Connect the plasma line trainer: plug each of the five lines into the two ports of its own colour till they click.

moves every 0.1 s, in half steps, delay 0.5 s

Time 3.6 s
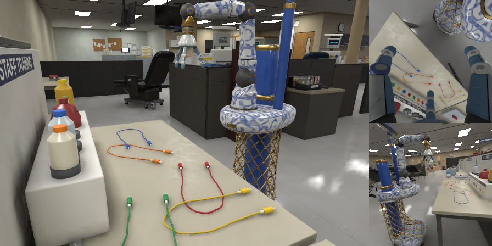C516 R498512562500600500570501429142t500418647i571541647m429541647e576447587

hold
R500504500
R500516500e500516500
R500530500e500532500
R500542500e500542500
R500552500e500542500
R500548500e500542500
R500544500e500542500
R500540500e500542500
R500538500e500542500
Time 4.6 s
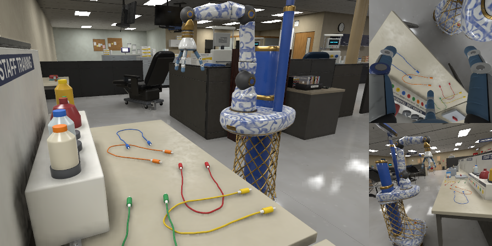C516 R498519562500600501570501429142t500418647i571541647m429541647e576452587

R500540500e500542500
R500542500e500542500
R500542500e500542500
R500538500e500542500
R500528500e500542500
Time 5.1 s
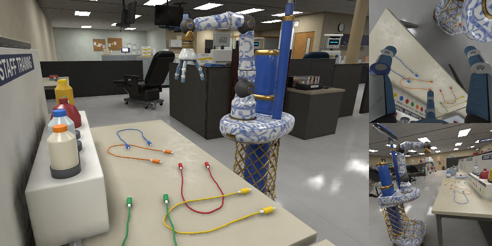C516 R498531562500600501570501429142t500418647i571541647m429541647e576464587

hold
hold
hold
hold
hold
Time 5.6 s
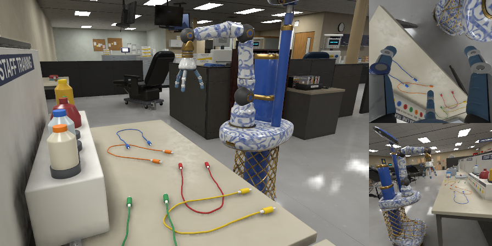C516 R498541562500600501570501429142t500418647i571541647m429541647e576475587

hold
B503504497
B510510492
B518518485
B526526479
B532532474
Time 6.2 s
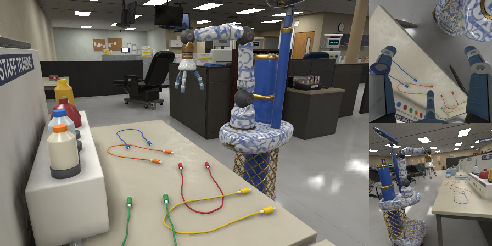C516 R499541562500600501570501429142t500418647i571541647m429541647e576476587

B538538469
B543542466
B546545463
B548546462
B549547461
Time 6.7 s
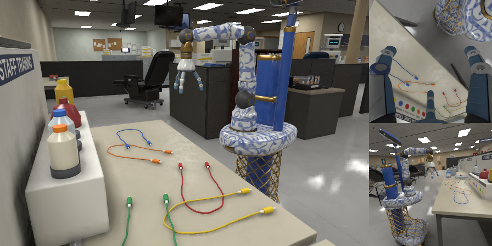C516 R496541552500600500565501424142t500418647i571541647m429541647e575476572

B548547462
B544544464
B541541466
B536535471
B530529476
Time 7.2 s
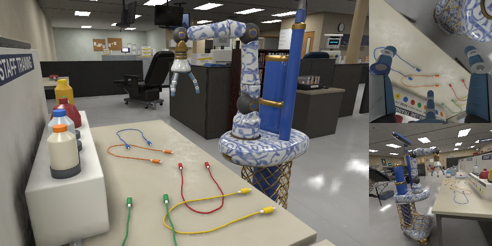C516 R489541531500600501555501416142t500418647i571541647m429541647e569476541

B523523481
B515516487
B507508494
hold
hold
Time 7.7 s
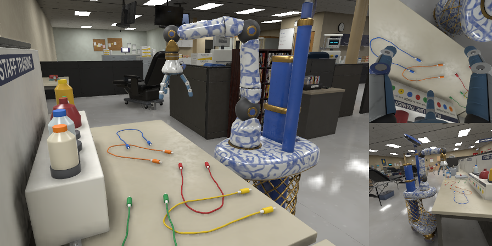C516 R480541515500600501544501410142t500418647i571541647m429541647e561476515

hold
hold
hold
hold
hold
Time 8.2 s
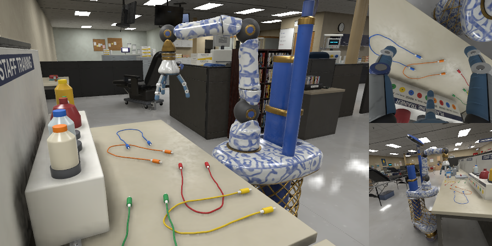C516 R478541512500600501542501409142t500418647i571541647m429541647e559476509

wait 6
R494502500499502498500t500504500i497498500m503498500
R489504499496506498500t500509500i492495500m508495500
R486506499496508498500t500512500i490494500m510494500
R486506499496508498500t500510500i491495500m509495500
R479510500493512495500t500507500i491495500m509495500
R467514499490518495500t500506500i491495500m509495500
R462516499489520494500t500505500i491495500m509495500
R461518497488520492500t500506500i491495500m509495500
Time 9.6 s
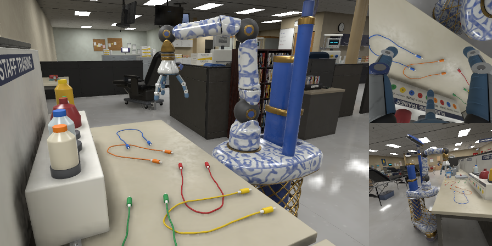C516 R477542511501600499540499408134t500425647i565537647m435537647e557476509

R459518498488522492500t500507500i491495500m509495500
R456520498488524492500t500508500i491495500m510495500
R455520497488526489500t500508499i490494499m510494499
R454522495487526488500t500508499i490494495m510494495
R453522498487526488500t500508500i490494491m510494491
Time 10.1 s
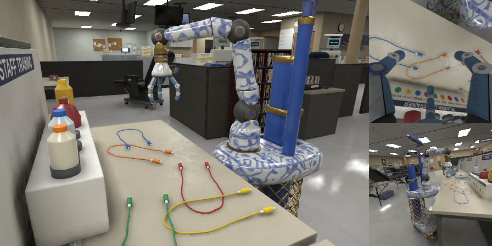C516 R468546511506599490524489404103t500437647i550529647m450529647e545478509

R453520498488524489500t500508500i489494487m511494487
R453522498488524486500t500511495i490494490m510494490
R452522496488524486500t500512491i495497494m505497494
R452524496488524486500t500512488i497498498m503498498
R453522498490524485500t500512491i497499500m502499500
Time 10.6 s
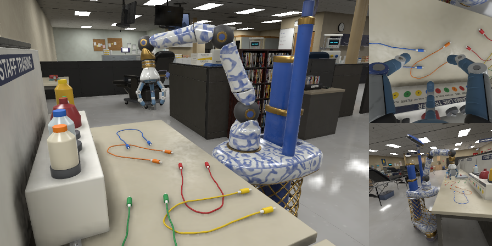C516 R458551510512597478502477403074t500449646i537521644m464521644e528484509

R453524498488524484500t500509497i496498498m504498498
R452526496488524484500t500507501i486492493m514492493
R455528497490522485500t500495502i500499500m501500500
R456532498491522484500t500497498
R461534497491520484500t500499497
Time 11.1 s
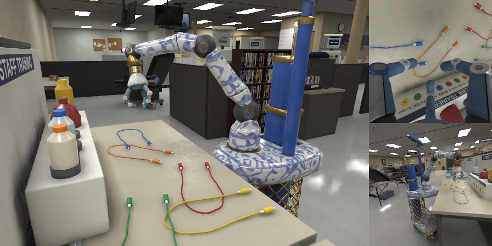C516 R444557508518591464475469408044t500468635i525515633m475515633e511495512

R463538497491518484500t500503497i496498498m503498498
R469538498492516488500t500511494i484491490m515491490
R472540498494514490500t500501500i501501501m498501501
R479538500495510491500t500499501
R484540500498506494500
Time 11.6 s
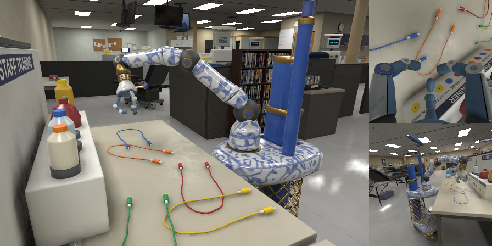C516 R433564507523585453453467418038t500469634i522512632m479513632e496512518

R489538499499504496500t500499501
R492534499497504497500
R494532500
R500528500
R502526499
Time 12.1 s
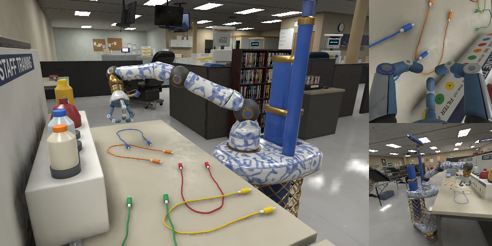C516 R426574507526580446440469426034t500473632i521512632m479512632e488527522

R500524500
R500518500
R500512500
R500510500
R500508500
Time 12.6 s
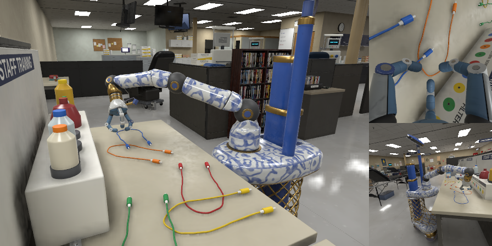C516 R424583507526579444438469428038t500473633i523513633m476514633e487530522

R500504500
hold
hold
R503504497t500506500i495498500m504497500
R509508492
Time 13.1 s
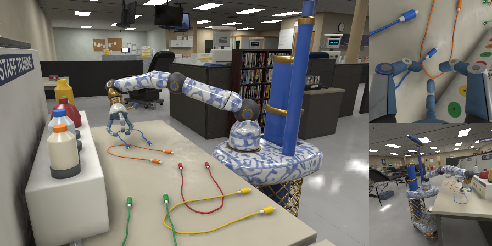C516 R424587506526579444439469428038t500473633i523513633m476514633e486531522

R517512483i495497500m504497500
R522516476t500503500i496498500m505497500
R522522476t500499500i500499500m501499500
R519526479502500499500t500504497i492495495m508496495
R512524487t500501500i499499500m502499500
R506524492t500504498i494497497m506497497
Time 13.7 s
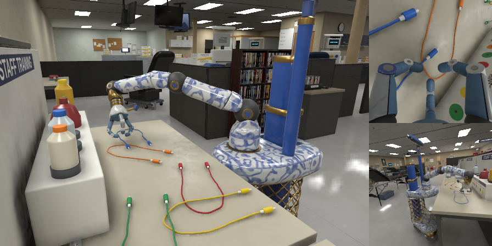C516 R425589505526579444439469428030t500478633i519512633m479512633e488527520

R503518497t500509495i489494492m512493492e497504490
R502512499t500500501i502501502m498501502
R500506500m495503504
hold
Rt500496503m494503503
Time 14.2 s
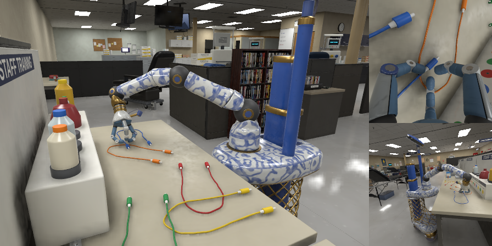C516 R430596500526579444438469427019t500481632i514508631m485508631e489523517

Rt500496502i502501500m494503502
Rt500501502i497499500m500500502
Rt500504502i495497500m503498501
R500504500t500504501
R500506500t500504501i495497500m504496500
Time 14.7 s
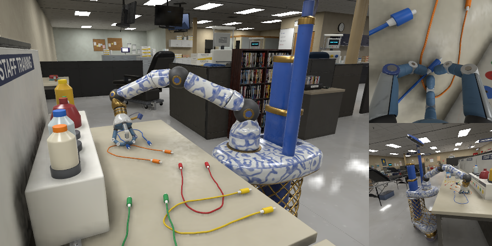C516 R430597500526579444438469427017t500484631i515509633m487508631e489524516

Rt500504500i499500500m504496500
R499506498t500499500m505497500
Rm505497499
R499506498t500501499i498499499m501499499
Rt500505498i494497497m504498496
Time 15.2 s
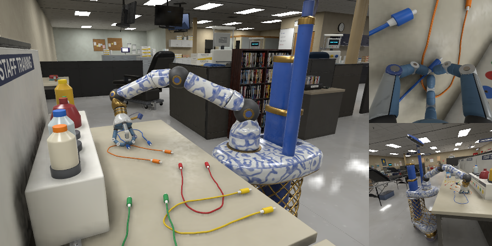C516 R430597500526579444439469427010t500488633i513507633m489506633e489524516

R500500500
R499494498
R499482498i495497497m505496495
R502470499t500505497i496498498m506495495
R502464499t500505497i497498499m507495495
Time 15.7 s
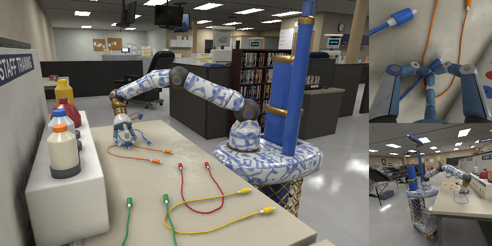C516 R430597500526579444438469427008t500488632i513507632m492505633e489524516

R500464500t500506497i497498499m508494494
R498468501t500506496i497498498
R500476500t500507496i496498498m509493493
R500486500
hold
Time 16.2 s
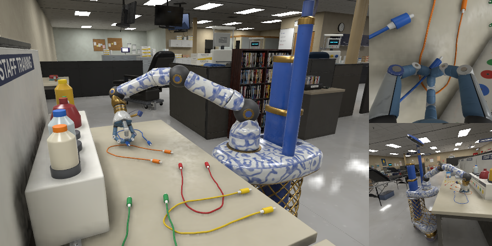C516 R430592500526579444438469427002t500490632i507504629m492506633e490522516

hold
hold
R502490496500508500500t500507495i496498497m510492492
R501476492500518500500
R501462483500534500500
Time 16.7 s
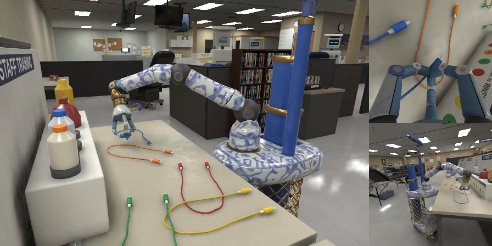C516 R430587500526579444438469427001t500491633i506503629m493506633e491520516

R500458476500550500500
R501468470500560500500t500508495i495497497
R502484469500566500500
R503496466500568500500t500509494i494497496m512491490
R503498466502570499500t500510493i492496494m513490489
R503498466502568499500i492495494m514490488
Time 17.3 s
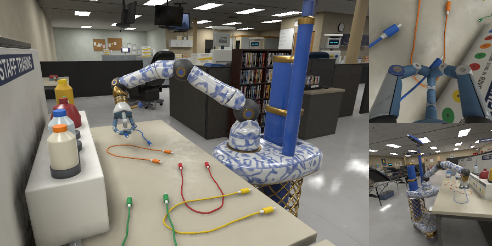C516 R430581497516579440426469440001t500491633i506503629m493506633e498509514

R503500466500568500500
R501500465501568502500
R499504462503568500500
R490512458502568499500
R479520457500564500500e518500445
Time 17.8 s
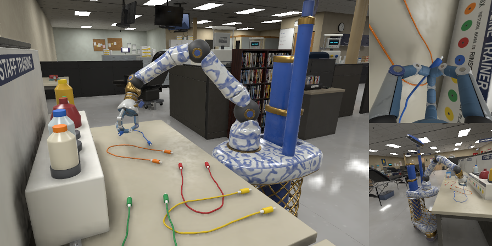C516 R429578488478579442405470494001t500491633i506503630m493507634e515492507

R473526460501550502500
R472526464503536500500
R475518477501520502500
R483510486501508502500
R490502495t500509494i493496496m512490490
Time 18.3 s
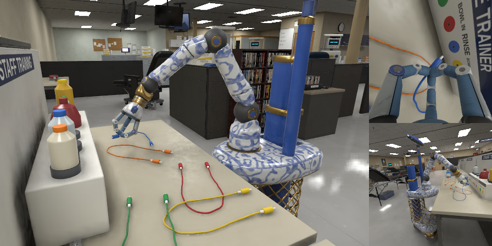C516 R427580478449579465420470551001t500491633i506503630m493507634e526486496

R495500497t500508495i495497497m510492492
R497500500
Rm511491491
hold
hold
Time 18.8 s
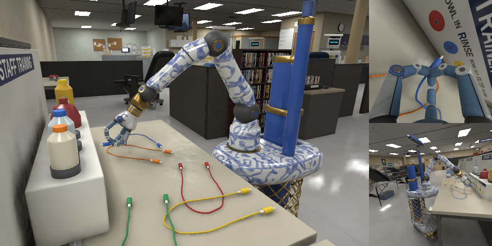C516 R421585472442579479434469568001t500491633i506503630m493507634e524490487

R496498498
R490498495500502500500
R485498492
R480498489500504500500
R480498489
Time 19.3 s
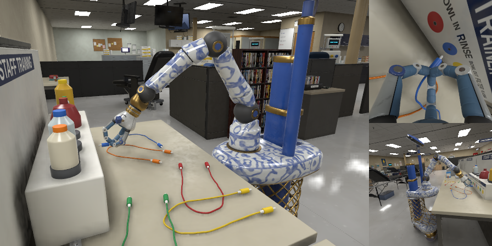C516 R420585472442578479434469568001t500491634i506503630m493506634e523490487

R482498492
R486498493
R489500496
R492500497
R493498498
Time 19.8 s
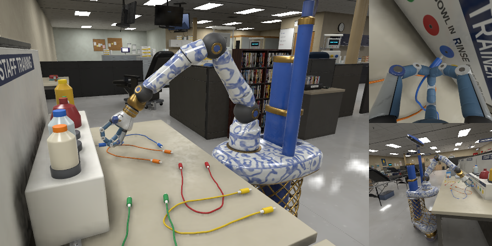C516 R416584470442579480435469569001t500491634i506503630m493506634e521492483

hold
Rt500510493i493497495m512491489
Ri492496494m513490488
Rt500511492i491495493m514489487
hold
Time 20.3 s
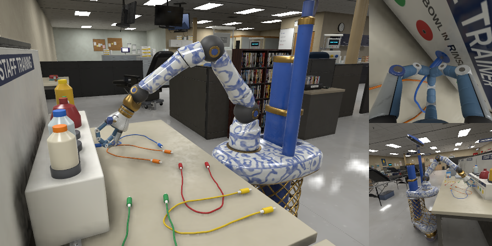C516 R413584469442579480435469569001t500491634i506503630m493506634e520494482

R496500498
R492500497
R490500495
R489500494
R488500492
R486500493
R488500495
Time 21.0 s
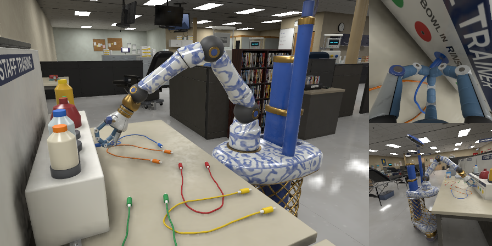C516 R413584469441579480435469569000t500491634i505503630m493506634e519494482

R485500492
R485502492
R486502493
R495502497
R502502499
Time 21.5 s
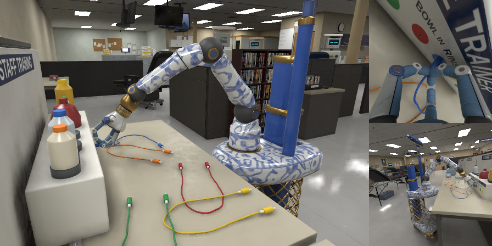C516 R411584468442579480435469569000t500491634i505502630m493506634e518495481

R503502500
R504502502
hold
Ri492496494m513490488
Rt500510493i494497495m512491489
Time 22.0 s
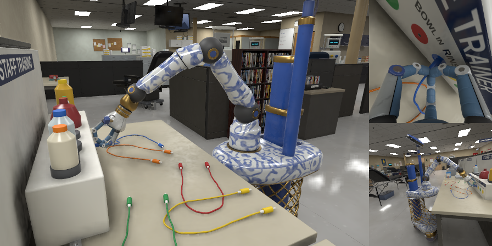C516 R411584468441579480435469569000t500491634i505502630m493506634e519495481

Rt500509494i495498496m511491490
Rt500508494m511491491
R503500500t500504496i498499498m506494493
R504498502t500496498i505503501m497499497
R508492503t500490499i510506502m491502498
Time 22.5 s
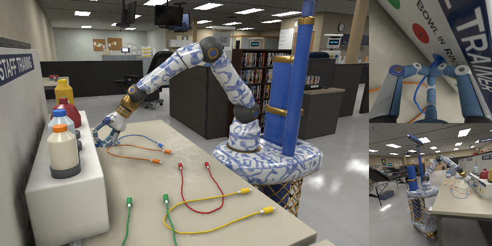C516 R412584468441579480435469569001t500491634i506503630m493507634e519495481

R516484507t500490501i510506503m490503499
R536468517t500493501
R555452527
R567442532
R563448530
R545464522
R527478513
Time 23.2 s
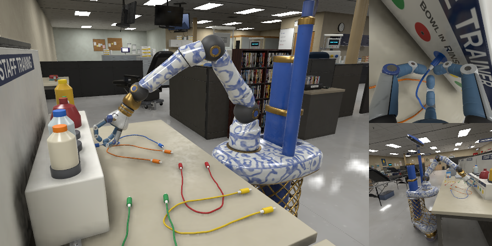C516 R416581470441579480435469569020t500481633i515508632m485509632e523491483

R511492506
hold
hold
R500500500
hold
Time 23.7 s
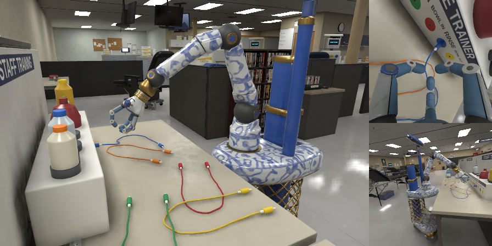C516 R429570476441578480435469570023t500480633i516509633m483510632e538482491

B500507500
B500518500
R502498496 B500530500
B500539500
B500543500
B500544500
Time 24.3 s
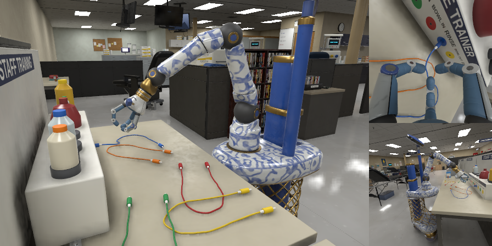C516 R430570477442579480435469570023t500480633i516509633m483510632e539482490

B500541500
B500535499
B500524499
B500511500
hold
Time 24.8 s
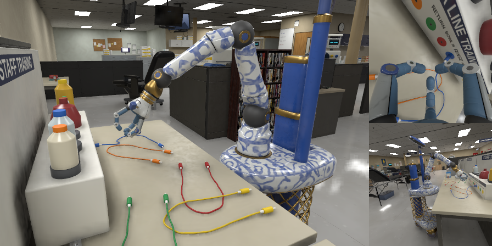C516 R439569458441579480435469570023t500480633i516509633m483510632e547482472

hold
hold
hold
hold
R506500489500508500500t500499500i502501500m499501500
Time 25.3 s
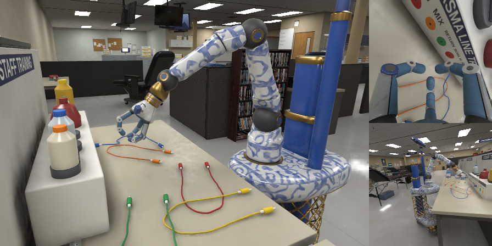C516 R443569448441579480435469570023t500480633i516509633m483510632e552482462

R515502477500518500500t500493500i506504500m494503500
R529506457500534500500t500492500i507504500m493504500e534506444
R537508442502548499500t500494500e551520403
R545506427502558499500i503502500e571548355
R549502421501566502500e582580329
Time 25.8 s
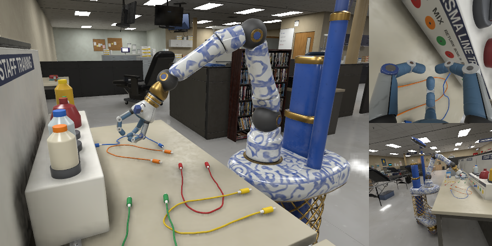C516 R444569448441579482437469571023t500480633i517509633m483510632e552482462

R550500417501568502500e581608333
R550502414501568502500e562622357
R550506414501568502500
R550510417502570499500
R550512417502570499500
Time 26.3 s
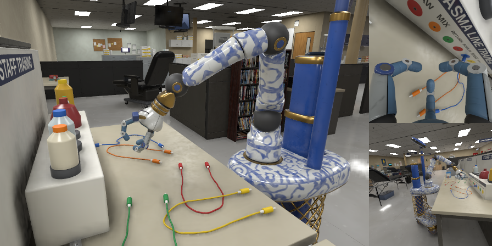C516 R454571433440579509473470592039t500473633i523513633m476514633e567491433

R549512419500568497500
R549514419500568497500
R546520421500568497500
R542538429500562497500
R537552442500554497500
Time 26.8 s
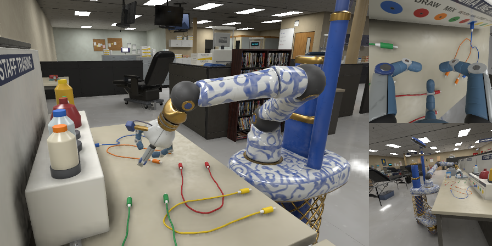C516 R469572409459579546539470587039t500473633i524514633m476514633e574521405

R526560462497538497500
R514564480497522497500
R506550492
R502532499
R500514500
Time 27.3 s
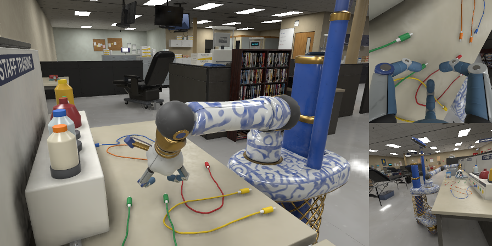C516 R481579392486578561576470557039t500473633i524514633m476514633e554538402

hold
hold
hold
R501502507t500507500i496497500m504497500
R502506514500498500500
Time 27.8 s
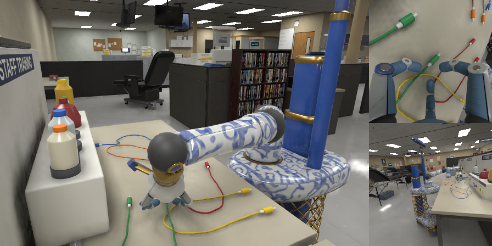C516 R483590389492579561581469550039t500473633i524514633m476514633e550544402

R501510523500494500500i496497500m504498500
R503516529500494500500t500503500i495498500m504498500
R504522523500496500500t500499499i498499499m502499499
R502524511t500502498i494497497m506497497
R500520506t500499500i499500500m501500500
R501514502t500503499i495497498m504498498
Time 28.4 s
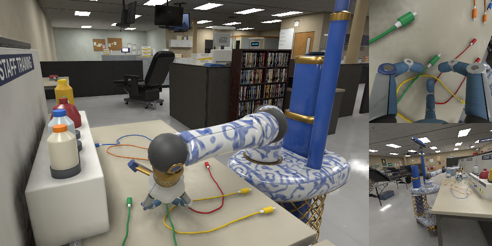C516 R483591391492579561581469551030t500478633i521511633m479512633e554543401

Rt500500501i501501502m499500502
R500506500t500502500i498498499m502498500
Rt500500501i502501501m498500502
Rt500500501m498500502
hold
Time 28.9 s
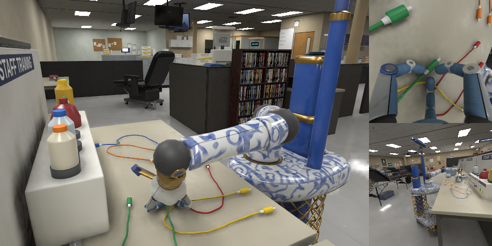C516 R483596395490579561579469553022t500480632i516509631m484510631e558544399

Rt500499501i501501501m497500502
R500506500t500503501i497498501m501498502
R499508498t500505501m503497501
R497508497t500505500i496498500
R499510498t500505500i495497500m504496500
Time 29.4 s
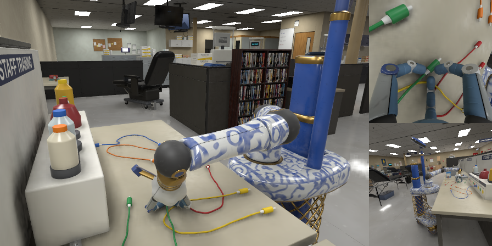C516 R483597395490579560579470553020t500481632i516509632m485510632e559544399

Rt500504500i499500500m503496500
Rt500499500m503496500
R500510500m503497500
Ri499499500m503497501
R500508500t500501500i499499499m500499500
R500502500t500503499i495497497m503497497e502508499
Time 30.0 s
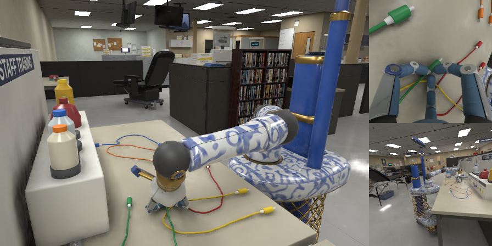C516 R483597394490579560579470553012t500487633i514508633m490508632e558544400

R498494501i494497497
R498482501t500503498m504497496
R498470501t500504498i495498498m505496496
R500464500t500505498i496498498
R500464500t500505497i496498497m507495494
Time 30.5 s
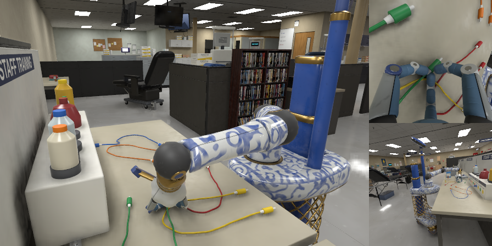C516 R483597394490579560579470553010t500487632i514508633m493505633e558545399

R500470500t500504498i498498499m506495496
R500478500m505495496
Rt500504498i497499499m506495495
Rt500506497i496498498m508494494
Ri495498497m508494493
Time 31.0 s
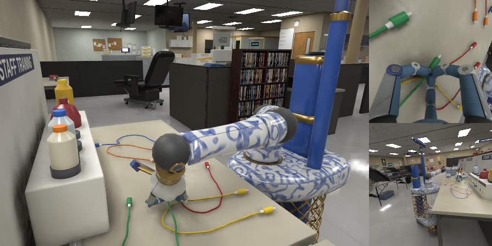C516 R483591394490579561579469553003t500489631i508505629m493506632e557542400

hold
R498496504500498500500t500506496m509493493
R492486515500492500500
R482472531500486500500
R468452551501476502500
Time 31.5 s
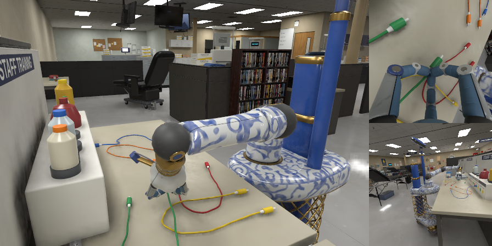C516 R483587394490579561579469553002t500490632i508504629m494505632e557541401

R455436573501466502500t500507496i495498497
R446434591501458502500t500508495i493497496m510492491e537444513
R442444598501456502500t500509494i492496495m512491490
R440466599503454503500i491496494m513490489
R438482600503454503500t500509494
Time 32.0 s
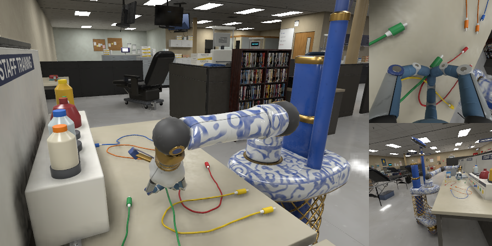C516 R480583399486579560575469558001t500490632i507504629m494506633e560536401

R441492600503454503500
R440496602503454503500t500510493i491496494
R440498602503454503500
R438500600501454504500
R438500603500454503500
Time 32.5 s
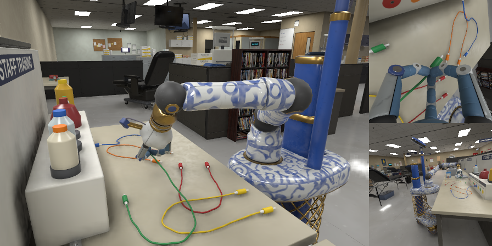C516 R463570426462578549544469584001t500491632i507503629m494506633e567520407

R438500600501454502500
R438500600500454503500
R438500603500454503500
R437496602498454501500e434458647
R436494600498454501500e436482631
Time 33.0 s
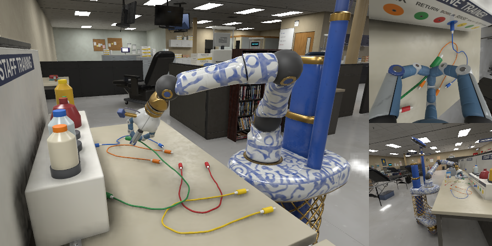C516 R448570450446577532511468594001t500491633i507503630m494506633e559500424

R437496596498456504500e437498620
R437500596497456505500e435514611
R432514590497458503500e424536599
R427530584497460503500e417556590
R434544562497468503500e422562572
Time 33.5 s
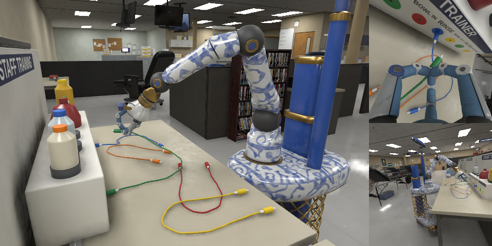C516 R431570476437577508472468590001t500491633i507503630m494506633e541487459

R446550541498476504500e435560553
R462546517498486504500
R476536502
R483522496t500509494i493497495m512491490
R489510494t500507496i494498497m510492492
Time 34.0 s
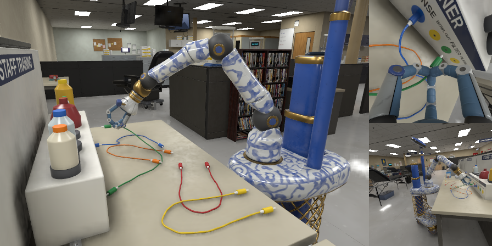C516 R414575498438576484441467574001t500491633i507503630m494506633e521497483

R493502495t500507495
R496498498
Rt500508495
R500500500
hold
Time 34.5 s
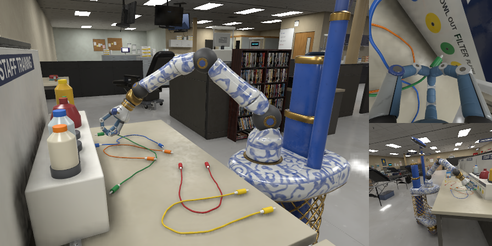C516 R406585501438575478435467569001t500491633i507503630m494506634e514505487

hold
R496498498
R490498495498498501500
R486500493498496504500
R484498493498496504500
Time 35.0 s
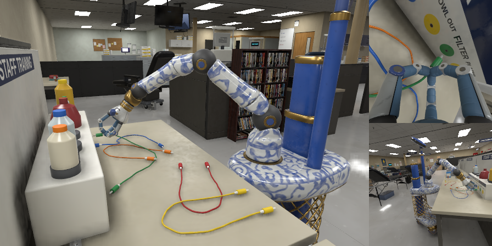C516 R405585501438575478436467569000t500491633i507503630m494506634e514506487

R486498493
R489500494
R490500495
R495500497
R496498498t500508494i493497495m511491490
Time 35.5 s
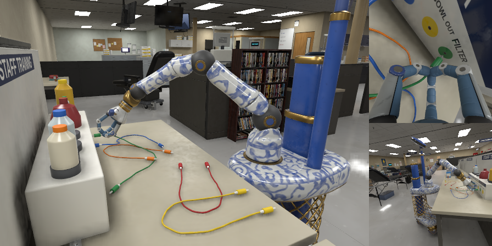C516 R403584499437574476435466568000t500491633i507503630m494506634e512507488

Rt500509493i492496494m513490489
Rt500510493i491496494m514490488
Rt500511492i490495493m514489487
hold
R495500497
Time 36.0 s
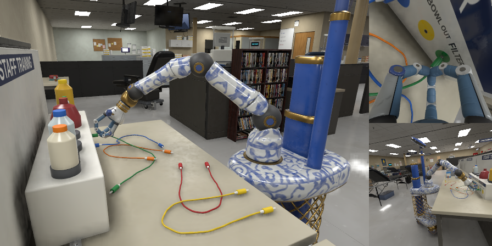C516 R401584499437574476435467568000t500491633i507503630m494506634e511509488

R490500495
R489498494
R489498494
R488500492
R485500492
R486500493
R485500492
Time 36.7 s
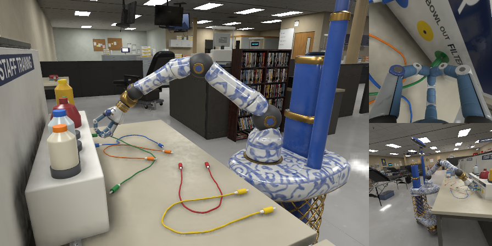C516 R400584498437574476435466568000t500491633i507503630m494506634e511510487

hold
R488502492
R495502494
R502502499
R504502499
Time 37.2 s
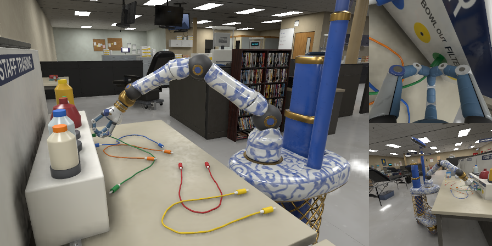C516 R399584498437574476435466568000t500491633i506502630m494505634e510511487

R504502499
R503500500
Rt500508495i494497496m511491491
Rt500509493i493497494m513490489
Rt500508494i494497495m511491490
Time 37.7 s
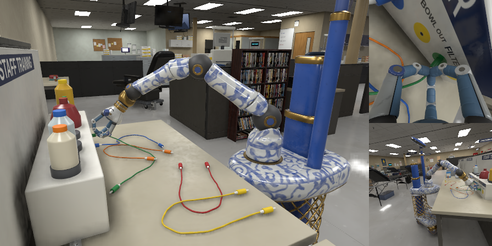C516 R399584498437574476435466568000t500491633i506503630m494506634e510510487

hold
Rt500502496i499500498m504495494
R504498502t500491500i509506501m492502497
R510490505t500483500i516510502m483507498
R516478507500498500500t500481502i516510503m482509500
R527464503500496500500t500488500m488507501
R538456492502494499500t500496499i505503500
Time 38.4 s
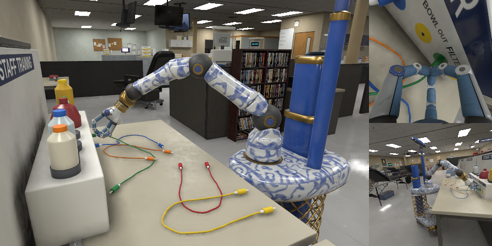C516 R399584498437574476435466568000t500491634i507503631m494506634e510510487

R547462462505486496500
R550474433506478495500
R552488410505474493500
R552496395506470492500
R551500388505468493500
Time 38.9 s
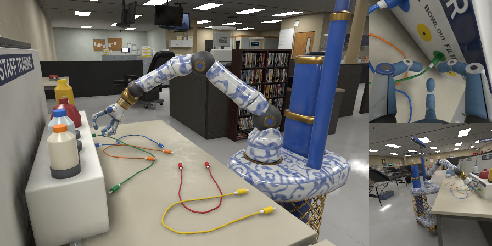C516 R404579498437574475434466567038t500472634i523513633m477513633e516504487

R552500389503466492500
R551498393502466493500e519486467
R552498389502466496500
R552500389500466497500
R551500390500466497500
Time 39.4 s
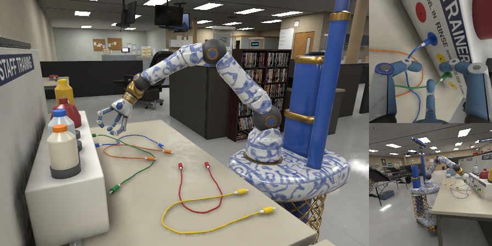C516 R417574476447578466419466549039t500472633i524513632m476514633e525495480

R551504390497466497500
R551512393496468498500
R546526403496470501500
R539544416496474501500
R527556445497484500500
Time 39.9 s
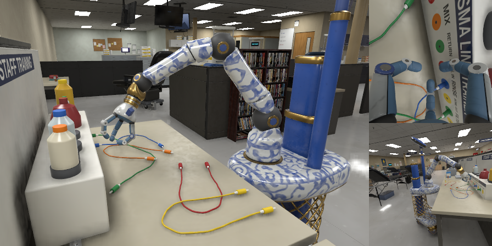C516 R431574447462580454407469521039t500472633i524513632m476514633e530491472

R515558471499492498500
R506546489
R500528497
R500512500
hold
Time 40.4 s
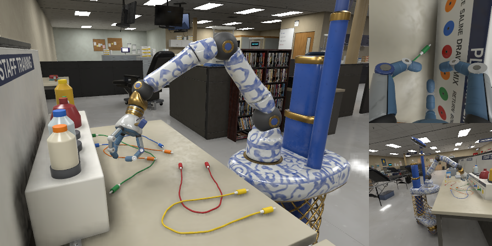C516 R444582421476579444405469497039t500472633i524514632m476514633e528493468

hold
hold
hold
R496506493498498501500t500504500i498499500m502498500
R491512484t500506500i496498500m504497500
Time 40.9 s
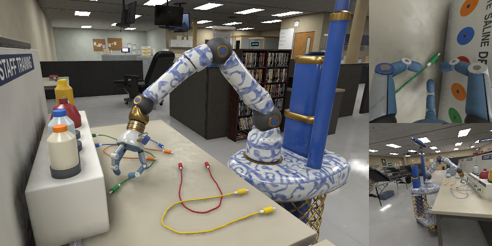C516 R445590418478579443405470495039t500472633i524514632m476514633e525496468

R490520479
R492524481t500504500i496498500m504498500
R495524488500498500500i496498500m505498500
R498522494t500502500i496498500m504498500
R499514498t500503500i496498500m504497500
R500508500t500504500i496498500m504497500
R500508500t500504500i496498500m504497500
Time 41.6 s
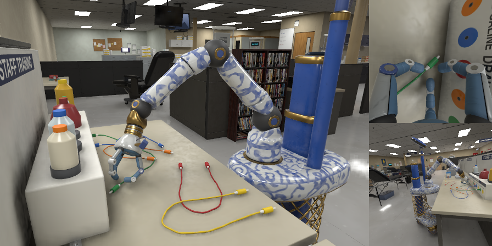C516 R443594415478579442405469494029t500478633i520512632m480511633e521499466

Rt500504500i496497500m504497500
R497508500t500504500i496497500m504497500
R497508500t500504500i496497500m504497500
Rt500504500i500501500m504497500
R500506500t500504500i500501500m504497500
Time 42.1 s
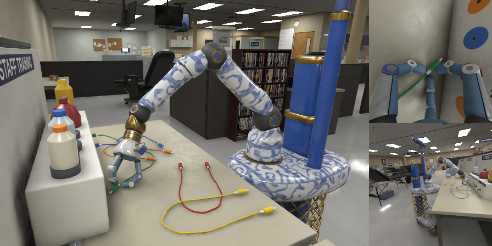C516 R443597414479579442405470493017t500483633i515509632m487508633e520501466

R500502500t500499500m504497500
R500494500t500502499i497498499m503498498
R502482499t500504497i494497497m505497495
R500470500i494497497m505497495
R500464500t500505497i494497497m506496495
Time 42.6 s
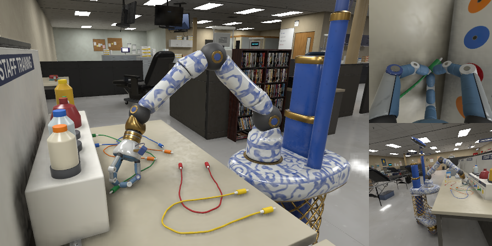C516 R442597414479579442405469493008t500488633i513507632m492505633e520501466

R500464500t500505497m507495494
R500468500t500506497i496498498m507494494
R500476500t500506496i496498498m508493493
R500486500t500507496m509492493
Ri496498498
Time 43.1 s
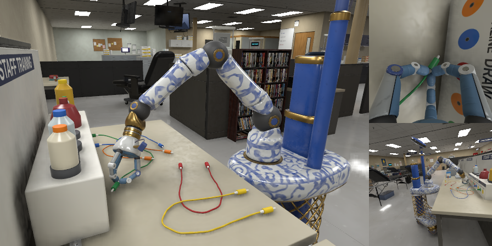C516 R443592414479579442405469493004t500489632i508505630m494506633e522498466

hold
hold
R499488508500510500500
R498476523500520500500
R500460543498536501500
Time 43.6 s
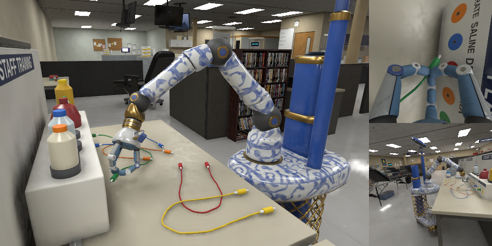C516 R443587414479579442405469493002t500490632i507503629m494506633e524497466

R498456562498552501500
R499468572498564501500t500508495i494498497m511491491
R494488576498568501500t500509494i493497495m512490489
R486506573500570503500t500510493i492496494m513490488
R476518568500568503500
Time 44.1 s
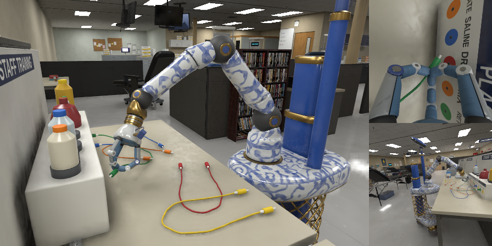C516 R442582419470578445405469508002t500490632i507503629m494506634e530492467

R471528549500556503500t500510493m513489488
R469530532501540502500
R475524514501524502500
R483512502501510502500
R489504499t500509494i494498496m512490489
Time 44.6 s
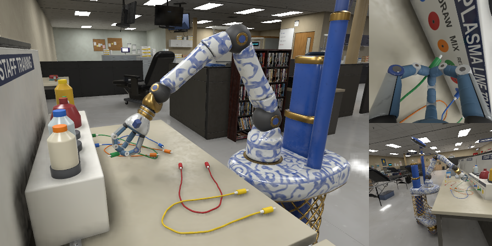C516 R438580438442576471428468561001t500490633i506502629m494507634e541486466

R495502497t500507495i495499497m510491491
R497500497
hold
hold
hold
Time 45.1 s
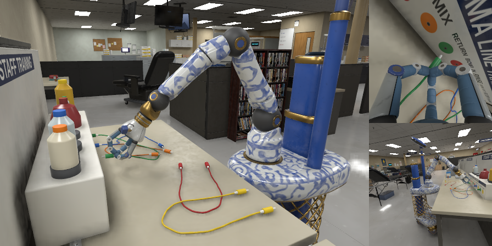C516 R432584443437576483442468574001t500490633i506502629m494507634e537489460

R496500498
R492500497502500499500
R488500495
R485500492500500497500
R484500493500500497500
R486500493
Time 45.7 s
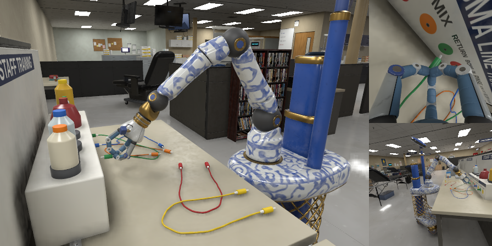C516 R432584442437576483441467574001t500490633i506502629m494507634e537489459

R489500496
R490498498
R492498497
Rt500508495i495498497
Rt500509494i493497496m512490489
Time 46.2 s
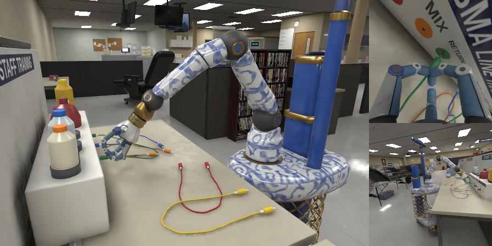C516 R428585441438577484441468574001t500490633i506502629m494507634e535492455

Rt500510493i492497495m513490488
Rm514489488
hold
hold
R493500495
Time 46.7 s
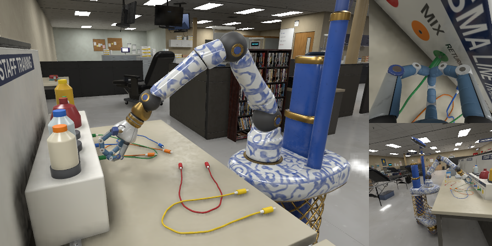C516 R427584440438577484441468574001t500490633i506502629m494507634e534493454

R489500494
R486500493
R488500495
R486500493
R484500490
R481500490
R478502490
hold
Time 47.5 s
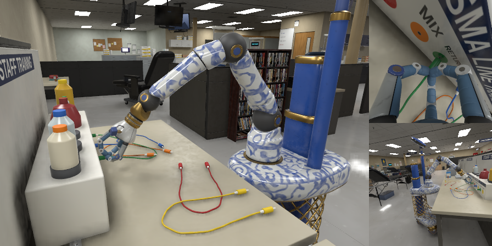C516 R426584440439577484441468574001t500490633i506502629m494506634e533494453

R486502493
R492502497
R500502500500500500500
R503502500
R503502500
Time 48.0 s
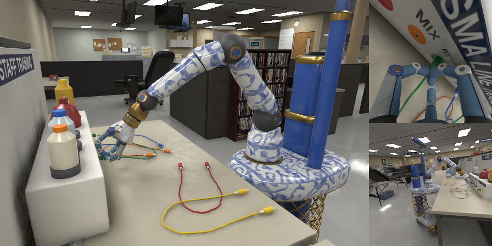C516 R425584439439577484440468574001t500490632i506502629m494506634e532495452

R503502500
hold
hold
hold
R503500500t500508494i494498496m511490489
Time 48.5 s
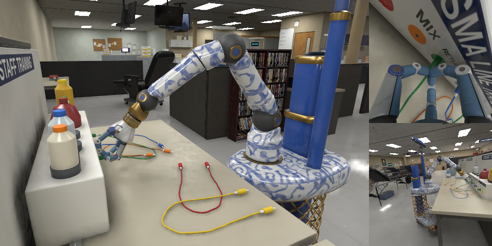C516 R425584439439577484440468574001t500490633i506502629m494507634e533494453

R504498502t500498497i503503499m500497494
R510492505t500486500i513509503m487504498
R515480508t500482502i517511504m482507499
R526464518499494496500m483508501
R535458528498488486500t500493500i508505501m490505501
R538464541498478473500m496502500e509486526
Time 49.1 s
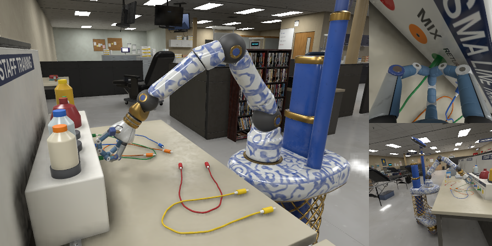C516 R425584439439577484440468574001t500490632i507503629m494507634e533494453

R533478548497466460500m499500500e477506528
R528488555497458450500
R527494559500454445500
R527498559504450444500
R527502559509450443500
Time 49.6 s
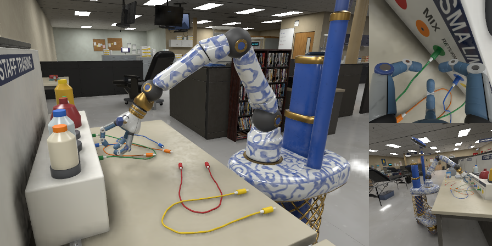C516 R433577445448583478431475568038t500473633i523513633m476514633e538489458

R527504559511450443500
R527510556516452444500
R527526553519454449500
R526544546519460455500
R520556533514470467500
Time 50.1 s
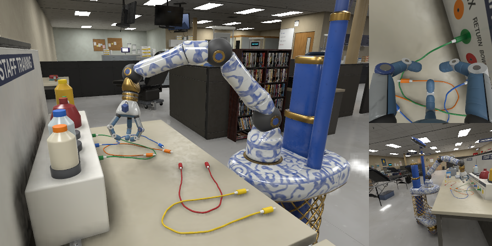C516 R443575461510595472406518530039t500472632i524514632m476514632e519501466

R513560521509482479500
R507546508505492490500
R503530503
R500514500
hold
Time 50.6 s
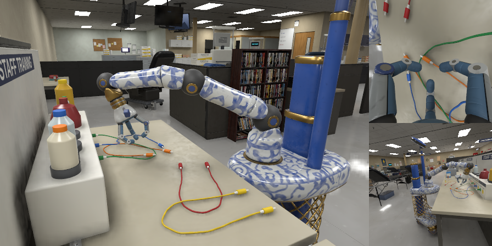C516 R450583473549587495413550505039t500472632i524514632m476514632e500528471

hold
hold
R506502500500498500500t500503500i498499500m502499500
R513508500t500506500i496497500m504498500
R519514497500496500500m504498500
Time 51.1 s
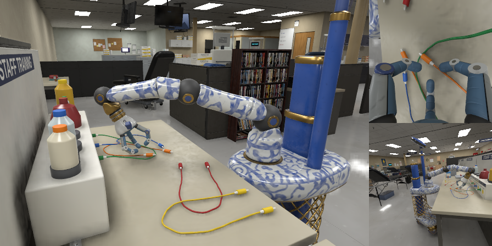C516 R451590474553585498415553503039t500472632i524514632m476514632e499532470

R523520499500494500500i496498500m504498500
R517524501t500503500i496498500m504498500
R508524501
R503518500t500499499i499499499m501499499
R502512499t500502498i495497497m505497497
Rt500500499i499499500m501499500
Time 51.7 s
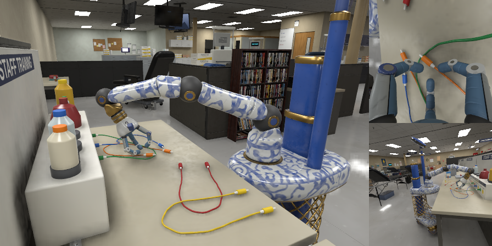C516 R454593474553585499415553501030t500478632i520511632m479512632e501528467

Rt500504499i495497498m505497498
Rt500507497i492495495m509496495
Rt500508496i489494493m511494493
Rt500498503i504503503m496503503
Rt500495505i507505505
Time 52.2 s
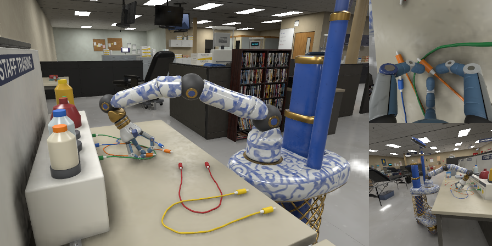C516 R456597474553585500415553500022t500480631i516509631m484509631e501527466

Rt500496504i502502503m498502503
R500502500t500501500i496498499m504498499
R500504500t500503499
hold
R500506500
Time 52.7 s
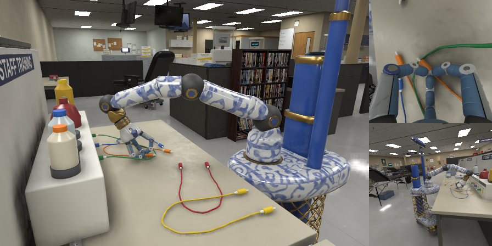C516 R456597474553585500415553500012t500485630i512507630m488507630e501527466

hold
hold
hold
hold
R498500501
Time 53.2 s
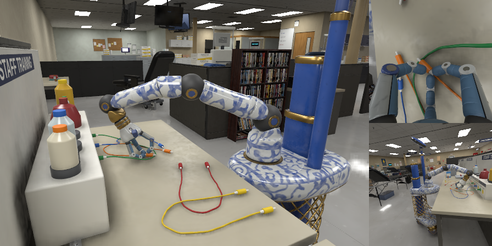C516 R456597474553585500415553500012t500482632i510506631m490506630e501527466

R498492501
R500480500t500503499i498499499m502499499
R500470500
R500464500t500503499i497498498m503498498
R500464500t500503499i496498498m504498498
R500470500t500503499i495497498m505498498
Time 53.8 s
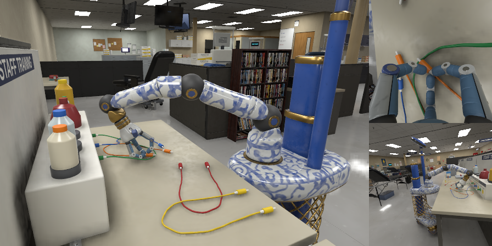C516 R456596474553585500415553500010t500485631i510506631m490506630e501527466

R500478500t500503499i494497497m506498497
R500488500t500503499i493497496m507497496
Rt500503499i492497495
Rt500503499m509497495
Rt500504499i491496494
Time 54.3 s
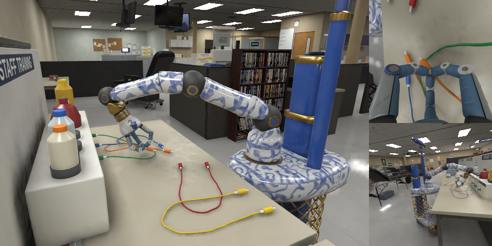C516 R456589474553585500415553500006t500488630i509504630m491504630e503524467

R500496500500502500500i490496494m510496494
R499486496500508500500t500504498i489495492m511496492
R497474490500520500500t500505498i488495491m512495491
R496458483500538497500
R495450475498552494500
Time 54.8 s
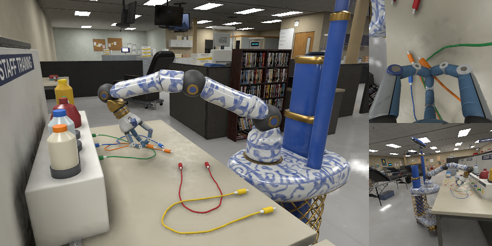C516 R456587474553585500415553500002t500492629i509503631m491503631e503524467

R494460468498562494500i487494491m513495491e503486531
R494478466498568494500e510472523
R495490467496570493500
R494496466495572494500
R494498466495570497500
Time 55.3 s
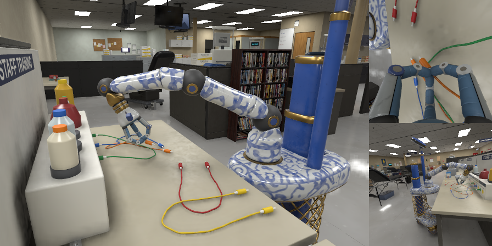C516 R455579470553584486419555521002t500493629i509503632m491503632e502523471

R495498467495570497500
R495500467495570497500
R497500466495570497500
R497498466496568498500
R497498466496568501500
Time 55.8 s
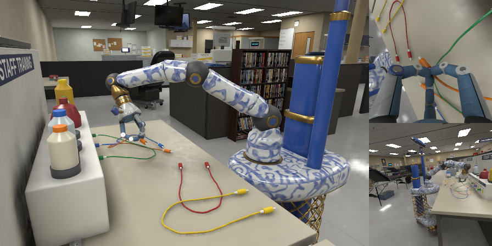C516 R453576460537580454450559563001t500493629i509503632m491503632e508513474

R498500464496570501500
R498500464496568501500
R497500463496568501500e570456477
R497500463494568502500e570460477
R496502461495570504500
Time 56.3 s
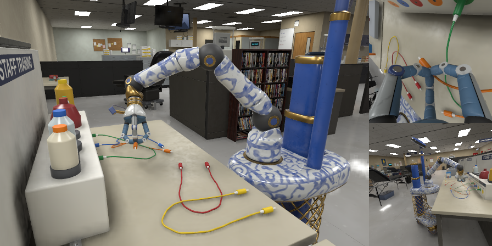C516 R450576450502577436498564577001t500493629i509503632m491503632e522498471

R492508460498568504500
R482520455498566504500
R475530456498558504500
R472534461500544503500
R474532470501530502500
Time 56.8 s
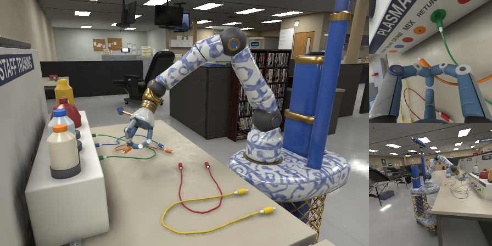C516 R448576439457572446546569556001t500493629i509503632m491503632e540486465

R479522481501514502500
R485510489
R490502495
R495500497
hold
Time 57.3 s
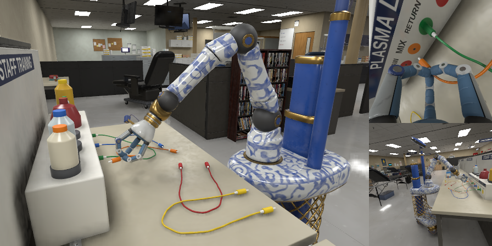C516 R441583430438571466563571533001t500493629i509503632m491503632e542487457

hold
hold
R496500498500504503500
R493500495498508504500
R491498489497510505500
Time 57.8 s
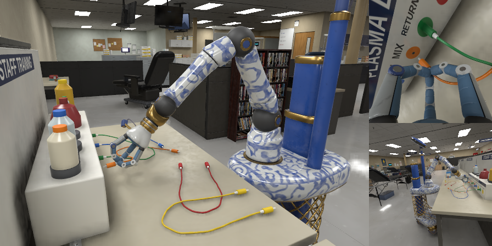C516 R439585429437571467563571532001t500493629i509503632m491503632e540489455

R488496486498514507500
R488498489500512506500
R489500491500506503500
R489498494498502501500
R490498495
R495500497
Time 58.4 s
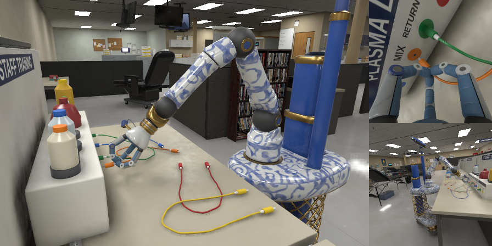C516 R437585427433568470562573527001t500493629i509503632m491503632e541490451

R495500497
hold
hold
R493500498
R490500495
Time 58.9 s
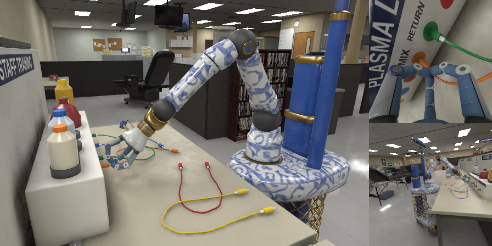C516 R434584426430566473562575524001t500493629i509503632m491503632e540491449

R488500495
R486500493
R485500492
R485500492
R484500490
R484500490
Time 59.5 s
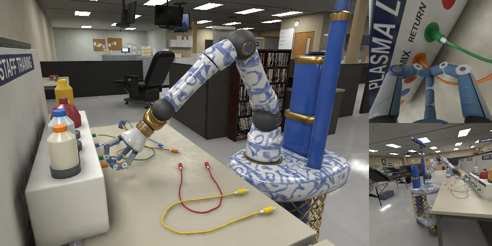C516 R434584425430567473562575524001t500493629i509504632m491504632e539492449

hold
R489502494
R496502495
R502502499
R506502500
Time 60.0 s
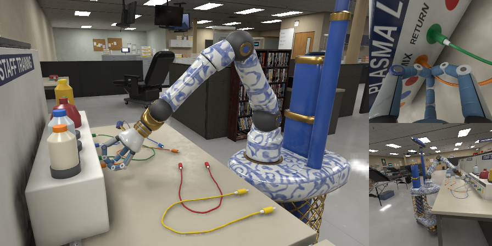C516 R432584425430567473562575524001t500494629i509505632m491505632e538492450

R506502500
hold
hold
hold
R503500500t500503498i489495491m511496491
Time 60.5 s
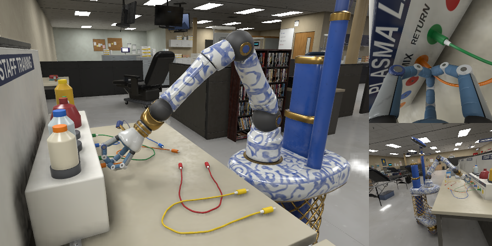C516 R432584425430566473562575524001t500493629i509504632m491504632e539492450

R504498502t500494501i499501496m501501496
R508490503t500484504i511508499m489508499
R515478508t500481504i515511501m485511501
R525464520500496500500t500486502i515511502m485510503
R534454537500488500500i508506501
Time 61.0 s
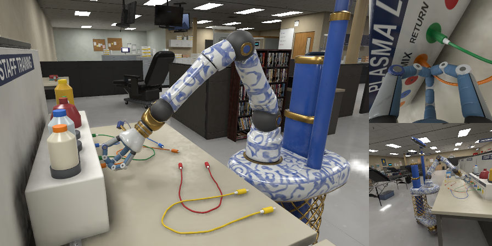C516 R433584425430566473562575524001t500492629i509503633m492503632e539492449

R537460561500470497500i503502500m497502500
R533474582502454496500
R531490600503440495500
R529498607505434493500
R527502611505432493500
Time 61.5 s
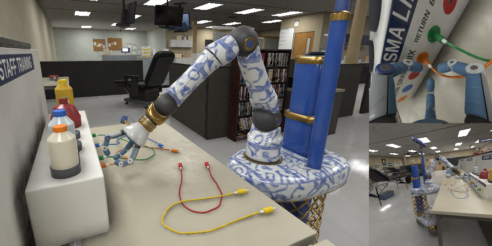C516 R438577429431566470561575526037t500473633i523514632m477513633e544486457

R528500613505428493500
R528500613506428495500
R528502613507430496500
R528502613506430498500
R527502611506430498500
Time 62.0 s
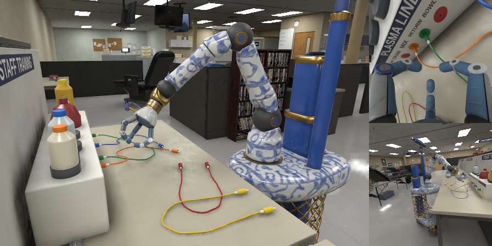C516 R447574453457570443541571557039t500473633i524514632m477514632e540485473

R527506611507430499500
R527512606506432500500
R527528596506438500500
R522546581504446502500
R516558555503462500500
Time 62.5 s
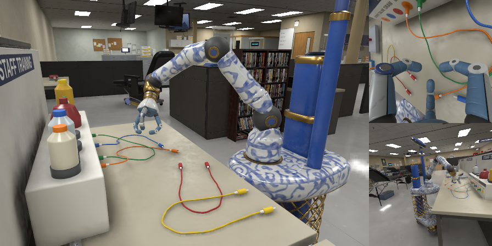C516 R456574483500575434499566575039t500473633i524514632m477514632e522497486

R509560529502480499500
R505548512503490500500
R501530504
R500514500
hold
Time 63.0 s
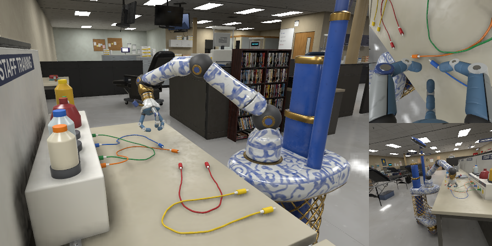C516 R464585507531578446461562568039t500473633i524514632m477514632e510512497

hold
hold
R503502495t500507500i496498500m504498500
R508506488
R513512481500498500500i496498500m504498500
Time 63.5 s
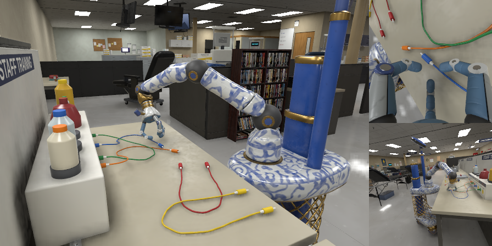C516 R464591508532579448459561567039t500473633i524514632m477514632e508516498

R514518480500496500500t500503500i496497500m504497500
R513522484t500498500i499499500m501499500
R508524491t500502498i495497497m505497497
R502520496t500499500i499500500m500499500
R499514498t500503499i495497498m504497498
R500506500t500501501i500500502m500500502
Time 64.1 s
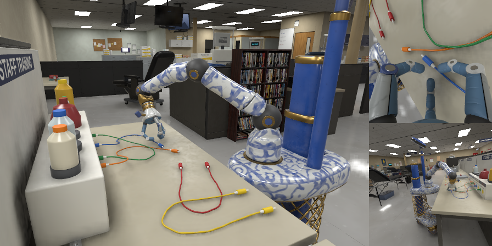C516 R466592505533579448458561567029t500479633i520512632m480512632e509514496

Rt500502499i498499499m503499499
Rt500505498i493497497m507497497
Rt500500501i501502501m499502501
Rt500501501i500501502m500501502
R500502500t500503502i499500503m501500503
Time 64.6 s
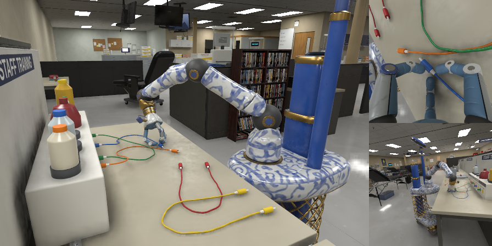C516 R467597503533579448457561566020t500481632i516508631m484508631e508514495

R500504500
Rt500505500i497499501m503499501
R502506499t500499500i496498500m504499500
R500508500t500499500i495498500m505498500
Ri499500500
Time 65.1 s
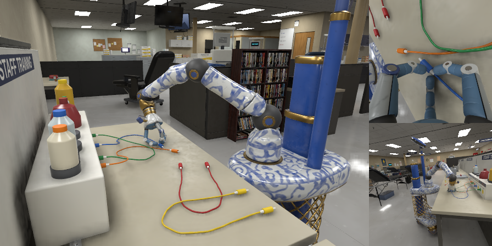C516 R467597503533579449457561567015t500484632i513507632m486507632e508514495

Ri500501500m504498500
Rt500502499i497500498m502500498
R502500499t500504498i494498497m504499497
R500492497
R502482499i494498497m505498497
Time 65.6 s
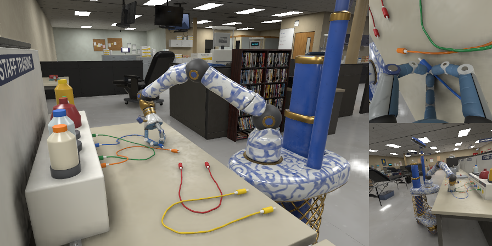C516 R467598503533579448457561566009t500483633i510504633m491504633e508515495

R500470500t500503499i493497496m506497496
R500464500t500503499i492497495m507497495
R500464500t500503499m508497495
R500470500t500503499i491496494m509496494
R498476501t500503499i490496493m510496493
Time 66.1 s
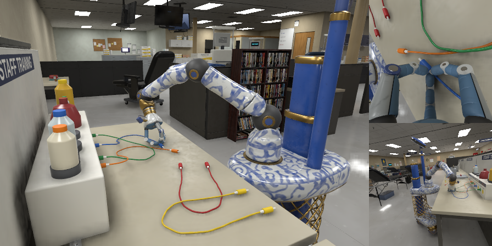C516 R467596503533579448457561566007t500487631i510504633m491504633e509514495

Ri489497493m511497493
R500496500t500502500i489497493m511497493
hold
Rt500502500
R500498497
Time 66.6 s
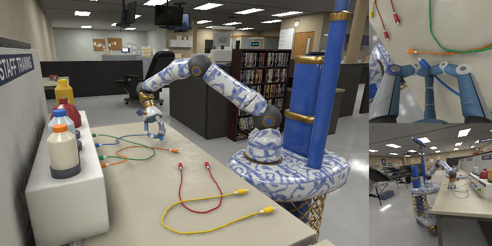C516 R467588503533579448457561567003t500490629i509502632m491502632e511511495

R501488486499506498500i489497493
R500474469499516498500m512496493e513478478
R498452439499532498500
R496434409497544500500
R497432389497554500500t500503498i487496491m513496491
R498444381497558500500t500504498i486495490m514495490
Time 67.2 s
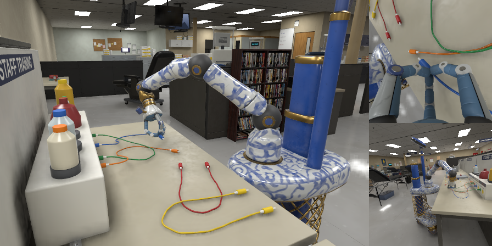C516 R467586502533579448459562567002t500491629i509502633m491502633e512510494

R498464378496562498500t500505497i485495489m515495489
R498484378496562498500t500506497i484494488m515494488
R498496378497562500500m516494488
R498498378497560503500
R498500378497560503500
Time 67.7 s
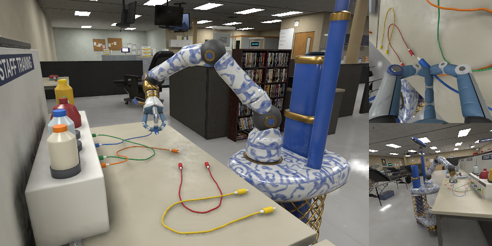C516 R465572477509578438489563577002t500491630i509502633m491502634e527493482

R497500376498562501500
R497502376498562501500
R498504378498560504500
R494512386500554503500
R489518396500548503500
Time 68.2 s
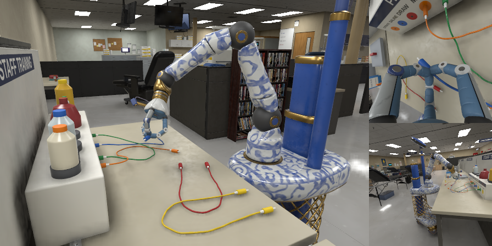C516 R463570444473575440531566568001t500492630i509502634m491502634e549481473

R482530402498544504500
R476544410500538506500
R473550428501526504500
R475546456501514504500
R480536480500506503500
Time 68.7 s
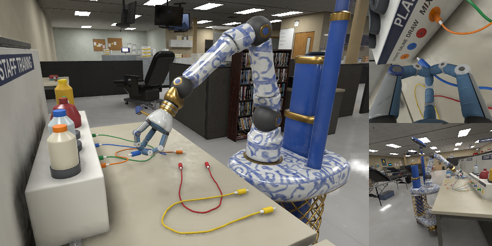C516 R460572415446574460560567543001t500492630i509502634m491502634e557480463

R485520492
R489508494t500503499i487496491m513496491
hold
R496500498
hold
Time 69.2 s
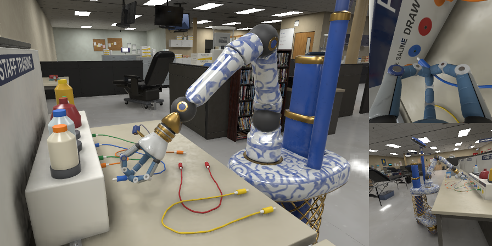C516 R454584400437573472566569529001t500492630i509502634m491502634e553489442

hold
hold
R499498498
R493500495500502497500
R488500492502502496500
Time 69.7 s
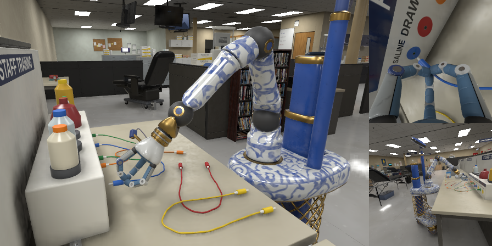C516 R452585399437572472566569529001t500492630i509502634m491502634e551490442

R484498490503502495500
R486496493
R489498494502502499500
R489498496
R492500494
R493500498
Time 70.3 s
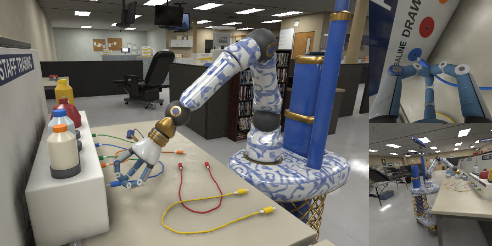C516 R450585397439575474569566530001t500492630i509502634m491502634e553493436

R493500498m513495490
Rt500504498i485494489m515494489
Rt500505497i484493488m516493488
Ri484493487m516493487
hold
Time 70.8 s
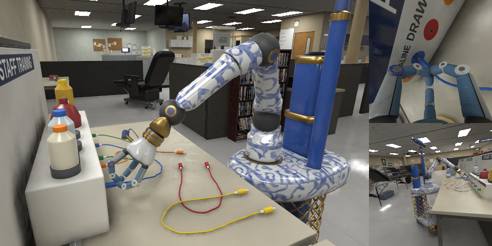C516 R448585396439575474569566529001t500492630i509502634m491502634e552495432

hold
R493500498t500505497
R490500495
R488500495
R488498495
R485498495t500505497
R484500493m517492487
R482500492
R479500491
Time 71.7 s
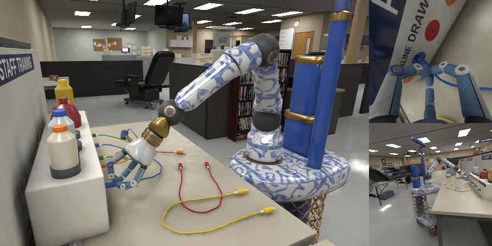C516 R447585396439575475569566529001t500493630i509503634m491503634e552496432

hold
R486502493i483491488
R495502497
R502502499
R503502500
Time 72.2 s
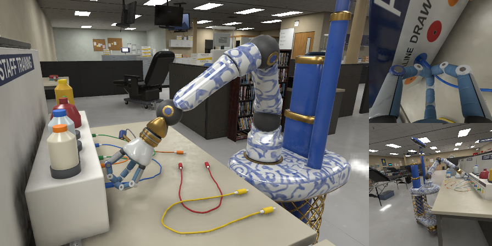C516 R446584395439575475569566529001t500494629i509504634m492504634e551497431

R504502502i483492487
hold
Rt500506496
hold
hold
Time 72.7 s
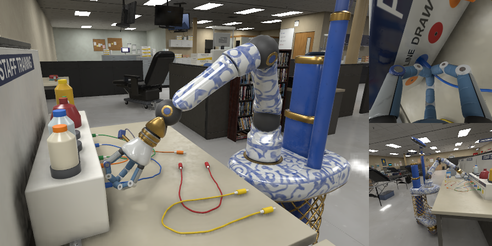C516 R446584395439575475569566529001t500493630i509503634m492503634e551497431

R503500500t500504497i486495488m514494488
R504498502t500495501i497501494m503501494
R508492503t500485503i510509498m489509498
R514480507t500481504i515512499m485512499
R526464515503496497500i515511501m484511501
R532456525507492496500t500493500i509506500m491506500
R533460538516480494500i503502500m496502500
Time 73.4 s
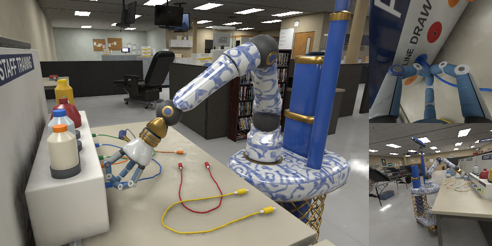C516 R446584395439575475569566529001t500492630i509502634m492502634e552496432

R530472551525468492500m499500500
R522486560531458487500
R519494565532450485500
R518498567531446484500
R519498565530444482500
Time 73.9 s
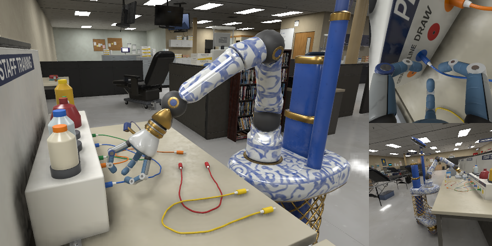C516 R452577399442577474569564535038t500473633i524514632m477514632e559491437

R519498565525442483500
R519500565523440483500
R519498565518440482500
R518500564516440481500
R516500565513440481500
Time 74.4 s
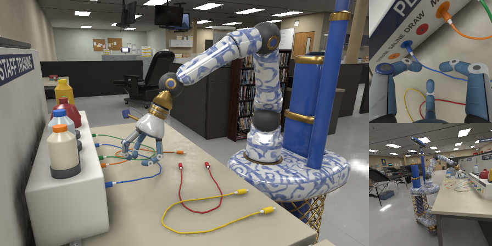C516 R459574416462590477551541576039t500473633i524514632m476514632e555486447

R518500567509440479500
R519500565506438479500
R519500565501438480500
R519500565499440480500
R518500567495440478500
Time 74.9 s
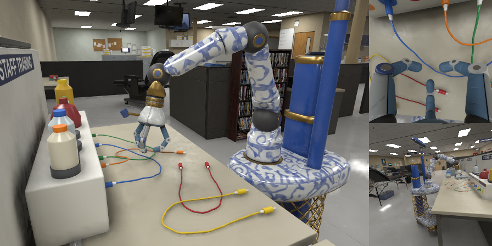C516 R465575434489597480505520598039t500473633i524514632m476514632e547486454

R518502564492440478500
R518502564489440478500
R519500565486440478500
R519502565483442477500
R519508565479444476500
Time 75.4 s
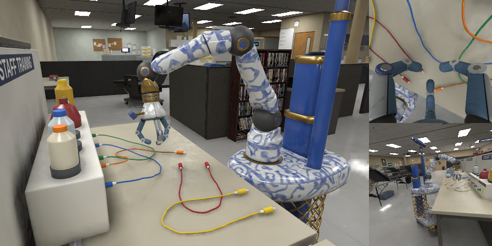C516 R472574451517597485455522587039t500473633i524514632m476514632e537489459

R519514565476446476500
R517530557476452478500
R516546547480462483500e458536512
R509558532487474488500
R504558517492486494500
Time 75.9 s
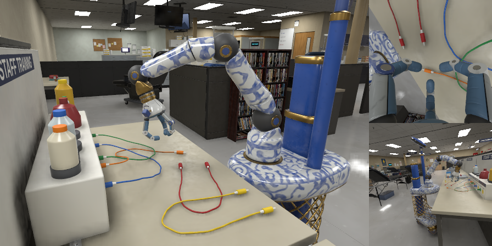C516 R478575471546588490422546543039t500473633i524514632m476514632e526495466

R502544506
R501528502
R500512500
hold
R502500499500500500500
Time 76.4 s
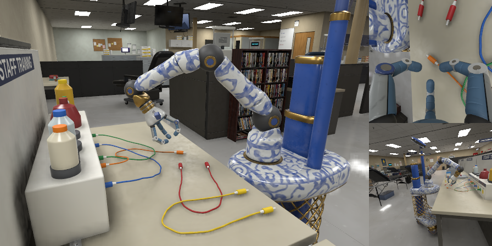C516 R482585481561579492422561511039t500473633i524514632m476514632e516504470

hold
Rt500503500i498499500m502499500
R510504499t500506500i496498500m504498500
R520510499500498500500m504498500
R521518497t500504500i496497500m504498500
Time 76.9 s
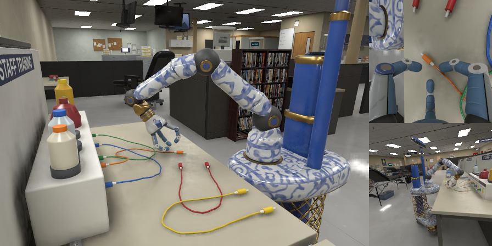C516 R482591482561579492422562509039t500473633i524514632m476514632e515505469

R519524497500498500500t500503500i496497500m504498500
R513526500t500503500i496497500m504498500
R506522500t500503500i496498500m504498500
R500514500t500504500i496498500m504498500
R500508500i496498500m504498500
R502508499t500504499i495498500m504499500
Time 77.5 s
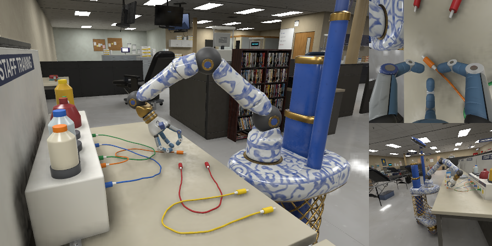C516 R486594481561579493422562508028t500479633i519511633m480511632e516504469

Rt500504499i495499500m504499500
Rt500499500i495499501m504500501
R502508499t500499500i495499500m504500501
Ri500501500m505499500
R502506499m505499500
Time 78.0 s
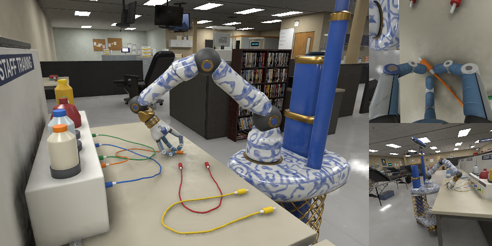C516 R487597482561579493421561508016t500484633i514507632m485506632e515505469

R502500499m505500500
R502492499t500502500i497500499m502501499
R500482500t500504498i494498497m504499496
R500470500t500505498i493497496m505498496
R500464500t500504498i493497496m506497496
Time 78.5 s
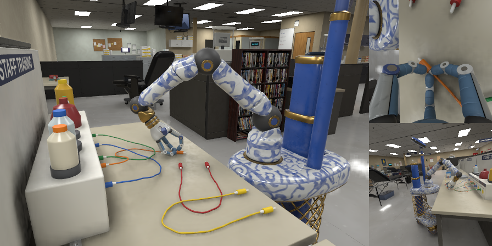C516 R487598481561579493421561508010t500483632i510504632m490503632e515505469

R500464500i492497495m508497495
R500468500t500503499i491496495
R500476500t500503499i490496494m510496494
Rt500504498i490495493m510496493
Rt500504499i489495493m512496492
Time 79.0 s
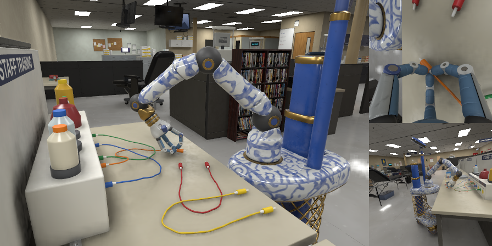C516 R487592481561579493421561508007t500487631i510504632m491504633e517503469

Rt500503499i488496492m513496491
Rt500503499i487496491
R500496500t500504498i486495490m514495490
R498488491500506500500m515495489
R496476480502518499500t500504498i485494489
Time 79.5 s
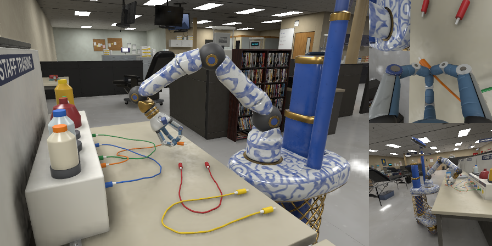C516 R487587481561579493422561508003t500490629i509502632m491502633e519501469

R492454460500534497500
R487436442499548498500
R485436431499558498500t500505498
R486444425499564498500
R485462421497568497500
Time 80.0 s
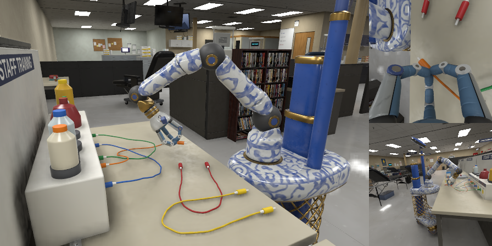C516 R487586480561579491422562511002t500491629i509502633m491502633e520500469

R486482420497568497500m516494489
R486496420497568497500m516494488
R488498418497568500500
R488498418497568500500
R488500421497568500500
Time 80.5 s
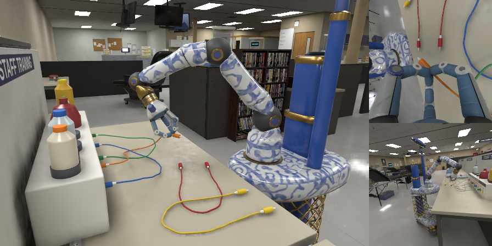C516 R483571462550578463437562546002t500492629i509502633m491502633e527494469

R488500421498568501500
R489500420498568501500
R489500417498568501500
R489500417498568501500
R491500418498568501500
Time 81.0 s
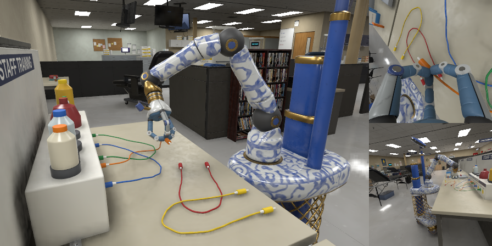C516 R478570440521576439476565573002t500492629i509502633m491502634e539486467

R489502417498568501500
R488504415501568502500
R485508415501568502500e526504454
R481520413500566503500e522518415
R475530413498562504500
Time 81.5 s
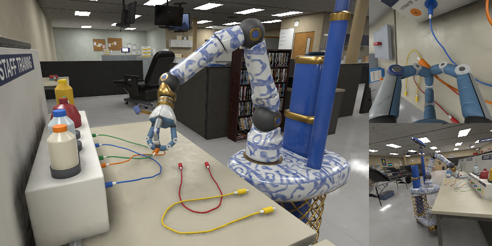C516 R473570417481575437522566572002t500492629i509502633m491502634e555480466

R472540424500550506500
R470548441501534507500
R474548464501520504500e504552415
R480540483e489534457
R486524493e486516483
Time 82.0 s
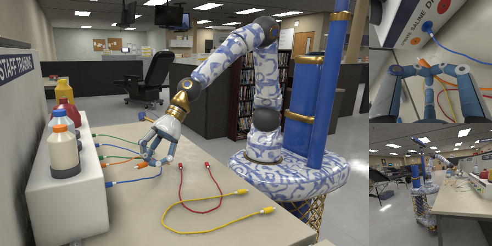C516 R468573396449575459560566546002t500492629i509502633m491502634e562484448

R489510496498500501500e488508495
R492504497
hold
R499500498
hold
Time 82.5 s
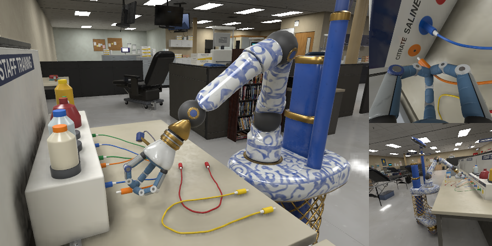C516 R461584385439574471567567532002t500492629i509502633m491502634e563495429

hold
R496498498
R492498497502500499500
R486500493502500496500
R484500493502500496500
R484500493
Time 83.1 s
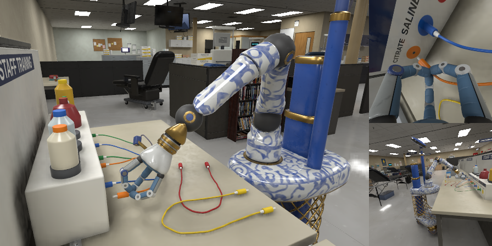C516 R460585384439574471567568531002t500492629i509502633m491502634e562496428

R488498495502500499500
R490498495
R490498495
hold
R495500497i484494488
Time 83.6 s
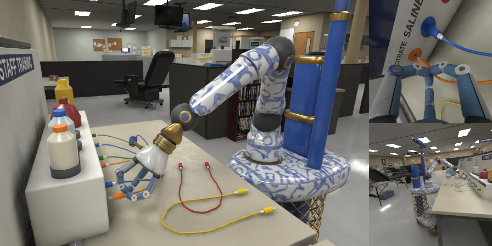C516 R457585383441575472568566532002t500492629i509502633m491502634e560499425

hold
R496500498
hold
Ri484493488
hold
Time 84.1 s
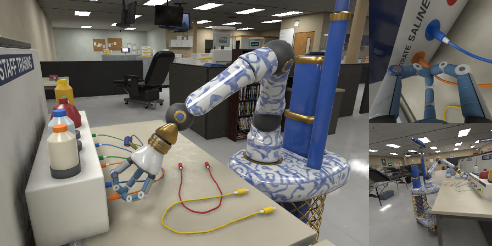C516 R455585382441576472569565533001t500492629i509502633m491502634e560500423

R492500497
R489500494
R488500495
R488500495
R485500492
R482500492
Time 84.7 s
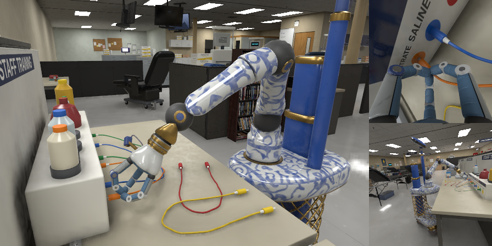C516 R454585382441576472569565533001t500492629i509503633m491502634e559501423

R481502490
R479502491
R485502492m517492488
hold
R493502495
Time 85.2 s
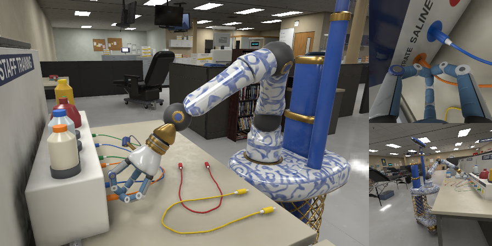C516 R453584381441576472569565533001t500493629i509504633m491503634e559502422

R500502500
R503502500t500504498
R503502500
Rt500505497
hold
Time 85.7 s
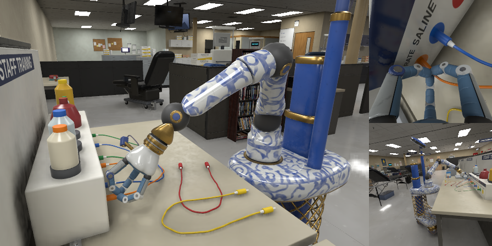C516 R452584381441576472569565533001t500494629i509504633m491504634e558502422

Rm517493487
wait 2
Rt500500499i491497492m509498491
R503500500t500489502i504505497m496506497
R507492502t500482503i514511498m486511498
R514480507t500481504i515512500m484512500
R526466515502502499500
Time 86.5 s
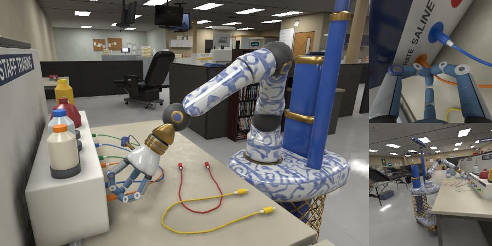C516 R453584381441576472568565532001t500492630i509502634m491502634e559501423

R538456526507502496500t500496500m494504501
R554460541516502491500i502501500e564486501
R564472556525502486500e574504484
R571482568533502483500e576518475
R576490577540502479500e569530470
R579496580543504476500e559532470
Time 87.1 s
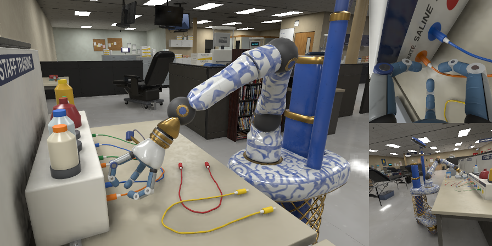C516 R458578384442577474569564533039t500472633i523514633m476513633e565498425

R578500578544504475500e551538470
R578500581543504473500e543538471
R580498581543502473500e537532479
R579500580543502473500e532522488
R578502581543504473500e529524488
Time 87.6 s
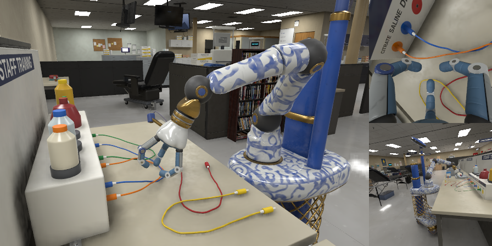C516 R478574403455589499579540547039t500472633i524514633m476514633e584501420

R579508583543504473500e533544474
R578516581543504473500e531548471
R568532570537504476500
R554546557530502480500
R537556537521502487500
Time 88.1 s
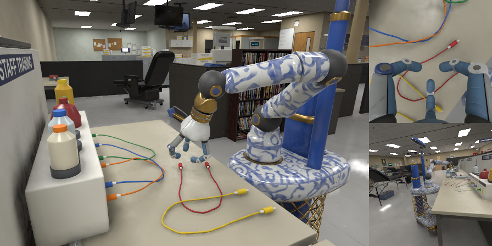C516 R500575425476591534584502553039t500472633i524514633m476514633e594508416

R520556520512502492500
R507542508
R501526504
R501510502
R500502500
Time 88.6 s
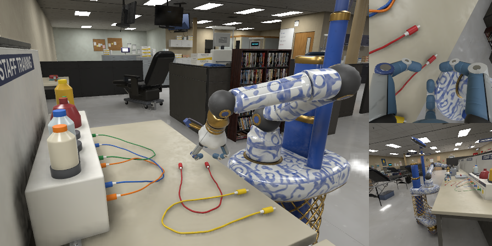C516 R517584442493580560583471548039t500472633i524514633m476514633e601518410

hold
hold
R499506508t500504500i497499500m503498500
R497512518500498500500t500506500i496498500m505497500
R497518521i496498500
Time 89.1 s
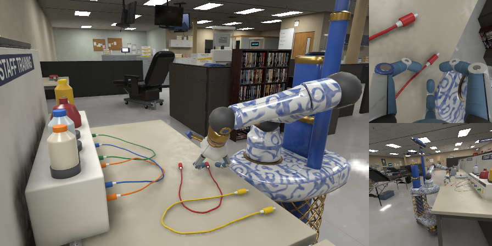C516 R518590443495579561583469547039t500472633i524514633m476514633e600521408

R499524520500498500500t500504500i496497500m505497500
R499524514i496497500m505497500
R501522507t500502500i496497500m505497500
R501516502t500503500i495498500m505497500
R500510500t500504500i495498500m505497500
Ri495498500m505497500
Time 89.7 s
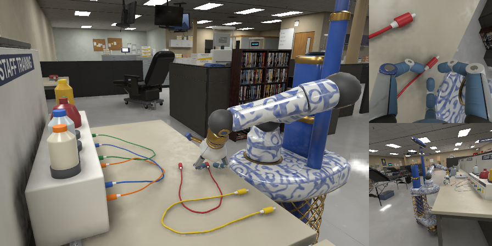C516 R517594447494579561582469548029t500478633i520512633m481511633e599522408

Rt500504501i496497500m505497500
R504508502t500504501i496497500m505497500
R501508502t500504501i500499500m505497500
Rt500505500i499500500m500499499
Rt500505500i499500500
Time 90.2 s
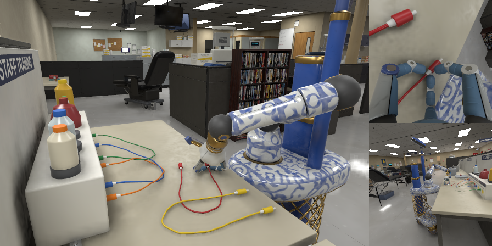C516 R517597447493579561583470548015t500483632i513508633m488507633e598523407

R500502503t500502499i497499499m503497498
R501494502t500502497i494497497m506495496
R501482502t500502497i494496497m507495496
R498470501
R500466500t500504497i497498498m507496495
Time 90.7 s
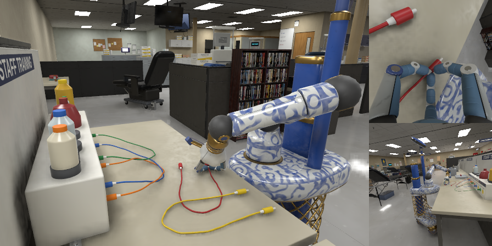C516 R517598447494579561582470548009t500489633i514508633m491506633e598523407

R500464500t500505497i497498498m507495494
R500468500i497499499m508494494
R500476500t500506497i497498499
R500488500t500506496i496498498m509493493
R500496500
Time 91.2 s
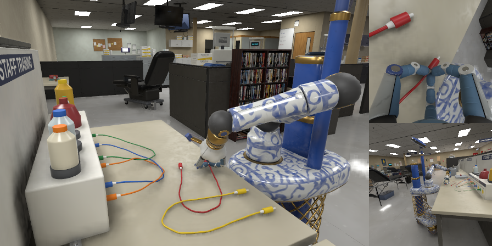C516 R517592448494579561582469548004t500488632i508505630m493505633e599521409

Rt500507496i496498498m510492492
hold
R497498500500498500500
R486488502501492502500
R470474505501482502500
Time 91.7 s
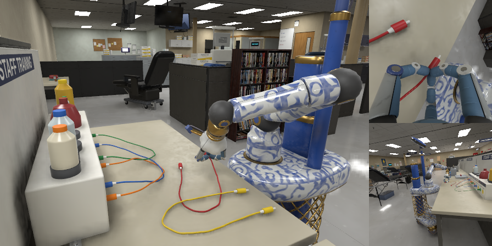C516 R517587448494579561582469548002t500489632i507503629m494506633e600519410

R444454509503464500500
R418436512503448500500
R402438515501440502500t500508495i495498497m511491491
R394448517503434503500t500509494i494498496m512491489
R387468518504430505500i493497495m513490488e456430553
R388486520504430505500t500510493i492497495m514489488
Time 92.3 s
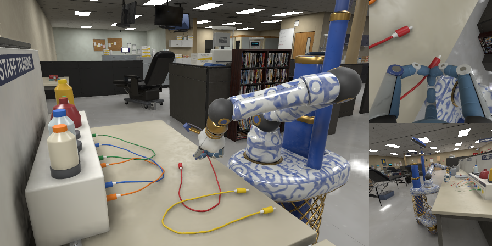C516 R510581448485578560574469559002t500489633i507503629m494506634e599515412

R388496520503430503500
R388500520501430504500
R392502519501432504500
R399502518498436504500
R414504513498448504500
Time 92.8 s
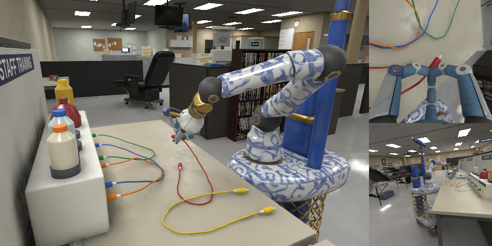C516 R484571452456577546535468588001t500490633i507502629m494506634e588498424

R433504510498460504500
R446508504498468504500e440490568
R447510506497470503500e443496565
R447512506498470501500e440502568
R443520504498470501500e434510570
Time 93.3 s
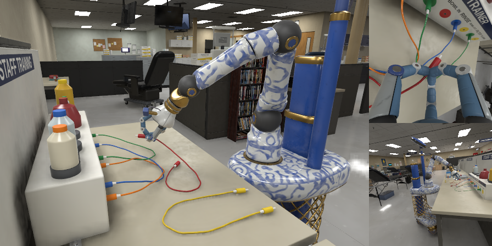C516 R455571457436576514480467592001t500490633i507502629m494506634e564483450

R440530501497472503500e425520569
R441538498497474503500e424528571
R452538496496482501500
R467534492497490500500
R479524491
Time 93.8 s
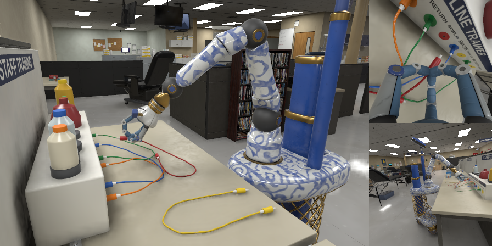C516 R440574458433574495455466582001t500490633i507502629m494506634e547483467

R486514493t500508495i495499498m511491491
R492504497
R496500495
hold
hold
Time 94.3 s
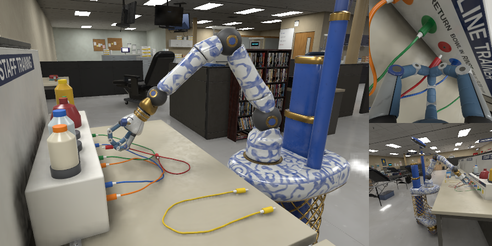C516 R427583457435574483442466574001t500490633i507502629m494506634e532489477

hold
R494500500
R490500501500498497500
R484500500500498494500
R482500497502498493500
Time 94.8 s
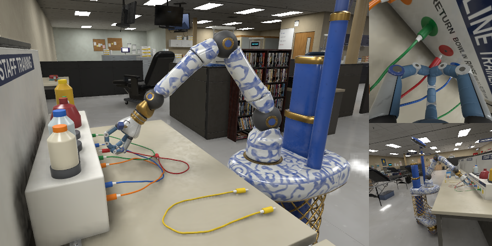C516 R426584456435574483442466574001t500490633i507502630m494506635e531490476

R483498496
R486498496
R487498498502500499500
R489500496
hold
R496500498t500509494i494498496m512490489
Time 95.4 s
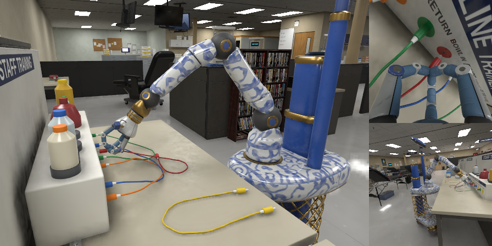C516 R422585456438576483440468573001t500490633i507502630m494506635e528492473

Ri493498495m513489488
R497500497t500510493i492497495m514489487
Rt500511492i491497494m515488486
hold
hold
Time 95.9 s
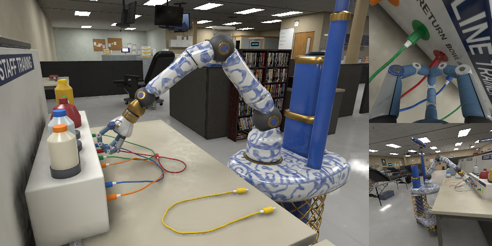C516 R420584455438577483440468573001t500490633i507502630m494506635e527493471

R495500497
R492500497
R490500495
R488500495498500501500
R486500493
R484498493
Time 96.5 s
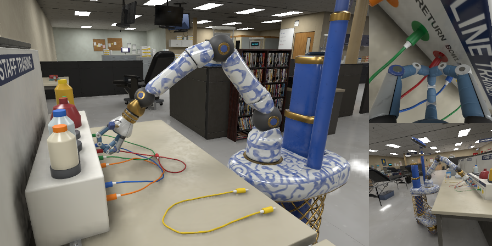C516 R420584455438577483440468573001t500490633i506502629m494506635e527494471

R485500492
R485500492
R484502493
hold
R492502497
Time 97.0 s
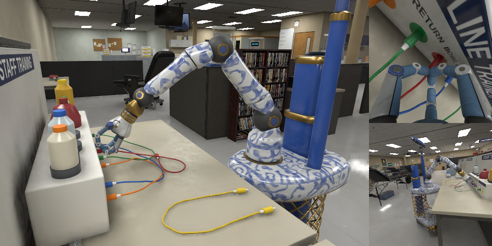C516 R418584454438577483440468573001t500490633i506502629m494506634e526495470

R499502498
R503502500
R503502500
hold
Rt500510493i493498495m514489487
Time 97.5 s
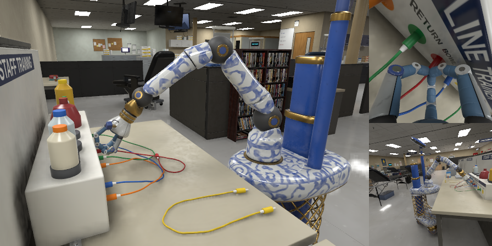C516 R418584454438577483440468573001t500490633i506501629m494506634e526495470

Rt500508495i495499497m511490490
hold
hold
R501500502t500502496i500502499m504494493
R504498502t500491499i510507502m492501497
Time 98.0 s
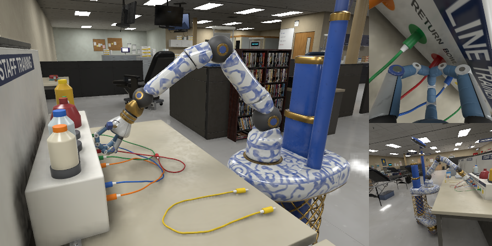C516 R418584454438577483440468573001t500490633i507502629m494507635e526494471

R508492503t500483501i516511503m483506498
R512480505t500483501i515510503m481508500
R525466510500504500500t500490500m487507501
R539458514502510499500
R549460514502524499500m499501500
R556474510502538499500
R561488506500552497500e565488410
R562496505500562497500e564506390
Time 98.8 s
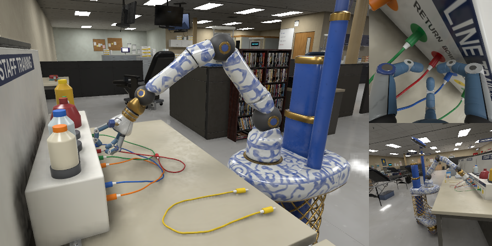C516 R421581455438577483441468574036t500473633i522512632m478513633e530491471

R561498503502566499500e562524373
R561496503503568500500e560540370
R561494503503568500500e553552378
R559496504503566500500
R561496503502568499500
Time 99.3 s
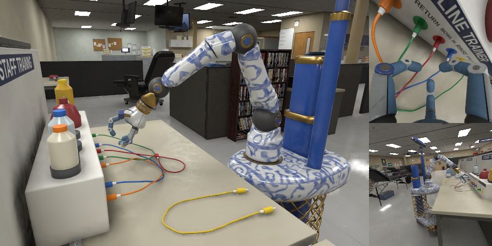C516 R438575459438578510476470592039t500473632i523513632m476514633e546487454

R561498503502568499500
R558506503502566499500
R558516506502564499500
R551532504500558497500
R542548503500548497500
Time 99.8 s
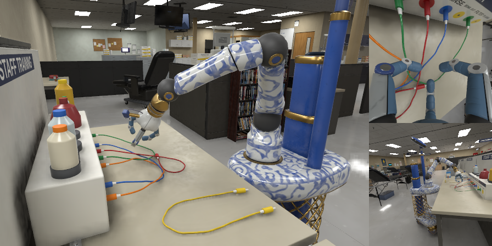C516 R453574461453579540528470591039t500473632i523513632m476514633e559499425

R527556503502532499500
R514556504502518499500
R507542502
R503526500
R500512500
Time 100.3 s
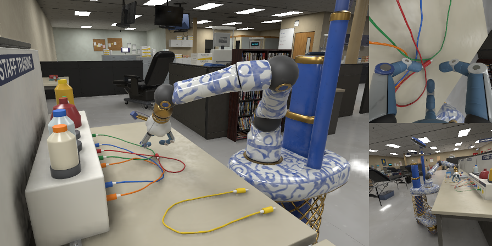C516 R468581462480579558570470565039t500473632i523513632m476514633e559513412

hold
hold
hold
R502504499t500506500i495497500m505497500
R503510497500498500500i491495500m509495500
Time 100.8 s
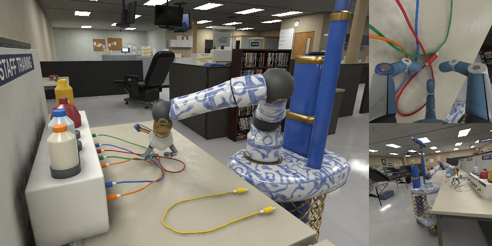C516 R470590462486579560575469559039t500473632i523513632m476514633e556519410

R503518497500496500500i496498500m504497500
R503522497t500503500i496498500m504497500
R502522499498498501500t500502500i497498500m503498500
R500520500t500503500
R500514500t500504500i498499500
R500510500t500502499i497498498m503498498
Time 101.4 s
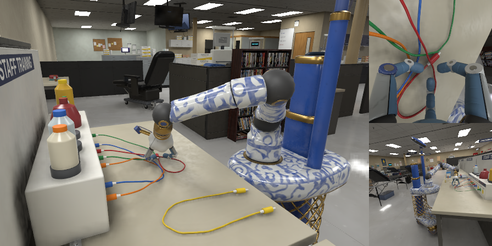C516 R471593462485579560574469560026t500478632i517510633m483510633e556520409

Rt500501501i499500500m501500500
Rt500501499i497498498m503498498
Rt500500502i501501501m499501501
hold
Rt500500502
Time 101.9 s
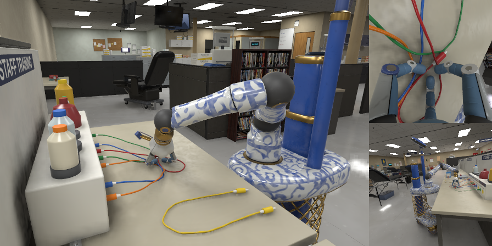C516 R470597462483579559573470561017t500483631i514508632m486508632e556521408

R501500504
R500498506
R501498507
R501502507502500499500t500499501
R501504507
R501506504
R500506503
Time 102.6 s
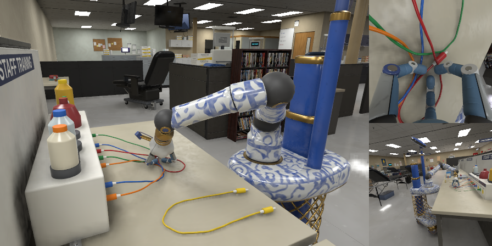C516 R470597462483579559573470561017t500484632i514509633m486508633e556521409

hold
hold
R500506503t500502501i498498500m502498500
Rt500504501i496497500m504497500
R501508504t500504501m504497500
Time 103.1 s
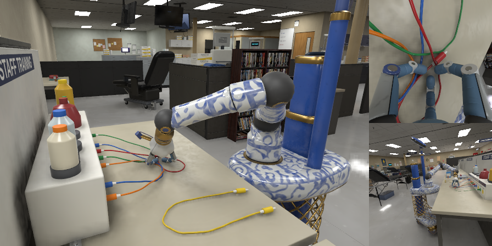C516 R471597463483579559573470561017t500484632i514509633m486509633e556521409

Rt500504500i495498500m504497500
R503508503t500504500i495498500m504497500
Rt500504501i495498500m504497500
Rt500504501i496497500m504497500
R501504502t500504501i496497500m504497500
R503496500492500497500t500499500i495497499m505496499
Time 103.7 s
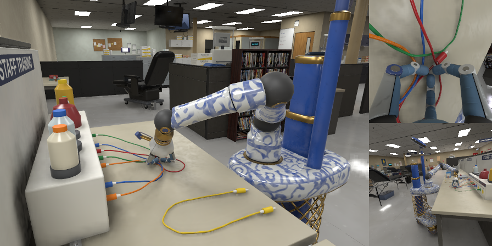C516 R470597463483579559573470561008t500488632i511506633m490506633e556521409

R503486497481500493500i494497499m506496499
R506476492468498490500i494496498m507495498
R510466484457494487500t500504498i495498496m505497496
R516462481449488483500t500509495i490496491m510495491
R519460479447484482500t500513492i486494486m514493486
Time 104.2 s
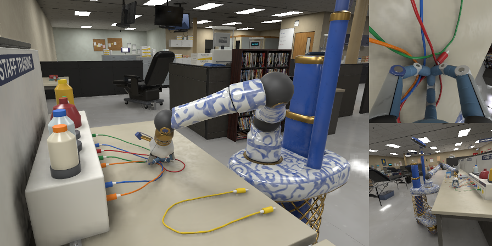C516 R471597462484581557573471562000t500492634i506504634m493505635e555520410

R523466475456480482500i485493486m515491485
R526474472466476485500i486493487
R531486471478472490500m515490486
R533494471490470495500
R536498469497470497500
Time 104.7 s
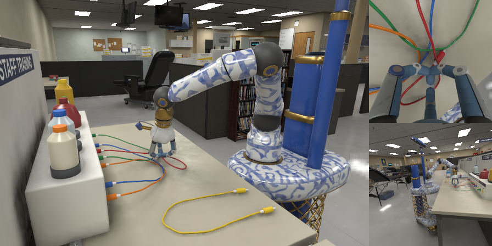C516 R474589457493597521565489575000t500491633i505502634m494504635e553497430

R536500469499468498500
R535500470500468500500
R536500472500468500500
R535502473501470502500
R533504474504472505500
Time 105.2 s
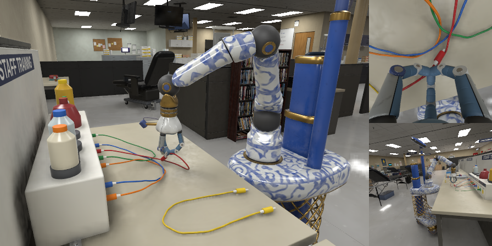C516 R483586449498600503543498590000t500492633i505502634m494505635e557488441

R533512477513474515500
R528520481519478526500
R525528483524482537500
R522532489527488543500
R518532493528492545500
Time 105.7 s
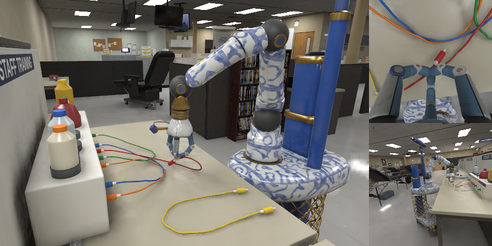C516 R492587441495600504515497599000t500492633i505502634m494505635e565484446

R510528497525496542500
R504522499517498533500
R501516502512500524500
R500508503508500512500
hold
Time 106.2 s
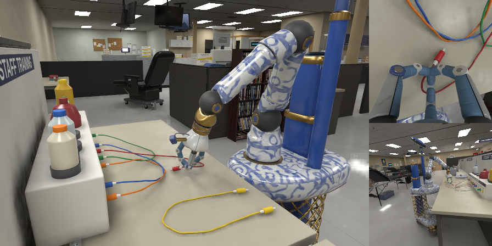C516 R497594438462590522505478597000t500492633i505502634m494505635e585489435

hold
hold
hold
Rt500510493i487494488m514491487
Rt500504495i494498492m507495491
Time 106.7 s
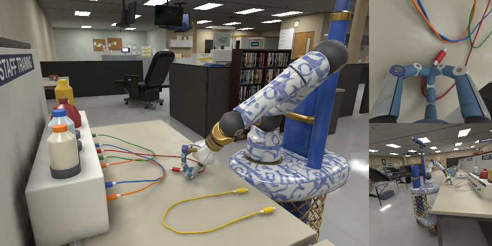C516 R497597438446579531509469595000t500492633i505502634m494505635e597500423

Rt500494499i505504497m496501496
Rt500489501i512507499m490504498
Rt500488502i511507501m489505500
Rt500493501m492504501
Rt500497500m495503501
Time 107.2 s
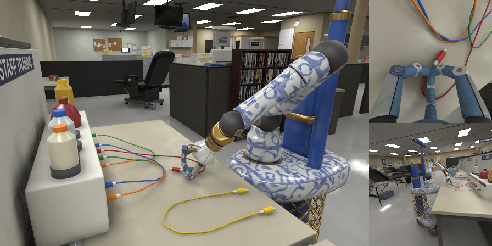C516 R497597438447579531509469595000t500492633i505502633m494505634e597500424

Rm496502501
Rt500501500
R496498501500496500500t500501500
R491496505500492500500
R482492510498486501500m498500501
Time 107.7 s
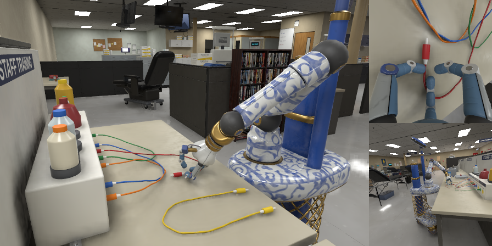C516 R497597438447579531509469595022t500480633i516509633m485509632e597500424

R478490511498484501500m500499501
R478492511500484500500m501499500
R482496507500488500500m502499500
R491504505500492500500
R497512503
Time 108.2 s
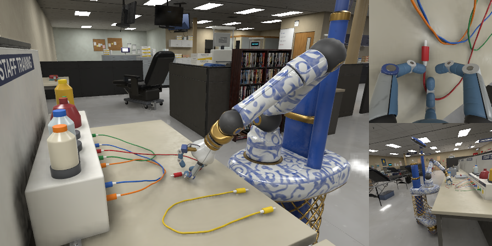C516 R495596439445579527503469595024t500481633i517509633m482511633e595498426

R498512501
R498508501
hold
hold
hold
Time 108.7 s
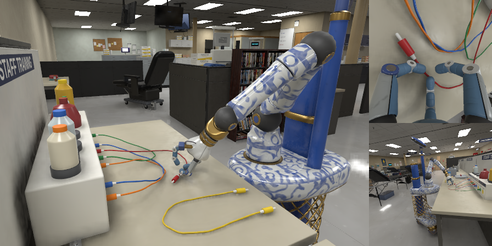C516 R491596440443579522494469595022t500481633i517509633m483510633e590495428

R500490500502494496500t500495501i503502500m496502500
R499476498502484493500t500489501i507504500m491504500
R497466497501470486500t500490500m493504500
R498466494501456480500t500496500
R498478494501446480500m499501500
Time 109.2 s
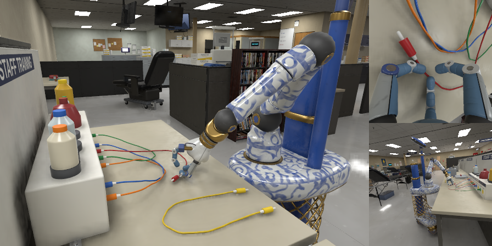C516 R491597440443579522494470595022t500481632i517509633m484510633e589495428

R498492494500442482500t500501500
R498500494498442486500
R496500495498442489500
R499498496495446491500
R497496497493450495500
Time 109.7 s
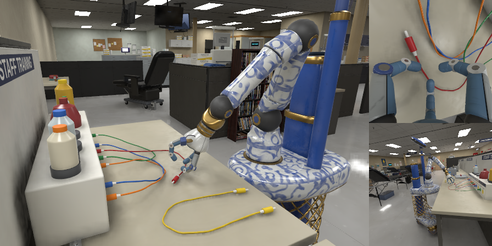C516 R491590439449586506461471587039t500472633i523513633m476514633e581482449

R497498497493450498500
R497500497492450499500
R496500495490448501500
R498500494488444505500
R496500493487440509500
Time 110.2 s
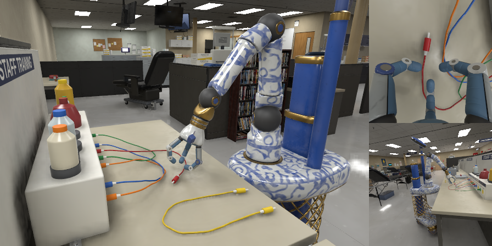C516 R491590437461590480420478557039t500472633i523513633m476514633e568477471

R495500494485442513500
R495500494483448514500
R496500495486462512500
R499500498491476508500
R500500500495488504500
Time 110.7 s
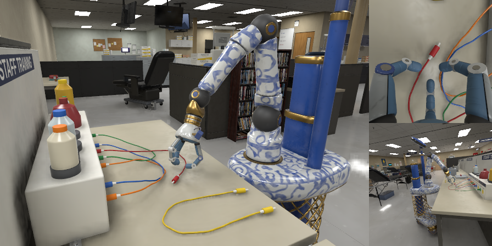C516 R490590434476585453403477509039t500472633i523513633m476514633e562478470

R500500500
hold
hold
R499506490500504500500t500503500i498499500m502499500
R497514479500510500500t500505500i495497500m505497500
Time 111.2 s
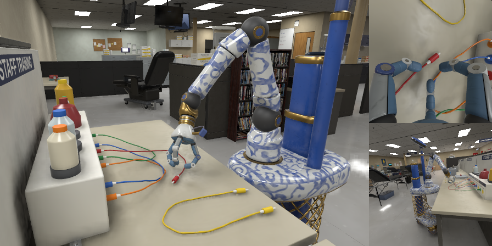C516 R490590433483579441406470487039t500472633i523513633m476514633e555480468

R496522474501512502500t500505500
R497526479501512502500t500504500i495497500m505497500
R498526486500508500500t500503500i495497500m505497500
R499524496t500503500i495497500m505497500
R500516500t500503500i495497500m505497500
R500510500t500504500i495497500m505497500
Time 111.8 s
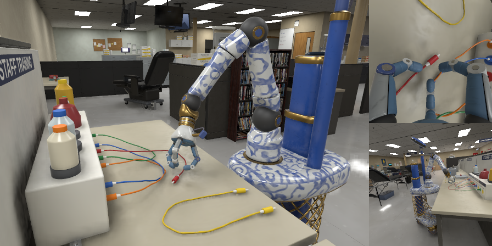C516 R489592430480579442405469491032t500476633i521512633m479512633e553481466

Rt500504500i495497499m505497499
R497510500t500504501i497499500m504497500
Rt500504501i499500500m504497500
Rt500504500m504497500
Rt500505500m500500499
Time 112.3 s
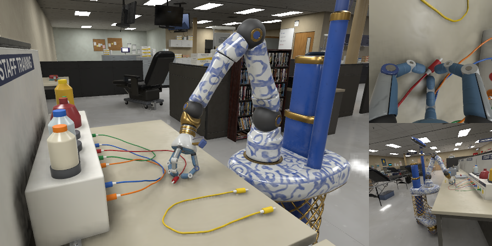C516 R489597428478579443405470496018t500481632i514508633m486509633e550482463

Rt500505500i500499500
R499502498t500502500m498500500
R499494498t500502498i495497497m505496497
R499482498i495496497m506495497
R500472500t500503497i495497497m507495496
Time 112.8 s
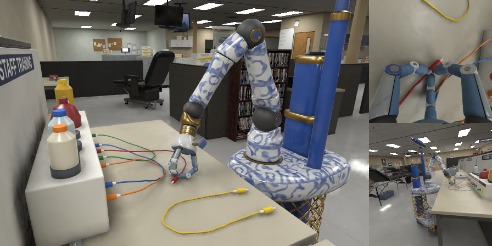C516 R489597428477579443405469496010t500487633i514508633m492506633e550482463

R500464500i496498498
R500464500t500505497i497498499m507495495
R500468500t500505497i497498499m508494495
R500476500t500506497i497498499m508494494
R500488500t500507496i496498498m509493493
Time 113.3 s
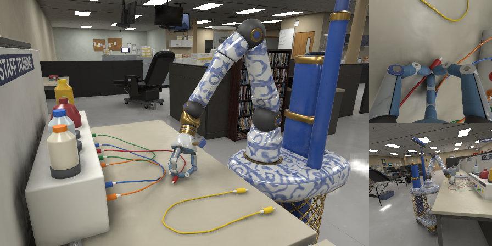C516 R489595428477579443405469496006t500489633i511506630m492506633e553481465

hold
Rt500507495m510492492
hold
R497498500500502500500
R488488495500508500500
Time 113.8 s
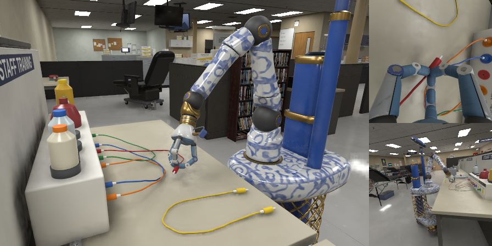C516 R489587428477579443405469496002t500490633i507503629m493506633e558479469

R475474490500518500500
R454458484500536500500
R432448476500552500500
R417460471501564502500t500508495i496498497
R408480466501568502500t500509494i494497496m512491490
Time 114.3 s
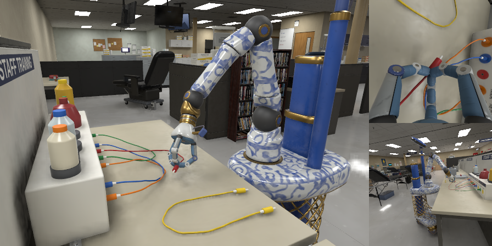C516 R488587428477579443405469497002t500490633i507503629m493506633e559479469

R398504461500568503500i493497495m513490489
R395524458500562503500t500510493i493496495m514490488
R409532462500550503500
R431532469500534503500
R459522483500518503500
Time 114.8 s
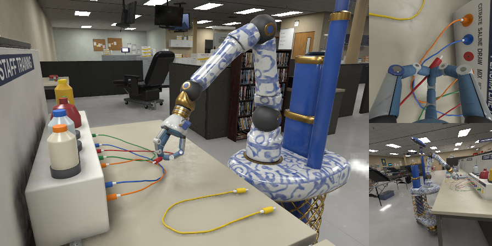C516 R471577423456580459412470536001t500491633i507503629m493506633e560479465

R477514491
R489504496t500509494i494497496m512490490
Rt500507495i496498498m510491492
R497500500
hold
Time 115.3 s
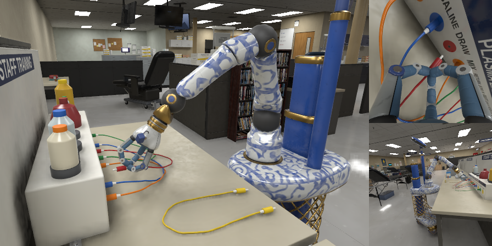C516 R448583414442579481436470571001t500491633i506503629m494507633e552492438

hold
hold
R497500500
R493500498
R488502495
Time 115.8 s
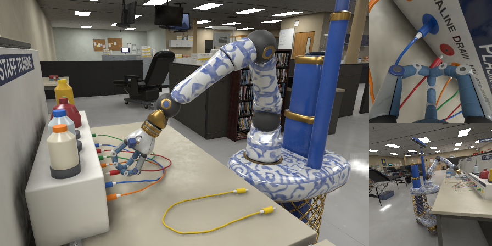C516 R446584413441579482437469571001t500491633i506503629m493506634e551493437

R485502495
R486500493
R489500494
R490500495
R492500497
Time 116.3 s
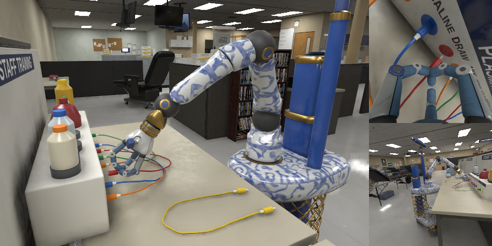C516 R444584413441579482437469571001t500491633i506503629m493506634e550494436

R493498498
R496498498
R496500498
Rt500508495i495498497m511491491
Rt500509494i494497496m512490490
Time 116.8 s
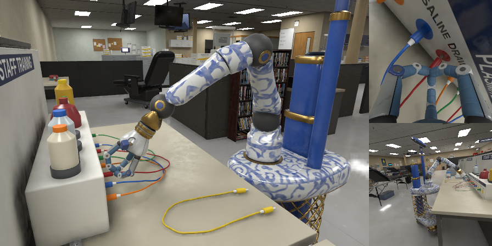C516 R441585411441579482437469571001t500491633i506503629m493506634e548496434

Rt500510493i493497495m514490488
Rt500511492i492496494
R496500498m514489487
R492500497
R490500495
R490500495
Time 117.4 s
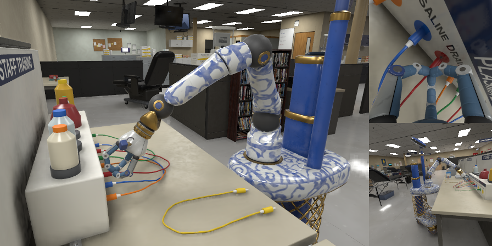C516 R441585411441579482437469571001t500491633i506503629m493506634e548496434

R488500495
R485500495
R488500495
R486500493
hold
hold
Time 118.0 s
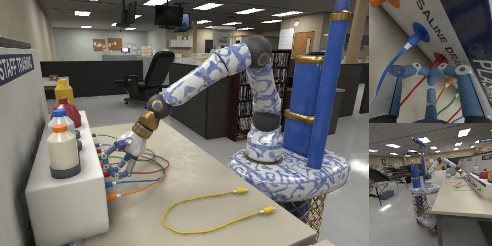C516 R439585410441579482437469571001t500491633i506503629m493506634e547497433

R495502497
R501502502
R504502502
R505502503500502500500
R504500502t500508495i496499498m511491492
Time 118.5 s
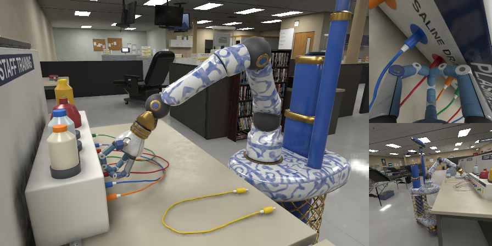C516 R438584410441579482437469571001t500491633i506502629m493506634e546498433

R503500500500500500500t500508494i495498497m511491490
Rt500509494i494497496m513490489
R501500502t500508495i495498497m511491491
Rt500508494m511490490
R504500502t500502496i500501499m504494493
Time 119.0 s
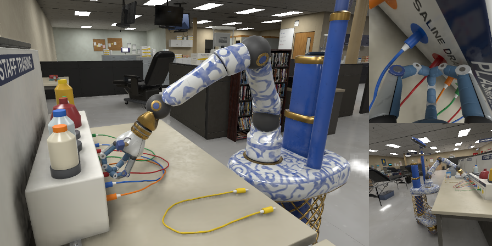C516 R439585410441579482438469572001t500491633i506503629m494507634e547497433

R504498502t500491500i510507502m492501497
R508490503t500483500i516510502m483506498
R514480507t500481502i515510503m482508500
R526466509500496500500t500489500
R539456509500488500500m495503501
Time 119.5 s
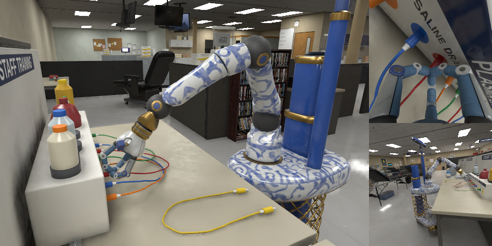C516 R439585410441579482438469572001t500491633i507503630m494507634e547497433

R551460507500474500500t500500499
R560472499502460499500e520456575
R565486489500446497500e508462580
R568496481499436498500
R565498481500434500500
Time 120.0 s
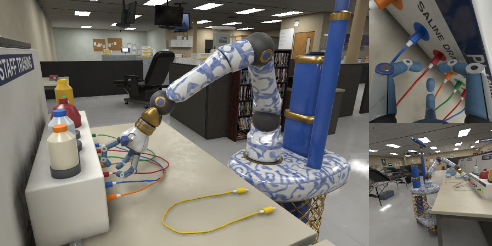C516 R444579412441579481436469570038t500472633i522513632m477513632e552491438

R567498480500432500500
R568498478499432498500
R565498478497432497500
R565500478500432497500
R565502478500432497500
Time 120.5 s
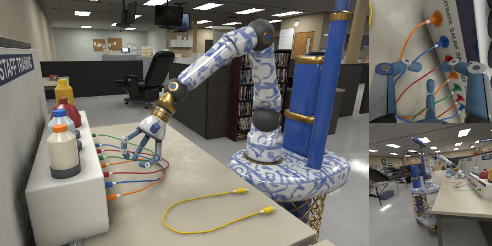C516 R461574409455579458412469536038t500473633i523514633m477514633e555482458

R566500475499432498500
R566500475499432498500
R567500477499430498500
R567502477500430497500e478516471
R567502474500432497500e480518467
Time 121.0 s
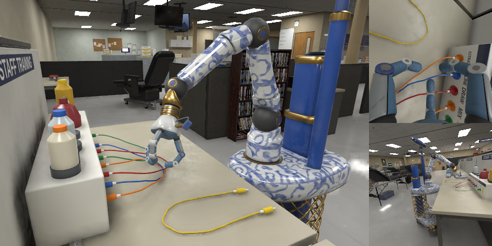C516 R480574403488579440408469477038t500473633i523514633m477514633e552482461

R569502473499432498500e483518467
R567500474499432498500
R567500474500432500500
R567500474500434500500
R570500474500434497500
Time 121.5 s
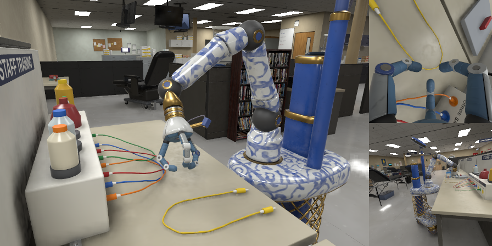C516 R499574397526579444438469428038t500473633i523514633m477514633e548485456

R570500474500434497500
R569500473500434500500
R570504474500432500500
R570514474500434500500
R561530476499442498500
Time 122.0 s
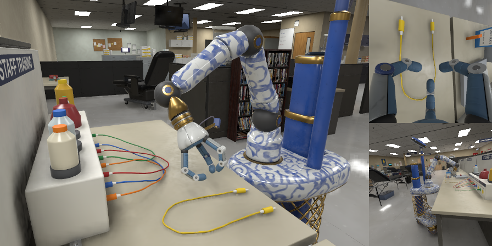C516 R520574390556579474498469405038t500473633i523514633m477514633e545490448

R552544481499452498500
R535556488500470500500
R519556494500484500500
R506544498e500518479
R502526499
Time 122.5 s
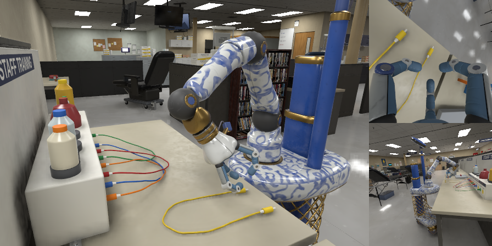C516 R536576384561579507549470418038t500473633i523514633m477514633e546496436

R500512500
hold
hold
hold
R508504503500498500500t500506500i496497500m505497500
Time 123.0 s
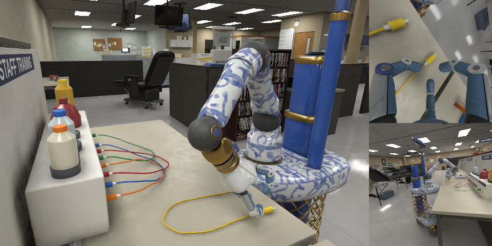C516 R543589382559578520564469430038t500473633i523514633m477514633e545502429

R516512507500496500500
R521520509500496500500i496497500
R519524507t500503500i496497500m505497500
R512524505500498500500t500502500i496498500m505497500
R504522502t500503500i495498500m505497500
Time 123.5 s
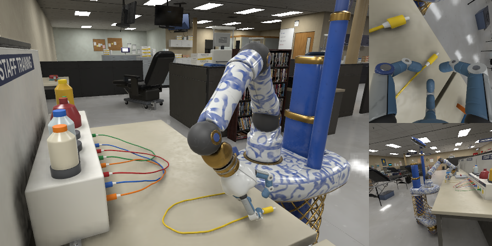C516 R543591382559579520565469430037t500474633i523513633m477513633e546502429

R501516502t500503500i495498500m505497500
R500510500t500504500i496497500m505497500
R502508499t500504500i496497500m505497500
R502508499t500504501i496497500m505497500
Rt500504501i498499500m505497500
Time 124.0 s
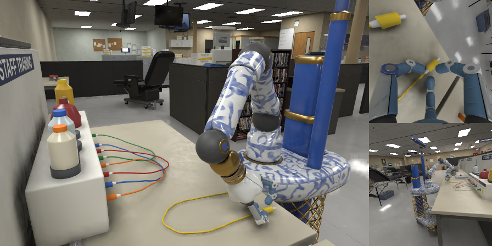C516 R547597384558578521566469432021t500480633i516509633m485509633e546502428

Rt500504500i499500500m501500499
Rt500505500m500500499
Rt500503500
R503500500t500503497i494498497m506496496
R503494500i494497497
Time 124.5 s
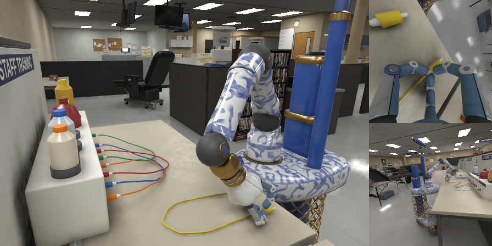C516 R547597384558579521566469432010t500486633i513506633m491505634e546503427

R502482499
R500470500t500504497i496498498m507495495
R500464500i497498499m507495495
R500464500i497499499m507494495
R500470500t500505497i497498499m508494494
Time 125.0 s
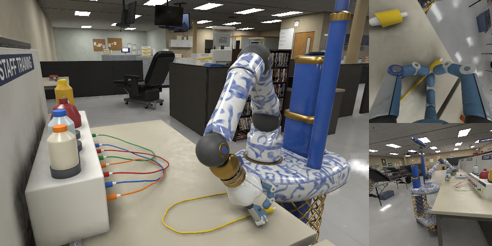C516 R547597384558578521566469432006t500489632i510506631m492505633e546502428

R500476500t500506496i496498498m509493493
R500486500
hold
hold
R489490509500506500500
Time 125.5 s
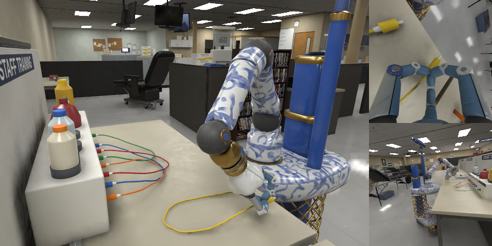C516 R547589384558579521566469432003t500489632i507504629m493505633e547499430

R476476524500514500500
R454454545500528500500
R436436560502540499500
R423432574502548499500
R417442579502552499500t500508496i496498497m511493492
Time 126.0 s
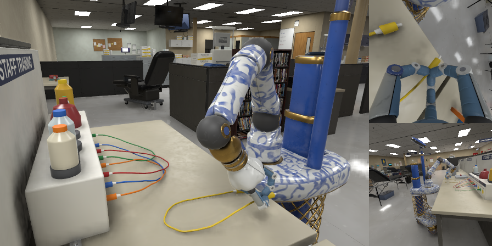C516 R546586384558579520565469431002t500489632i506503629m493505633e548498432

R414460584500554500500t500508495i494498496m512492490e501474560
R413478586500554500500t500509494i493497495m513491489
R414492584500554497500t500508494i494497496m512491490
R414498584500556497500t500509494i493497495m513490489
R414500584502556499500i494498496m512491490
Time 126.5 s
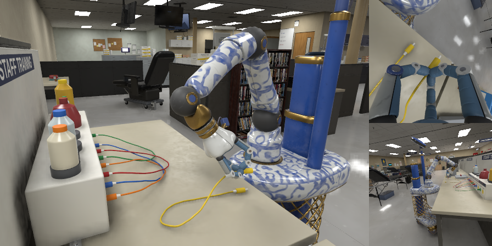C516 R530572400562578497535469412002t500489632i506503629m493506633e547488449

R417500584503554500500t500508495i495498497m511491491
R417502582500554500500i494498496m512491490
R417502582500554500500i495498497m511491491
R417500584500556500500t500507495
R417500584500556500500t500508495e476508521
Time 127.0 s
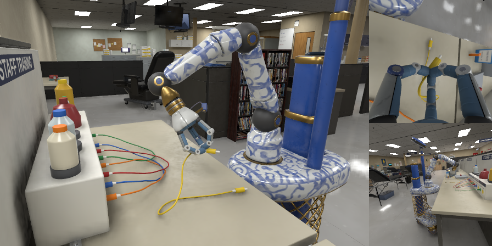C516 R507569422554577466486468406001t500490633i506502629m494506634e544485461

R417500582500556500500t500509494i493497496m512490490
R419500580500554500500t500510493i492497495m513490488
R419500580500556500500i492496494m514489487
R417500582500556503500
R417500582500556503500t500510493
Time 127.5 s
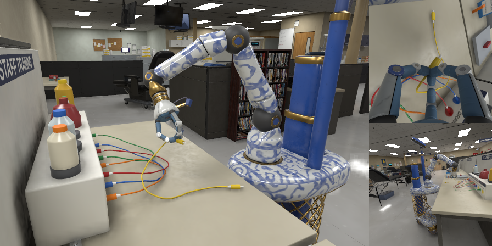C516 R484569444531577444442468425001t500490633i506502629m494506634e538487469

R419500580500556500500
R417502579500556500500
R419502578498556501500e475518514
R419500578500556503500e477518510
R419500578500556503500e477520510
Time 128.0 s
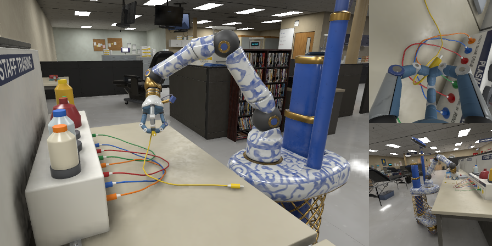C516 R461569466499576435413468464001t500490633i506502629m494506634e531490476

R418500576500556503500
R415500576500558503500
R415502576501556502500
R414506574501556502500
R410520570500556503500
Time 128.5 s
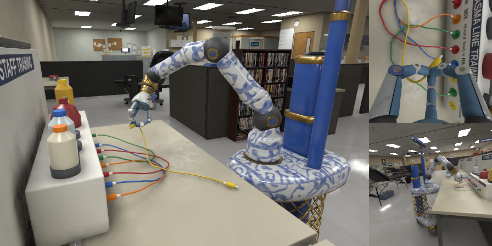C516 R439569488467576444406468511001t500490633i506502629m494506634e523496480

R410532561500552503500
R420546542500540503500
R433554523501530504500
R454548505503516503500
R474538494501506502500e479530491
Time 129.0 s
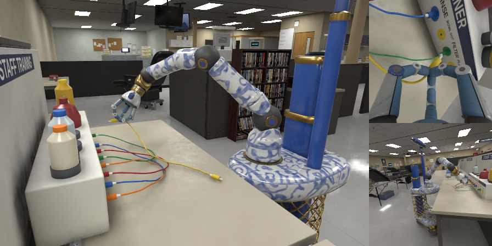C516 R415571509444576467424468556001t500490633i506502629m494506634e514505483

R485522489
R489510491t500508495i495498497m511491491
R493504495
R496500498
hold
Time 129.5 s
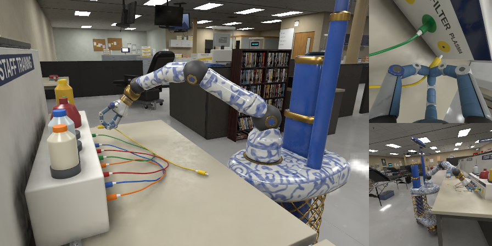C516 R400582516437575480439467572001t500490633i506502629m494506634e505517484

R499500498
hold
hold
hold
hold
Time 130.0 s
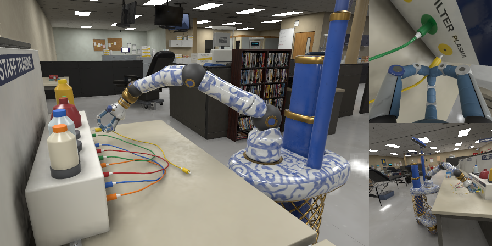C516 R398584515437575481439467572001t500490633i506502630m494506634e504519484

R497500500
R493500498500502497500
R486500496502502493500
R482502492502502493500
R484502493502502496500
R488500495
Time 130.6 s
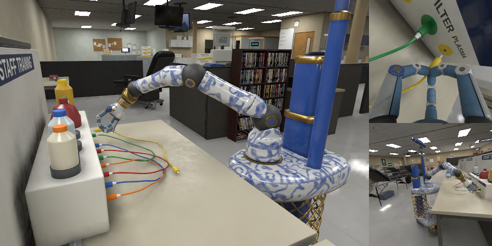C516 R398584515437575481439467572001t500490633i506502630m494506634e504519484

R489498496
R490500495500500500500
R492500497
R495500497i494498496m512491490
Rt500509493i493497495m513490488
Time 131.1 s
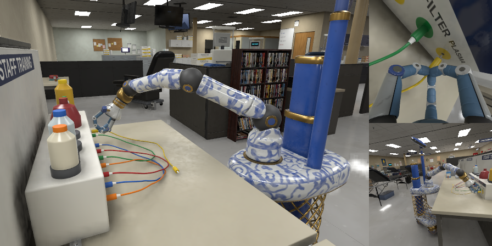C516 R394584513440578483439469572001t500490633i506502630m494506634e502524484

Rt500510492i492497494m514489487
Rt500511492i491496494m515489487
hold
hold
R493498495
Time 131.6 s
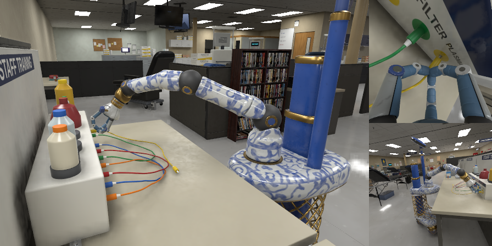C516 R393585513440578483439469573001t500490633i506502630m494506634e501525484

R489498494
R488500492
R488500492
R487500490
R485500489
R483502486
R482502489
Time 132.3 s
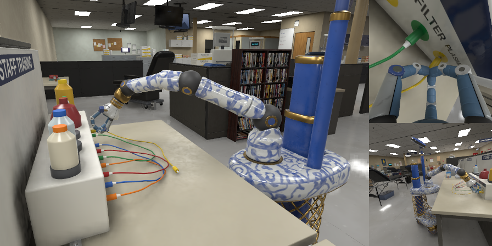C516 R392584513440578483439469573001t500490633i506502630m494506634e501526485

hold
hold
R492502494
R500502497
R503502497
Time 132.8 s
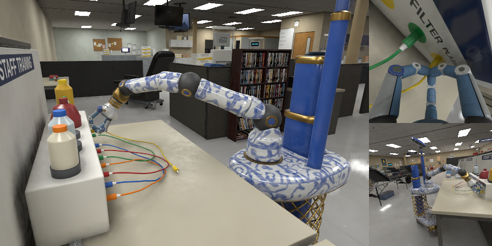C516 R391584512440578483439469573001t500490633i506502629m494506634e500528486

R504502499
hold
Rt500508495i495498497m511491490
hold
hold
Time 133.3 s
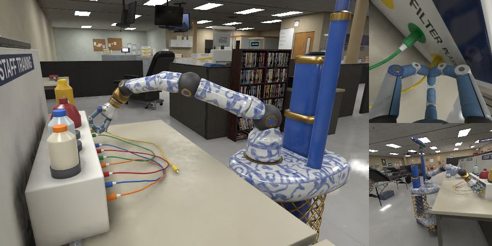C516 R391584512440578483439469573001t500490633i506502629m494506634e500527485

Rt500506495i496499497m509492491
R504498502t500497498i505504501m498498496
R507492505t500486499i514510503m487505498
R512482505t500482501i517511503m482507499
R525466505502498499500
R541456502505492496500t500494500
R559458489506482492500
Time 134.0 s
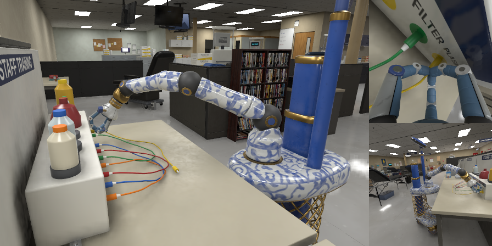C516 R392584512440578483439469572002t500490633i507502630m494507634e501526485

R572470470509470489500e531450471
R580482449512458487500
R586494437515452484500
R592498432513446484500
R593498430510444484500
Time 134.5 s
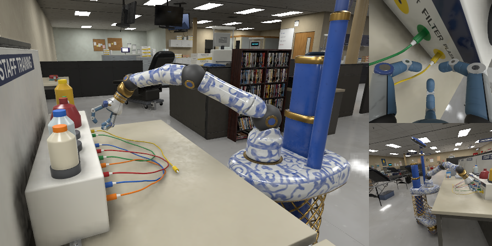C516 R401576512443580481433468568038t500473633i523513633m477513633e505517482

R592498432507444486500
R590500430504444486500
R592500429500442487500e533472483
R590498430497442490500e533474483
R592498432495442491500e534474487
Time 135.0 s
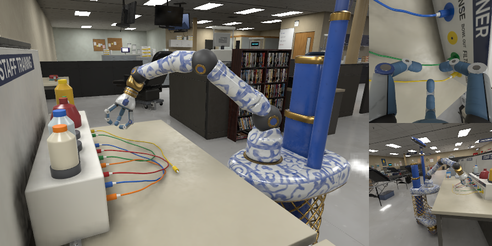C516 R424574496464588470408472529039t500473633i524513633m476514633e516504474

R592500432492444494500e533476493
R592500432489444494500e532478494
R592502432486444496500
R592508432483444496500
R589516432480446496500
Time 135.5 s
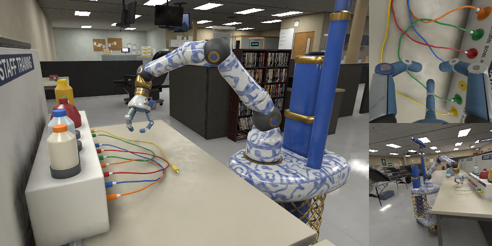C516 R449574477489590458404479480039t500473633i524513633m476514633e526495469

R575532440480454499500
R563548454482464500500
R541554470489478499500
R521554485494488500500
R509542495497494500500
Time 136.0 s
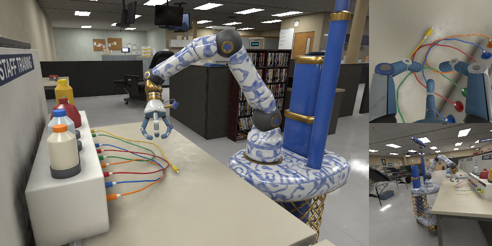C516 R476577457518583447427475436039t500473633i524513633m476514633e534489468

R502526499
R500512500
hold
hold
hold
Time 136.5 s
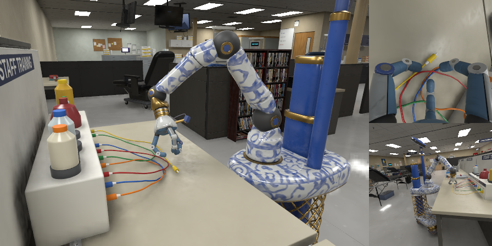C516 R484589451526579444438469428039t500473633i524513633m476514633e530492467

R502502493t500506500i495498500m505497500
R505504488e502502487
R507512481500502500500t500506500i495498500
R509518477i496497500m504498500
R506522482500502500500t500498500i499499500m501499500
R504524489t500500499i496497498m505497498
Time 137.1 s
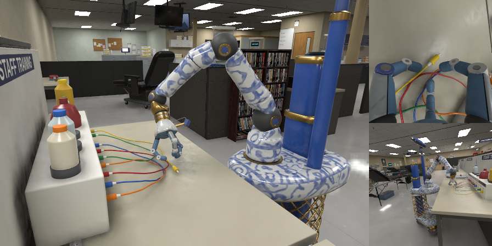C516 R484590451526579444438469428038t500473633i524513633m476514633e530492467

R502520496t500501500i499499500m501499500
R502512499t500502499i497498498m503498498
R503510497t500505497i493496496m506495496
Rt500501500i499499500m500498500
Rt500503499i496498498m503496499
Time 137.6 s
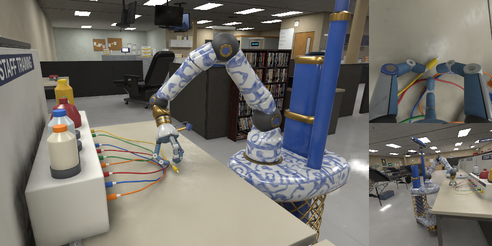C516 R485595446525579444437469429026t500479633i518510633m482510633e529493464

R502504499500500497500t500499502i504503503m494500504
Rm493500504
Rt500501501i500500502m496498503
R503508497t500505501i497498501m500496503
R503510497m501496502
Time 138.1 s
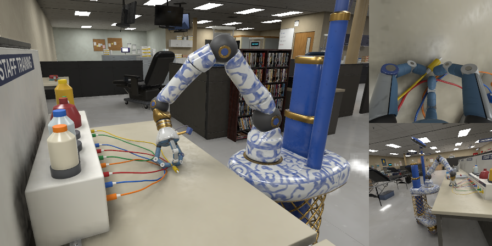C516 R485597446524579444437468429016t500482631i513507630m489510630e529494464

R506510498t500505500i496497500m501496501
R505510496t500505500i495497500m502495501
R505510496t500505500i499500500m501494501
Rt500499500m501494501
Rt500499499m502494500
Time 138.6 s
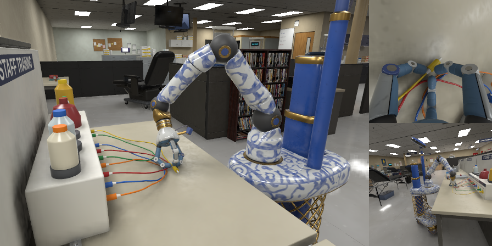C516 R485597446524579444437468429014t500485633i513508633m489510632e528494464

Ri500499500m502494500
R503504497m502494500
R503496497m502494500
R503486497t500502499i498499499m500495499
R504474499t500505497i495497497m503494496
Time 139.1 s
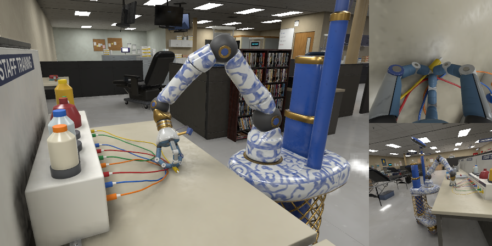C516 R485597446524579443437468429009t500488633i512507632m493509632e528494464

R500466500t500506497i494497496m504495495
R500462500t500507496i495497496m504494495
R500468500t500506497i497498498m503495497
R500478500t500504498i495498498m505496497
R500488500t500500502i500502503m500499502
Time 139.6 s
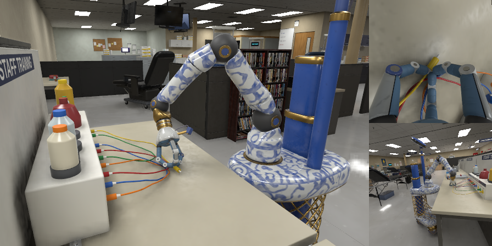C516 R486595446525579444437469429006t500487633i511506632m495506633e530493464

Rt500503502i498500503
Rt500504501i497500502
Rt500505499i495498500
Rt500502498i498500498m502498498
Rt500504497i496498497m505496497
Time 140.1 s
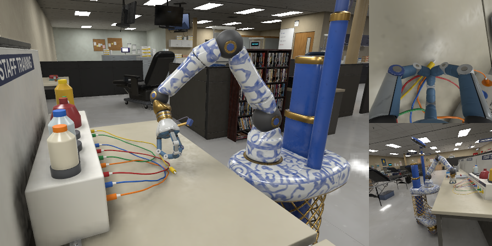C516 R486588446525579444437469429000t500491631i509503630m496503631e534490466

Rm505496496
hold
R499500498501498502500t500498499i501501499m499500498
R497500497t500488499i509506500m489505499
R499502496503496500500t500482499i515509500m482509499
R498502494504496502500t500483500m483509500
R496502493505494503500i509505500
R495502491505492503500t500496500
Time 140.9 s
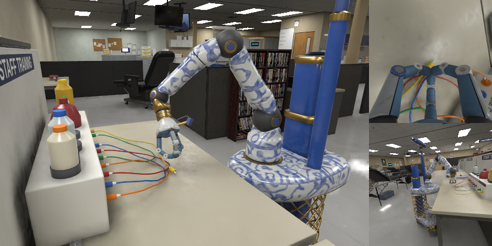C516 R486587446525579444437469428000t500492634i508504633m495504633e534490465

R494504490505490503500
R494506490507490505500
R495504491505492503500
R498502494504496502500
R497502497504496502500
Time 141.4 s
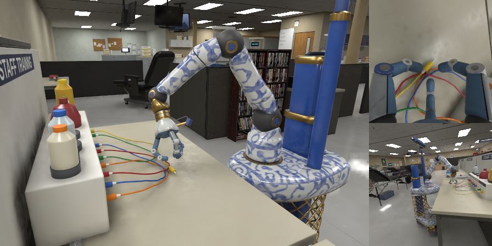C516 R485588444527582449442471424038t500472633i523513633m477514633e534490464

R497500497
hold
hold
hold
R503504495t500502500i499500500m501500500
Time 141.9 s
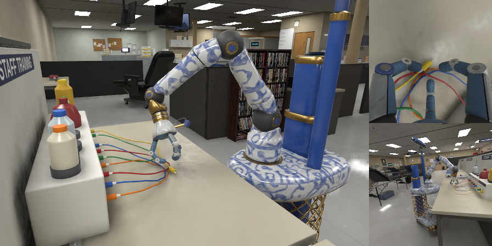C516 R484589442527585454447473419039t500472633i523513633m476514633e533491462

R508510488t500504498i496498498m504498498
R514516480500502500500t500503500i498499500m502499500
R516522476500504500500t500502499i497498499m502498499
R513526478t500505498i494496497m506496497
R507526486500502500500t500499500i499500500m501499500
R503518495t500503499i495497498m505497498
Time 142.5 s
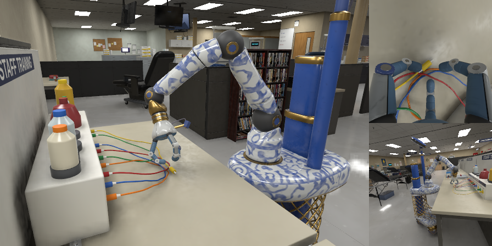C516 R484590441527585455448473419036t500474633i522513632m477513632e533491461

R503512500t500498501i503502502m498501502
Rt500499501m498501502
Rm496502503
Rm496501503
hold
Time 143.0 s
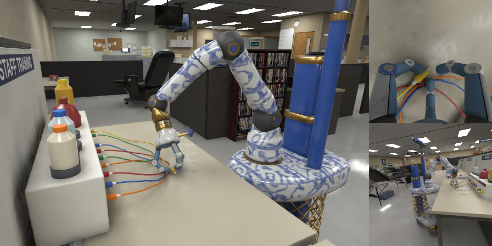C516 R487596436526585454446473420027t500477631i518510631m482511631e533492459

Rm496500502
hold
Rt500505500i496498500m502497501
R499504498m503497500
Rt500505500i496498500m504497500
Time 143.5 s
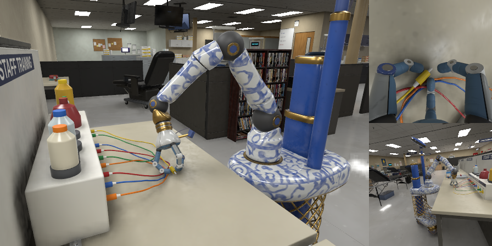C516 R487597436526585454446473420031t500476632i520512632m481512632e533492459

Rt500504500i496497500m504497500
R503500500i496497500
R504494502t500503500i496498500m503497500
R508490503t500504500i496498500m503496500
R516490510502496499500t500504500i496498500m504496500
R527492519502494499500t500504500i496498500m504496500
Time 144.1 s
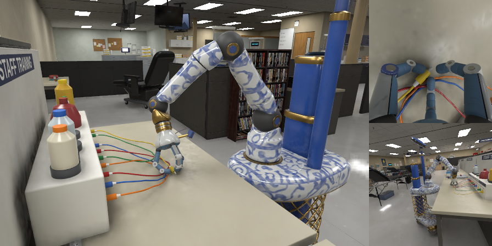C516 R487597436526585454446473420022t500481632i517510632m484511632e533492459

R536494527500492500500t500499500i496497500m499499500
R544496533500490500500i496497500
R547498536500488500500i496497500
R546502535500490500500i495498500
R536506527502492499500t500502499i498499498m503498499
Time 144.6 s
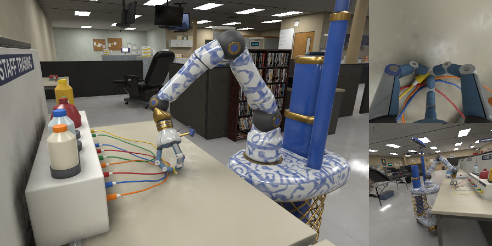C516 R489595438527585455448474419011t500487633i511506633m488508633e535490461

R526512518500492497500t500505497i496498495m506496496
R515514508t500508496i493496493m508494494
R505510503m506495496
Ri495498497m504497498
Rt500499501i500501501m499500502
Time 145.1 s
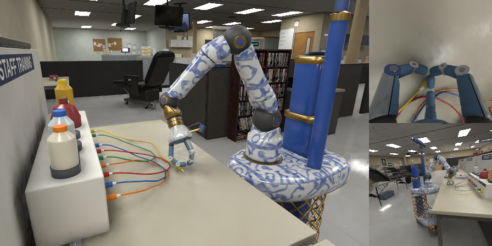C516 R501595446530585457455473415007t500485633i505503633m488508632e541486465

R500500500t500499502i501501502m498501503
Rt500503502i500500502m501499503
R500498500t500496501i508505501m495503501
R500490500t500490500i513508500m491506500
R499480498t500484500i517510500m486508500
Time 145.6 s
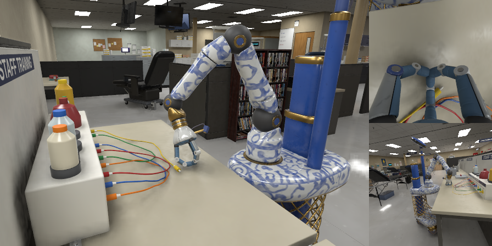C516 R504597448532585458457473414000t500490630i504502630m492504630e540486465

R499468498501498502500t500487500m489507500
R496466498505494503500m493504500
R490474495509486508500
R482486492515474514500e517496483
R472496489521462521500
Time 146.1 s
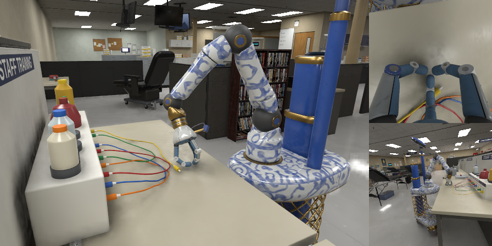C516 R503595448532585458457473414022t500480633i516509632m484509632e541486466

R468502488525456529500
R468504488523454533500
R470504489522454534500
R470506489517456535500
R477504491512464529500
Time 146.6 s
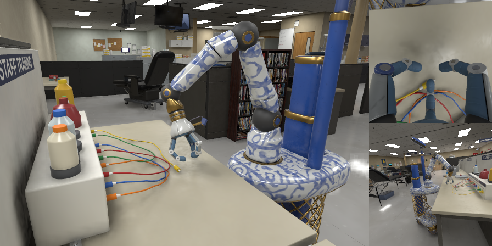C516 R500589447529592473476480405038t500473633i523513633m477513632e547484464

R485502495508474522500
R492500497503484513500
R496500498
R498500501501500502500
hold
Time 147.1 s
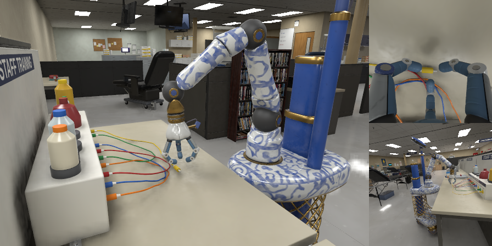C516 R490591445504600499521498402038t500473633i523513633m477513632e552482461

hold
R500508500500502500500
R500518500500506500500
R499530498500508500500
R499536498500508500500
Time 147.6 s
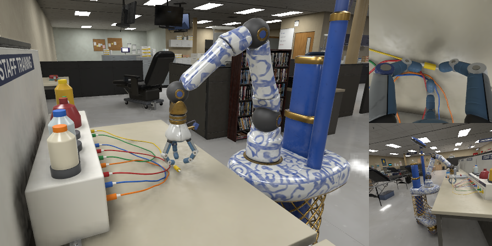C516 R489591445500600500526500403038t500473633i523513633m477513632e554482461

R500528500
R501516502
hold
hold
hold
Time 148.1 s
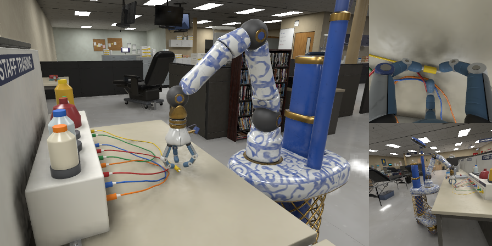C516 R489597445500600500521500402038t500473633i523513633m477513632e551483459

R500502500t500504500i498499500m502499500
Rt500506500i496498500m504498500
hold
Rt500504500i496498500m504498500
Rt500503500i496497500m504498500
Rt500503500i496497500m504497500
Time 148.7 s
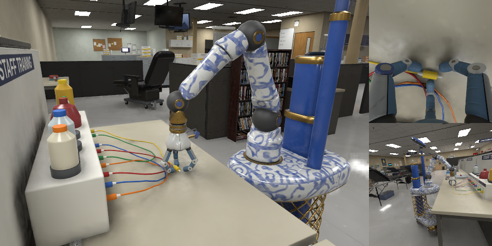C516 R489599445500600500520500402038t500473633i523513633m477513632e550484458

Rt500503500i496497500m504497500
Rt500499500i495498500m504497500
R504498502500498500500i495498500m499500500
R509498508500496500500i495498500
R519498516500492500500t500503499i497499498m504498498
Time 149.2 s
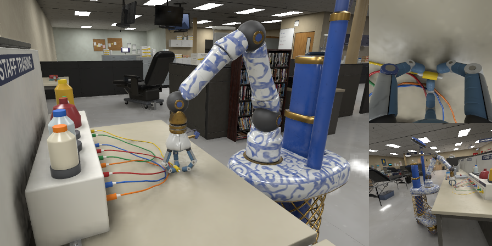C516 R489599445500600500520500402025t500480633i518510633m482511633e549484458

R528500523500490500500t500506497i495497495m509496495
R535500528500486500500t500508496i493496493m512494493
R537500531500484500500t500504498i495498497m508496496
R536498530500486500500
R532498525500488500500i497501500
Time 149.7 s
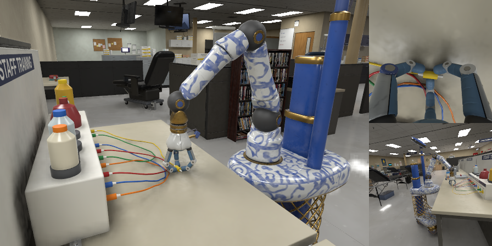C516 R491599446500600500522500403021t500479633i512507633m482509633e551483459

R524500519502492499500i496501499
R513500512502494499500m507494495
R505500506
hold
hold
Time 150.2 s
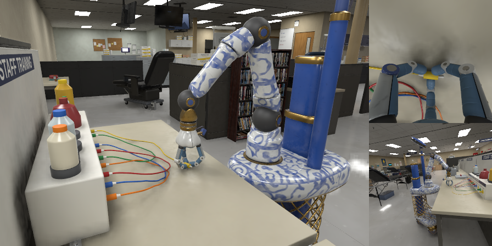C516 R500599453500600500534500406016t500483632i511504631m485510633e557480467

R500498500i497501499m506495496
R500494500t500501500i499500500m502498499
R497488500499502498500t500499500i501500500m499500500
R496482501495508494500t500498500i501501500m499501500
R491470505488516486500t500498500i502502500m499501500
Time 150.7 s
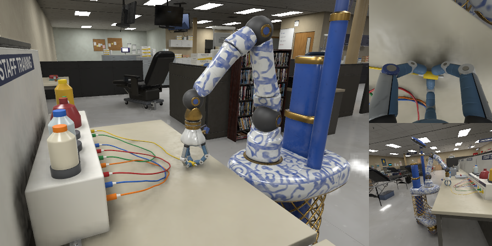C516 R503599455500600500538500407016t500483632i511505631m485509633e558479468

R487462509483524477500t500497500i502502500m498501500
R481470511480532470500t500495500i507504500m495502499
R476484512477538461500t500493500i510507501m494503499
R475496514479538457500e415534475
R476500512481538456500e408542479
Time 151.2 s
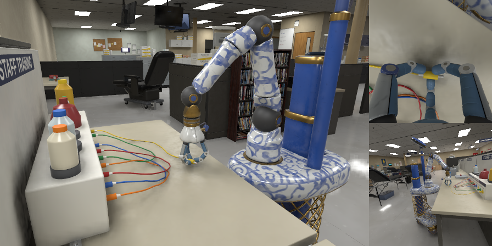C516 R502594456507600494530492405020t500480632i513506631m483511634e559479469

R479502513483534459500e411546489
R482504513487528464500i501501500
R487502509491520471500
R493502504494512481500
R497500503498506491500
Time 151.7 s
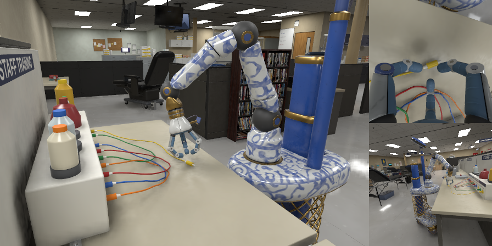C516 R497590458533590472494472404037t500473632i522512632m477513633e541486466

hold
R500500500
hold
R502500499t500503500i498499500m502499500
R506504495500502500500t500505500i496498500m504497500
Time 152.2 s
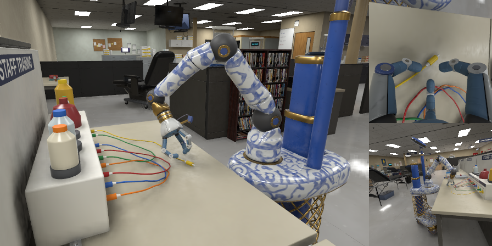C516 R494591460546579459472469409038t500473632i523513632m477514633e528493466

R512512490500504500500
R515520487500506500500t500504500i496498500m504498500
R514524488i496498500m504498500
R509524492500504500500t500502500i496498500m504498500
R505522496t500503500i496498500m504498500
R500516500t500503500i496498500m504498500
R500510500t500504500i496498500m504498500
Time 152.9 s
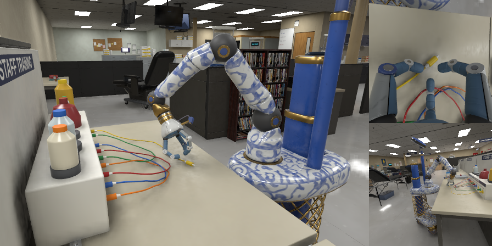C516 R496592458545579458470469410030t500478632i520511632m480511633e529493465

Rt500503501i496498500m504497500
R497508497t500504501i496498500m504497500
R497508497t500504501i496497500m504497500
R500508497t500504500i500500501m504497500
Rt500504500i499500500m504497500
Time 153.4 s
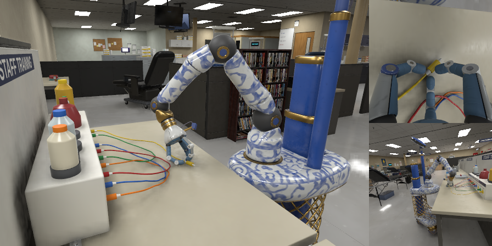C516 R498597457544579457467470410019t500482632i515509632m486509633e527494465

Rt500505500i499501500m504497500
R500502497t500501499i496499499m503498498
R500494497t500503498i493497497m505496496
R502482499
R500472500t500504497m506496495
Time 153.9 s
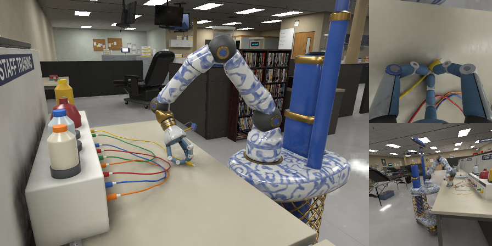C516 R498598457544579457468470410009t500488632i514507632m492505633e527494465

R500466500t500505497i496498498m506495495
R500464500t500505497i497498499m507494495
R500468500t500506497i497498499m507494494
R500476500t500506496i496498498m508493493
R500488500t500507495i495498497m509493492
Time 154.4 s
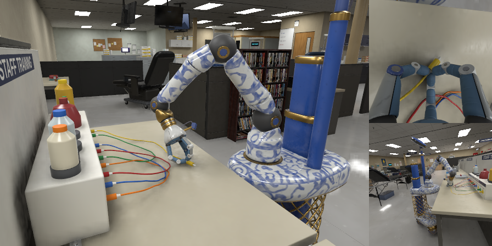C516 R498595457544579457468469411005t500489633i509505630m492506633e529493465

hold
hold
R490490503500506500500
R477476510500516500500
R459454520499532498500
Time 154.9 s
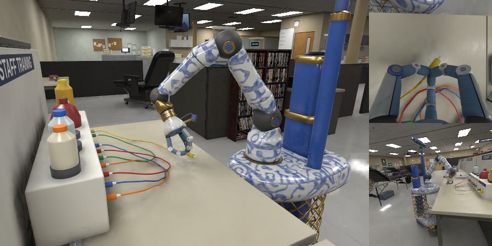C516 R498587457544579457468469411002t500489633i506503629m493506633e533490467

R441440527499546498500
R428438533497556500500t500508495i495498497m510492491e502496517
R421448537497562500500i494497496m512491490
R418466536497564500500t500509494i493497495m513490489
R416484538497566500500t500510493i492496495
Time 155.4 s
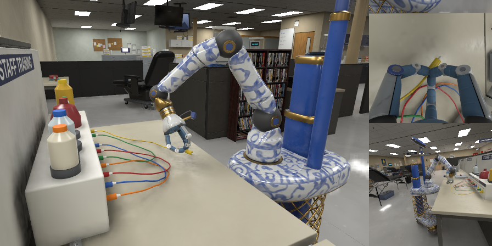C516 R494584458541579453460469414002t500490632i506503629m493506633e534489469

R418494536497566500500m513490488
R418500536498566501500
R418502536498566501500
R419502535498566501500
R418502533498568501500e497504487
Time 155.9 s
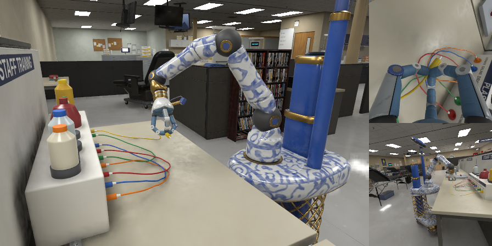C516 R471571468508577437418469452001t500490633i506502629m493506634e532489473

R417502532500568503500
R415502533500566503500
R415506533500566503500
R413518527500566503500
R412530520501562504500
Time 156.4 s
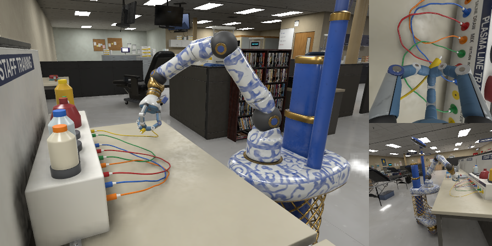C516 R451570476474576441405469501001t500490633i506502629m493506634e530491473

R420544514501550504500
R431554506501536502500e457546468
R455548499501520502500
R472538495501510502500
R485522495
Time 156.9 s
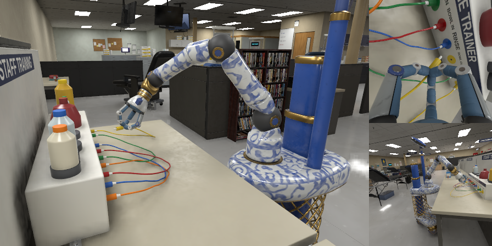C516 R427573485444575465422468554001t500490633i506502629m493506634e525496468

R489510494t500509494i494498496m512491490
R495504494t500507495i496499497m510492491
R497502497
R499500498
hold
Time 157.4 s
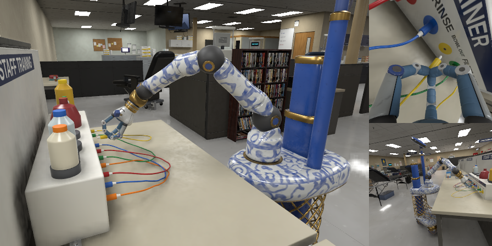C516 R413584487437575479437467570001t500490633i506502629m493506634e517504464

hold
R496500498
R492500497502502499500
R488500495
R484498493500504497500
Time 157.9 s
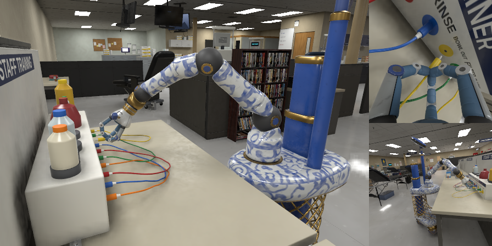C516 R412584486437575479437467570001t500490633i506502629m494507634e516505463

R485498495
R488500495502502499500
R489498496
R490500495
R493500498
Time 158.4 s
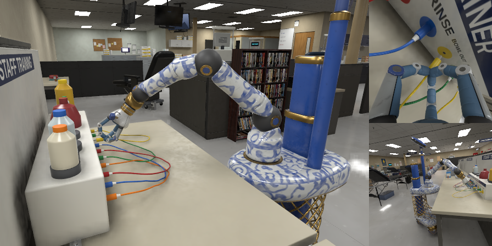C516 R409584485438576480438467571001t500490633i506502629m494507634e515507462

R495500497t500508495i495498497m511491491
Rt500509494i494497496m512490490
Rt500510493i492497495m513490488
Rm514489488
hold
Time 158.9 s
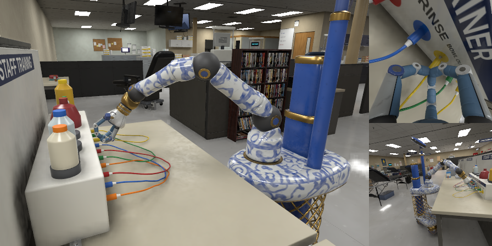C516 R406584484438576482438467572001t500490633i506502629m493507634e514509462

hold
R493500495
R490500495
R489500494
R486500493
R485500492
R484500490
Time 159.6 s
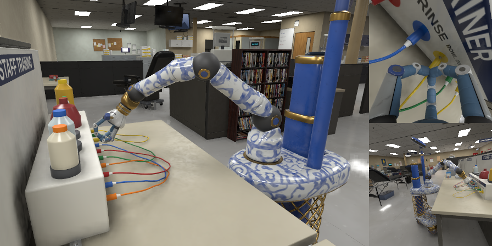C516 R406584484438576482438467572001t500490633i506502629m494507634e513509462

R484502490
R485500492
R484502490
R485502492
R492502494
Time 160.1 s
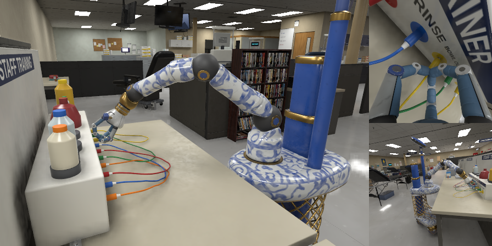C516 R405584483438576482438467572001t500490633i506502629m494507634e512510461

R499502498
R502502499
R503502500
hold
hold
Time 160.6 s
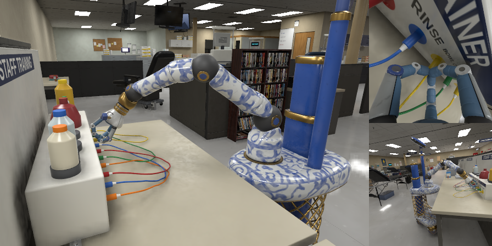C516 R404584483438576482438467572001t500489632i506502628m494506634e512510462

Rt500509494i493497496m512490489
Rt500510493i492496495m513489487
Ri492497495m513489488
Rt500503496i499501498m505494492
R504500502t500489499i512508502m490502497
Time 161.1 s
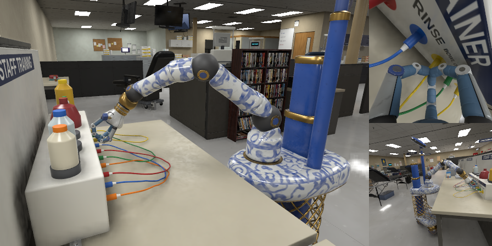C516 R405584483438576481438467572001t500490633i506502629m494507634e513510462

R510492505t500479500i521513504m480508499
R518480508t500477502i520513504m477510501
R536456517t500486501i513508502m484508501e528468499
R553434525t500495500m493504500e545450501
R562418529e556442507
R563412530t500501500e562442510
R558418527
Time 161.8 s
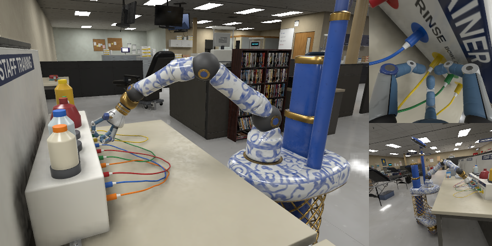C516 R407583484438576481438467572036t500472633i522512632m479512632e514508462

R549426524
R534446518
R520466511
R508486503
hold
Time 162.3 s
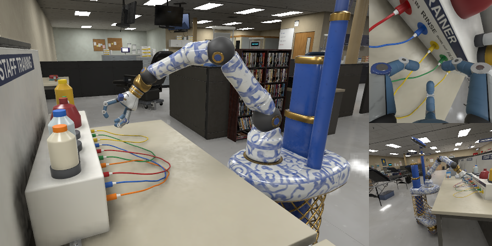C516 R422563491437576481439467572048t500468633i527516633m472516633e529493463

hold
hold
hold
hold
R500498500
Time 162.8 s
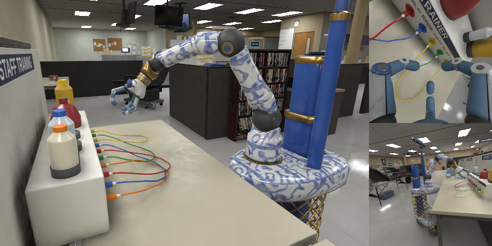C516 R427555493438576482439467572048t500468633i528516633m472516633e535489465

hold
hold
hold
hold
hold
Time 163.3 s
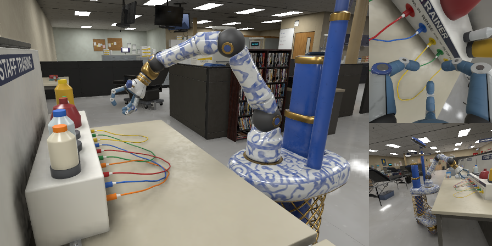C516 R427555493438576482439467572048t500468633i528516633m472516633e535489465

hold
hold
hold
hold
hold
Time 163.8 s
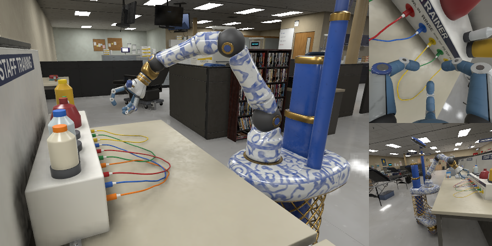C516 R427554493438576482439467572048t500468633i528516633m472516633e535489465

done
